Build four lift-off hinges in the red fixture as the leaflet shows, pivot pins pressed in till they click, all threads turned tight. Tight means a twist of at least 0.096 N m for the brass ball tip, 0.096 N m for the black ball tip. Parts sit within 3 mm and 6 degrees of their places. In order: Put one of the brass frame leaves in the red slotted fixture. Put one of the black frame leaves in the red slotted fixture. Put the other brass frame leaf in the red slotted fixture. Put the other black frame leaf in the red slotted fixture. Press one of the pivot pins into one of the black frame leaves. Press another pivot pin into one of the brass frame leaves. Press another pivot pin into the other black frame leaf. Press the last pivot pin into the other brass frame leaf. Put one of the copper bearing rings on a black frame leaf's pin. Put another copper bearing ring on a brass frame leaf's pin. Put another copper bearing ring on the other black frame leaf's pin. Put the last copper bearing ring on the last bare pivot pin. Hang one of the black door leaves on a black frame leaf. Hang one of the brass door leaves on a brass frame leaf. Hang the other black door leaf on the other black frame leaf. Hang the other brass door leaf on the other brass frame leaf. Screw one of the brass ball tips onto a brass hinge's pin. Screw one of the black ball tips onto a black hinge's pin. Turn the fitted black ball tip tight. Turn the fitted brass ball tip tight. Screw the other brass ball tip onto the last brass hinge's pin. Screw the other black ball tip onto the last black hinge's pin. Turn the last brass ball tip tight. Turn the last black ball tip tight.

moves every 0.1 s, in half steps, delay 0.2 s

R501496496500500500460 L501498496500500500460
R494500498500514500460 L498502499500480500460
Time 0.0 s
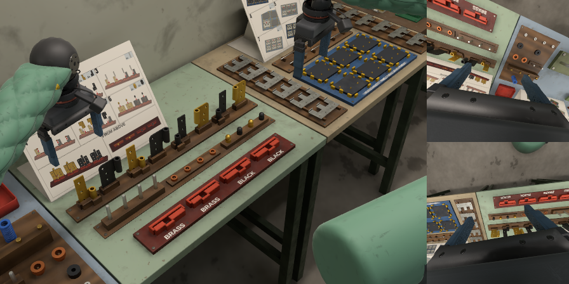C541 R558676522500600500437500422110e678634482 L425683455500600500437500422110e403645331

R483506501500538500460 L496512505500448500460
R461518505502554501460 L489528518500426500460e509496526
R437528511502558501460 L481550530500420500460e508502536
R411542518500558500471 L475570543502420501466e507514548
R394552521500558500500 L472588552502420501500e506526558
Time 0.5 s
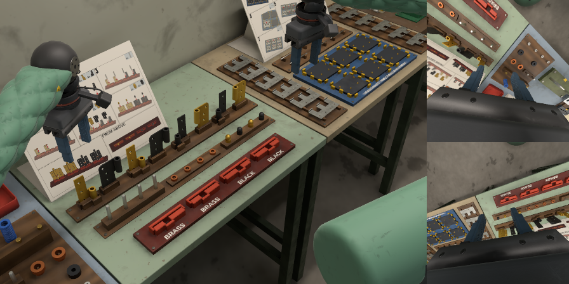C541 R553679523500600500419500442045e674628481 L423687457500600499470500404049e404644332

R387558524502556501500 L469596558502420501500e506534564
R385556523501556502500 L468596560500422500500e509536569
R383556522501558502500 L471594556502422501500e509538569
R385556523501558502500e355488548 L475586549502422501500e510538565
R386554521501556502500e371524565 L481576536501436502500e509536555
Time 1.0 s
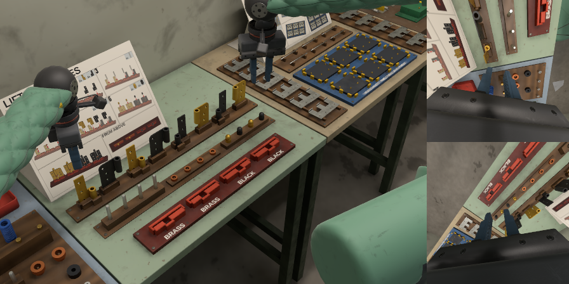C541 R525693529501600500401501490026e645610484 L415711472501600499540499409026e405649344

R387558524501556502500e374538568 L489568522501464502500e502540542
R387558524501556502500e373542563 L497560512e498540529
R385554523501556502500e378554562 L498552501e496538522
R386556521501558502500e378564561 L499546496e497534518
R398562521501556502500e391574560 L499530496
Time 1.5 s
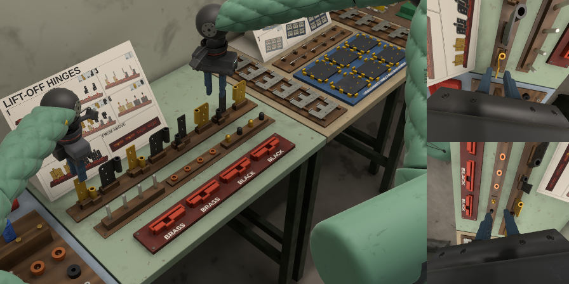C541 R496708536501600500408501539026e613611496 L411731480500600500571500429026e406656354

R412568516501552502500e407586563 L501520496
R442570512501532502500e439594561
R471568506e458576546
R491562502 L503494497
R497554497
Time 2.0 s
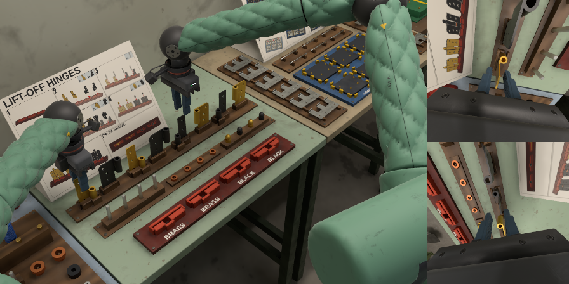C541 R474726541501600500430501571026e592628509 L411738480500600500570500429026e405659354

R499538496
R501522498
R501508498
hold
hold
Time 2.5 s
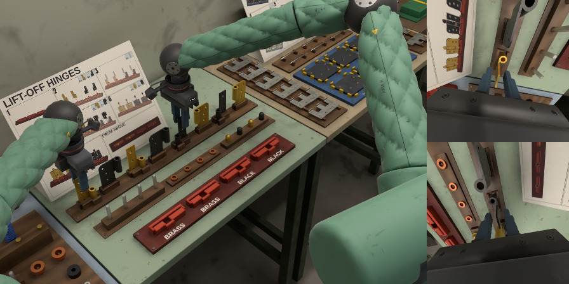C541 R473737541500600500430500571026e589634513 L411737480500600500570500429026e405659354

hold
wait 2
R501494496 L499496496
L499494496
R501494496
R501494496 L501496496
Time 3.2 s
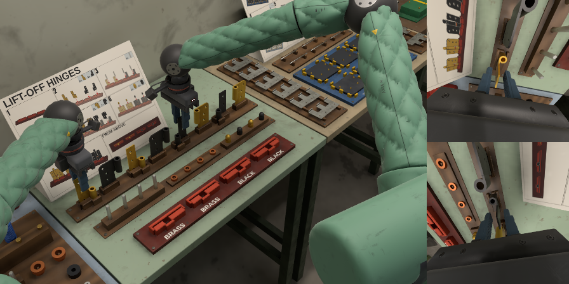C541 R473737541500600500430500571026e589634513 L411737480500600500570500429026e405659354

hold
hold
R501496498500500500474 L501496496500500500474
hold
R501498498 L501498498
hold
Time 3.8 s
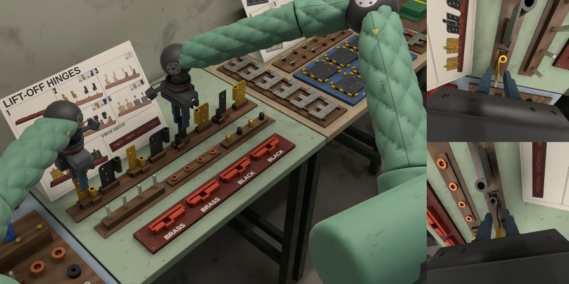C541 R473737541500600500430500571026e589634513 L411737479500600500570500429026e405659354

hold
hold
R501490496 L501492496501500498500
R501478496 L501480496
R504462495 L503460497
R507446490 L507438496
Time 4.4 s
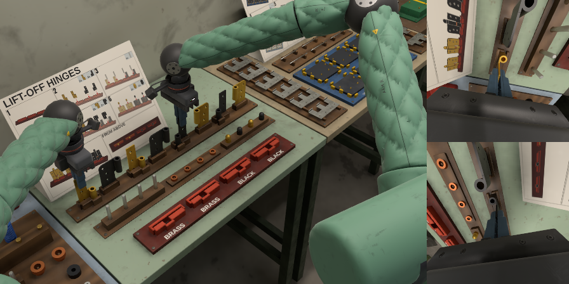C541 R473736541500600500430500571003e589634513 L411737479500600500570500429003e405659354

R526442476 L531428494
R554450457 L562428495
R587464452 L593440496e524470524
R614478460 L613454497e527472529
R630490475 L626468497e527478535
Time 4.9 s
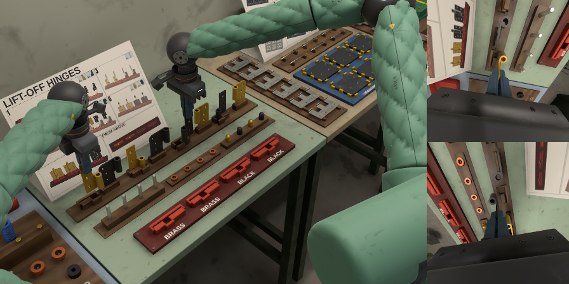C541 R481725535500600501430499571003e598629510 L420722479500600500570500429003e407652353

R638496490 L634478497e528482539
R636498504 L631486494e530484542
R637500510e629566500 L633488493e533484545
R628502510 L631494494e536486548
R613506506 L624504494e537492552
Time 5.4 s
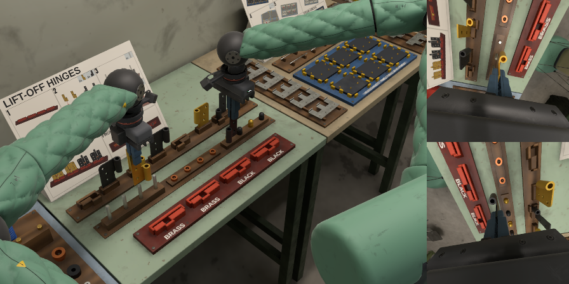C541 R514724532499600500430499571003e632634509 L453716479500600500570500429003e414643358

R593510502 L612522495
R569514499 L591536495
R542516498 L559546496
R520514497 L532548497
R505506497 L512536495
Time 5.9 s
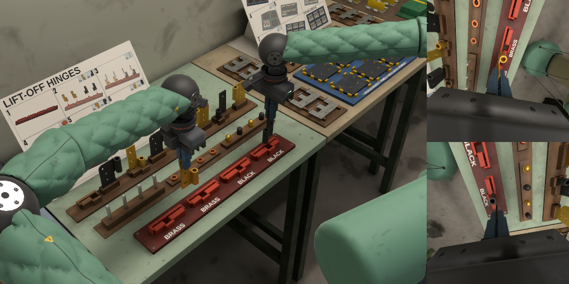C541 R538727534499600500430499571003e660653507 L481722479500600500570500429003e422639368

R501500496 L504524495
L501508496
hold
hold
hold
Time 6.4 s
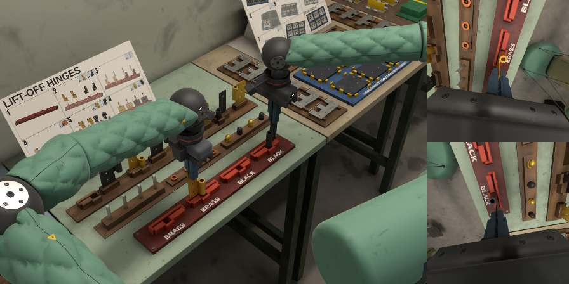C541 R540730534500600500430500571003e662656506 L484729479500600500570500429003e422643371

hold
R499498498 L498500499
R499502498 L500504500
R501506498 L500508500
R502510499 L501510498
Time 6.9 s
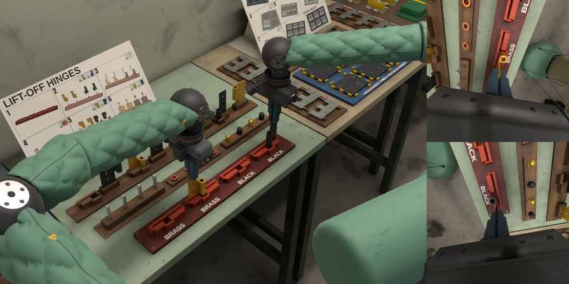C541 R539730534500600500430500571003e662656506 L483730479500600500570500429003e422643372

R501514496 L501514496
R501516496 L501516496e504514516
R501514496 L501516496e504514516
R501512496 L501512498e502516515
R501508496 L501508498e502516515
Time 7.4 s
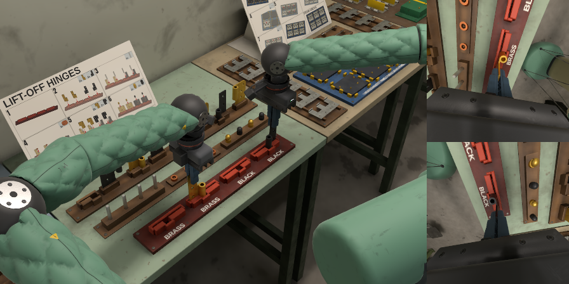C541 R539734534500600500430500571003e662657507 L483734479500600500570500429003e422645373

R501504498 L499504498
hold
hold
R502500499500500500515 L501500498500500500515
R502498499 L501498498
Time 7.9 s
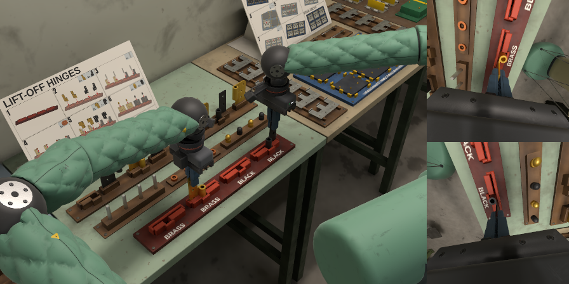C541 R539736534500600500430500571003e661657508 L484736479500600500570500429003e422645373

R501492498 L501492498
R499478498 L499482498
R496458499 L494458498
R490442507500500500508 L486442504500500500508
R472436525 L467436522
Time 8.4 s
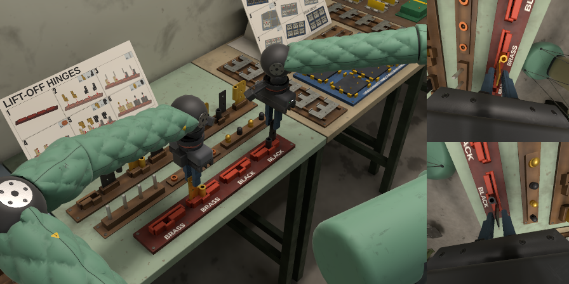C541 R539734534500600500430500571018e661657507 L483734479500600500570500429018e422645373

R453442547 L441446537
R429464571 L412466558e504520522
R412488587 L396488570e505536533
R403500597 L388500578e507546542
R406504594 L389506574e509550546
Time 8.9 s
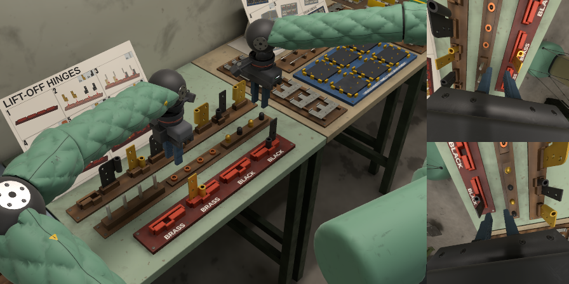C541 R525722549501600500430501571026e643642509 L466722491500600500570499429026e423645373

R418504582 L402504565
R435508567 L420510552
R455516547 L443518538
R473530528 L464532523
R488544511 L485544508
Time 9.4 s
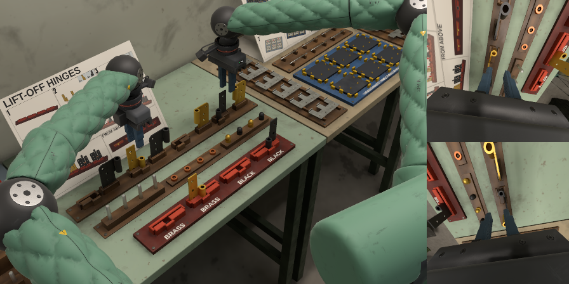C541 R506725568501600499430501571026e620638514 L443725506501600499570499429026e424653380

R497552503 L496552501
R501542498 L501544496
R501528496 L501530496
R501508496 L499512498
R501500496
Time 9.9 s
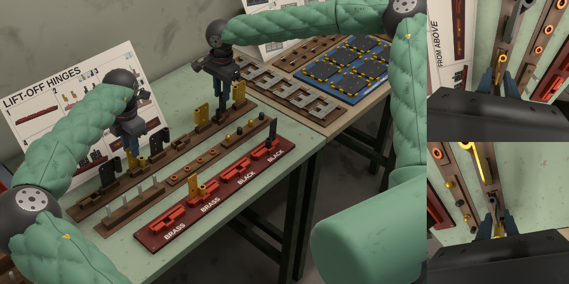C541 R503736571500600500430500571026e613642516 L440736509500600499570500429026e423660383

L501496496
hold
R501496496500500500474 L501498496500500500474
hold
L501496498
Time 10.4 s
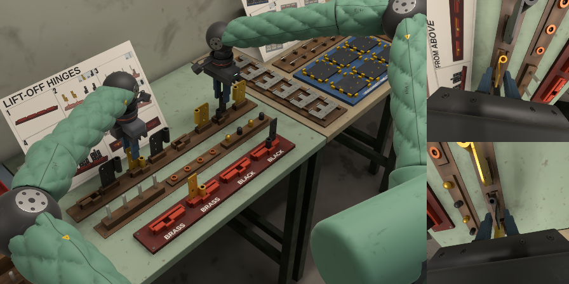C541 R503737571500600500430500571026e613642517 L440737508500600500570500429026e423661383

hold
hold
R501486496 L501484496
R501472496 L501470496
R502454494 L502446492e512488508
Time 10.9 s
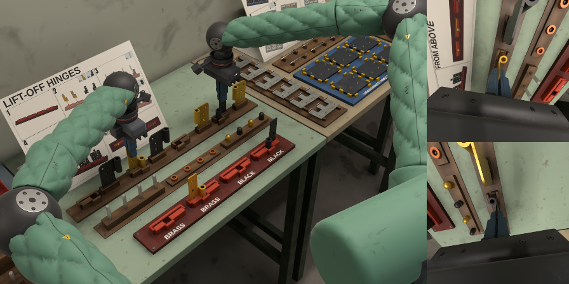C541 R503737571500600500430500571003e613642517 L440737509500600499570500429003e423661384

R504446487 L504428487e512478501
R509448461 L512420466e503470488
R515458435 L520432445e491472472
R523470407 L532446420e479468450
R526480387 L540462397e471470435
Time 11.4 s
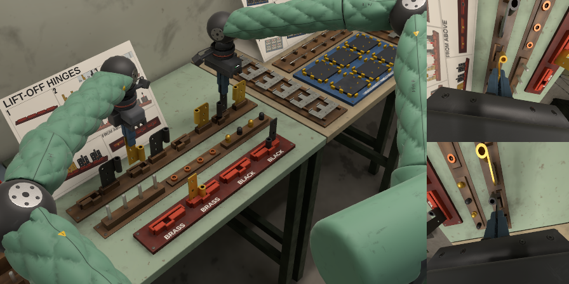C541 R505727566500600500430500571003e616639514 L442723504500600500570500429003e423654380

R530488375 L547480382e465476427
R529494371 L549494375e465480425
R530500375e533502493 L546506378e468486430
R529506379 L544516386e471492435
R525508393 L539530401e475504451
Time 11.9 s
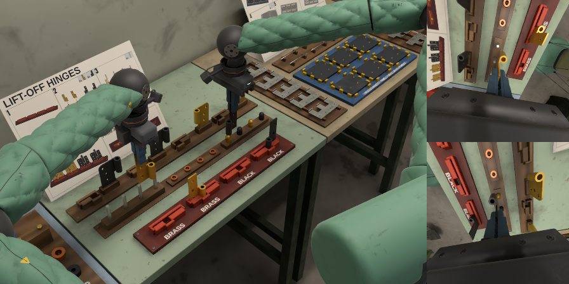C541 R511724537500600501430499571003e630634509 L453717477499600500570501429003e415643360

R519508412 L531538422e480512469
R515512434 L519544449e485520487
R511514453 L512540474e489522503
R507514475 L505530489e493522510
R503508488 L502514494e495516509
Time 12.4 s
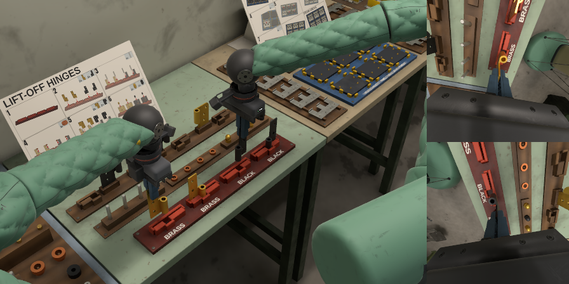C541 R517727514500600500430500571003e638634507 L461726458500600500570500429003e409641346

R501504496 L501504496e497512510
Le500506508
hold
hold
R499500498 L499500498
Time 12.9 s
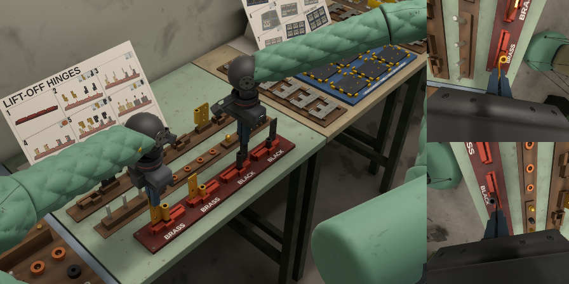C541 R517730512500600500430500571003e638635507 L461730457500600500570500429003e409643346

R499504498 L499504498
R499508498 L501508498
R501508498 L501510498
R501512496 L501514498
R501516496 L501516496
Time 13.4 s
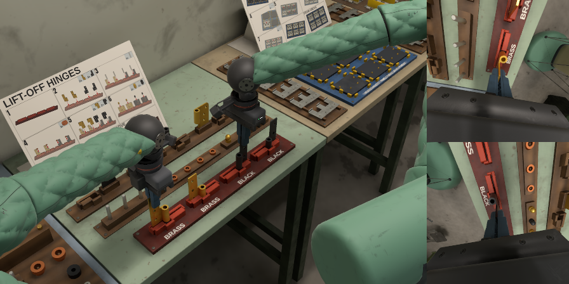C541 R517732512500600500430500571003e637635507 L461731457500600500570500429003e409643346

R501516496 L501516496502500501500
R501512498 L501514498
R501508496499500502500 L501510498
R501504496 L501504498
hold
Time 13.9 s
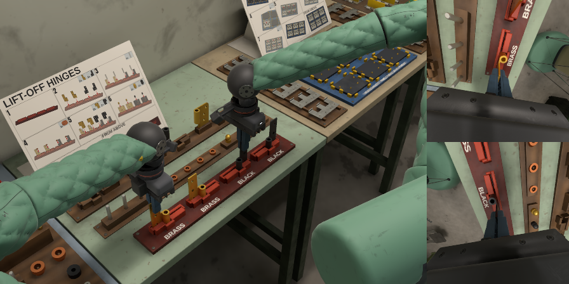C541 R517736512500600500430500571003e636636508 L461736457500600500570500429003e408646347

hold
R501498498500500500515 L499498498501500498515
R501496498 L499496498
R501490498 L501492496
R499480496 L501482496
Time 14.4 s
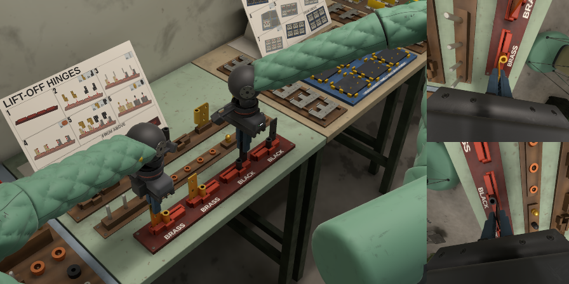C541 R517737512499600500430499571018e636636509 L461736457500600500570500429006e408646348

R495462494 L497468495
R486446490500500500512 L490454493
R466440482 L471440483
R443446475 L450436473e493484460
R411466464 L421448463
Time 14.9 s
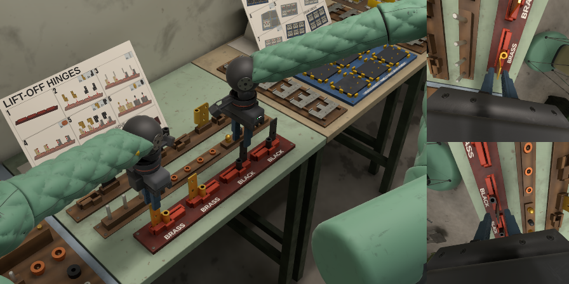C541 R515729511499600500430499571030e636634507 L460730457500600500570500429018e408644345

R390490456 L405466456
R377506452e349470502 L401482455
R375510451e348482502 L410488459
R373512449e345490497 L428490467
R376512447e358526515 L446492472
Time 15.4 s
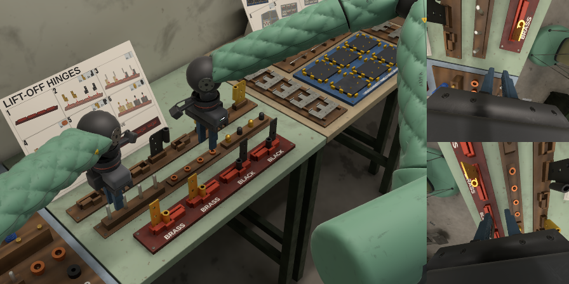C541 R490724502500600500430500571030e611622505 L438720447501600501570500429018e403643329

R387518453e380566534 L464494479
R403528461e390564528 L477494487
R433542474e409542513 L491498495
R457552481e427530506
R484556491e452532509
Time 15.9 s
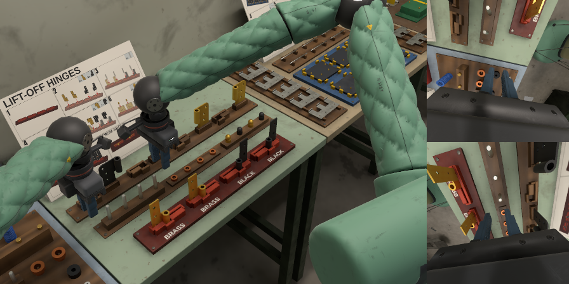C541 R461730490500600500430500571030e580627507 L427719442501600500570500429018e400645319

R497556495e462534510 L503496497
R502544501
R502528499
R502510499
hold
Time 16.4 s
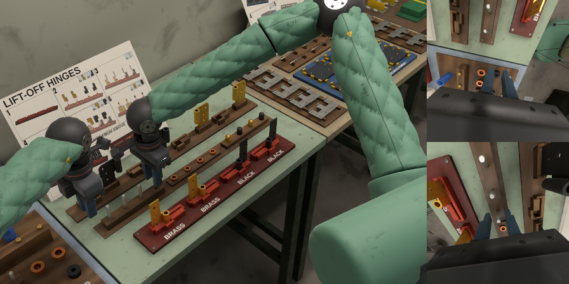C541 R457744489500600500430500571030e570632509 L427719442500600500570500429018e400645319

hold
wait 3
R500498500 L502498499
hold
hold
hold
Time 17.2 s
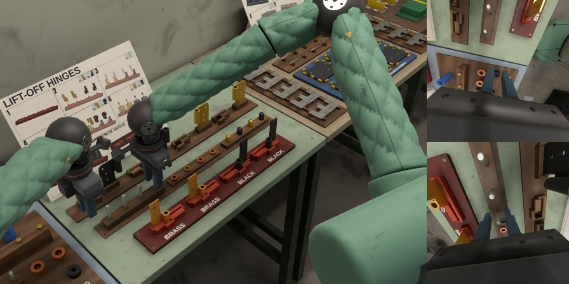C541 R457745489499600500430500571030e570633509 L427719442500600500570500429018e400645319

R501498498500500500470
hold
hold
hold
hold
hold
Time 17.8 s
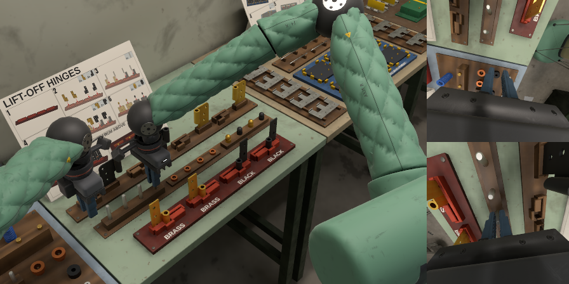C541 R457745489500600500430500571009e569633509 L427720442500600500570500429018e400645319

R502490499
R502480499
R502464499 L503500505500500500512
R504450499 L504506514
R521444508 L508516531
R546448522 L512528553e507516571
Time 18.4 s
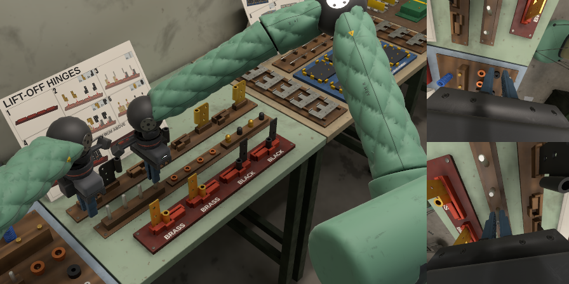C541 R457741489499600500430500571009e571632509 L427720443501600500570500429018e400645319

R574458538e572508517 L517540571
R597468555e595518523 L520546581499500502500
R610476565e608526523 L517554571
R613482568e611530520 L511554547
R614484566501500498500e612538516 L505558520
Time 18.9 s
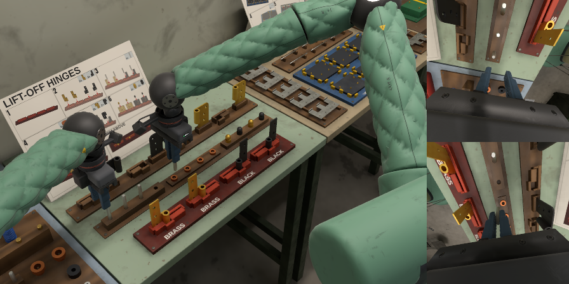C541 R473730498499600500430499571009e589630510 L430730459500600500570500429030e402648335

R612486566e609542513 L501552504
R612488566e608546508 L501544498
R615488569e611554505 L499532496
R615490562e606562501 L501516498
R614492558e603566497 L501506498
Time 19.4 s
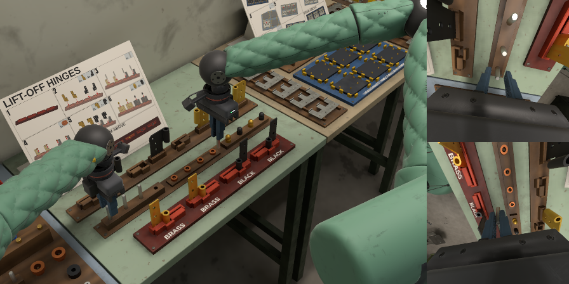C541 R502727517499600499430500571009e623639514 L431743464500600500570500429030e403655344

R611494547e598570493
R601496531e588572492
R582500513
R560508494
R535512487
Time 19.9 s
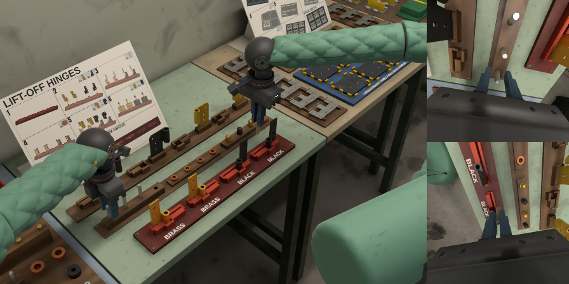C541 R530727529499600499430500571009e653658512 L431745464500600500570500429030e402656344

R515512490
R506506495
hold
R501496498
hold
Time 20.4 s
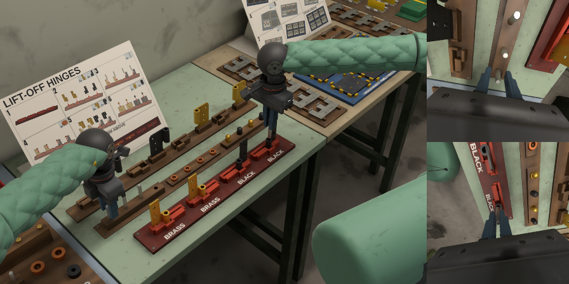C541 R536730528500600500430500571009e662667511 L431745464500600500570500429030e402657344

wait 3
R501496496 L499496496
hold
L499496496
hold
hold
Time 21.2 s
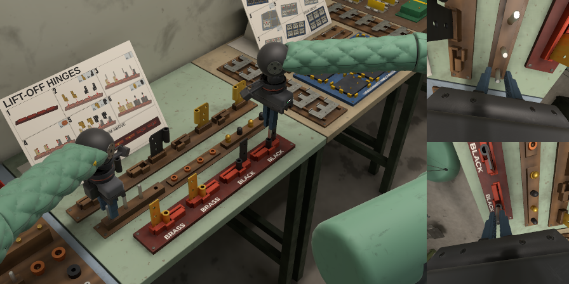C541 R536730528500600500430500571009e662667511 L431745463500600500570500429030e402656344

L501498496500500500470
hold
hold
hold
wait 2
L499490498
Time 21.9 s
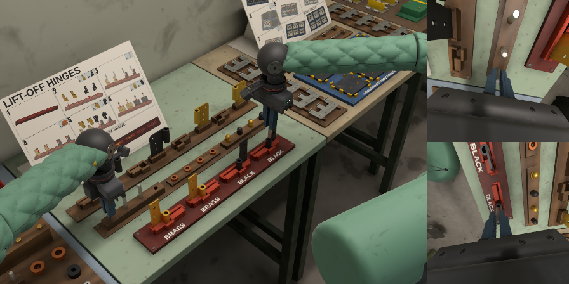C541 R536730528500600500430500571009e662667511 L431745463500600500570500429009e402656344

L501480498
L503462497
R501496496 L506442495
L521426498
L550414500
L580418504e530458527
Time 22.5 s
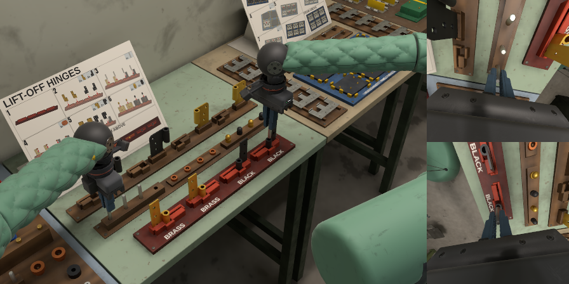C541 R536730528500600500430500571009e662667511 L431739463500600500570500429009e403654343

L596426507e535458537
L600436506e534462539
L594446500e529470536
L580464490e522480525
L567488478e513490518
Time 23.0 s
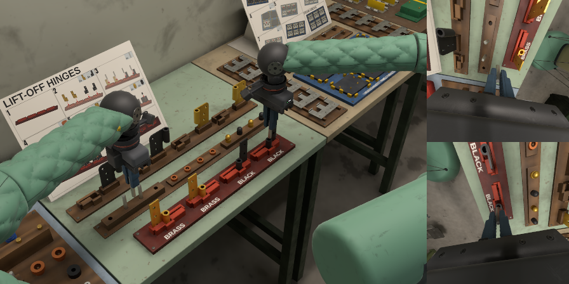C541 R536730528500600500430500571009e662668511 L451719465499600500570500429009e410642347

L547520474e504508516
L532548476e495522517
L520562483e492530521
L509556492e492530521
L504540495e496526520
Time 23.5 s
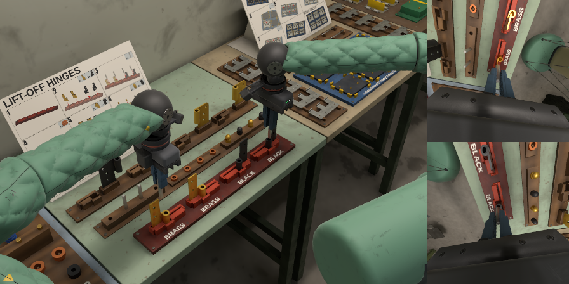C541 R536730528500600500430500571009e661667511 L466720461500600500570500429009e412639349

L501522496e497518516
L501508496
hold
hold
hold
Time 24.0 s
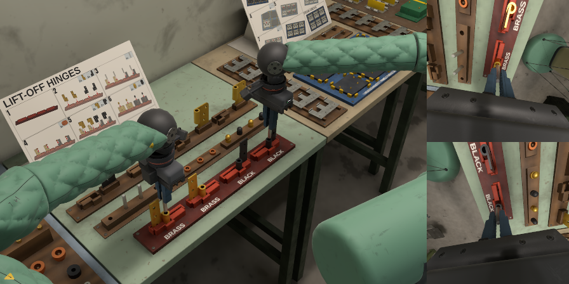C541 R536730528500600500430500571009e662667511 L467730460500600500570500429009e411642351

L499500498
L499504498
L499508498
L501510498
L501516498
L501522496
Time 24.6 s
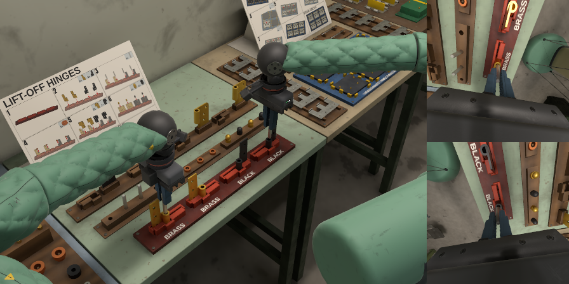C541 R536730528500600500430500571009e661667511 L467731460500600500570500429009e411643352

L501526496
L501524498
L501522498
L501516496
L501512496
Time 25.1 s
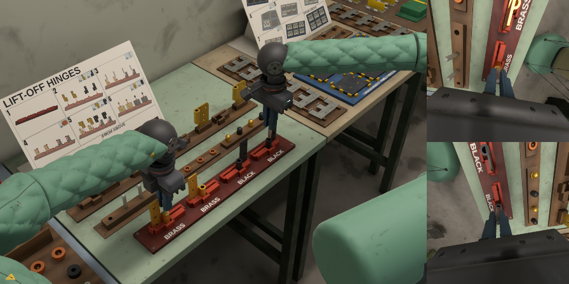C541 R536730528500600500430500571009e661667511 L467737461500600500570500429009e410646353

L501514496
hold
hold
R498500499 L501514498501502498516
R498504499 L501512498
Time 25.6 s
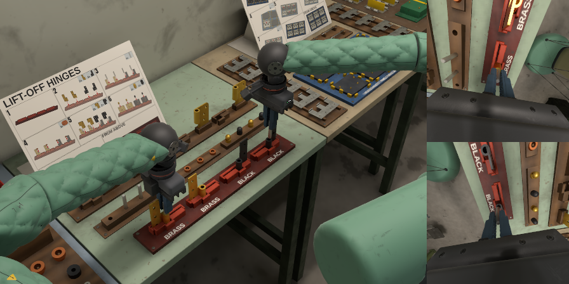C541 R536730528500600500430500571009e661667511 L467739460499600500570501429009e410647354

R499508498 L501506498
R501510496 L501486498
R504512495 L499458498e508484500
R504518495 L496442499500500500505
R501524496 L487428511
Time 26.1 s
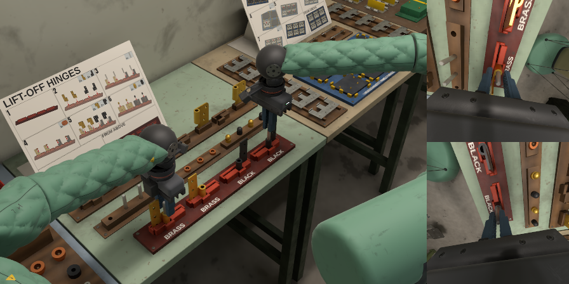C541 R536732528500600500430500571009e661667511 L467740461500600500570500428025e410648354

R501526498 L474428526
R501522498 L457450542
R501518498 L443480554e507518533
R501512498 L434514564e506534545
R501514498 L434536564
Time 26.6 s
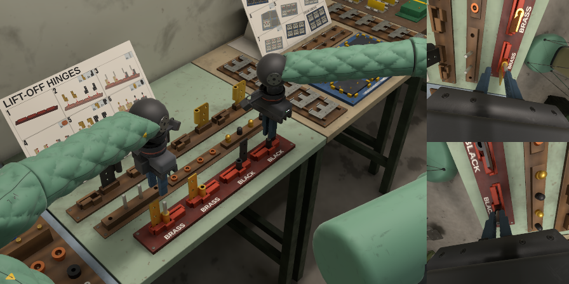C541 R536739528500600500430500571009e661669511 L462725466500600500570500428030e411643352

R501514496 L451554548
L471564529
L488564511
L495558503
L501542498
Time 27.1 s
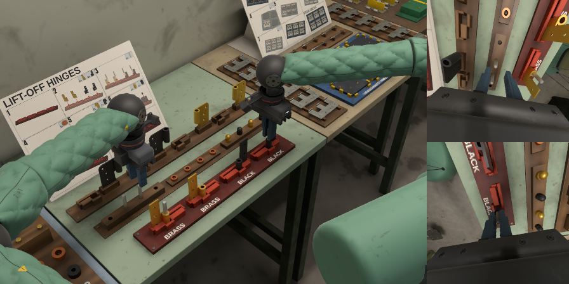C541 R536739528500600500430500571009e660668512 L448735479501600499570499428030e411652361

L501528498
L501510498
hold
hold
R501496498500500500500
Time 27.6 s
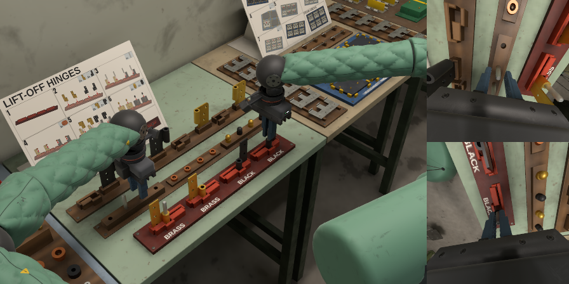C541 R536739528500600500430500571009e660669512 L448745480500600500570500428030e410657363

hold
hold
hold
R501494496
R501494496500500500500
hold
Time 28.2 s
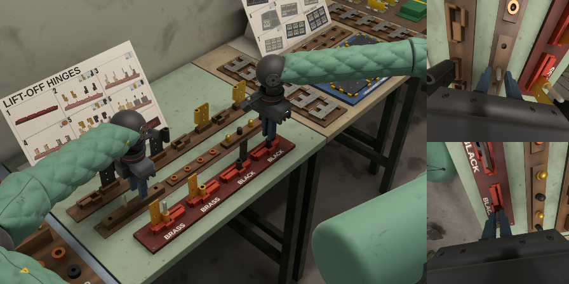C541 R536739528500600500430500571009e660669511 L448745480500600500570500428030e410657363

hold
R501496496500500500516 L501498496502500501470
hold
hold
hold
hold
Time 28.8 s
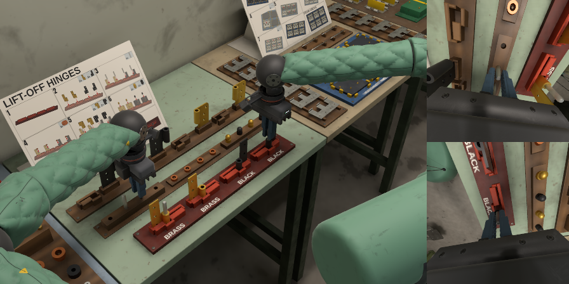C541 R536739528500600499430500571010e661669511 L448745480500600501570500428009e410657362

R501494498 L501490498
R502490499 L501478498500498500500
R501466504502500501500 L502460499
R501434513 L509446498
R497422532 L531440507
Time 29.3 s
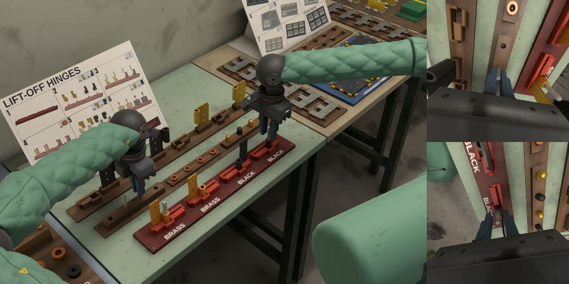C541 R536738528500600499430500571025e661668511 L448744480500600500570500429009e410656362

R497434555 L563446520
R495460569 L594458535e549484566
R494480571 L616470546e562484582
R495498555 L632476549e568490588
R497508530 L634482547e571498591
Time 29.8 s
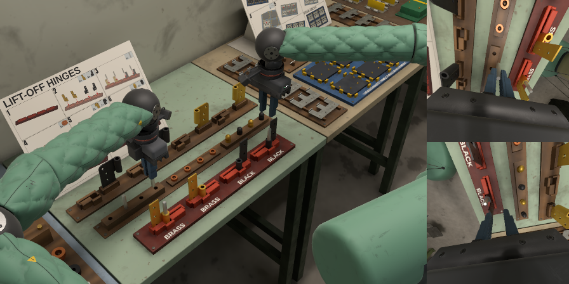C541 R535724539500600500430500571025e659662510 L459731484500600500570500429009e416650367

R500508508 L631484544e574502588
L630484546e581504588
L621490541
L609496540
L587502531
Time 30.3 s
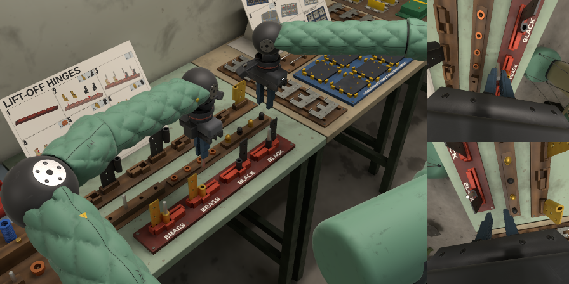C541 R534726547500600500430500571025e656660511 L492727498500600500570500429009e434646387

L566508523
L538510511
L518510503
L503508497
hold
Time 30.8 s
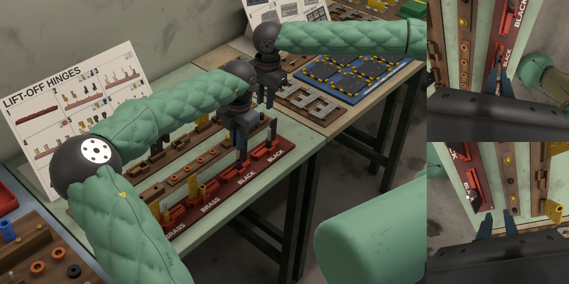C541 R534726547500600500430500571025e655660511 L513729506500600500570500429009e447647400

L501498498
hold
hold
hold
L499500496
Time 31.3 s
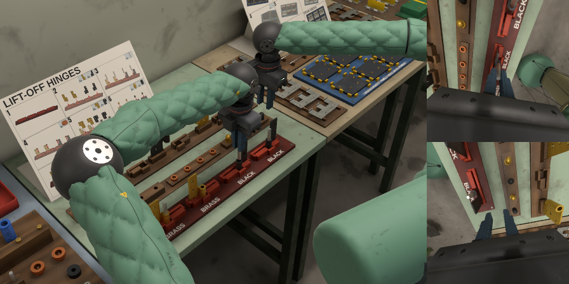C541 R534726547500600500430500571025e656660511 L514730506500600500570500429009e447648400

L497504495
L499508498
L499510498
L501516498
L501520496
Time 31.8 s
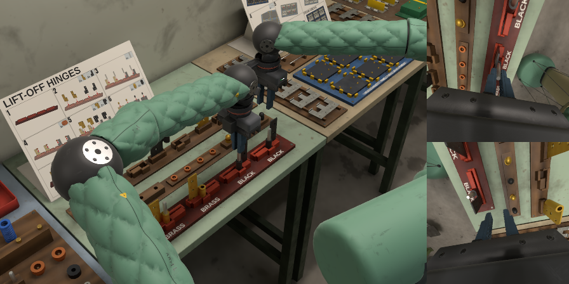C541 R534726547500600500430500571025e655660511 L513732506500600500570500429009e447649400

L501524496
L501524496
L501522498
L499516498e508518515
L499512498
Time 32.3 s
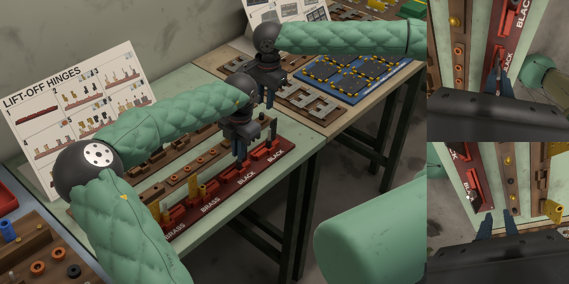C541 R534726547500600500430500571025e655660511 L514738506500600500570500429009e446652402

L501514498
hold
hold
L499514498500500500516
L499512496
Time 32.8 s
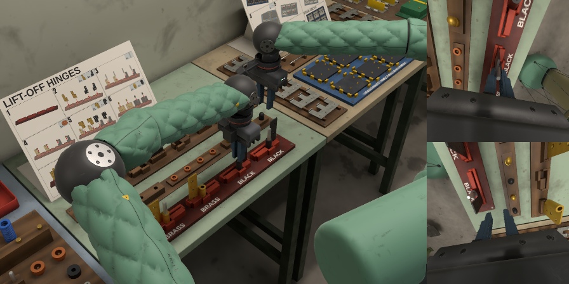C541 R534725547500600500430500571025e655660511 L513739506500600500570500429009e447652402

L499506496
L499486498
L495456494
R500494492500500500513 L487440488500500500505
R491498489 L464436479
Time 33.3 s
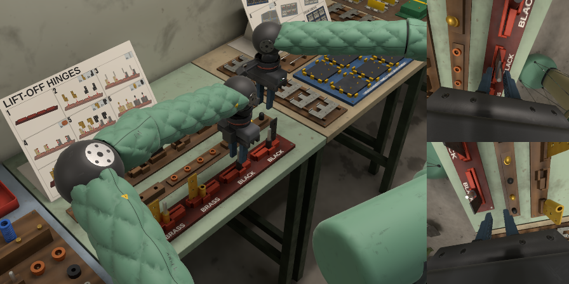C541 R534726547500600500430500571025e655660511 L513739506500600500570500429025e447652402

R480502484 L440442470
R458508473 L408460457e449490452
R438512461e433464516 L388482447e436498440
R417518447e413456519 L377496442
R405522439e397452518 L375500441
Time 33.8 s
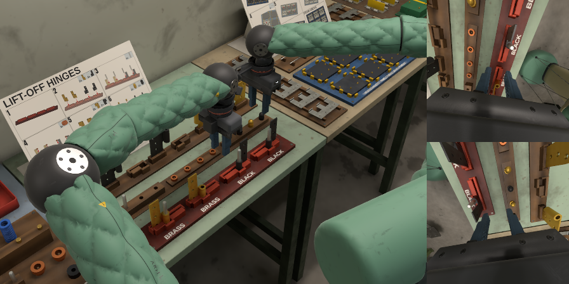C541 R528727543500600500430500571038e651657512 L498727499500600500570500429030e439646392

R400524436e385452517 L375500441
R400526436e381462516 L375502441
R398532435e373468513 L372500440
R401540438e374480511 L375502441
R417550447e387494511 L386508446
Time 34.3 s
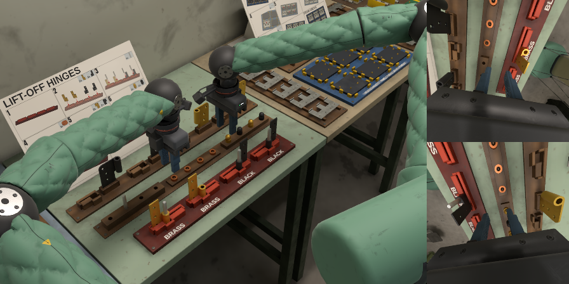C541 R503734528500600500430500571038e627644515 L466727484500600500570500429030e420646371

R439558459e404510514 L403516453
R465560477 L431532465
R486554490 L461548478
R499538496 L482558489
R501522498 L495556496
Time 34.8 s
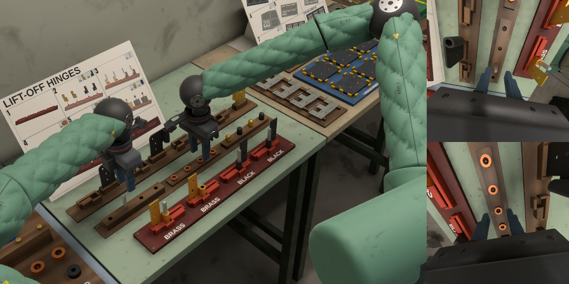C541 R487749518500600500430500571038e604641517 L441733473500600500570500429030e408650354

R501508498 L499542496
L501530496
L499510498
hold
hold
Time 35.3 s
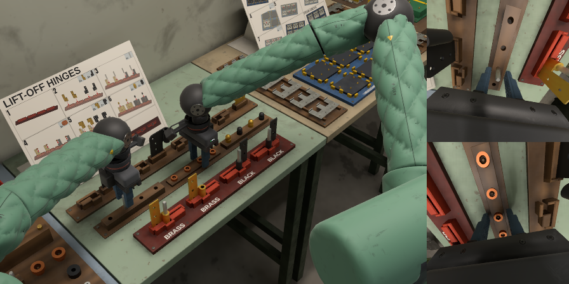C541 R486754518500600500430500571038e601643518 L440745472500600500570500429030e406657354

hold
hold
L503498497
R499496496500500500462 L503498497500500500470
R501496498 L503498497
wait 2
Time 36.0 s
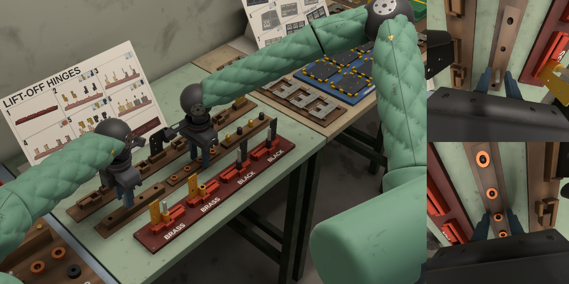C541 R486754518500600500430500571038e601643518 L440745472500600500570500429030e406658354

hold
hold
R501494496 L501494496
R501484496 L501486496
R505474497 L501472498
R520458502 L504450499e508486507
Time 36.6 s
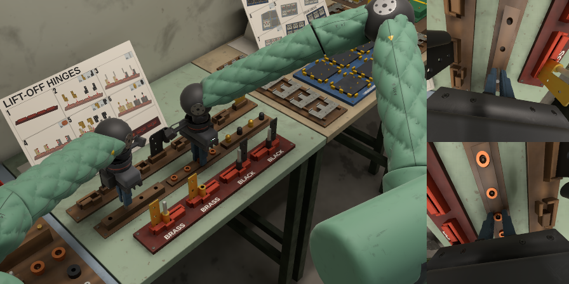C541 R487753518500600500430500571018e601643518 L440745472500600500570500429009e406657354

R542446506 L511434499e512478508
R571438512 L538426507e520474518
R594440515 L564428516e529474536
R609444519 L589432530e540474555
R613450520501500498500 L602442536e548476566
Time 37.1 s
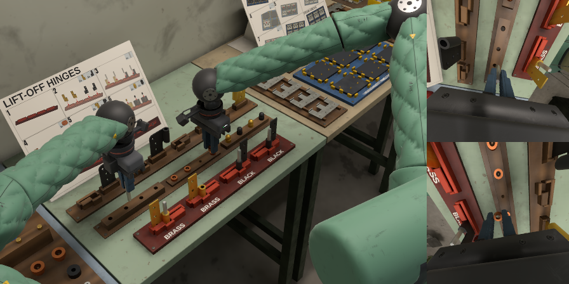C541 R497741520499600500430500571018e614642516 L445731474500600500570500429009e408651354

R611454520 L611446540e554478572
R607460519 L612448537e557478571
R594468515 L602454528
R576476512 L593464517
R556488508 L577490499
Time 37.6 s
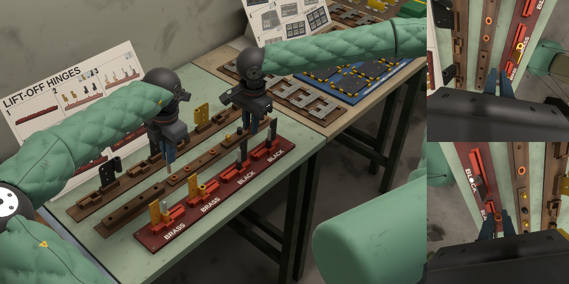C541 R525731526499600500430499571018e647653512 L472717483500600500570500429009e420642367

R538500505 L562514489
R520506502e510524503 L542542483
R509506498e498514506 L528560483
L514562487
L506548493
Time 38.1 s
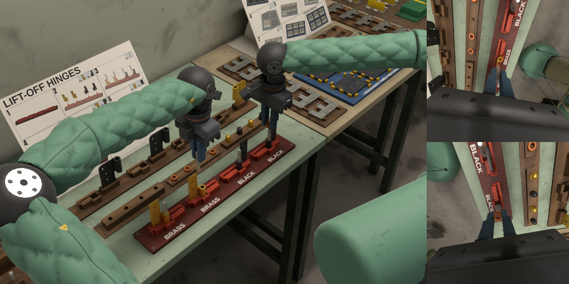C541 R536730528500600500430500571018e660664510 L489720483500600500570500429009e427639374

L502530494
L501514496
L501502498
hold
R501498498
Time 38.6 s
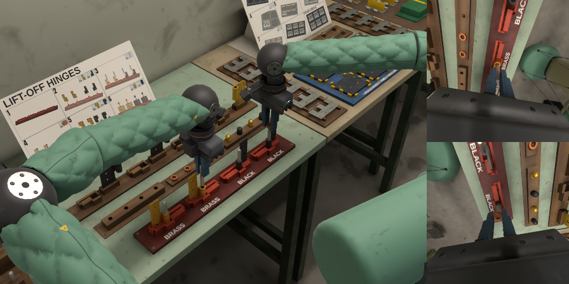C541 R536730528500600500430500571018e661665510 L490730482500600500570500429009e426644377

hold
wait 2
L499500496
L499504496
L499508498
L501510498
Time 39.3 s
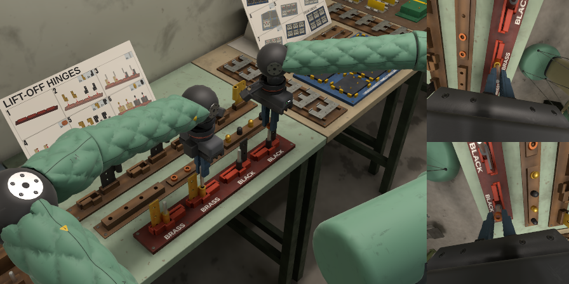C541 R536730528500600500430500571018e661665510 L490731482500600500570500429009e426644377

L501516498
L501522496e504516516
L499526496
L499524496
L501522496
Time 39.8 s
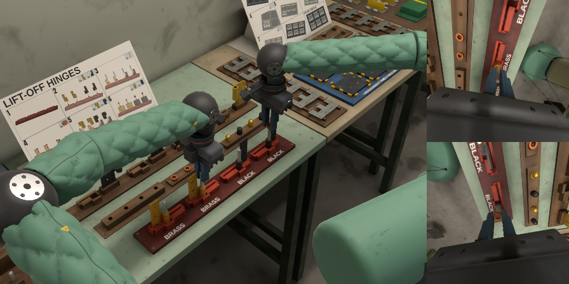C541 R536731528500600500430500571018e661665510 L490735482500600500570500429009e425646378

L501516498
L501512498
L501514496
L499516496
hold
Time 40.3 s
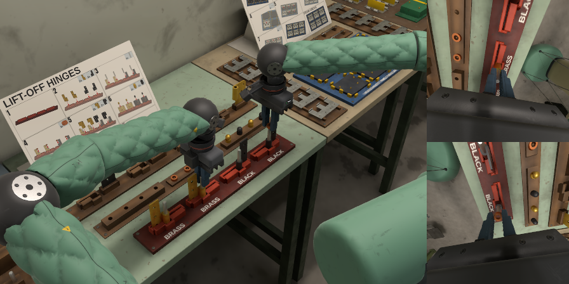C541 R536730528500600500430500571018e661665510 L490739482500600500570500429009e425648379

hold
hold
R501500498 L501514496500500500516
R501504498 L501512496
R501508498 L501506498
R501506496 L501482498
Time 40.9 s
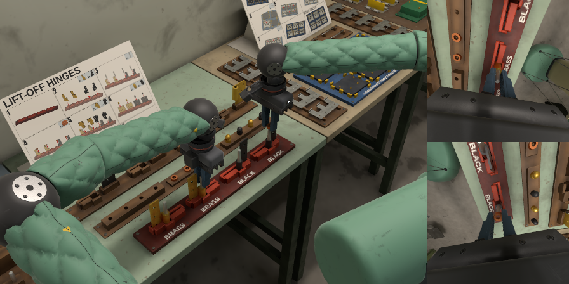C541 R536731528500600500430500571018e661665510 L490740482500600500570500429023e425648379

R502504494 L501460496
R502502494 L500446500502500501513
R501502496 L494438513
L488442526e516494515
L481466543e521508529
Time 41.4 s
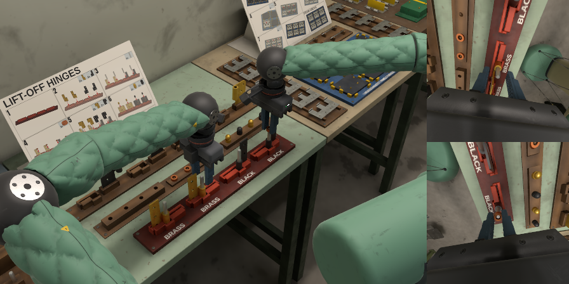C541 R536733528500600500430500571018e661666511 L489734483500600500570501429038e425646378

L477500558e523528544
R501496498 L468536574e524552561
L463558583e526568570
L468572576e526574568
L473578563e525576564
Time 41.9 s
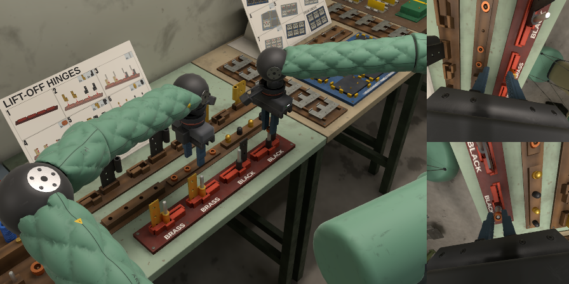C541 R536734528500600500430500571018e661666511 L483733498500600500570500429038e430648384

L483570539e518564547
L491560516
L497542503
L501528498
L501510498
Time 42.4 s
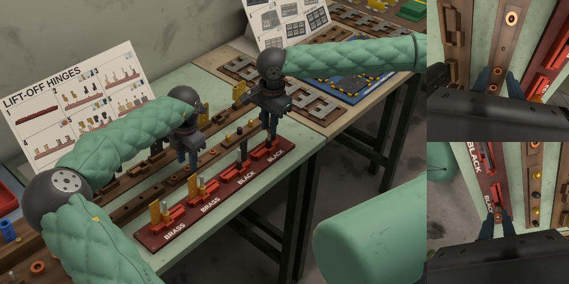C541 R536734528500600500430500571018e661666511 L478751510500600500570500429038e433662395

hold
hold
hold
L501498496500500500462
hold
L501498498
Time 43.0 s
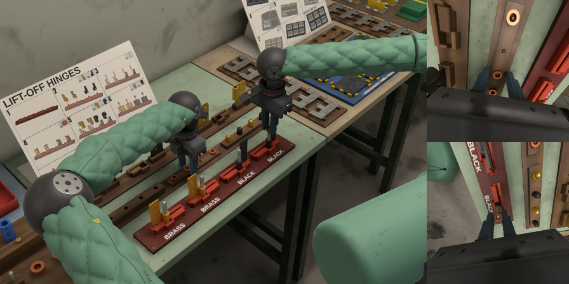C541 R536734528500600500430500571018e661666511 L478753510500600500570500429038e433664395

hold
hold
hold
R501502496
R501514496
R501528496
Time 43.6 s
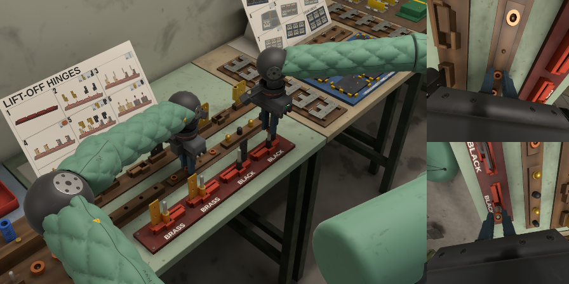C541 R536734528500600500430500571018e661666511 L478754510500600500570500429018e433664396

R501534498
R501532498
R501520496
R501508496500500500516 L499490496
R501498496 L499480496
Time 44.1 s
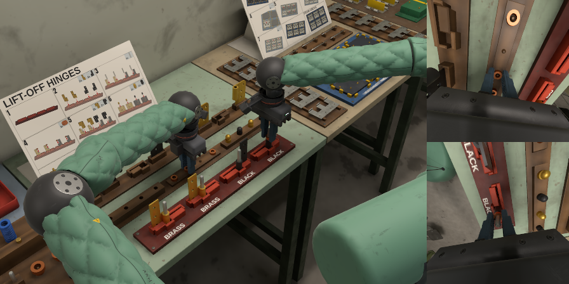C541 R536742528500600500430500571018e660667511 L478754510500600500570500429018e433664396

R501492496 L502462494
R501484496 L505442489
R499472498 L510424474
R495454496 L518418451
R480440496502500501504 L526420431e490450464
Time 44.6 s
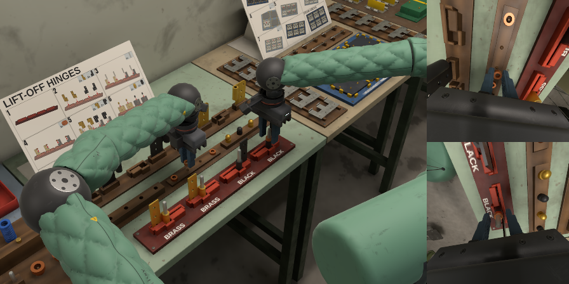C541 R536740528500600499430501571034e660667511 L479743508500600500570501429018e432658392

R464438496 L533436414e487452459
R439456495 L532454411
R416486494e397428518 L530470419
R395520497e372436525 L525484436
R387546496e359452528 L519500456
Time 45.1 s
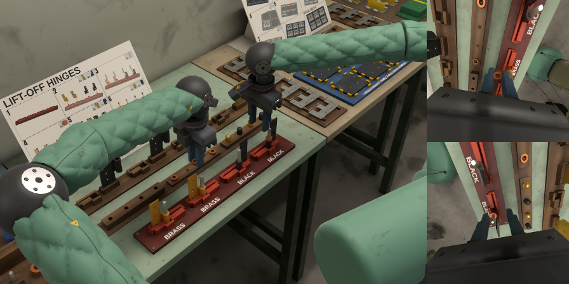C541 R526729527500600500430500571038e653656511 L486729490499600501570501429018e428646381

R387560496e355468527 L514508473
R402566494 L506510487
R426566495 L502504492
R458564494 L501500496
R484552497
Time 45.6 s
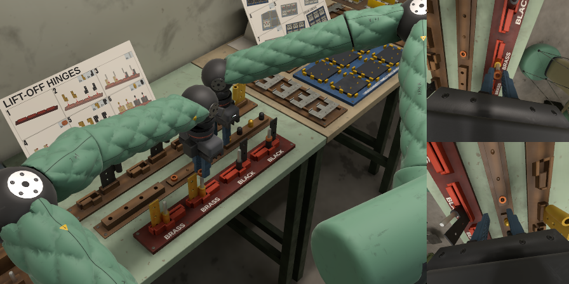C541 R499743527501600500430501571038e620643516 L489730482500600500570500429018e426643377

R497536497
R501518498
hold
hold
hold
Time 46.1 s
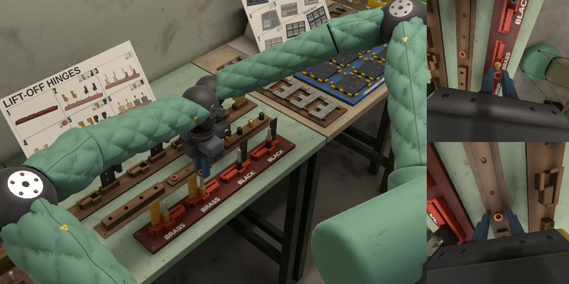C541 R495753527500600500430500571038e611645518 L490730482500600500570500429018e426643377

hold
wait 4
L503500497
R502496499 L503504497
L502508499
L501508498
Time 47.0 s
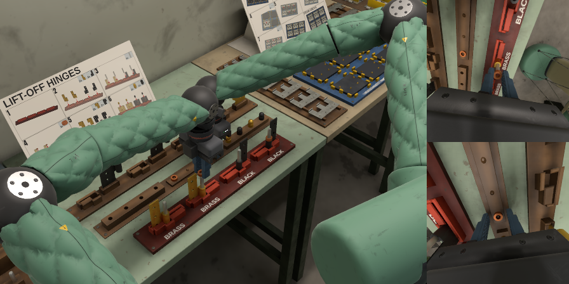C541 R495753527500600500430500571038e611645518 L490731482500600500570500429018e426643377

L501508498
L501506496
hold
L501500496
hold
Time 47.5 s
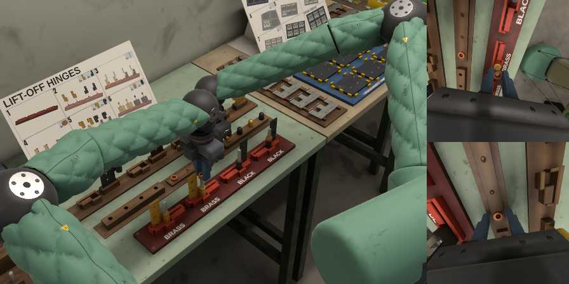C541 R496753527500600500430500571038e611645518 L490733482500600500570500429018e426645378

hold
L501508498
R499496498500500500462 L501522498
L501534498
R501498498 L499534498
L501528496
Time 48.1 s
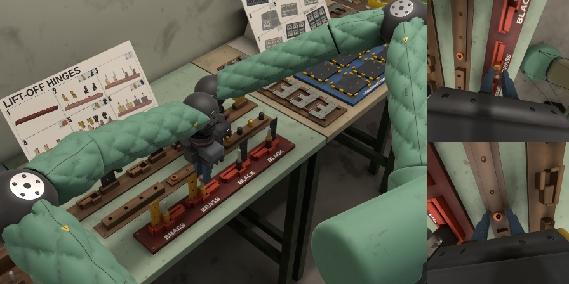C541 R496753527500600500430500571037e611645518 L490736482500600500570500429018e426646378

L501514496500500500516
hold
L501496498
L501488496
R501494496 L499480496
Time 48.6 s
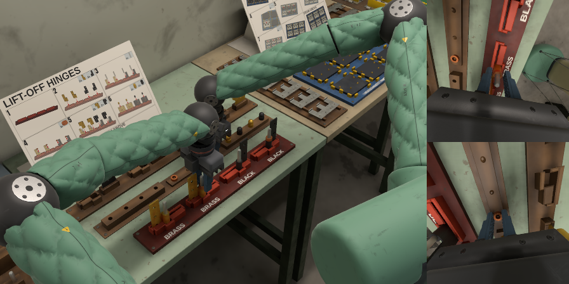C541 R495753527500600500430500571018e611645518 L490742482500600500570500429034e425649380

R501484496 L495462496
R501470496 L487444494e499486489
R504444495 L467430486e493478475
R508420488 L440426476
R520404475e529484487 L418442468
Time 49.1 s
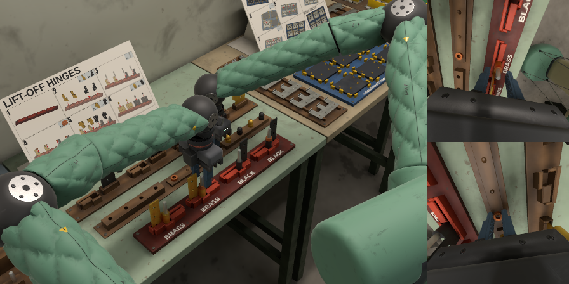C541 R496751527500600500430500571018e612645518 L489736482500600500570500429034e425646377

R533402459e541488487 L408462467
R548418443 L415484477
R559438432 L429498494
R561464432 L455508504
R555486439 L477510506
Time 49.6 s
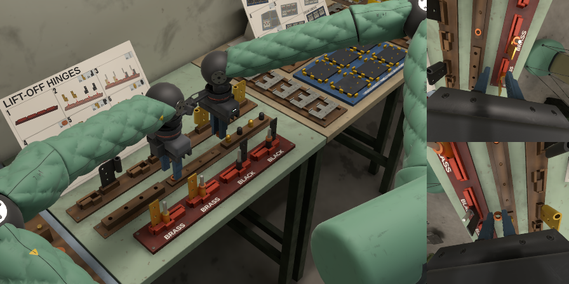C541 R502729519500600501430499571018e625640513 L469723476500600500570500429034e417642363

R538510455 L493506502
R523524471 L498502499
R508522486e491516510
R502514492
R501506496
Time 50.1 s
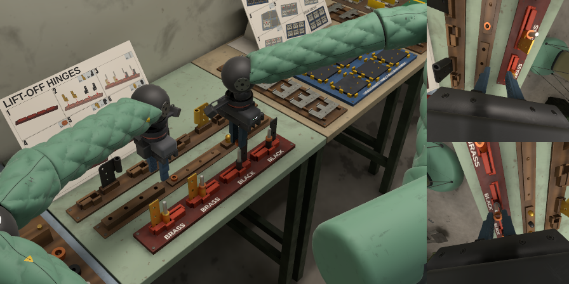C541 R514728507500600500430500571018e636641511 L463725477500600500570500429034e415645362

hold
hold
hold
hold
hold
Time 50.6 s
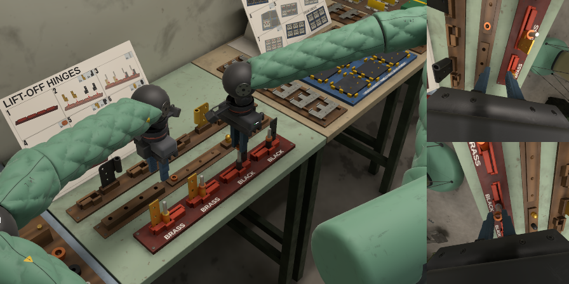C541 R514730506500600500430500571018e636643512 L463726477500600500570500429034e415645362

L499498498
R499496498
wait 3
R501502496 L503502505500500500504
R501506496 L506512514
R501508498 L511528532
R501508498 L515540550e521534562
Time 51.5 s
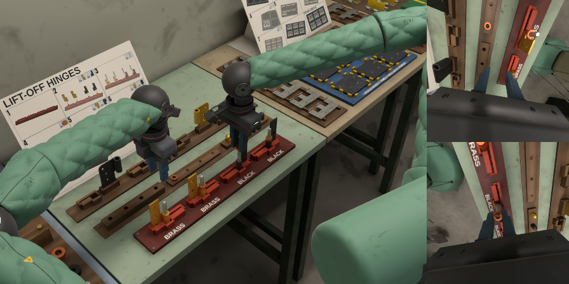C541 R514730506500600500430500571018e636643512 L463726477500600500570500429038e415645362

R501506498 L522554569e533544580
R501504496 L523562578e537556588
L523566571e536562583
L517560557e532556570
R499496496 L511556534e521550550
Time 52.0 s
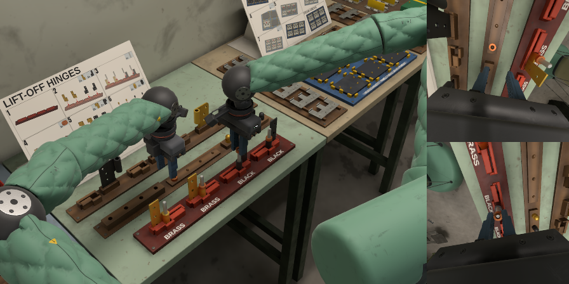C541 R514733506500600500430500571018e635643512 L467738492500600499570499429038e421653377

L506550516e513544535
L503534503
L501520498
L501508498
hold
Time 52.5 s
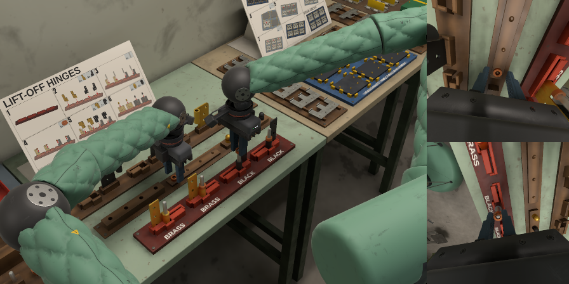C541 R514733506500600500430500571018e635643512 L469752501500600499570500429038e425662387

hold
hold
L499496496500500500462
hold
hold
hold
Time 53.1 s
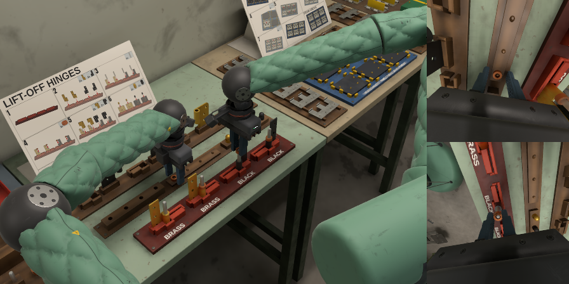C541 R514733506500600500430500571018e635643512 L469754501500600500570500429038e425663387

hold
hold
R501502496
R501514496
R501528498
R501536498
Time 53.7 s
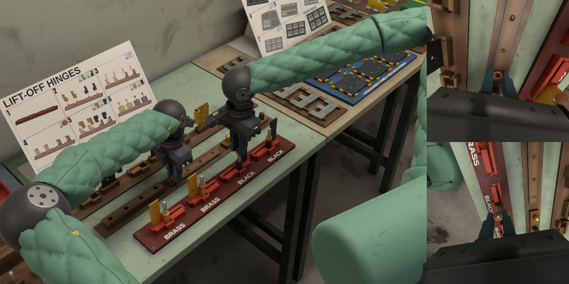C541 R514734506500600500430500571018e635643512 L469754501500600500570500429018e425663387

R501532496
R501520496
R501508496500500500516 L499490498
R501500496 L499478496
R501492496 L499458487
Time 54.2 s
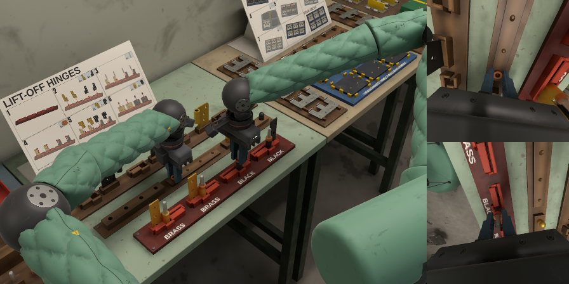C541 R514742506500600500430500571018e633645514 L469754501500600500570500429018e425663387

R501486498 L500440473
R499468498 L497428447
R494450498e496494499 L495424415
R483430501e487484496 L494428392
R464418508e468470495 L493440381e460458414
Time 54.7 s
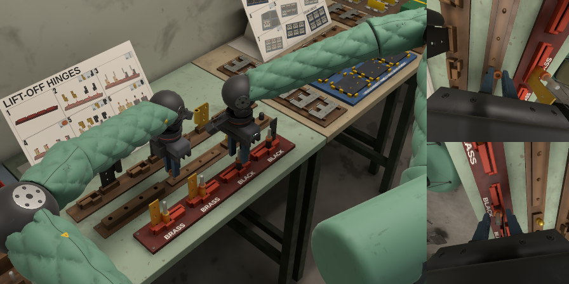C541 R514738506500600500430500571034e633644513 L469741494500600500570500429018e423656381

R439426518500500500497e437460496 L494456386e465468419
R415450527500500500497e406460502 L494466398e469478428
R394480534e379468507 L496482422e476492447
R376494541e360478509 L496494441e481500463
R369502541e354490508 L498506462e489508482
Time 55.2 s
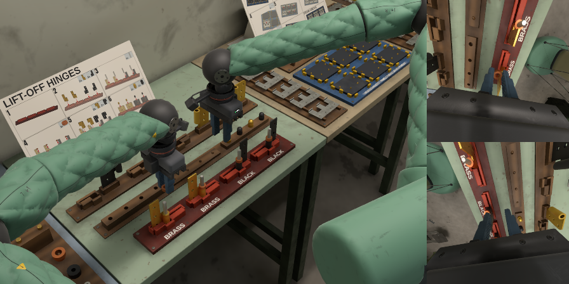C541 R499723511500600500430500571031e624636511 L467729467500600500570501429018e414644358

R367502543e351500505 L501508482e492512498
R376502539e362508504 L502506492e496512507
R394506534e377516502
R420514525e401522503
R448524514e428528504
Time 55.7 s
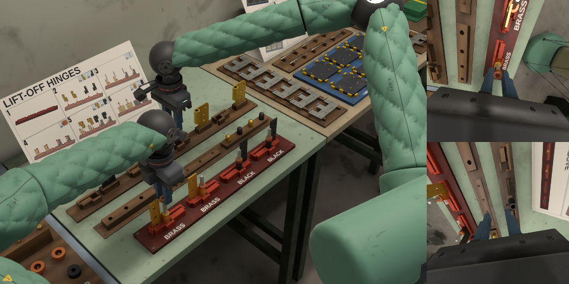C541 R467724522501600499430501571031e591632512 L467730460500600500570500429018e411643352

R473536507e450530508
R489550503
R498548499
R503538497
R501518496
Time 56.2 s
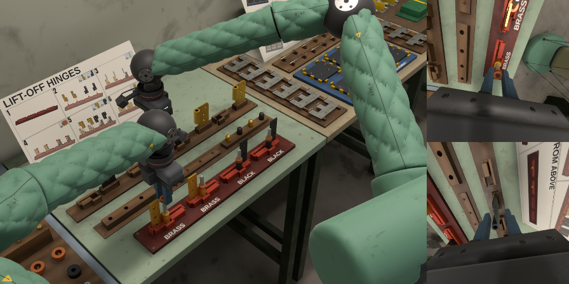C541 R456733525500600500430500571031e577636512 L467730460500600500570500429018e411643352

R501504496
hold
hold
hold
hold
R501496498500500500469
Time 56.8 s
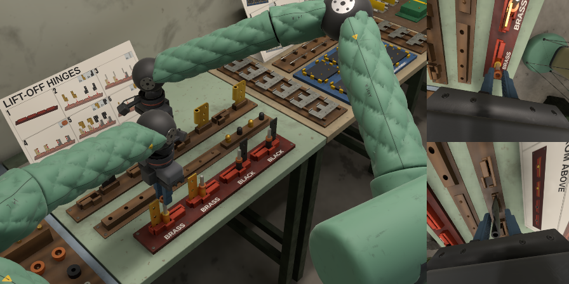C541 R457738525500600500430500571031e576638513 L467730460500600500570500429018e411643351

hold
hold
hold
R501496498
hold
R501494498
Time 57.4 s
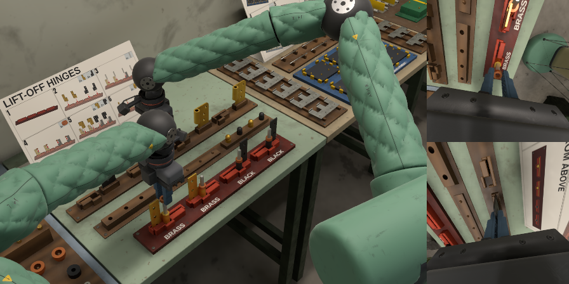C541 R457738525500600500430500571003e576638513 L467730460500600500570500429018e411643352

R501486498 L502502499
R501472498 L504504499
R505456497 L503508497
R511446497 L501508496
R537448496 L501508496
R566454496 L501506498
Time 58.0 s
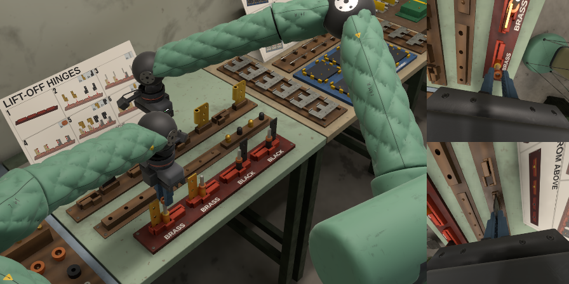C541 R457732525500600499430500571003e577636512 L467732461500600500570500429018e411643352

R596464499e583502509
R617472498e602512513
R630482498
R632488497
R630492498
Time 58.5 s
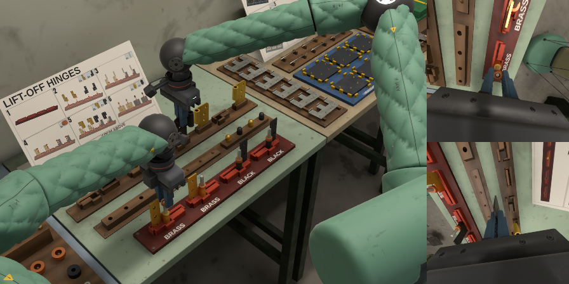C541 R479724525499600500430500571003e598633513 L467733461500600500570500429018e411644353

R628492497e616542500
R628494497e619554499
R623496498e614560495
R609500498e597560495
R590504497e578560496
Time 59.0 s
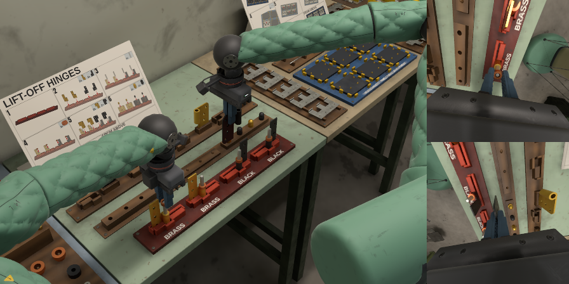C541 R511723525499600500430499571003e633642513 L467734461500600500570500429018e411645352

R566508496
R545512496 L499498496
R524510497
R511508497
R502502499
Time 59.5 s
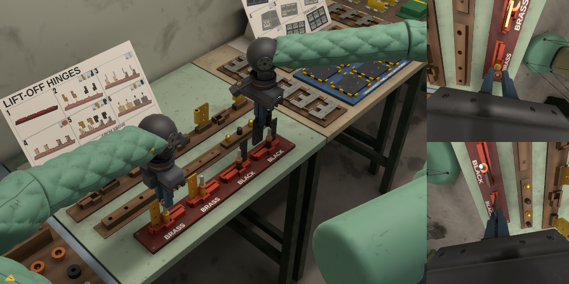C541 R530725525500600500430500571003e654657511 L467734460500600500570500429018e410645352

hold
hold
R501496496
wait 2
R501498496 L501510498
R501502496 L501522498
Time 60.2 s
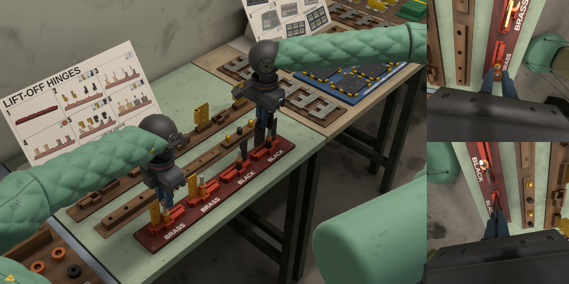C541 R531727525500600500430500571003e656658511 L467734460500600500570500429018e410645352

R501506496 L501534498
R501508498 L501534498502502499500
R501506498 L501528496
R501504496 L501516496
R501500496
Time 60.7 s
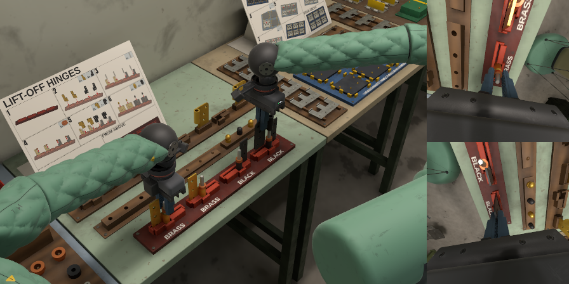C541 R530729525500600500430500571003e656659511 L467741461500600500570500428018e409648354

hold
hold
hold
R501504496 L501498498500500500516
R501514496 L501496498
R501522498 L501490498e505498510
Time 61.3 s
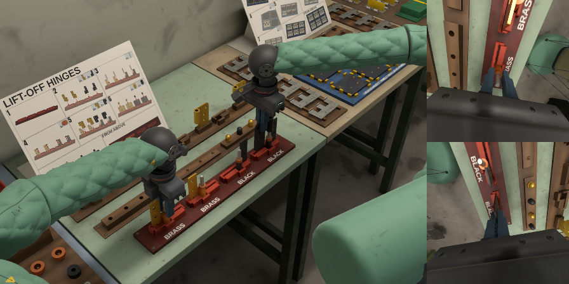C541 R530730525500600500430500571003e655659511 L467742461500600500570500428018e409649354

R501524498 L501480498
R501520496 L499462498
R501512496502500501515 L494446500
L483426510
R501494496 L471418523
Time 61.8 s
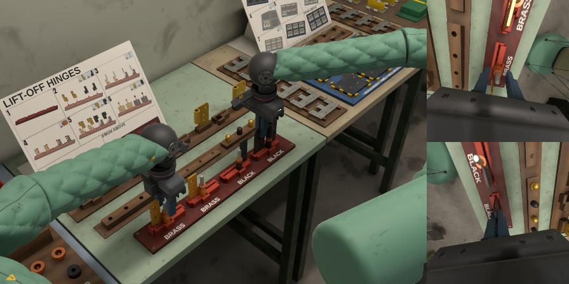C541 R530736525500600500430500571003e655660512 L467739461500600500570500428034e410647353

R501488498 L451432540500498500497e511494513
R501482498 L434454556500498500497e511506528
R498468501 L415474569500500500500e507524540
R491452504500500500514 L402486578e508534550
R476442512 L398492581e512540560
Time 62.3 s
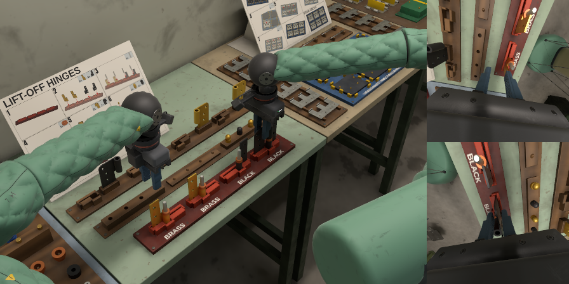C541 R531735525500600500430500571018e655660512 L458722469500600500570500429031e412643353

R460440524 L402496580e515542565
R436454542e413440512 L412506572e517544565
R417476555e391444518 L429518557
R404494564e373452522 L454536537
R397498568500500500500e363460521 L475550520
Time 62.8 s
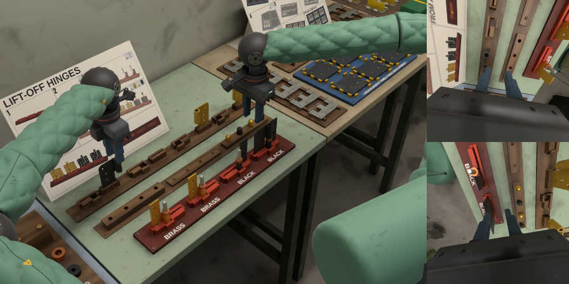C541 R522723531500600500430500571032e646650512 L433721489501600500570499429031e414651364

R400502565e367476520 L490558505
R408502559e376490518 L499552498
R422506552e391500516 L503538497
R438514542e406510515 L503526497
R461526526e432516513
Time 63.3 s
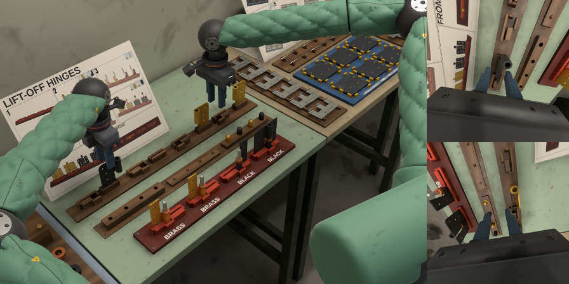C541 R497723548501600499430501571032e617640515 L426734495500600500570500428031e414658369

R480534513e454522514 L501500496
R494542505
R501546498
R501538496
R501524496
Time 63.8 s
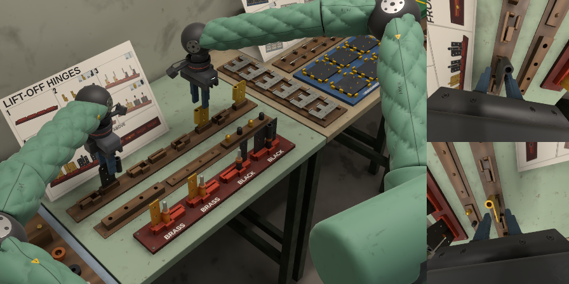C541 R487731555500600500430501571032e605643517 L426738495500600500570500428031e413660369

R501508498
R501500498
hold
hold
hold
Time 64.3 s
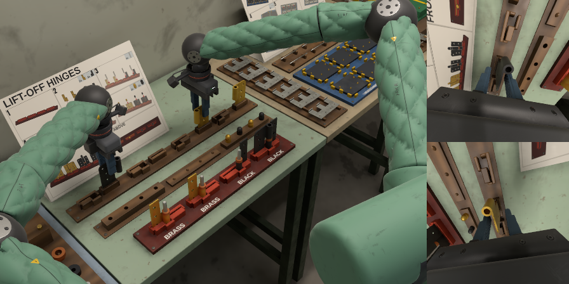C541 R487738555500600500430500571032e604644518 L426738495500600500570500428031e413660369

hold
R501494496
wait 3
R503496497500500500468
hold
hold
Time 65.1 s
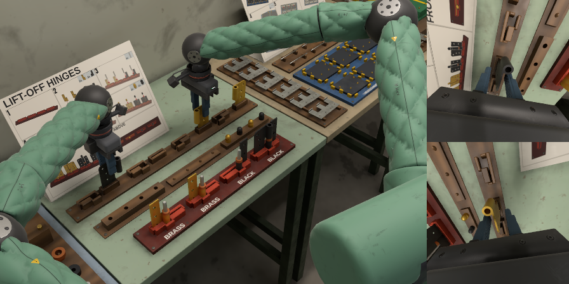C541 R487737555500600500430500571032e604644518 L426738495500600500570500428031e413660369

hold
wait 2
R501490496
R501478496
R500460494
R501446490
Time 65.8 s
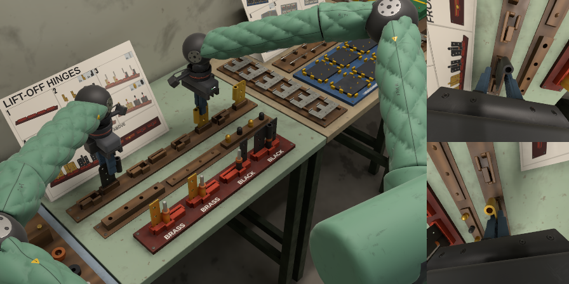C541 R487737555500600500430500571003e604644518 L426738495500600500570500428031e413660369

R503444468
R506448435
R507460402
R507472381e509482490
R509482367e507484492
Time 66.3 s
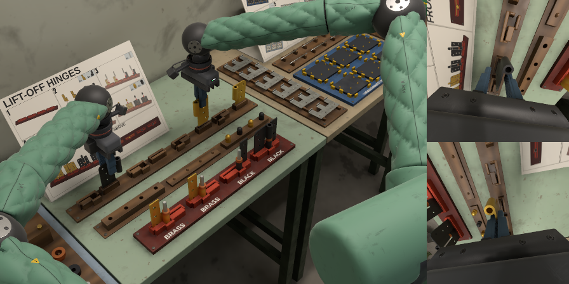C541 R488727548500600500430500571003e608639516 L426738495500600500570500428031e413660369

R510488363e501482490
R511490362e495478488
R511494362e489478488
R510498372e482480491
R509502388e478482491
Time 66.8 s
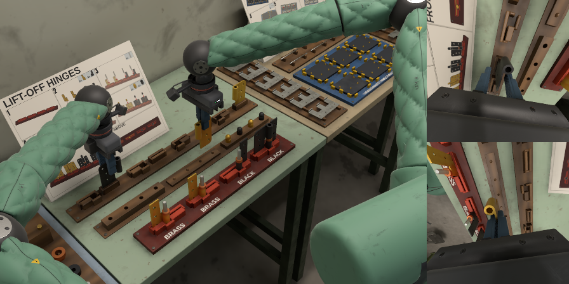C541 R490723516500600500430500571003e613632511 L426738495500600500570500428031e413660370

R508506407e474488495
R505512431e473494499
R503512455e474500503
R500512479e479506507
R500506492e483510508
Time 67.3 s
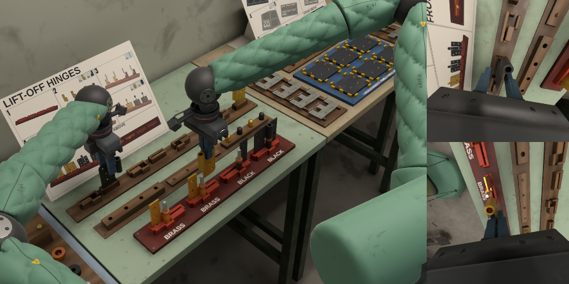C541 R493725489500600500430500571003e610626508 L426738495500600500570500428031e413660370

hold
hold
R501502496
R501506496
R501510498
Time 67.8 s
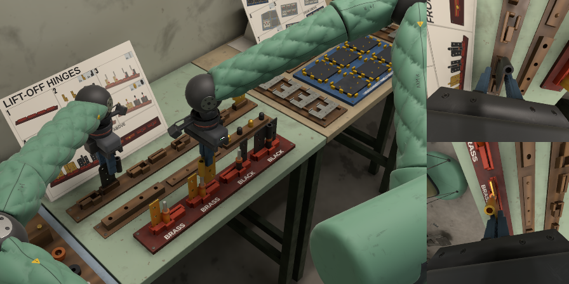C541 R493727488500600500430500571003e610627508 L426738495500600500570500428031e413660370

R501508498
R501506498
R501504496502500501500
hold
hold
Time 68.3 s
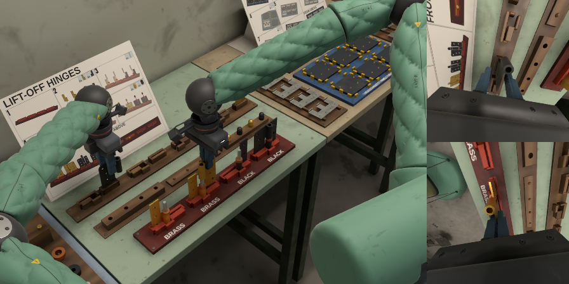C541 R493729488500600500430500571003e609628509 L426738495500600500570500428031e413660370

R501496498
hold
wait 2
R499504498
R499514496 L501498496500500500469
R501522496
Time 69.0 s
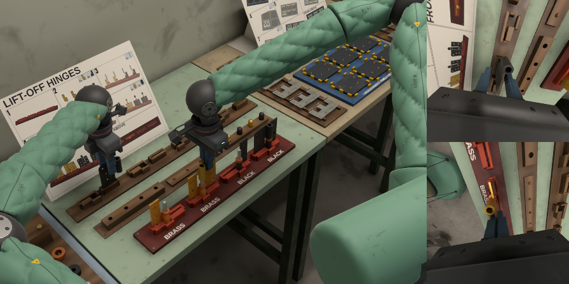C541 R493730488500600500430500571003e609627509 L426738495500600500570500428031e413660370

R501524498
R501518498
R501512496500500500515
hold
R501500496
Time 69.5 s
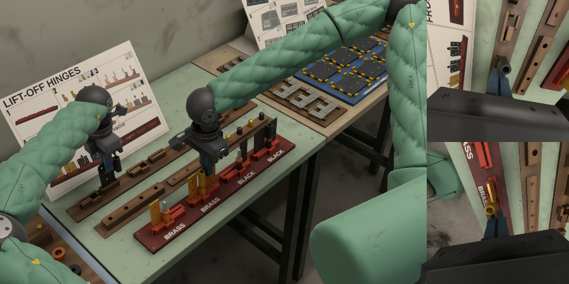C541 R493736488500600500430500571003e606629510 L426738495500600500570500428003e413660370

R501492498
R501480498 L499494498
R502464501e501504502 L499482496
R504450507500500500514 L501468496
R509438528 L507452498
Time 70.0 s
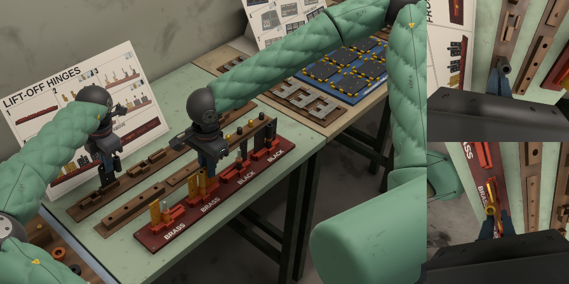C541 R493735488500600500430500571018e607628509 L426738495500600500570500429003e413660370

R514436552 L517446499
R522452581 L548446501
R528472606e535536516 L577456506
R532488620e531544522 L610468509
R534492626e525544520 L628478510
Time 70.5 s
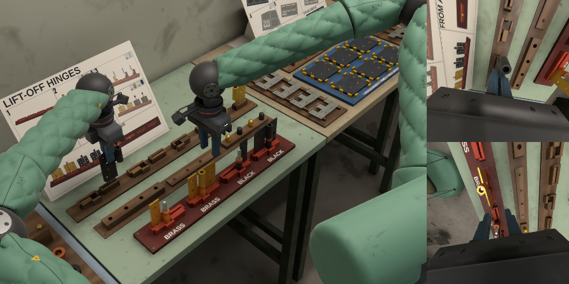C541 R495722499500600500430500571032e616629509 L430728495500600500570500429003e415655370

R534494626e518538518 L637486510
R532494626e510534515 L639488509
R531492623e502530515 L635490508
R531494623e496530515 L633494507
R534494628e491528516 L637494510
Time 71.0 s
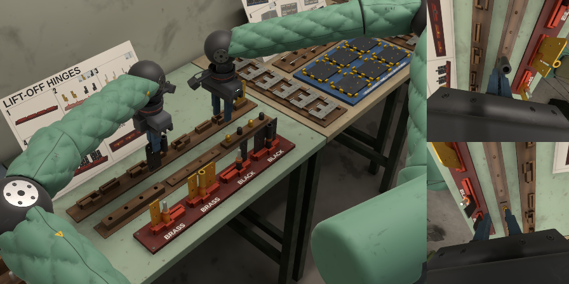C541 R504721531500600499430500571032e627639513 L462723499500600500570500428003e425648378

R534494628e483524516 L635496510
R533494624e477522516 L621498508
R529496615e468520518 L600502506
R524504603e466520517 L576506503
R519518578e463522519 L552512500
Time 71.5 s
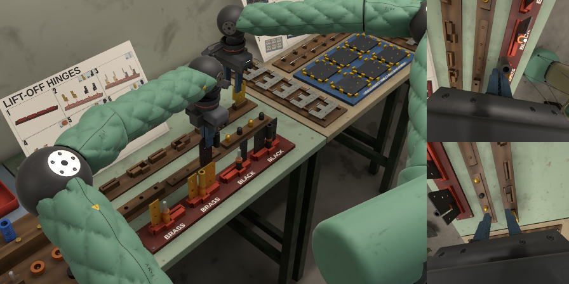C541 R513720568500600499430500571032e627646516 L499723502500600500570500428003e441644393

R512536551 L530512498
R507546527 L511510499
R504554509
R502550501
R501540496
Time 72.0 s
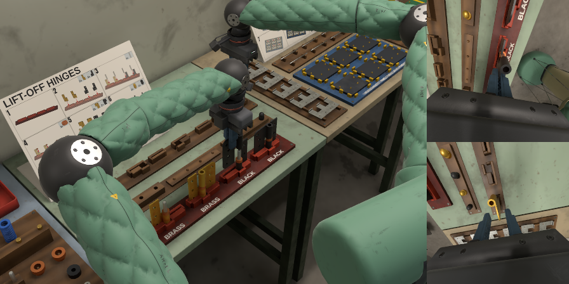C541 R517728583500600500430500571032e624650518 L508726503500600500570500429003e444645396

R501524496
R501508496
R501500496 L499496496
hold
hold
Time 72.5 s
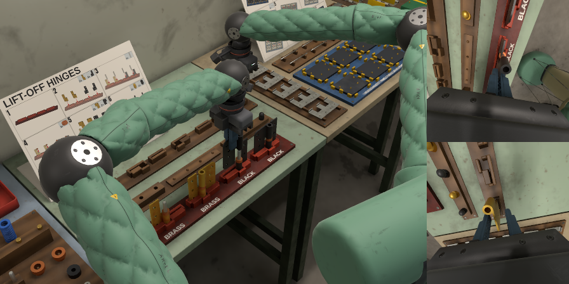C541 R517737584500600500430500571032e624653519 L508727503500600500570500428003e444645396

L501500498
L501506498
L501508498
L501508498
L501506498
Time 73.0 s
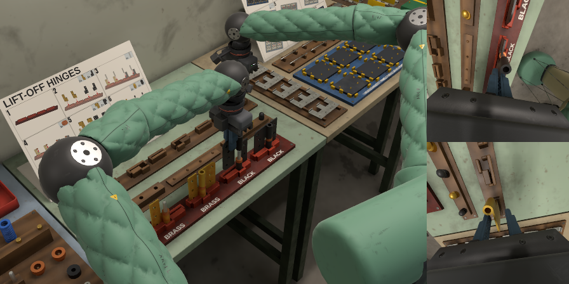C541 R517737584500600500430500571032e624653519 L508728503500600500570500428003e444646396

L501504496
L499500496
hold
hold
hold
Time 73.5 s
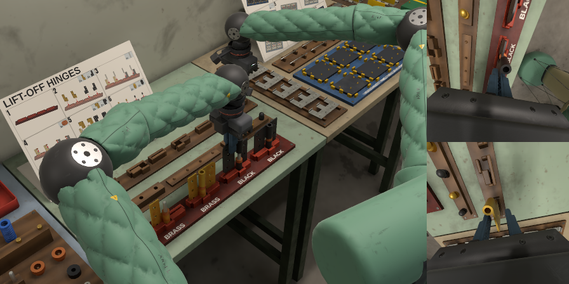C541 R517737584500600500430500571032e624653519 L508730503500600500570500428003e444647397

R499496498500500500468 L501504496
L501514496
L501522498
L501524498
L501522496
L501514496500500500515
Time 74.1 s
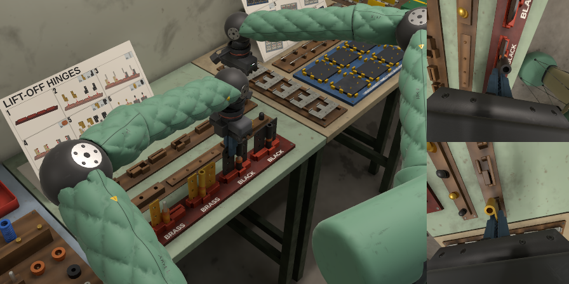C541 R517737584500600500430500571003e623653520 L508733503500600500570500428003e443648397

hold
R501494496 L501496498
R501484496 L499490498
R501470496 L497480495
R498450493 L493462490
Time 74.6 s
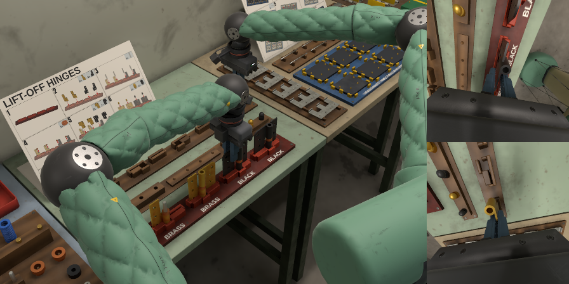C541 R517737584500600500430500571003e623653520 L508737503500600500570500428018e443650398

R494436484 L483446480e496482486
R484436460 L459436461
R473450434 L436436440
R458466407 L415450421
R445478388e471482498 L399462410
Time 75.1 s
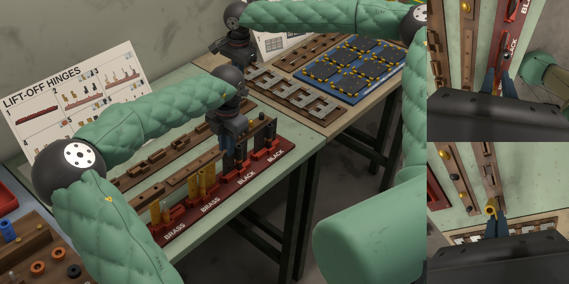C541 R515727581500600500430500571003e624648518 L504727500500600500570500429018e440644392

R438488382e463482500 L394478407
R436490382e455478497 L396486407
R437492380e445474497 L394488405e434504404
R435490379e439472495 L396488405e439506401
R433488379e431470493 L394486405e442510398
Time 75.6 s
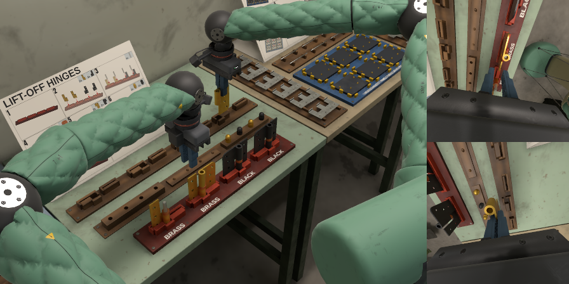C541 R502722554500600501430500571003e621641515 L479719478500600501570500428018e421639367

R433488381e426470491 L395488403e447516397
R434490383e424470490 L396488405e453518397
R436490382e420470487 L396490407e457522398
R441492381e419470485 L402498413e463526406
R441490379e416470482 L411502420e468528416
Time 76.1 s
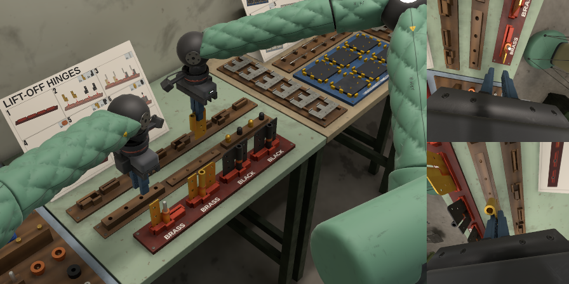C541 R484720523500600501430500571003e607632511 L452716454500600501570500428018e407640337

R445490374e420494496 L428512433e474528432
R449490373e425504499 L446520449
R465492377e430496490 L470524473
R477492377e435480479 L487518486
R499500387 L498510493
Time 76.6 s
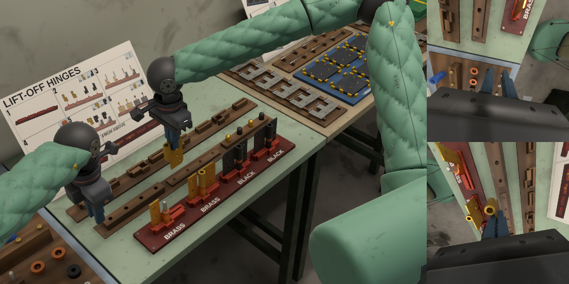C541 R470719492500600501430500571003e590626508 L431719435500600500570500428018e400645314

R516512409
R521524442
R517532470
R510528488
R505516497
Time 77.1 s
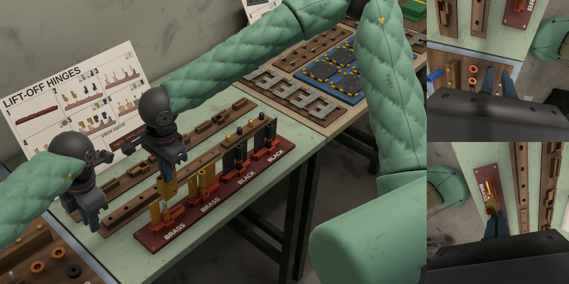C541 R469721467500600501430499571003e582620503 L429722433500600500570500428018e399647312

hold
hold
hold
R501496498
hold
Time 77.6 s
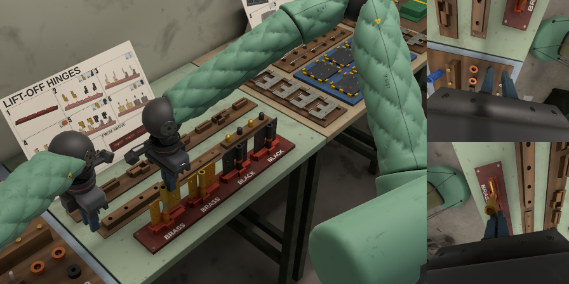C541 R471726466500600500430500571003e581620503 L429722434500600500570500428018e399647312

R500498500 L502498501
hold
hold
hold
R501502498
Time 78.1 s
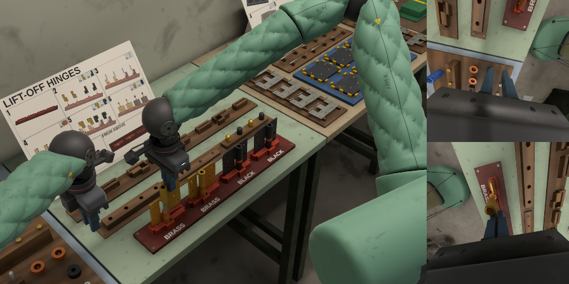C541 R470726466500600500430500571003e581621503 L429722434500600500570500428018e399647313

R500506500
R500508500
R501508498
R503508497e483518510
R502506499
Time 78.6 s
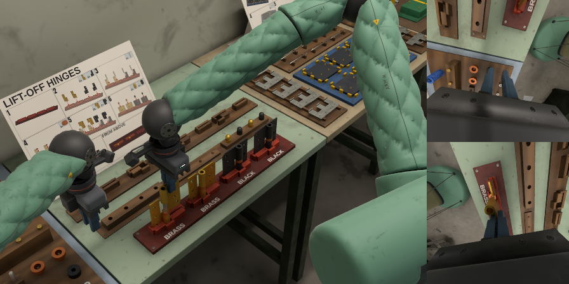C541 R470728466500600500430500571003e580621503 L429722434500600500570500428018e399647313

hold
hold
hold
R501504496
R501514496
R501522498
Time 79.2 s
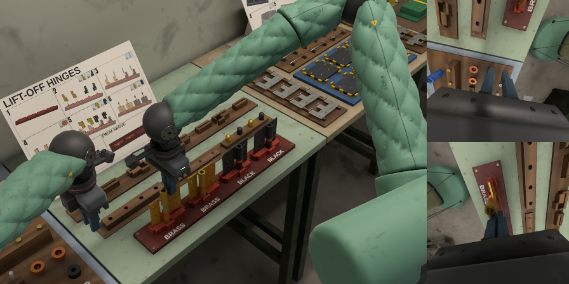C541 R470730466500600500430500571003e580622504 L430722434500600500570500428018e399647313

R500524500
R502520499
R502514499500500500515
hold
R501498498
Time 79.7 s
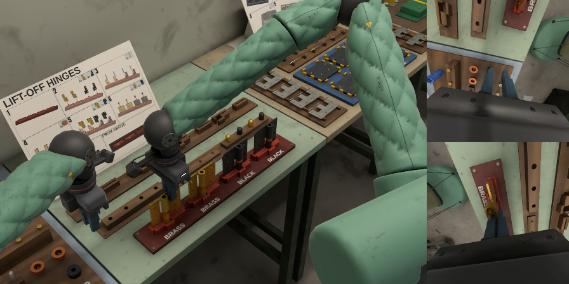C541 R470735466500600500430500571003e577624505 L429722434500600500570500428018e399647313

R501490498
R500478500
R503462505
R503446511e514500502
R505442524
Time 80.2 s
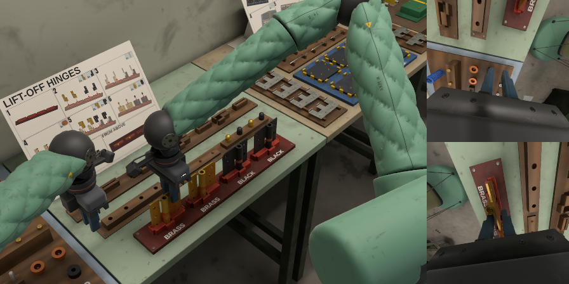C541 R470735467500600500430500571018e578624505 L429722434500600500570500428018e399647313

R506450535
R505466533
R498478520
R495488509
hold
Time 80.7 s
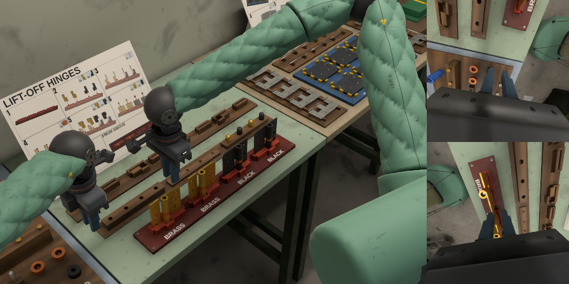C541 R471723473500600500430500571018e585622505 L430722434500600500570500428018e399647313

hold
hold
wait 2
R503498497
hold
hold
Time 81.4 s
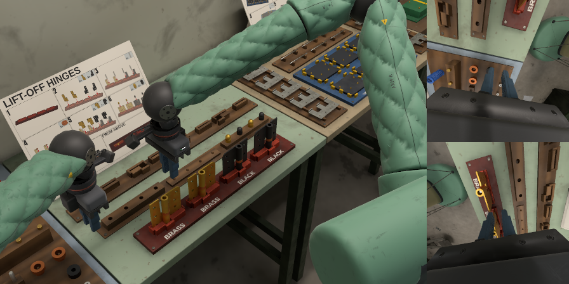C541 R471722474500600500430500571018e585622505 L430722434500600500570500428018e399647313

hold
B500497499
B499487494
B498474489
B498462484
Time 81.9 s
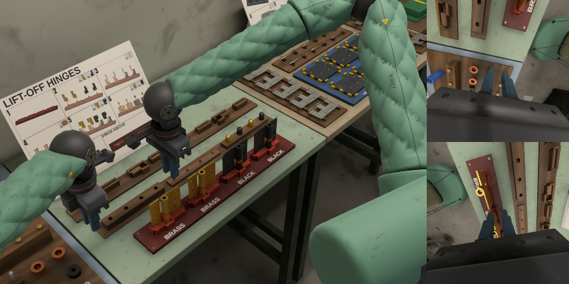C541 R471722475500600500430500571018e586622505 L430722435500600500570500428018e399647313

B497453480
B496447477
B496446477
B497451478
B497460482
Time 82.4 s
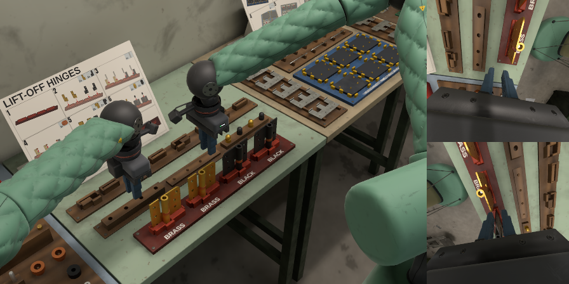C541 R497722498500600500435500576018e610622519 L453722461500600500565500424018e412646339

B498470486
B499485493
hold
hold
hold
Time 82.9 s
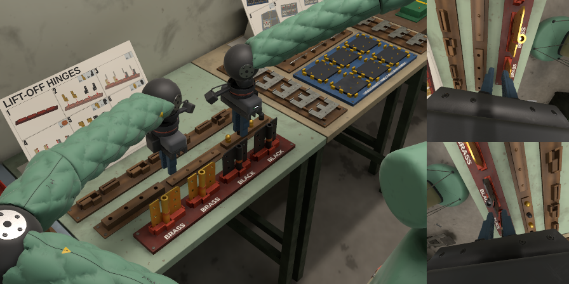C541 R515722513500600500439500579018e631622529 L469722477500600500561500421018e424647359

hold
hold
hold
hold
L499498496
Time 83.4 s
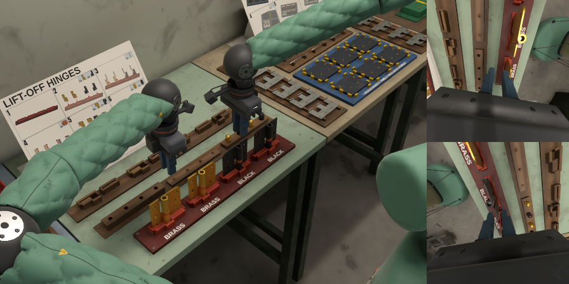C541 R515722513500600500439500579018e632622529 L469722477500600500561500421018e425647361

hold
hold
R510496509500498500500 L508498509500498500520
R521496523500496500500 L518502524500494500500
R540496547500496500500 L534506549500494500500
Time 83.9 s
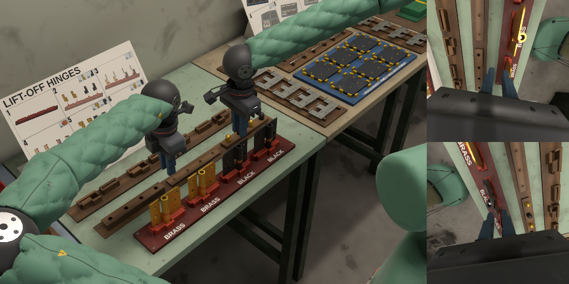C541 R515722512500600500438500579018e632622529 L469722477500600500561500421018e424647360

R555496568500496500500e555534520 L546508570500494500500
R571492591500496500500e575544522 L561512593500494500500e538504615
R583492603500496500500e584546520 L569514605502494501500e547506626
R585492608502496501500e583548514 L574516611502496501500e553514632
R587492609502496501500e580548511 L574516613502496501500e560522632
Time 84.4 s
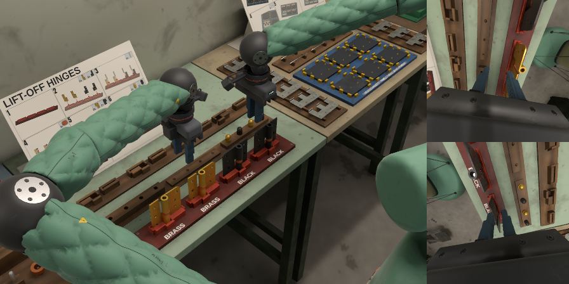C541 R527721529500600499436501576018e646628532 L480725494501600499565499424038e430646377

R586492606e572550508 L572518612502494501500e565528629
R582488605501496498500e564546508 L570522610502494501500e568532624
R579490600501496498500e555544505 L569534605502494501500e571540621
R573492592502496499500e544538505 L561544597502496501500e568548611
R560494574502496499500e530532504 L544554571
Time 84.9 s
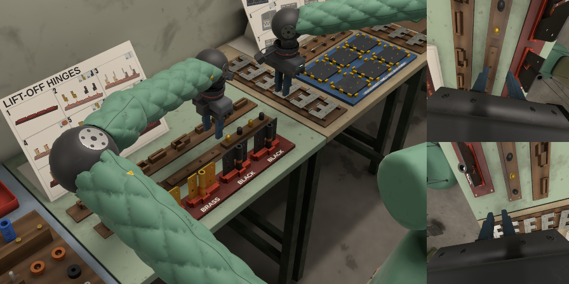C541 R549720558500600499433500574018e670640534 L498731524500600500569500428038e445649408

R544492556 L528560546
R531492538501496498500 L513566520
R519492522500496500500 L503558505
R508496507 L499542498
L501526498
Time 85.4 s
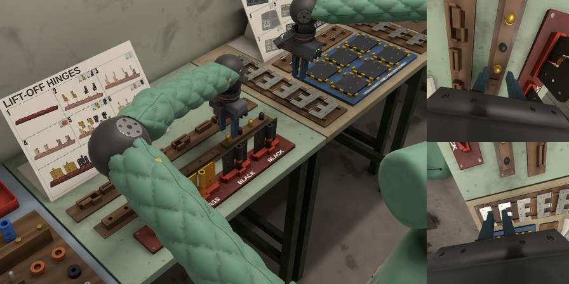C541 R562719574500600499430500572018e681647534 L507746538500600500570500429038e455659426

R501496498 L501510496
R501496498 L501502496
hold
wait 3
R499494496 L499496498
hold
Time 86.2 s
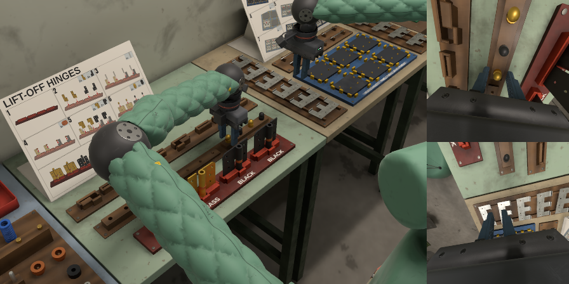C541 R563719575500600500430500571018e682648534 L507752538500600500570500428038e455662427

hold
L499496496
hold
L499496498500498500462
L501498498
L501498496500500500500
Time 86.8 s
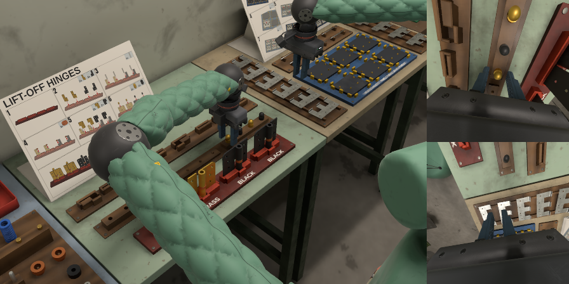C541 R562719575500600500430500571018e682648534 L507751538500600500570500428038e455662427

L501498496
R499498498502500501520
R492502493 L501490498
R480508490 L499478496
R461518483 L497462489
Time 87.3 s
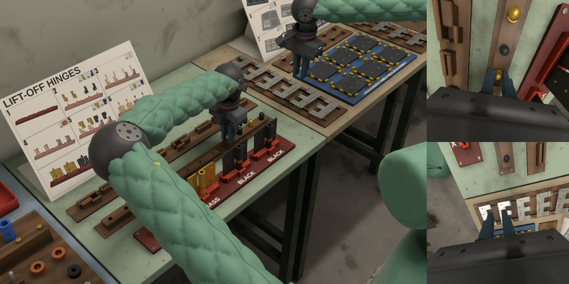C541 R562719575500600500430500571021e682648534 L507751538500600500570500429016e455662427

R442530477 L492452477500492500500e499480489
R422542469 L484444456500458500500e491460472
R412552464 L471442435500418500500e484444454
R414558465 L461444418500398500500e477436437
R423564470 L456448406500392500500e476434426
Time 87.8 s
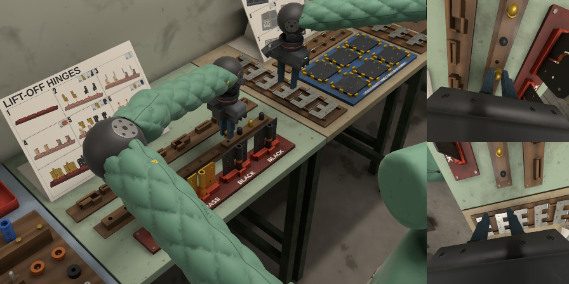C541 R550726571500600500430500571038e670644536 L505743534500600500578500438016e453655422

R450562479 L455454404500394500500e479436423
R474562488 L453456403498394499500e483438422
R493556496 L455458404498394499500e486438419
R499550498 L456460400500392500500e493436417
R501534496 L464466402500392500500e502436421
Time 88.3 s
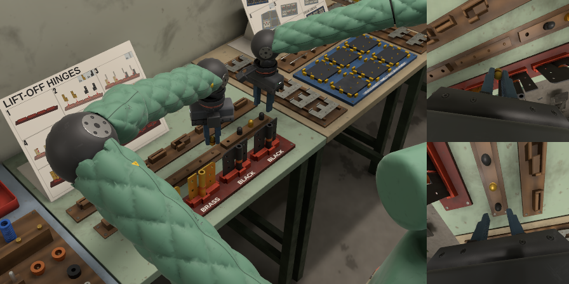C541 R535743565500600500430500571038e652644541 L495731512500600500597500525016e447635400

R499520496 L475470407498392499500e513438433
L489476422498392499500e527440451
L502486436498394499500e538442469
L511496455500394500500
L513502470500398500500
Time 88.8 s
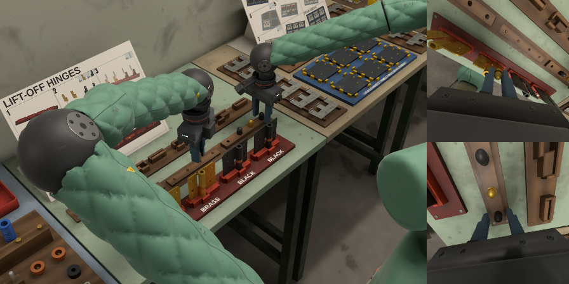C541 R534752565500600500430500571038e650647542 L487723487500600501526499597016e452613376

R501498498 L508506486500436500500e524482517
L502506492500474500500e495512517
hold
hold
hold
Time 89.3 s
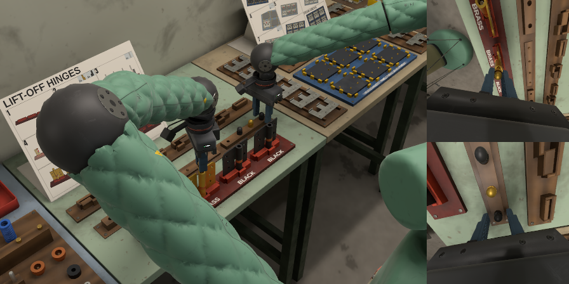C541 R534752565500600500430499571038e649647543 L489724482500600500469500595016e458606375

hold
hold
L501498498
hold
R500496500 L501500498
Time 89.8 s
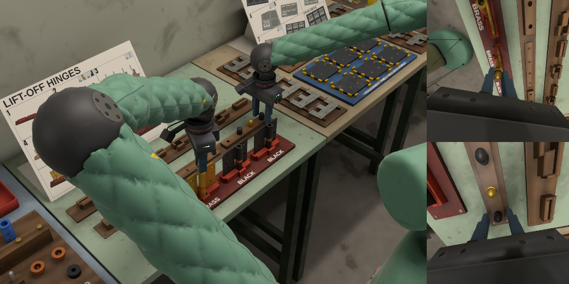C541 R534752565500600500430499571038e650647542 L489724482500600500469500595016e458606375

hold
hold
L501496498
hold
R501496496500500500462
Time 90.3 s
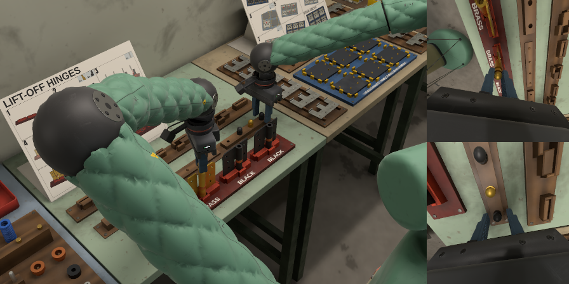C541 R534752565500600500430500571038e650647542 L489725482500600500469500595016e458607375

hold
hold
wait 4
R499492496
R499486496
R501480498
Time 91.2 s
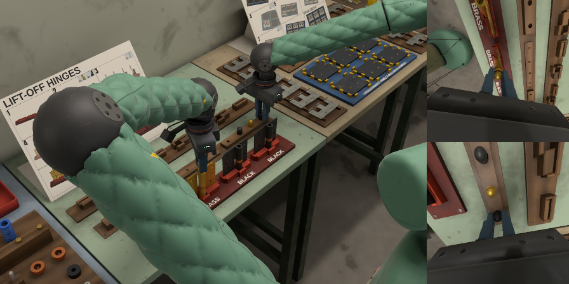C541 R534752565500600500430500571017e650647542 L489725482500600500469500595016e458607375

R501476496501474498500
R500472494501430498500e498518508
R499466489500396500500e504524509
R501464484498382499500e508524509
R501460475500378500500e506520508
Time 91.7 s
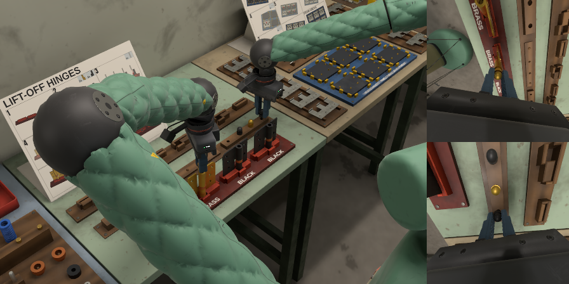C541 R534747565500600500416500554017e651647542 L489725482500600500469500595016e458607375

R498458464500376500500e502516507
R496456455500378500500e498512506
R494460450501378498500e494510505
R492462448500378500500e490512505
R491464445500378500500e488508505
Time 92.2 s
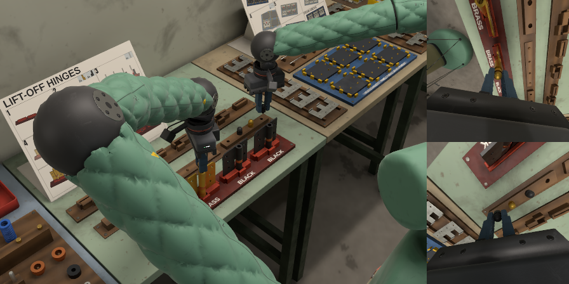C541 R534737557500600500418500443017e656651543 L489725482500600500469500595016e458607375

R493464444500378500500e488508505
R495468444501378498500e486510506
R497470447499376498500e490512507
R500472450498378499500e492512506
R503474453500378500500e496512505
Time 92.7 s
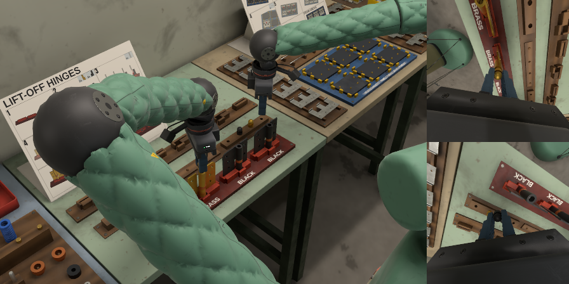C541 R532730545500600501502501400017e657652543 L489725482500600500469500595016e458607376

R508476459500376500500e498516506
R511480463500378500500e500518506
R511484468498376499500e502524509
R512488472500378500500e500524508
R513492477500382500500e502520507
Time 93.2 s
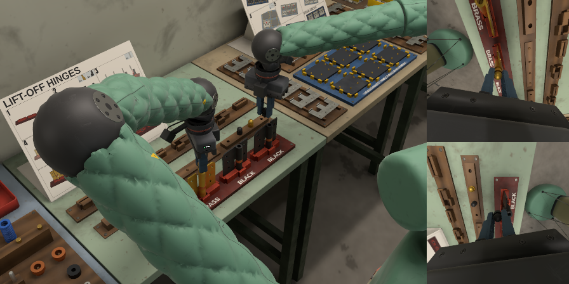C541 R534724533500600500594500466017e659656544 L489725482500600500469500595016e458607376

R511496482500384500500e502520507
R508500488500386500500e498524508
R505504489500384500500e495526509
R504504493500384500500e493524508
R501504496500394500500e491518508
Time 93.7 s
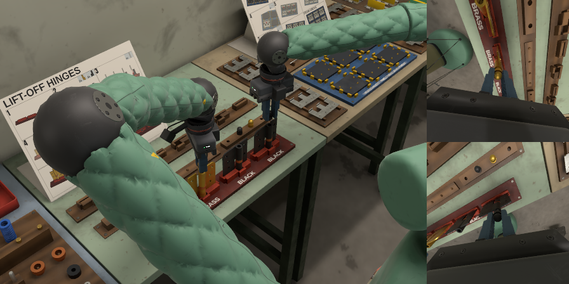C541 R536723529500600500582500557017e661660545 L489725482500600500469500595016e458607376

R501502498500434500500
R501500498500474500500e492494500
hold
R499496496
hold
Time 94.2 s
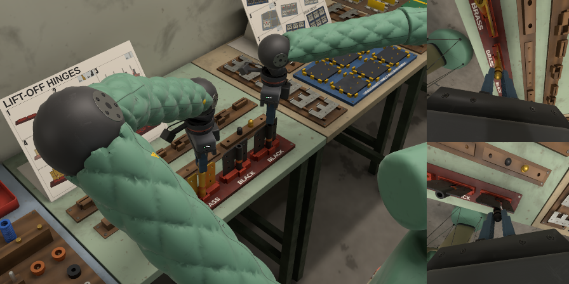C541 R537725529500600500525500597017e661662546 L489725482500600500469500595016e458607376

hold
R501500496500498500500e491496502 L501500498e485520515
R501504496e490490499 L501502498e477528516
R499506496 L499506498e473534515
R499508496 L501508498500500500500e475534516
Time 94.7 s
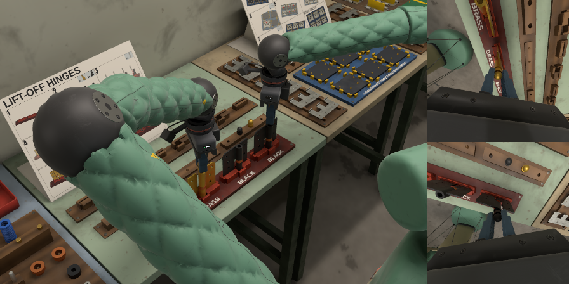C541 R537725529500600500525500597017e661661545 L489725482500600500469500595016e457607376

R499508496 L501508498
R501506498502508501500 L501506498500508500500
R501502498500546500500 L501502496500542500500
R501502498500586500500e490490499 L501502496500580500500
R499502498501612498500 L499502498501604498500
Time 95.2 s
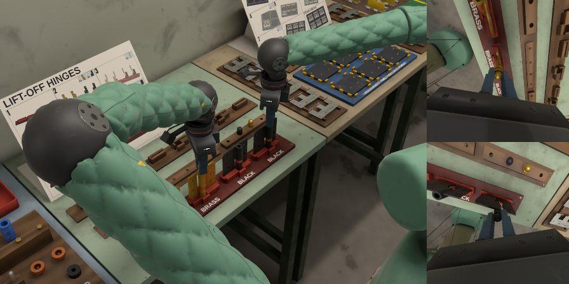C541 R537727528500600500526500597017e661660545 L489727482500600500470500595016e453612376

R499502498501616498500e488486499 L499502498501608498500
R501502498500620500500 L499502498500610500500
R502502499500622500500e492488498 L501502498502612501500e462560508
R502502499500620500500 L501502498502610501500
R502502499500618500500e487484496 L501502498500610500500
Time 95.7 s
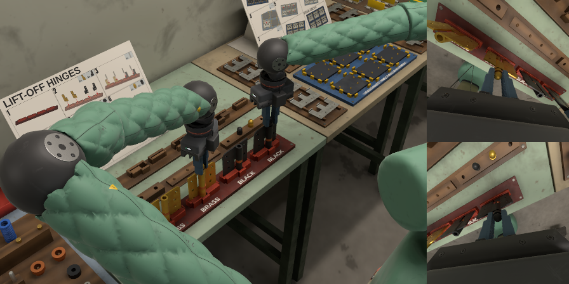C541 R536727528500600500592500538017e661656544 L489727482500600500552500586016e441625375

R502502499501622498500 L501502498500612500500
R501502498501618498500e485482496 L501502498501610498500e471556508
R501502498501622498500 L501502498501612498500
R502500499501620498500e485480496 L501502498501610498500e475554507
R502500499500622500500 L501502498501614498500
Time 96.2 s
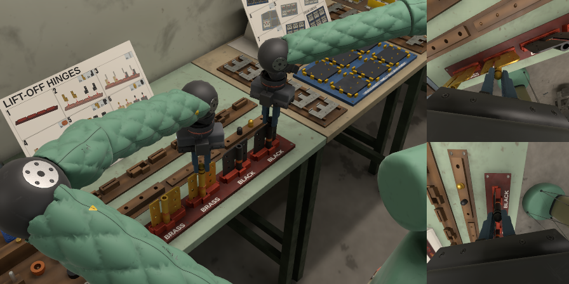C541 R536727528500600500579500438017e660650542 L489727482500600500600500505016e433637374

R503500497500620500500e483478493 L502502499501612498500e478550510
R503500497500620500500 L503502497500612500500
R501500496501620498500e479474492 L501502496502610501500e483546510
R501500496501618498500 L501502496501610498500
R501500496500620500500 L501500498501612498500e485546510
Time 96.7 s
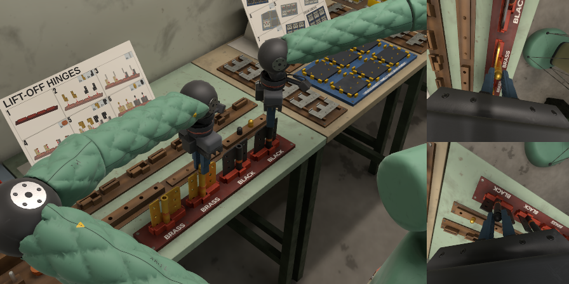C541 R536727529499600500484500401017e660643539 L489727482500600499559500420016e428647375

R501500496500618500500 L501500498500610500500
R501500496500620500500e479468488 L501500498500612500500e488540511
R501500496500620500500 L501500498501610498500
R501500496500620500500 L501500498501612498500e489540509
R501500496500618500500 L501500496502612501500
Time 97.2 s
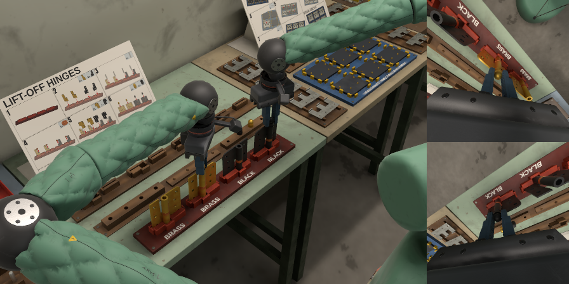C541 R536727528500600501407500465017e657634535 L489727482500600500467500406016e425657375

R501500496500622500500e472462481 L501500496502614501500e491536508
R501500496500620500500 L501500498500610500500
R501500496500586500500 L501500498501578498500
R501500498500538500500 L501500498501534498500
hold
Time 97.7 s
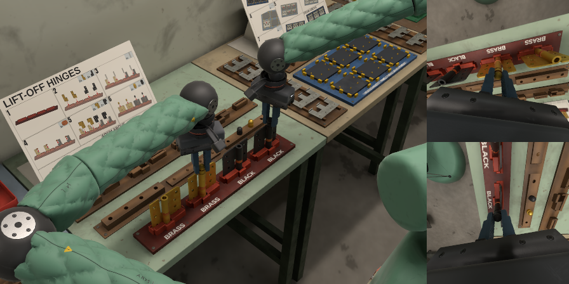C541 R537728528500600500424500565017e654623528 L489727482500600500403500477016e422665376

hold
R501500496
hold
R499496498500500500500 L499498496500500500500
hold
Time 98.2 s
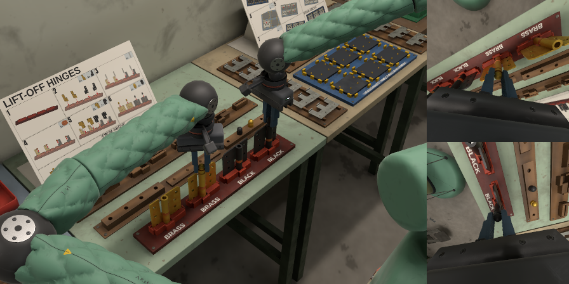C541 R537728529500600500437500577017e653621527 L489727482500600499400500492016e422666376

hold
R501496496
R501496496502498501510 L501498498500498500510
R501498496500470500508 L501498498502472501509
R501500496500430500500 L502500499502432501500
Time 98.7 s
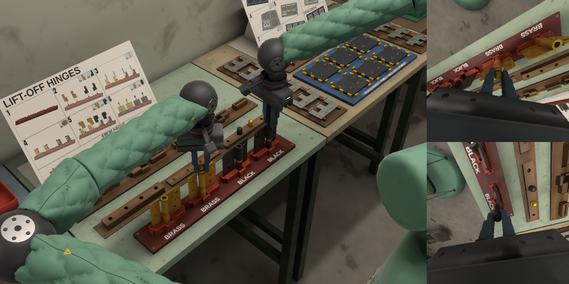C541 R537728529500600500437500577017e653621527 L489727482500600499400500492016e422666376

R501500496500398500500 L502500499500402500500e505484504
R501498498500384500500 L502498499500388500500
R501498498500380500500e501554534 L501496496500384500500e508474500
R501498496500380500500 L499496496502382501500
R501498496501382498500 L499496496502382501500e512472503
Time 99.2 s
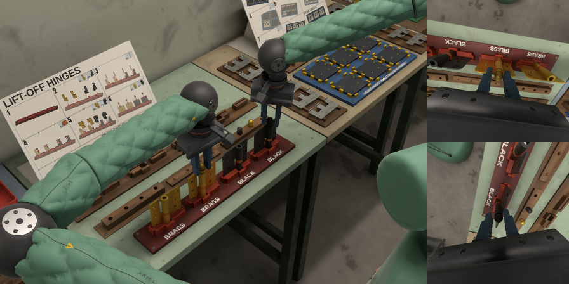C541 R537728529500600500401500513025e656628531 L490728482500600500431500428025e423662376

R499496496501382498500 L501498496500384500500
R499496498500384500500e495542524 L501498498500388500500e513472506
R499498498500382500500 L499498498500386500500
R502498499500382500500e496540522 L501496498500386500500e513470504
R501498496500382500500 L501496498502386501500
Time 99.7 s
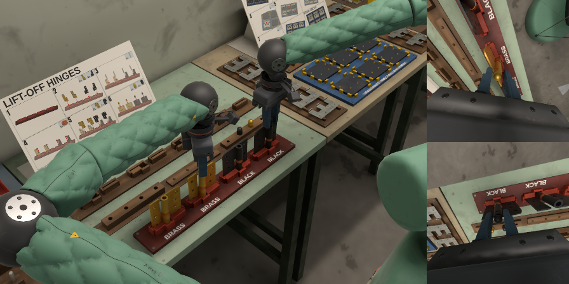C541 R537728528500600500439500421025e658639537 L489728482500600500526500403025e426654375

R501496498500384500500e493534517 L499496498502386501500e517468507
R499496496500384500500 L499498496500386500500
R499496496500384500500e491530516 L499496496500386500500e519466507
R501498498501386498500 L501496498500388500500
R501498498500384500500e492530514 L501496498500388500500e524462509
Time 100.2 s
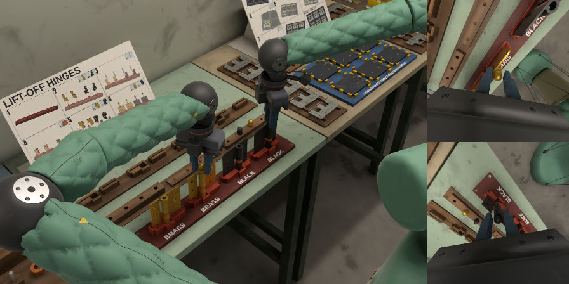C541 R537728528500600500547500412025e660648541 L489728482500600500598500481025e431642374

R501498498500384500500 L501498496500388500500
R501496496500384500500e492528512 L501496496502386501500
R499496496502384501500 L501498496500388500500
R499498496500386500500e490526512 L499498498500388500500e535456516
R499498498500382500500 L499498498500386500500
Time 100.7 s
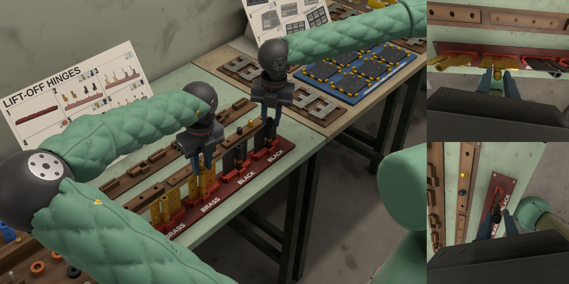C541 R537728528500600500599500484025e661653543 L490727482500600500576500565025e436632374

R501498498500384500500e493524510 L501496498499388502500
R501496498500384500500 L501496496500388500500
R501496498500386500500e491524510 L501496498500386500500
R499496496500432500485 L499496496500434500485
R499498496500520500500 L499496498500522500500
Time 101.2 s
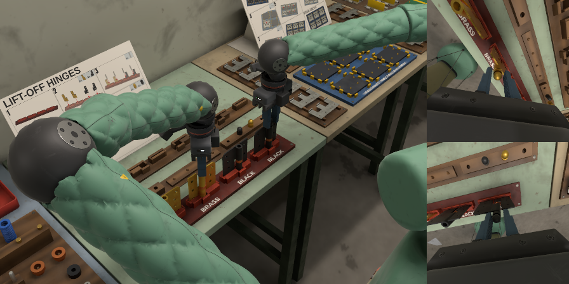C541 R537728529500600500563500577025e661658544 L489728482500600500485500599025e446619375

R499496498500586500500e490490499 L499498498500588500500e458552507
R497496497502612501500 L497500497500612500500
R501498498502616501500e492488498 L499500496500616500500
R501496498502616501500 L501500496500616500500
R502496499500614500500e490486497 L501500498502614501493e464560508
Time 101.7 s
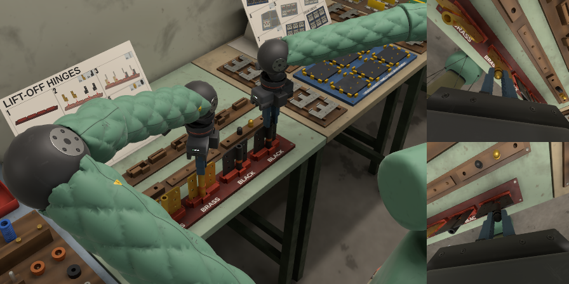C541 R536728528500600500588500547017e661657544 L489727482500600500525500597017e444622375

R501496498500614500500 L501500498502614501500
R502496499500618500500e487484496 L501500498500620500500
R501496498500618500500 L501500498500620500500
R501498498500618500500e485478496 L501500498501618498500e472556509
R501498496501622498500 L501500498501620498500
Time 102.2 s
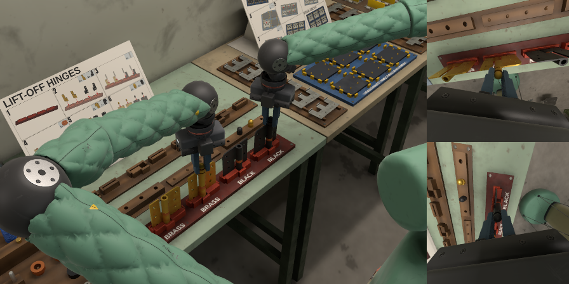C541 R537728528500600500586500449017e661652542 L489727482500600499596501528017e434635374

R503496497501620498500e483478493 L501500498500618500500e478552510
R503496497500618500500 L502500499502618501500
R503496497500620500500e483478493 L502500499502620499500e481550509
R501496496501620498500 L501500498501622498500
R501496496499618498500e478472491 L501500498501618498500e485548510
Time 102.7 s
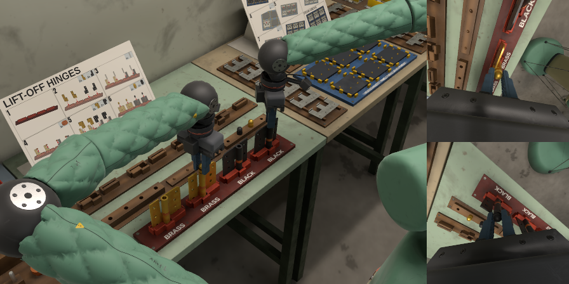C541 R537728529499600500496500400017e660646540 L489727482499600500571500429017e428647375

R501496496500620500500 L501500498501618498500
R501496496500620500500e480472490 L502500499500620500500e487544511
R501496496500618500500 L502500499502618501500
R501498498500620500500 L502500499502620499500e489540509
R501496498500618500500 L501500498501618498500
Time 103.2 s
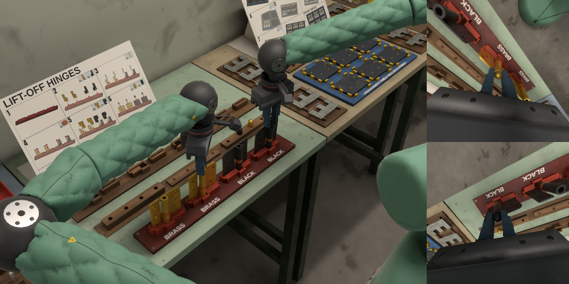C541 R537728528500600500410500455017e658637536 L489727482500600499473499404017e425657375

R501496498502620501500e472462481 L501500498500620500500
R501498498502620501500 L501500498500620500500e491540510
R501498496500616500500 L501500496501618498500
R499498496500608500500 L501500496501610498500e492536506
R499496496501574498500 L501500498501572498500
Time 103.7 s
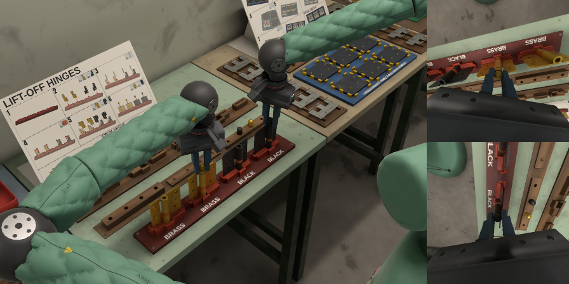C541 R537728529499600500417499556017e655627530 L489727482500600500403500477017e422665376

L501500498500530500500
R501498498500506500500
hold
hold
R501496496
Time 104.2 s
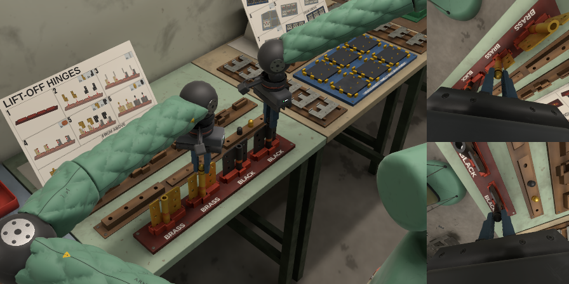C541 R537728529500600500448500586017e652620526 L489728482500600499402500520017e421669377

hold
L499498496500500500500
hold
hold
L501498498
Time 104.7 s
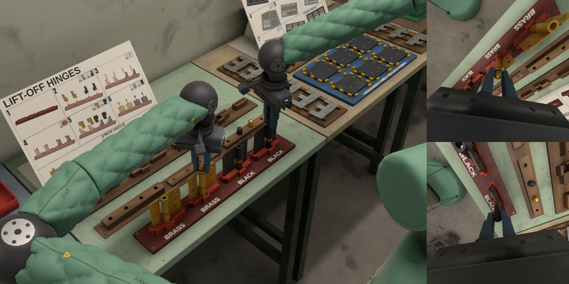C541 R537728529500600500448500585017e652620526 L489728482500600499402500520017e421669377

L501498496500500500500
hold
hold
hold
R499496496500460500510 L499498498502458501510
R499496496500420500509 L501500498502418501508e503490503
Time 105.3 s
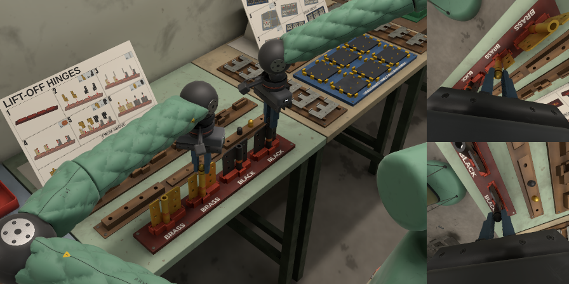C541 R537728529500600500448499585017e652620526 L489728482500600499402500520017e421669377

R501498498499398498500 L501500498500396500500
R502498499501388498500 L501498498500388500500e507480504
R501498498500384500500 L499498498500384500500
R499496496500380500500e503552532 L501496496502380501500e508474500
R499496496500382500500 L501496496502382499500
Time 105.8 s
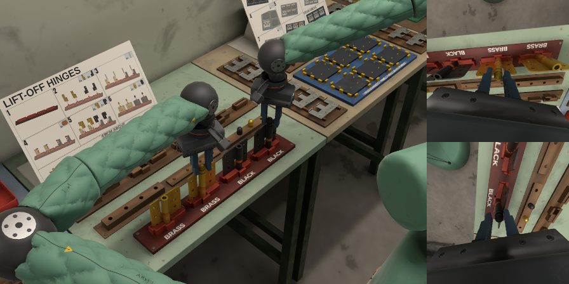C541 R537728529500600500403500526026e655627531 L489728482500600500416499446025e422665376

R501498498500380500500 L499496496500380500500e510472503
R499498498500380500500 L499498498500380500500
R501498498501382498500e494540521 L501496498500382500500e513470506
R501496496501380498500 L501498498502380501500
R501496496500380500500 L501496496500380500500e515468504
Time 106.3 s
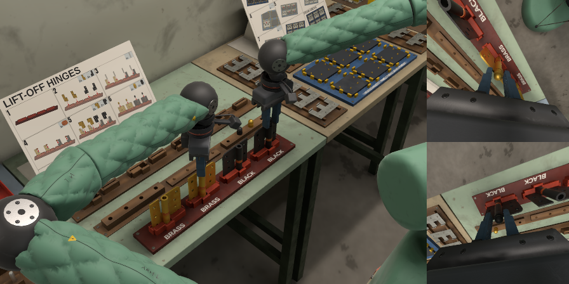C541 R537728529500600500430500428026e658638537 L489728482500600500506500400025e425656375

R499496498500380500500 L501496496500380500500
R501498498500382500500e493534519 L501496498502382501500e515468506
R499496496500380500500 L499498498502380501500
R501498496500382500500e491532516 L499496496500382500500e521466508
R499498498500382500500 L501498496500380500500
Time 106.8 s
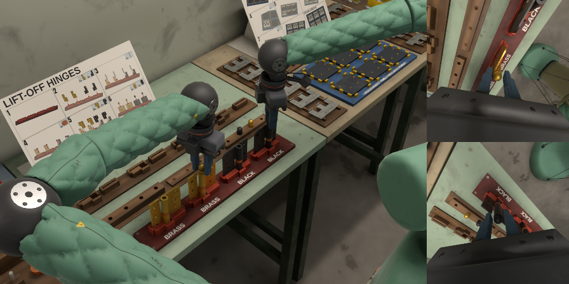C541 R537728529500600500529500404026e660646540 L489728482500600500590500457025e429647375

R501498498500380500500e492530514 L501496498500380500500e526458510
R499496496502382501500 L501496498500382500500
R501498496500382500500e490526512 L501496498500382500500
R499496496500380500500 L499498496500380500500e532458511
R501496498500382500500 L499498496500382500500
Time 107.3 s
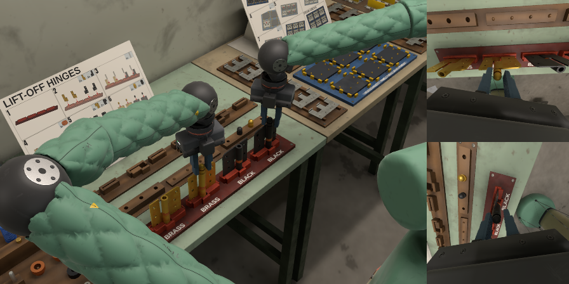C541 R537728528500600500598500478026e661653543 L490728482500600500582500558025e434635374

R501496498502384501500e491522510 L501496498500384500500
R501496498500388500500 L501496498499388502500
R501498498500388500500e491524510 L501496498499388502500
R499496498500412500484 L499498496500412500485
R499498496500494500500 L499496496500494500500
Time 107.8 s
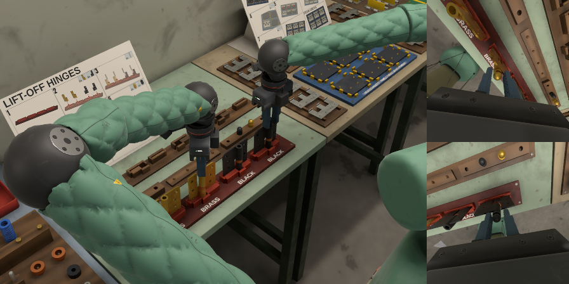C541 R537728529500600500561500579026e661659545 L489728482500600500482500598025e446619376

R497496495500572500500e489492501 L499498498500572500500e469542508
R497496495500608500500 L497498497500608500500
R499498498500612500500e490486497 L499500498500614500500
R501498498502616501500e492488498 L501500498500616500500
R502498499502616501493 L503500497502616501500
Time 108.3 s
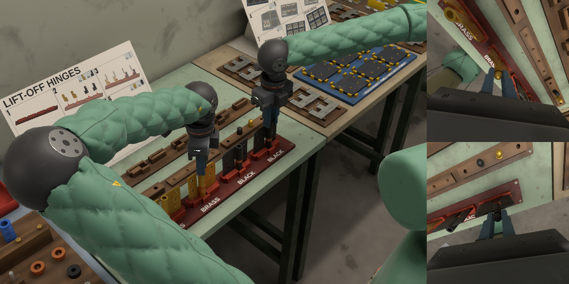C541 R537728528500600500586500552017e661657544 L489728482500600499519501598017e443622375

R502498499500616500500e490484497 L502500499502616499500e465558506
R502498499500614500500 L501500498501614498500
R502498499500614500500e487482496 L501500498500616500500
R502498499501614498500 L501500498500616500500
R502498499501618498500e483480495 L501498498501618498500e475554507
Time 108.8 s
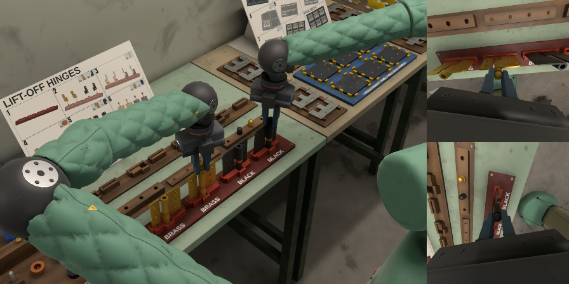C541 R536728528499600500583500445017e661651542 L489728482500600500597500525017e433638375

R502498499501620498500 L501500498501620498500
R502498499501620498500e483478493 L502500499502620501500e481550509
R502498499501620498500 L502500499502618501500
R503498497500620500500e481476493 L502500499501620498500e483550510
R501498496500618500500 L501500498501618498500
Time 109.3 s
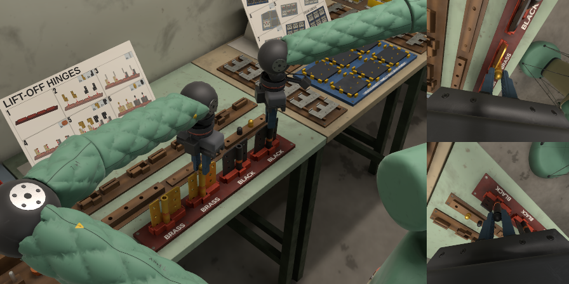C541 R537728528500600500492500400017e660645539 L489728482499600500569500427016e427649375

R501498496500622500500e479472492 L501500498501622498500e485546508
R501498498500618500500 L501500498501618498500
R501498498500618500500e476470489 L502498499500618500500
R501498496500620500500 L502498499500620500500
R501498496501620498500e473466486 L501500498502620499500e491540508
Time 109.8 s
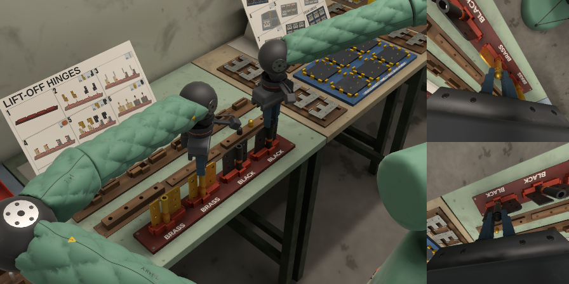C541 R537728529500600500415500448017e659639537 L489728482500600499481499402016e424657375

R501498496500620500500 L501500498502620499500
R501498496500620500500 L501498496502620499500e493536508
R501498498500616500500 L503498497500616500500
R501498498501614498500 L501498498500614500500
R499498496501588498500e467468484 L501498498501588498500e495528509
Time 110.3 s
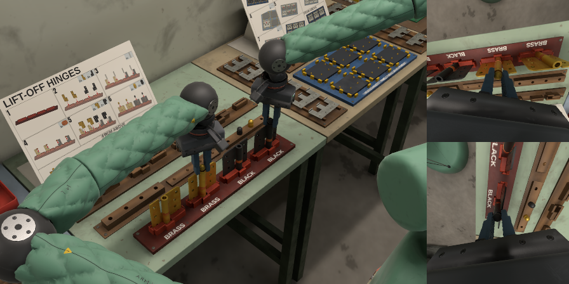C541 R537728528499600500414500550017e656628531 L489728482500600500405500470017e422665376

R499498496501546498500 L499498498501546498500
R501498496500514500500 L501498496500514500500
R501498498
hold
hold
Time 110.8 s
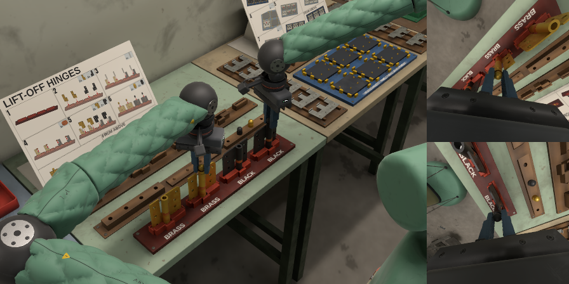C541 R537728529500600500449500586017e653621527 L489728482500600500402500520017e421669377

R499496496502452501510 L499498498501454498510
R499496496500406500508 L501498498500408500508e503488503
R501498498500384500500 L501498498500384500500
R502498499500382500500 L501498498500382500500e508476502
R501498496500384500500 L499498496500384500500
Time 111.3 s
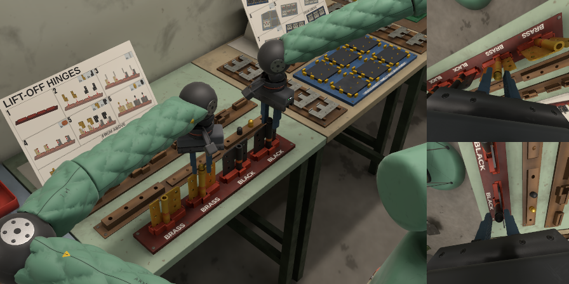C541 R536728528500600500419500558025e654624529 L489728482500600500402500479027e421668376

R499496496500382500500e498548529 L499496496502382501500
R499496498500382500500 L501498496502384501500
R501498498500384500500e497544524 L501496498500386500500e511474505
R501496498500386500500 L501496498500386500500
R501498498500384500500e494538521 L501496498500384500500e511472505
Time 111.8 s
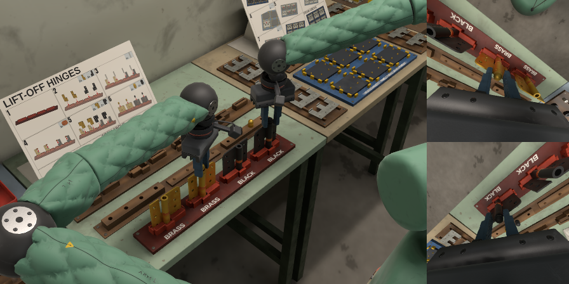C541 R537728528500600500409500459025e658636535 L489728482500600500468500405025e423661375

R499496496502382501500 L501498496500384500500
R499498496500382500500e493536519 L499498496500384500500e513470506
R501496496501384498500 L501498496500384500500
R501498498501386498500e491532516 L501496498502386501500e517468507
R499496496500384500500 L501496498502384501500
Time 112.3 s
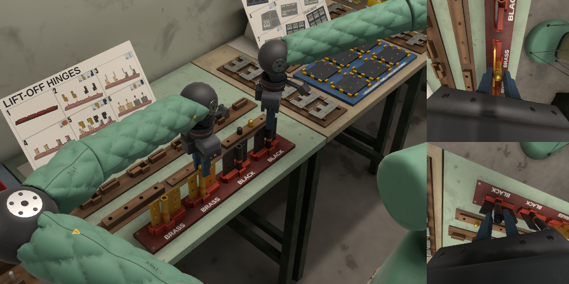C541 R537728528500600500499500400025e660646540 L489728482500600499572500431025e427650375

R501498498500384500500e494530515 L499496498500384500500e519466507
R501496498500384500500 L499498496500384500500
R501498498500384500500e492528512 L501496498500386500500e522462509
R499496496500382500500 L501496498500384500500
R499498496500382500500e492526512 L501496498500382500500
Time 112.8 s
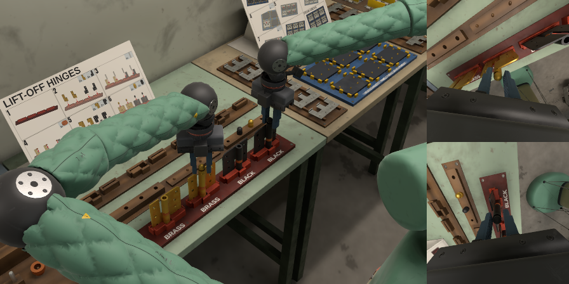C541 R537728529500600500579500439025e660651542 L489728482500600500599500516025e431641374

R501496496500384500500 L499496496500384500500
R501498498500390500500e492526512 L499498496500384500500e533456514
R499496498500430500500 L501498496499386502500
R501498498500480500484 L501496498499400502484
R501496496502542501500 L501496498500478500500
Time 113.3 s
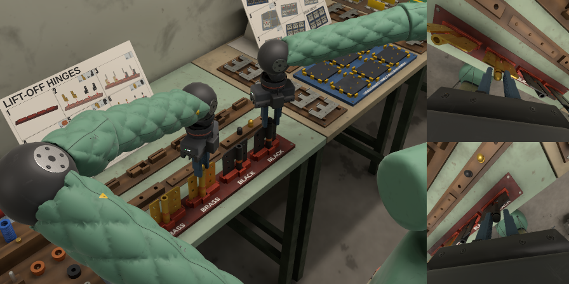C541 R537728528500600500594500534025e661656544 L489728482500600500536500593025e438629375

R499496496502590501500e488490499 L499496498501562498500
R497496497500612500500 L497500495500610500500e461560505
R499498498500618500500 L499500498500620500500
R501496498500618500500 L501500498500618500500e466558509
R502496499502620501500 L501500498500620500500
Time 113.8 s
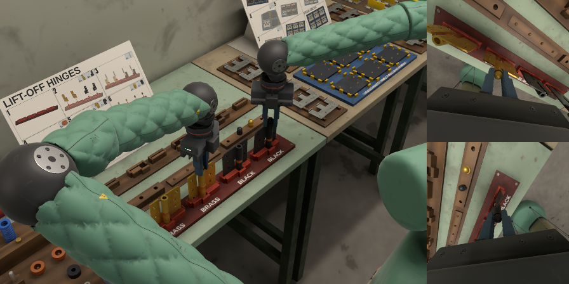C541 R536729528500600500598500478017e660655543 L489728482500600500555500583016e438629375

R501496498502620501500e488482497 L502500499502622501500e471556508
R501496496500618500500 L501498498501620498500
R501496498500616500500 L501498498501620498500e477552508
R501496498500618500500 L501500498501620498500
R501496496500618500500e483476493 L503500497502618501500
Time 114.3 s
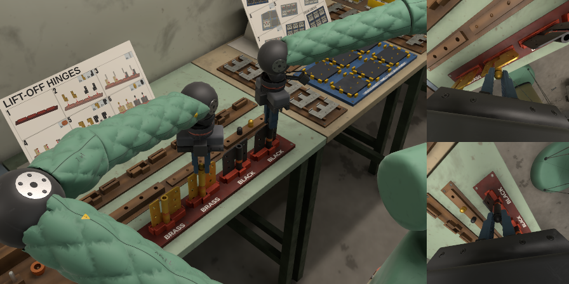C541 R537729528500600500528500404017e660649541 L489728482500600499600500492016e431642375

R501496496502616501500 L502500499502618501500
R501496496500616500500e481476493 L502500499501620498500e483548510
R501496496500618500500 L501500498499620498500
R501496498500618500500e478472489 L502500499501618498500
R501496496500618500500 L502500499500618500500e488544511
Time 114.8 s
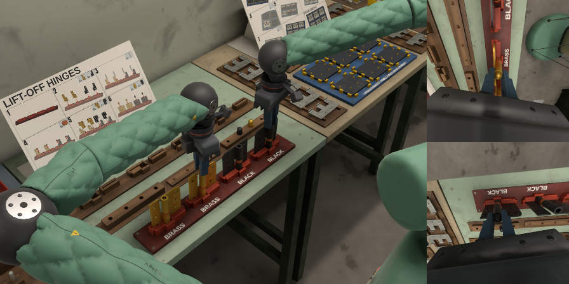C541 R537729528500600500431500427017e659641538 L489728482500600500541500409016e426652375

R501496496500616500500 L502500499500618500500
R501496496500614500500 L502498499501620498500e489542509
R501496498500592500500 L501498498501618498500
R501496498500570500500 L501498498502616499500e490536505
R501496498500546500500 L501498498502594499500
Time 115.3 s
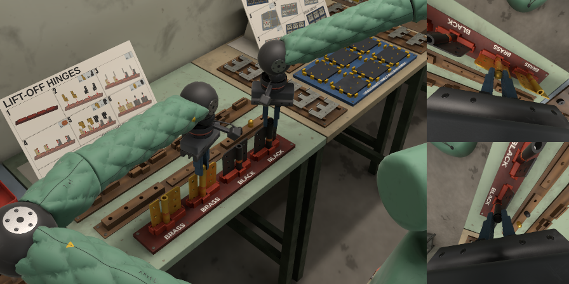C541 R537729528500600500402500520017e656632533 L489728482500600499441499419016e423661376

R501496498500528500500 L501498496500570500500
R501496498500514500500 L501498496500546500500
R502496499 L501498496500530500500
hold
hold
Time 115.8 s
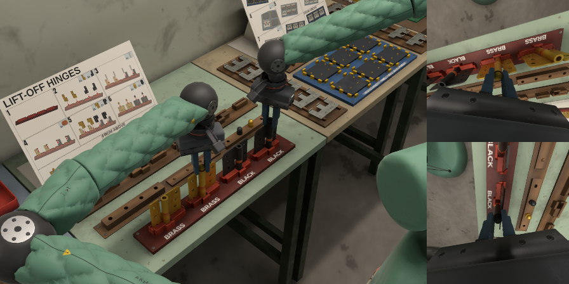C541 R537729528500600500412500548017e655628531 L489728482500600500404500472017e422667376

L502498499502502499500
hold
hold
R501496498502502499516 L501498498501500498517
R501494498 L501494498501496498500
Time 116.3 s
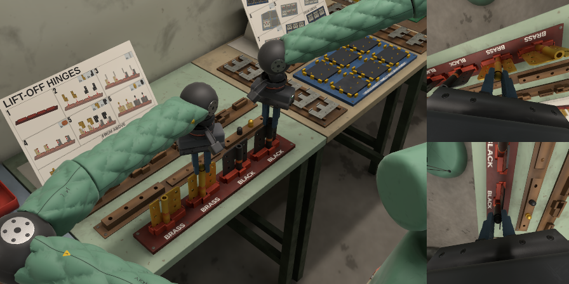C541 R537729528500600500412500548017e655628531 L489728482500600500403500476016e421668376

R501488498500504500500 L501490498500472500500e501496502
R501480498500506500500 L502480501500444500500e507484506
R505468504500508500500e499502502 L507466506500428500500e512472510
R511456512500508500500e508502500 L511454518502426499505e517466520
R526452533500508500500e525508499 L523456544502426501500e528464546
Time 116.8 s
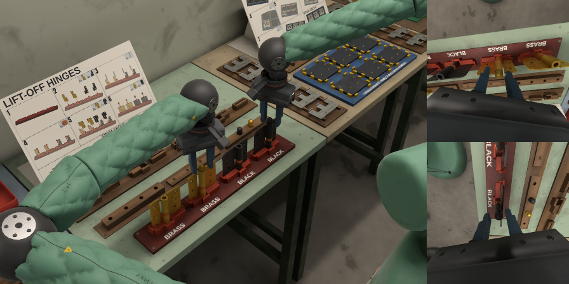C541 R537726529500600500414500551033e656627530 L490726483500600499412499452033e422665377

R540458555500508500500e538514498 L536468569500428500500e541470574
R558474579500508500500e551530504 L549490595500428500500e554480601
R570490597500508500500e554540507 L556508610500426500500e563490614
R576498605501508498500e554546509 L560524617500426500500e569498620
R574500603501508498500 L558530617502426501500
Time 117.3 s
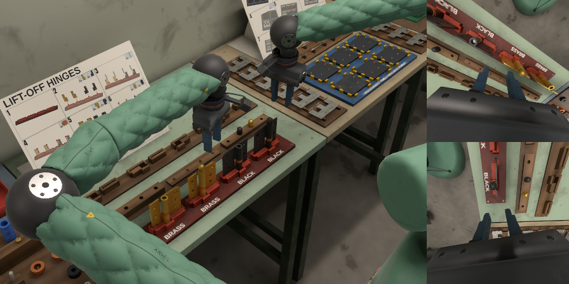C541 R546717542500600500418500557033e667629529 L498719500500600499460500408038e431655389

R573498600502506499500 L555532614502426501500
R573498600502506501500 L556532610502426501500
R573498600502508501500e531542507 L556534610502428501500e589520609
R573498600502508499500e524540509 L557538612504428501500e596524607
R569500593502508499500 L554544607504426501500e596532601
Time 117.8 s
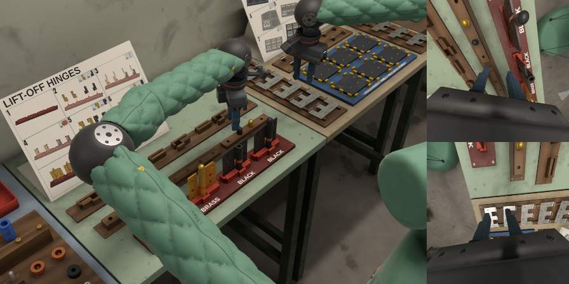C541 R565719570499600499422500562033e683641529 L512728530500600499525498403038e449655418

R560500582501508498500 L548548593502432501500
R548498566501508498500 L536552571502456501500
R536496550502508499500 L522552546502482501500
R524494532502508501500 L508554521
R516494517502508501500 L503552505
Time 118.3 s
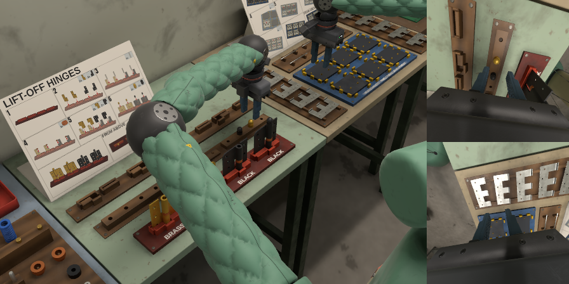C541 R581720592500600499427501568033e690648530 L524740554500600499570499429038e470661439

R508496507 L501542498
L501528496
L501510498
hold
hold
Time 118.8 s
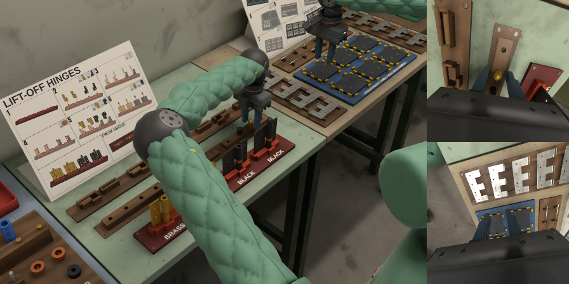C541 R584719596500600500430500571033e692649530 L525751556500600499570500429038e473668443

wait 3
R499496496 L497496495
hold
R499494496 L497496495
hold
hold
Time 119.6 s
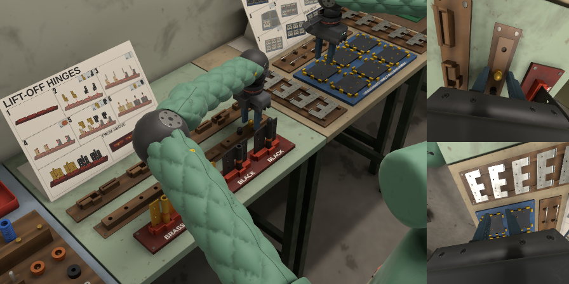C541 R584719596500600500430500571033e692649530 L525751556500600500570500429038e472668443

L501496498502500501462
hold
L499496496500500500500
hold
R499494496500500500505
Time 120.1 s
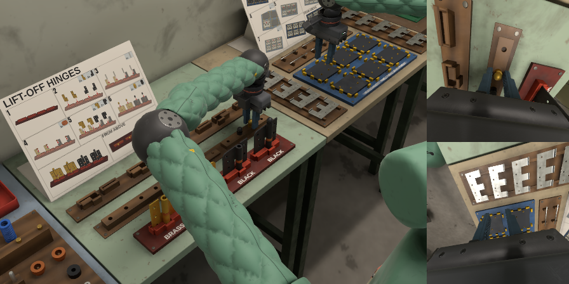C541 R584719596500600500430500571033e692649530 L525751556500600500570500429017e472668443

R496486493 L501484498
R487478486 L499470496
R463476469 L492448483
R435482450 L480434467500494500500
R409498432 L460430438500468500500e465452456
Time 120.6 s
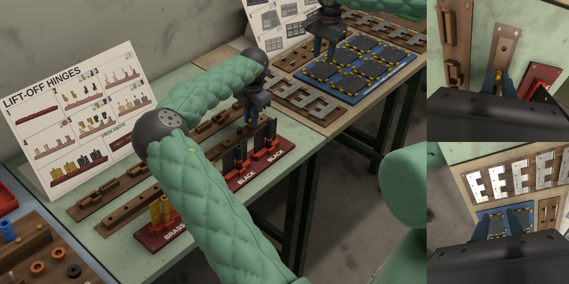C541 R582717595500600500430500571038e691648529 L525749556500600500570500429016e472667443

R396512422e415468521 L442440412501438498500e449442437
R392522419e408472523 L428452396501420498500
R394528419e402476522 L425464391498416499500
R394530421e396476520 L423472390498416499500
R392532421e388478520 L422476390498416499500
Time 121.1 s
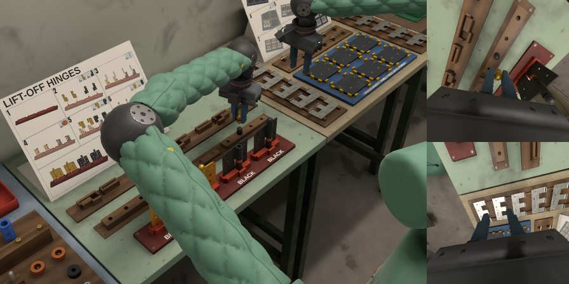C541 R560719579501600501430500571038e675638531 L513735539500600501591500459016e460651426

R390532418e382480518 L418476387498416499500
R392534419e381486516 L418476387498416499500
R399542423 L418476387500416500500
R408552430e391522523 L420476387499416502500
R430564446e415550534 L423476386498416499500
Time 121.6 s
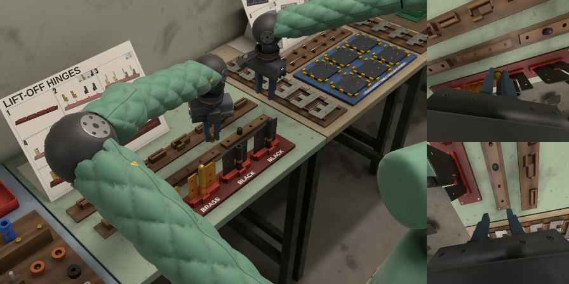C541 R532728559501600500430500571038e650631534 L493729512500600500595499531016e446636399

R456570466e435552531 L426476389498418499500
R480568484e452542523 L428476388498416499500
R492558491 L435480385498416499500
R499542496 L449484389498416499500e473500400
R501526496500500500500 L464490402498416501500e462526414
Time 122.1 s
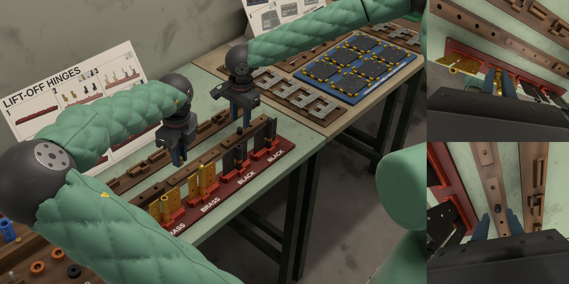C541 R516746547500600500430500571038e631638539 L472723480500600501542499591016e439622362

R501512498 L482500424498416501500e469530441
L499510448500420500500e478524467
L508512473500450500500e481526493
L505510489e480532505
Le484528512
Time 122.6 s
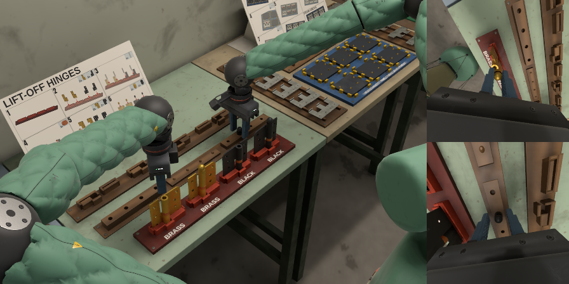C541 R516751547500600500430500571038e630640540 L466723461500600501477499597016e434625346

hold
L501496498500500500500
hold
hold
hold
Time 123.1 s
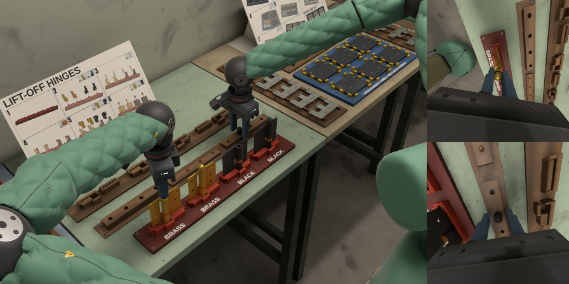C541 R516751547500600500430500571038e630639540 L467724460500600500469500595016e432629345

R502498499 L502498499
R502498501
L502498499
hold
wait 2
R501496496500500500462
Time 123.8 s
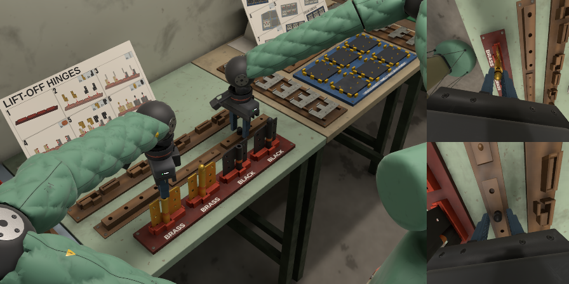C541 R516752547500600500430500571038e630640540 L467724460500600500469500595016e432629345

hold
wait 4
R501496498
R501492498
R501488498
R501482498
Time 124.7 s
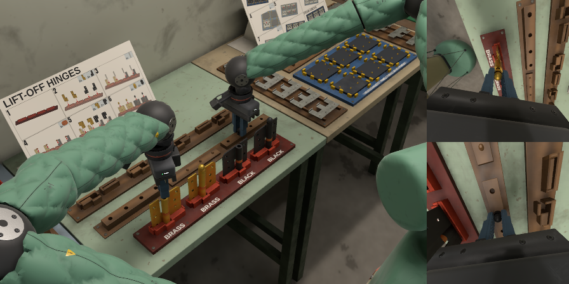C541 R516752547500600500430500571016e630640540 L467724460500600500469500595016e432629345

R501478498500474500500
R501472496500430500500
R501468490500396500500
R499464481500384500500e510532515
R497462474500384500500e504530514
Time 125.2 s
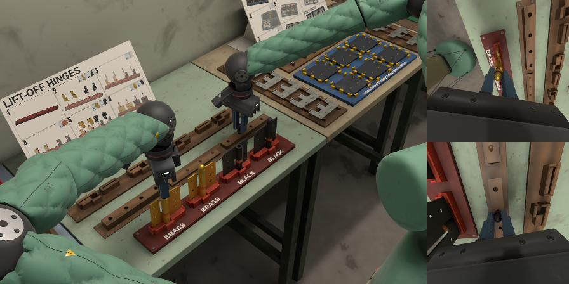C541 R516748547500600500416500555016e632640540 L467724460500600500469500595016e432629345

R495462465500382500500e501524511
R491460458500382500500e491518508
R489462451500382500500e485516508
R486462446500382500500e481516507
R486466446500382500500e477516508
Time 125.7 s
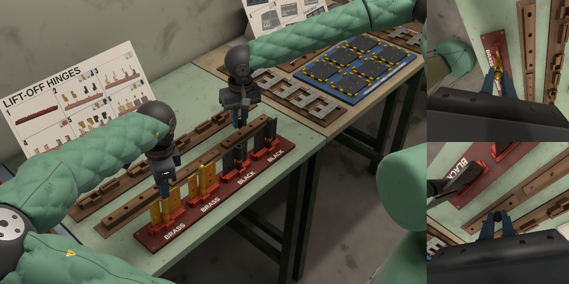C541 R515739540500600500410500456016e636645542 L467724460500600500469500595016e432629345

R485468446500382500500e475516507
R486470446500382500500e473514507
R489470445501382498500e473516507
R491472445501382498500e473516507
R494474448500384500500e477518508
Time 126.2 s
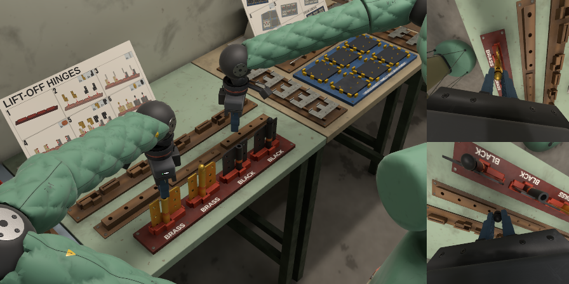C541 R512731527500600500494500400016e635647543 L467724460500600500469500595016e432629345

R495476451498380499500e481520509
R502480457498384499500e483520508
R505482460500384500500e487522509
R508482465500384500500e491524510
R511488468500380500500e493526510
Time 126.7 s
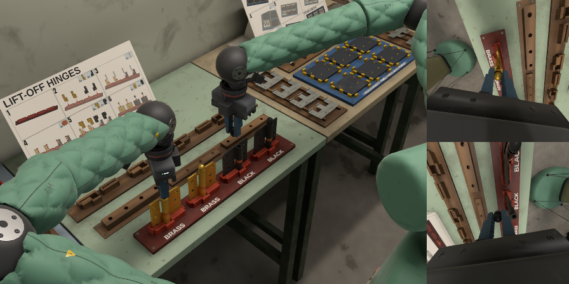C541 R510725515500600500584500446016e632650545 L467724460500600500469500595016e432629345

R512492472500380500500e495530511
R512494479500382500500e497530512
R511498482500382500500e495532511
R510502488500382500500e495534511
R507504492500384500500e493532510
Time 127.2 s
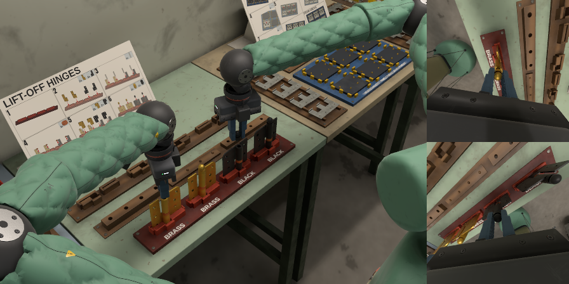C541 R513723508500600500589500545016e632655547 L467724460500600500469500595016e432629345

R504504495500380500500e491530510
R501504498500408500500
R501504498500454500500e489504501
R501500498500486500500
R501496496
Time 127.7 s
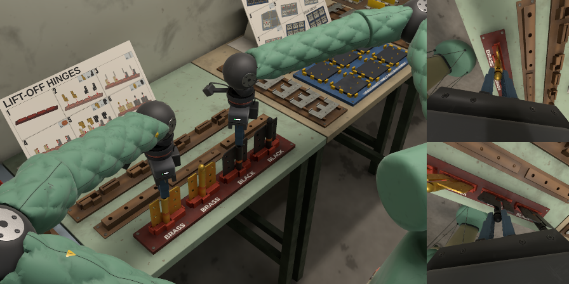C541 R514724506500600500511500599017e633661549 L467724460500600500469500595016e432629345

hold
hold
hold
R501500498e488490497 L501502498
R499504498e489484495 L501506498
R499506498 L501508498
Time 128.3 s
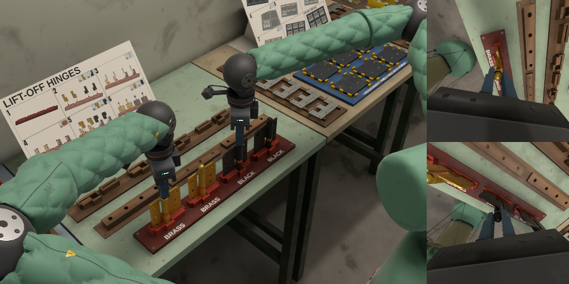C541 R514725506500600500505500600016e633660549 L467724460500600500469500595016e432629345

R501508498 L501508498
R501508498 L501506498
R501506498500508500500 L501506498500506500500
R501502496500546500500 L501502498500544500500
R501502498500590500500e491488495 L501502498500584500500e477540508
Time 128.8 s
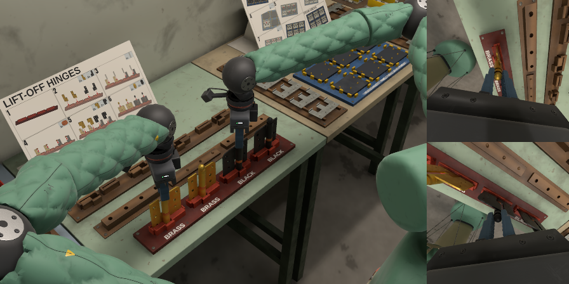C541 R514727506500600500505500600016e632658548 L467727460500600500469500595016e431630346

R501502498500614500500 L501502498500604500500
R501502498500620500500e489484495 L501502498501610498500e474548505
R501502498500620500500 L501502498501612498500
R501502498500618500500e490480493 L501502498502610499500e478546504
R501502496500622500500 L501500498502614501500
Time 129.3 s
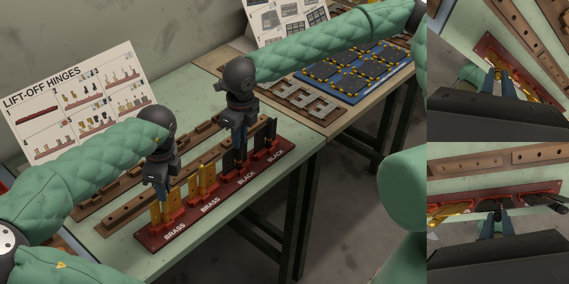C541 R514727506500600500571500570016e632653546 L467727460500600500536500593016e427637346

R503502497500620500500e488478490 L501500498502610501500
R503502497499622502500 L501500498500612500500
R502502499499620502500e488478490 L502500499500612500500e483540508
R501502498498620499500 L502500499500612500500
R501502498498620499500e483474487 L501500498501612498500e486536506
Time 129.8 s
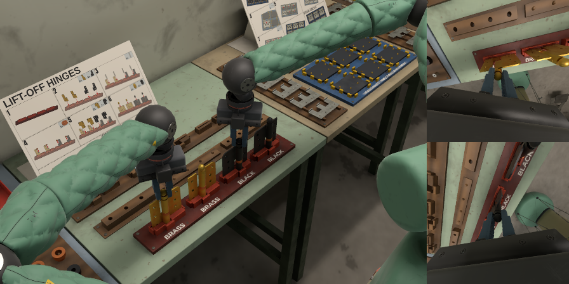C541 R514727506500600501596500473016e632645543 L467727460500600500597500523016e422647345

R501502496500620500500 L501500498501612498500
R503502497500620500500e484470483 L501500498500610500500e488534507
R503502497500620500500 L501500498500612500500
R502502499500620500500e480468482 L501500498500612500500e489532509
R501502498500622500500 L501500498500612500500
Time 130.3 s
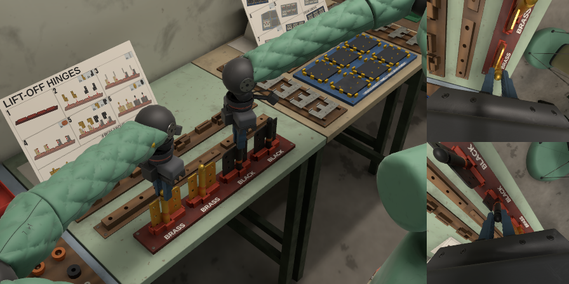C541 R514727506500600500524500403016e631636538 L467727460500600500573500431016e419654345

R502502499498622499500 L501500498500612500500e491530510
R503502497500622500500 L501500498500612500500
R503500497500624500500e475458470 L501500498500614500500e491530508
R501500496500624500500 L501500498502614501500
R502500499499622502500e474468474 L501500498502612501500e493528508
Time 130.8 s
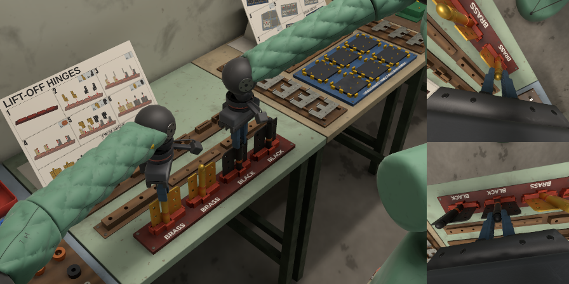C541 R514727506500600500427500432016e629624531 L467727460500600500482500402016e417661345

R502500499499614502500e482488489 L501500498500606500500
R502500499499612502500e487504502 L502500501500604500500
R502500499500612500500e486510506 L502500501500604500500
R501500498500582500500 L502500501500576500500
R501500498500540500500e488510507 L502500499502536501500
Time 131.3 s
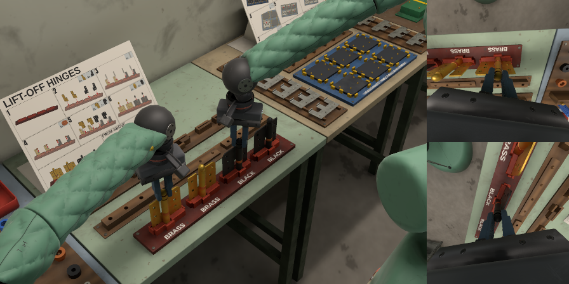C541 R514727506500600500405500530016e626616525 L467727460500600500409500460016e415666345

hold
R502500499
R502500499499498502510 L502500501500498500510
R502500499500466500509 L502500501500468500509
R502500499498422499500 L502500499500422500500e502494507
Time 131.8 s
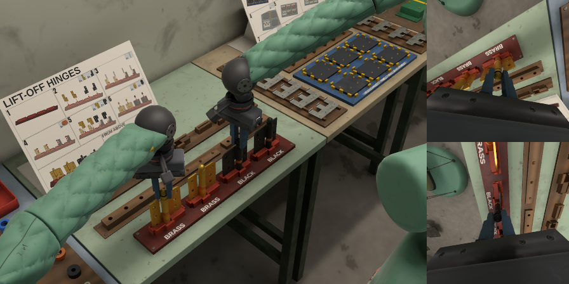C541 R514727506500600501422500563016e626616525 L467727460500600500400500493016e415669346

R502498499498394499500 L501496498500392500500e505482504
R502498499500386500500 L502494499500384500500
R502496499500386500500 L502496499500386500500e505480504
R501496498500384500500 L502498499502384501500
R501498498500386500500e498554535 L501498498502384501500e505480506
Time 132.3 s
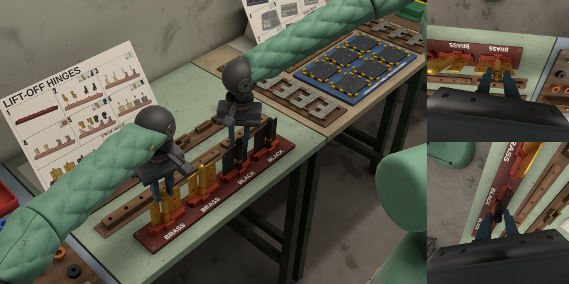C541 R514728506500600500400500491025e629627533 L467727460500600500433500426025e416664345

R501498498500384500500 L501498498500382500500
R502498499500382500500 L501496498500382500500e507478506
R502498499500384500500 L502498499500384500500
R502498499500384500500e493548523 L502496499500382500500e508476507
R501498498500386500500 L502496499500384500500
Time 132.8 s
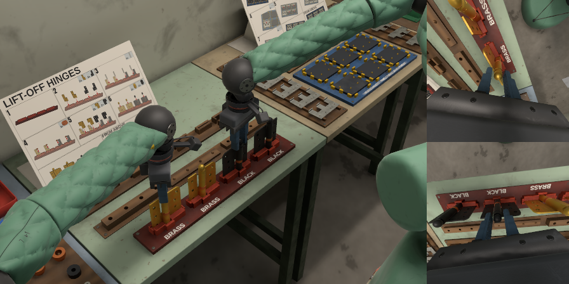C541 R514728506500600500446500416025e631636538 L467728460500600500519500402025e418659345

R501498498500384500500e492546521 L501496498502382501500e510476507
R501498498500384500500 L501498498502386501500
R502498499500384500500e491542518 L501498498500384500500e512474508
R501498498500384500500 L502498499500382500500
R501498498500384500500e489538516 L502496499500382500500e514470510
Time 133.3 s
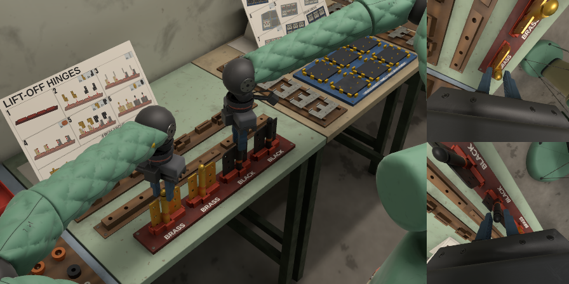C541 R514728506500600500545500411025e632645543 L467727460500600500594500467025e420651345

R501498498500384500500 L502496499500382500500
R502498499500384500500e490536514 L501498498500384500500e516470511
R501496498500384500500 L501498498500384500500
R501498498500386500500e490536514 L501496498500386500500e517466513
R501496498500384500500 L501496498500384500500
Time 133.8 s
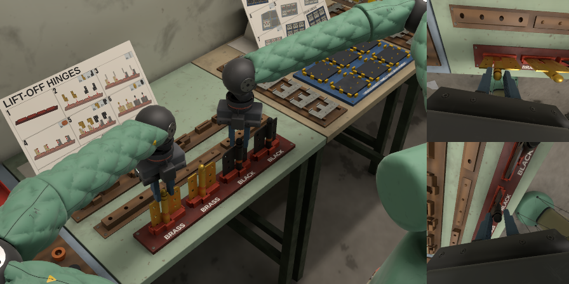C541 R514728506500600500600500493025e632653546 L467728460500600500576500565025e424643345

R502500499500386500500e492534512 L501498498500384500500
R502498499500388500500 L501498496500386500500
R501498496500390500500e492504500 L501496498500388500500e526462518
R501496496500428500484e491486495 L501496498500428500483
R501496496499508502500 L503496497500508500500
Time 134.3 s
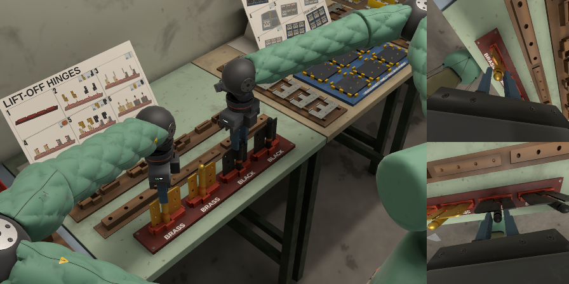C541 R514728506501600500558500582025e632660548 L467728460500600500483500599025e429633346

R501496498501582502500e492480493 L501498496500582500500
R499498498502616501500 L499500498500616500500
R499498498500620500500e488478492 L499500498500620500500e473550507
R501498498500620500500 L499500498502620501500
R501498498500618500500e488482492 L501500498502620501500
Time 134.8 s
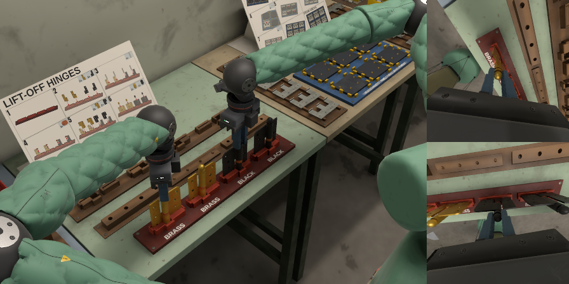C541 R514728506500600500571500570017e632653546 L467727460500600500500500600016e428634346

R501498498500620500500 L500500500502622501500e479546508
R501498498500620500500 L500500500502622501500
R501498498500618500500 L502500501502620501500
R501498498500620500500e487470486 L502500499502620501500e483542508
R502498499500620500500 L502500499500620500500
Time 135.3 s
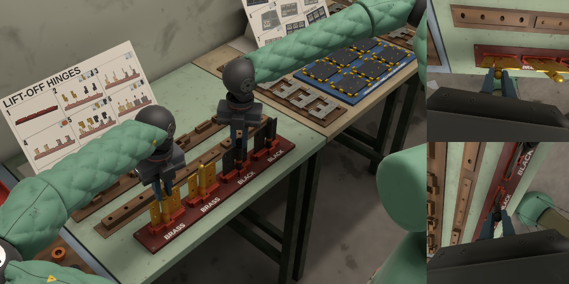C541 R514728506500600500596500472017e632646543 L467727460500600500587500548016e423644345

R502498499500622500500e485472485 L502500499500622500500e485538508
R502498499500620500500 L501500498500620500500
R502498499500620500500e482468482 L502500499501620498500e485538508
R501498496500618500500 L502500499500618500500
R503498497500620500500 L502500499500620500500e490532512
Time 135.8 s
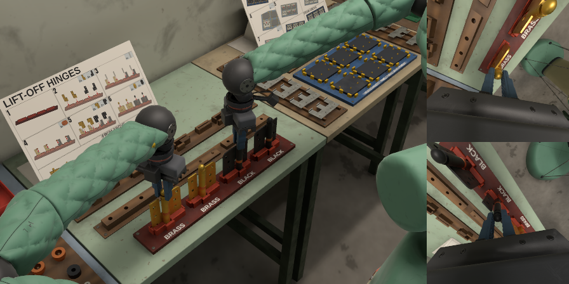C541 R514728506500600500522500402017e631636538 L467727460500600500585500447016e420653345

R503498497498622499500 L502500499500622500500
R502498499498618499500e478464477 L502500499500618500500
R501498498500618500500 L502500499500618500500
R502498499500616500500 L500500500500616500500e491532508
R502498499500614500500e477468472 L501500498500614500500
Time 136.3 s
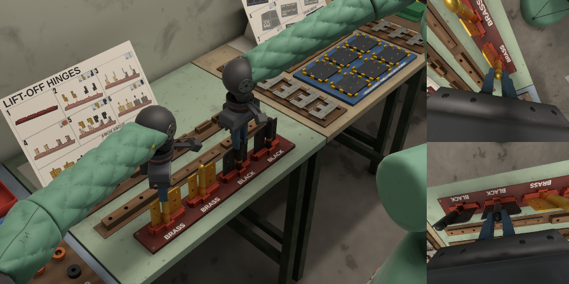C541 R514728506500600500425500433017e628624531 L467727460500600500494500400016e417660345

R502498499500612500500e481486488 L502500499500612500500
R502498499500614500500e484500499 L502500499500614500500
R502498499500616500500e486506504 L502500501500616500500
R501498498500610500500e486510506 L502500499500612500500
R501498496500578500500e486510506 L502500499500580500500
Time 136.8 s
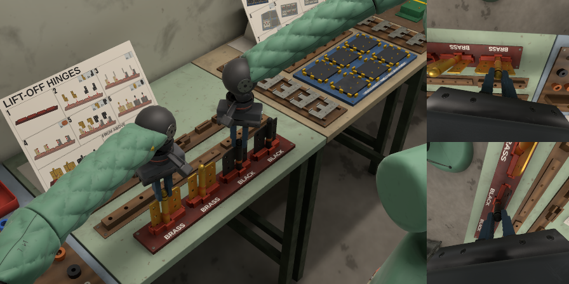C541 R514728506500600500404500529017e626616525 L467727460500600500412500453016e415666345

R501498496500536500500 L502500499500536500500
hold
hold
R501498498500454500510 L501500498500454500510
R501498498500408500508e500554542 L501500498500408500509e503490505
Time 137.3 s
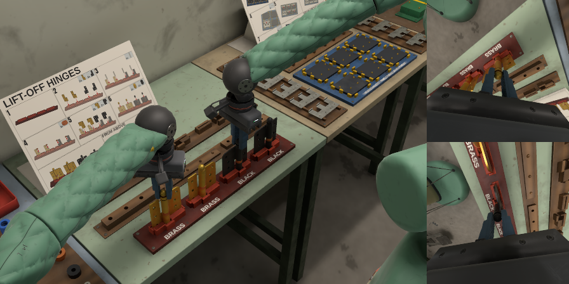C541 R514728506500600500434500575017e626616524 L467728460500600500400500506016e415669346

R502500499500386500500 L502500499500386500500
R502500501498386499500 L502498499500386500500e505484506
R502498499500386500500 L502496499502384501500e505480504
R502496499500386500500e498556535 L501496498502384501500
R502496499500388500500 L502498499500386500500
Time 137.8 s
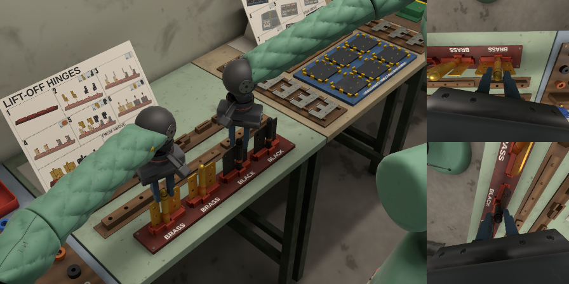C541 R514728506500600500401500514025e629625532 L467728460500600500420500440025e415666346

R501498498500386500500e494552529 L502496499501386498500e507482506
R501498498500384500500 L501496498500384500500
R501500498500386500500e493548525 L501496498500386500500e508478507
R501498498500380500500 L502498499500380500500
R502498499500380500500e493546523 L502496499500380500500e508476507
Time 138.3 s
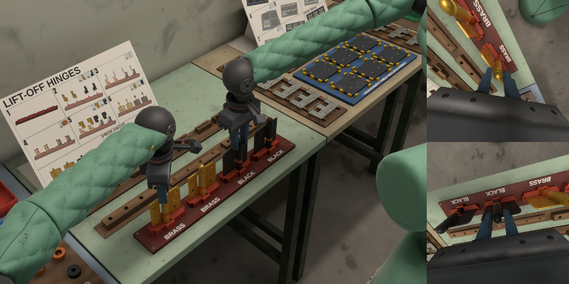C541 R514728506500600500436500423025e631637539 L467728460500600500509500400025e417660345

R502496499500380500500 L501498498500380500500
R501498498500380500500e491542518 L501496498502380501500e510474507
R501496498502380501500 L501498498500378500500
R501498496500380500500e491540516 L502496499500380500500e514470510
R501496498500380500500e491540516 L502498499500380500500
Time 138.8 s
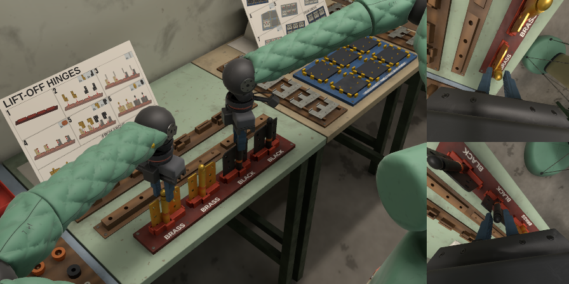C541 R514728506500600500535500406025e632646543 L467728460500600500591500459025e420653345

R502500499500380500500 L501496498500382500500
R502498499502382501500e490534514 L501498498500382500500e513472512
R501498496500380500500 L501496498500378500500
R501498498500380500500e490534512 L501498498499380502500e518466516
R501498498500380500500e490534512 L501498498500380500500
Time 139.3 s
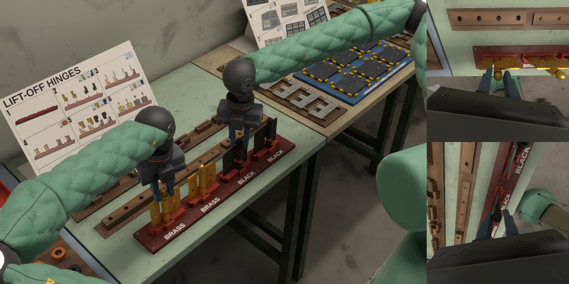C541 R514728506500600500599500486025e632654546 L467728460501600500580499560025e423644345

R501496498500380500500 L502496499500380500500
R501496498500382500500e491504502 L502496499500382500500e522464517
R501498498500388500500 L501498496500388500500
R501496498500414500484 L499496496500414500484
R501496498500494500500 L501496498500494500500
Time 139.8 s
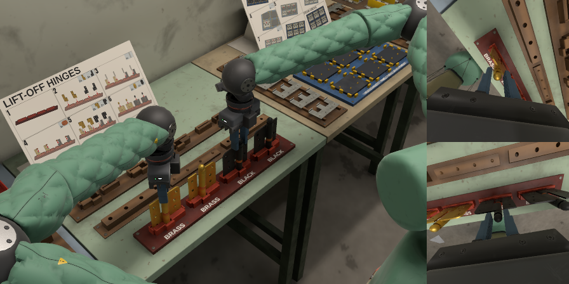C541 R514728506500600500561500579025e632659548 L467728461500600500486500599025e429633346

R501498498500570500500 L501498498500570500500e483532510
R501498498500614500500 L501500498500614500500
R501498496502622501500e492478493 L501500498500622500500
R501498496502622501500 L501500498500622500493
R501498498500620500500e488478492 L501500498500622500500e477548506
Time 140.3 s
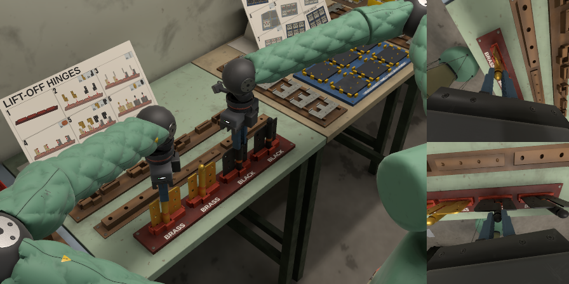C541 R514728506500600500567500574017e632655547 L467727460500600500494500600017e429634346

R501498498500620500500 L501500498502622501500
R501498498500620500500e488478490 L501500498502622501500e480544505
R501498496500622500500 L501500498502622501500
R502498499498622499500e488476490 L500500500500622500500e483542510
R502498499500618500500 L501500498500620500500
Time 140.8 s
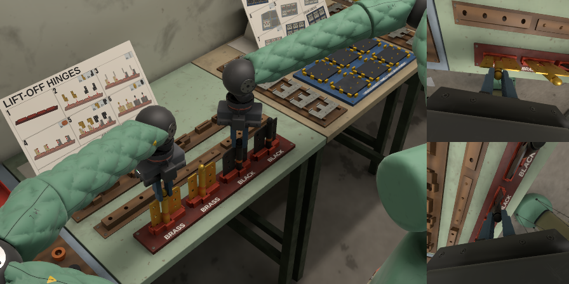C541 R514728506500600501597500477017e632647544 L467728460500600500585500553017e423645345

R502498499500618500500e485474487 L501500498500620500500e485538508
R501498496500620500500 L501500498502620501500
R501498496500618500500e484470485 L501500498502618501500e487536509
R501498496498620499500 L501500498500620500500
R502498499498620499500 L501500498500620500500e490534512
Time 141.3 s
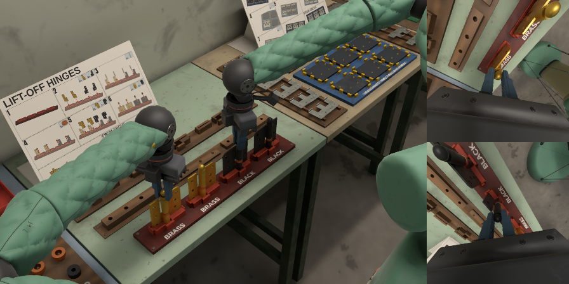C541 R514728506500600501527501404017e631638539 L467728460500600500587500451017e419653345

R502498499498620499500 L502500501500620500500
R503498497500620500500e479464477 L502500499502618501500e491532510
R501498496500620500500 L501500498502618501500
R501498498500618500500 L501500498502618501500e491532508
R501498498500612500500 L500500500500614500500
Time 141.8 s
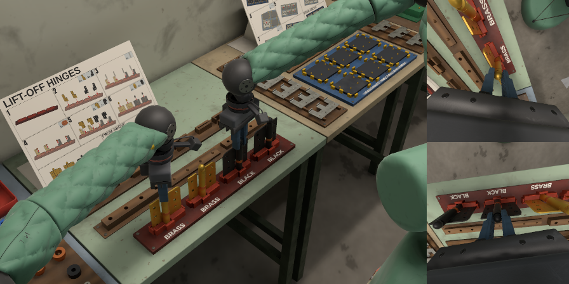C541 R514728506500600500429500430017e629627533 L467728460500600500500500400017e417660345

R502498499500612500500e476468474 L502500501500612500500e493528510
R502498499500614500500e483486487 L502500499500614500500
R502498499500612500500e487502501 L502500499500612500500
R502498499500612500500e488508505 L502500499500612500500
R502498499500586500500e488508507 L502500499500588500500
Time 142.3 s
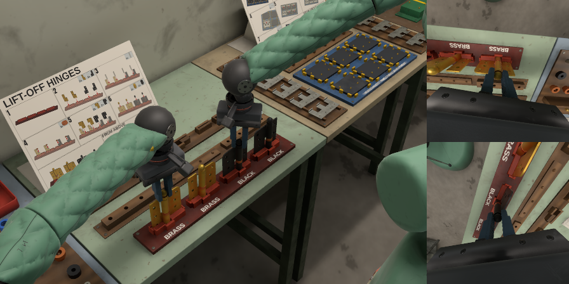C541 R514728506500600500403500526017e626616525 L467728460500600500414500449017e415667346

R502498499500542500500 L502500499502542501500
hold
L501500498500500500500
hold
R501498498500500500510 L502500499500498500510
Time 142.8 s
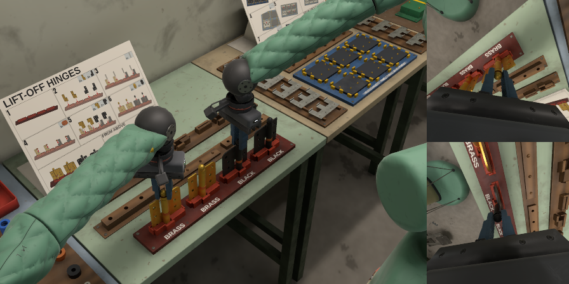C541 R514728506500600500434500575017e626616525 L467728460500600500400500506017e414670345

R501498498500472500508 L502500499500470500508
R503498497500426500500e498546535 L502500499500426500500e502492507
R502498499500394500500 L502498501500396500500
R504498501500386500500e502562542 L502496501500388500500e505482506
R502496499500384500500 L502496499500384500500
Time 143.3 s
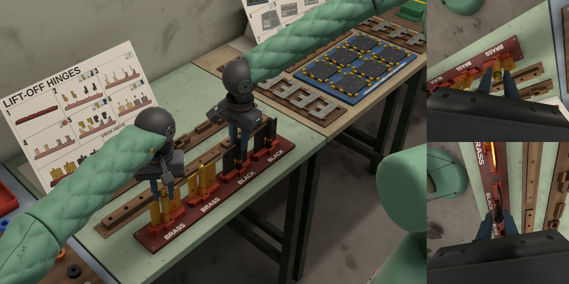C541 R514728506500600500413500550025e628622529 L467728460500600500404500473025e415668345

R501498498500386500500e498556535 L501496498500384500500e507480506
R501498498500384500500 L502496499500384500500
R501498498501384498500e495552532 L501496498500386500500e506480508
R501496498500382500500 L501498498500384500500
R502498499500386500500e495548526 L501498498500386500500e507480506
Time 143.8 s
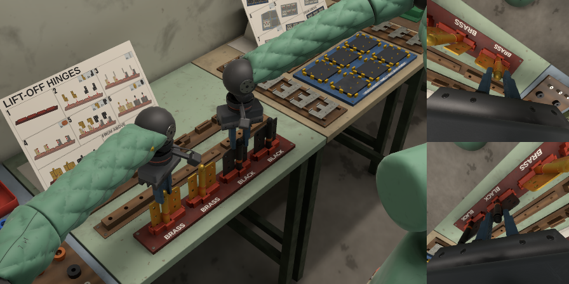C541 R514728506500600500413500450025e631634537 L467728460500600500474500403025e417662345

R502498499500384500500 L502498499500384500500
R502498499500384500500e492544521 L502496499500384500500e508478507
R501498498500382500500 L502496499500384500500
R501498498500386500500e491542518 L501496498500388500500e510476507
R501498498500386500500 L501498498500386500500
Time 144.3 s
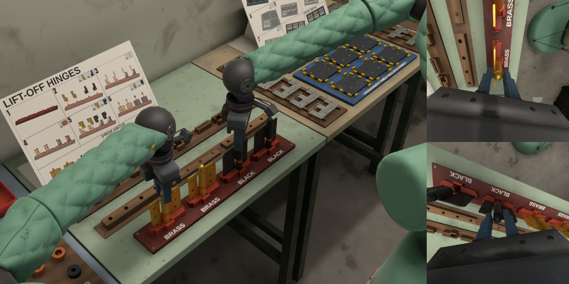C541 R514728506500600500489500401025e632642541 L467728460500600500562500421025e418656345

R501498498500384500500e491540518 L501498498500384500500e512474510
R501496498502384501500 L502498499500386500500
R502498499500384500500e490536514 L501496498499386502500
R501498496500382500500 L501496496500384500500e514472510
R501498498500386500500e490536514 L501496498500386500500
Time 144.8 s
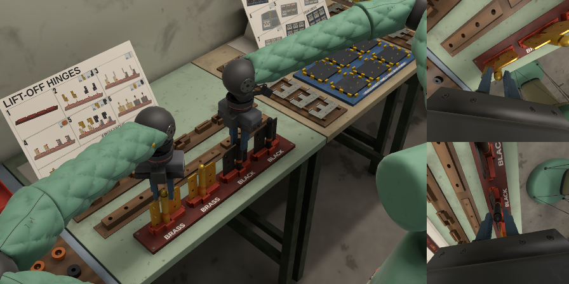C541 R514728506500600500579500439025e632650545 L467728460500600500599500511025e421649345

R501496498502384501500 L502496499500384500500
R502498499500386500500e491530510 L502498499499384502500
R501498498500412500500 L501498498500384500500
R501498498500458500485 L501496498500388500484e519466514
R501496498500518500500e491504502 L501496498500442500500
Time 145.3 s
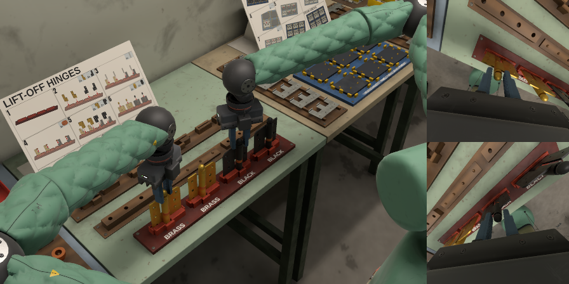C541 R514728506500600500593500538025e632657547 L467728460500600500541500591025e425640345

R501496496500574500500 L501496496500530500500
R501498498500606500500e491486495 L501500496500596500500e477544506
R499498498502618501500e489484495 L499500498500618500500
R501498498500618500500 L501500498500620500500
R501498498500618500493e490476491 L501500498500622500500e479546507
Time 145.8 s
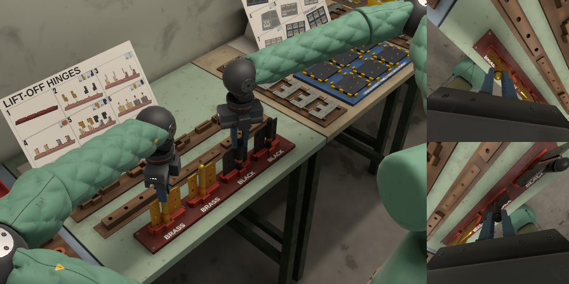C541 R514728506500600500599500514017e632656547 L467728460500600500526500597017e426638345

R501498498500616500500e488478490 L501500498502618501500
R501498496500620500500 L501500498502620501500
R503498497500616500500e488476490 L501500498500618500500e483542508
R501498498500618500500 L501500498500620500500
R502498499500618500500e486478490 L502500501500620500500e485538508
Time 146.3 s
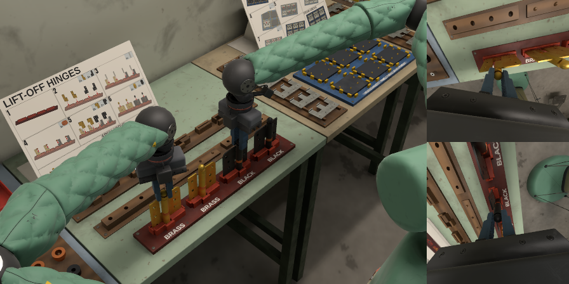C541 R514728506500600500561500421017e632648544 L467728460500600500597500525017e422648345

R503498497498618499500 L501500498500620500500
R503498497498616499500e485474487 L501500498502618501500e487534509
R501498496498620499500 L501500498502620501500
R501498496500616500500e482472484 L502500501500616500500e488532511
R501498498500620500500 L502500499500620500500
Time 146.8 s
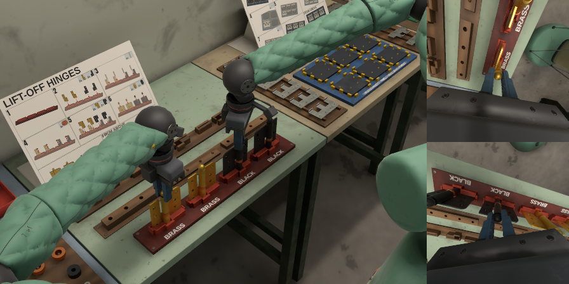C541 R514728506500600500462500408017e631640540 L467728460500600500568500427017e418656345

R501498498499618502500e482470482 L502500499500620500500e491532508
R501498498499618502500 L501500498502620501500
R502498499500604500500e482472482 L500500500500620500500e491530508
R502498499500578500500e489504503 L501500498501618498500
R502498501500554500500e494524515 L502500499500604500500
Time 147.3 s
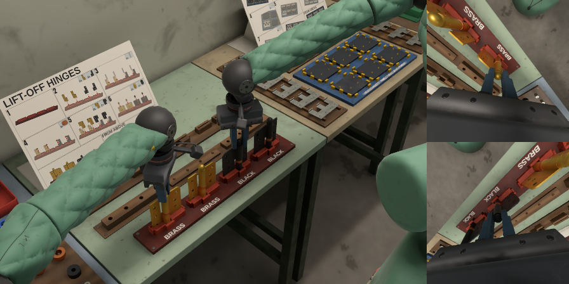C541 R514728506500600500401500487017e629629534 L467728460500600500470500405017e416663345

R502498501499536502500 L502500499500582500500
R502498499500520500500 L502498499500554500500
L502498499500534500500
L502498499500520500500
hold
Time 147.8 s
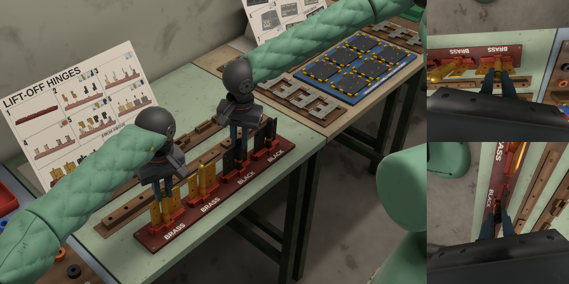C541 R514728506500600500405500532017e630629534 L467728460500600500411500455017e415668345

hold
R501498498500506500500
R501498498500536500500e484496497
R501498498502564501500
R502498501502562501500
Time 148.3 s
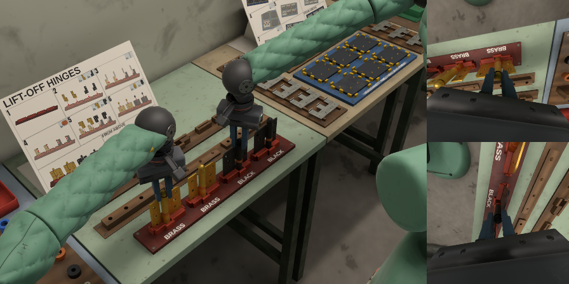C541 R514728506500600500406500533017e629629534 L467728460500600500407500462016e415668346

R502498499500542500500
R502498499500520500500
R501498498500508500500
hold
hold
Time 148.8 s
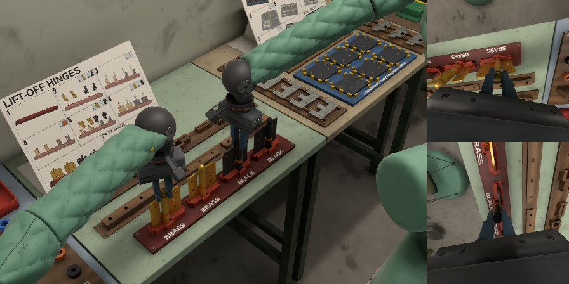C541 R514729506500600500426500567017e628624531 L467728460500600500407500462016e415668346

R502496499499502502516 L502498499502500501517
R502494499 L502496499
R502488499 L502490501
R501482498500500500500e492508506 L502482501e502494507
R501470498 L502468499e503486503
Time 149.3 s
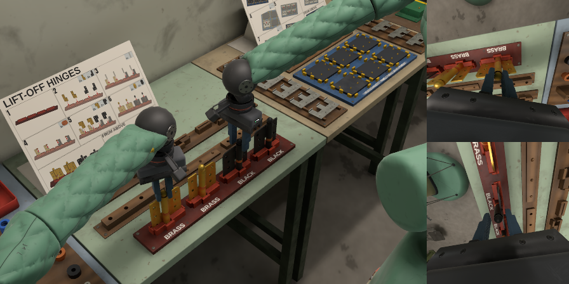C541 R514728506500600500427500568033e628624530 L467728460500600500407500462018e415668345

R503456497500500500527 L503454497500500500527
R511436491 L509436490
R518422482 L516424482
R529418473e527482485 L527420470e509468490
R535422466e531484486 L533422466e510466488
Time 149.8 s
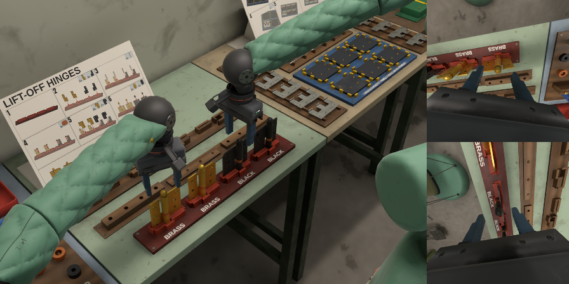C541 R514719506500600500427500568060e632621529 L467719460500600500407500462060e416664345

R534438470e524488488 L532436470e507474492
R526448476e515490490 L526450474e506482495
R517466484 L518468482
R511478491 L510478488
R506488493
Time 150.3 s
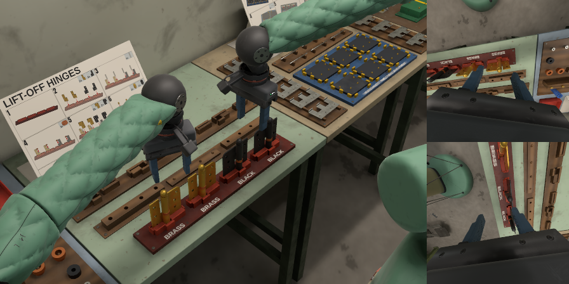C541 R522702499499600500427499568060e642616524 L474702453500600500407500462060e418656340

L503494497
hold
hold
hold
hold
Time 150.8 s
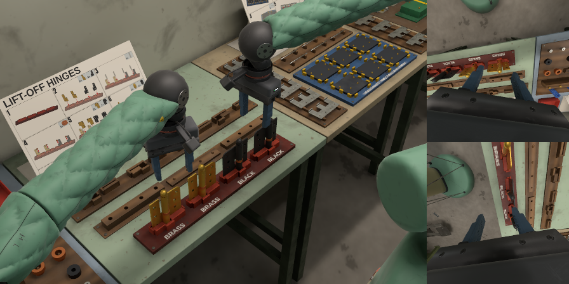C541 R523699498500600500427500568060e644615523 L476699451500600500407500462060e419654339

hold
hold
hold
hold
hold
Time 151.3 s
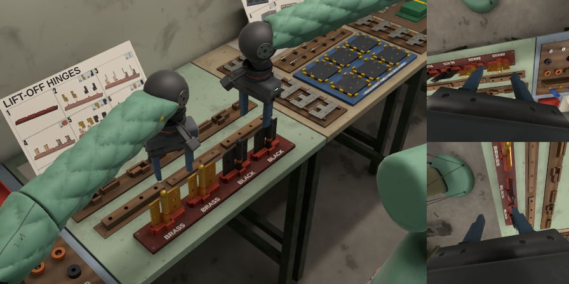C541 R523699498500600500427500568060e644615523 L476699451500600500407500462060e419654339

done
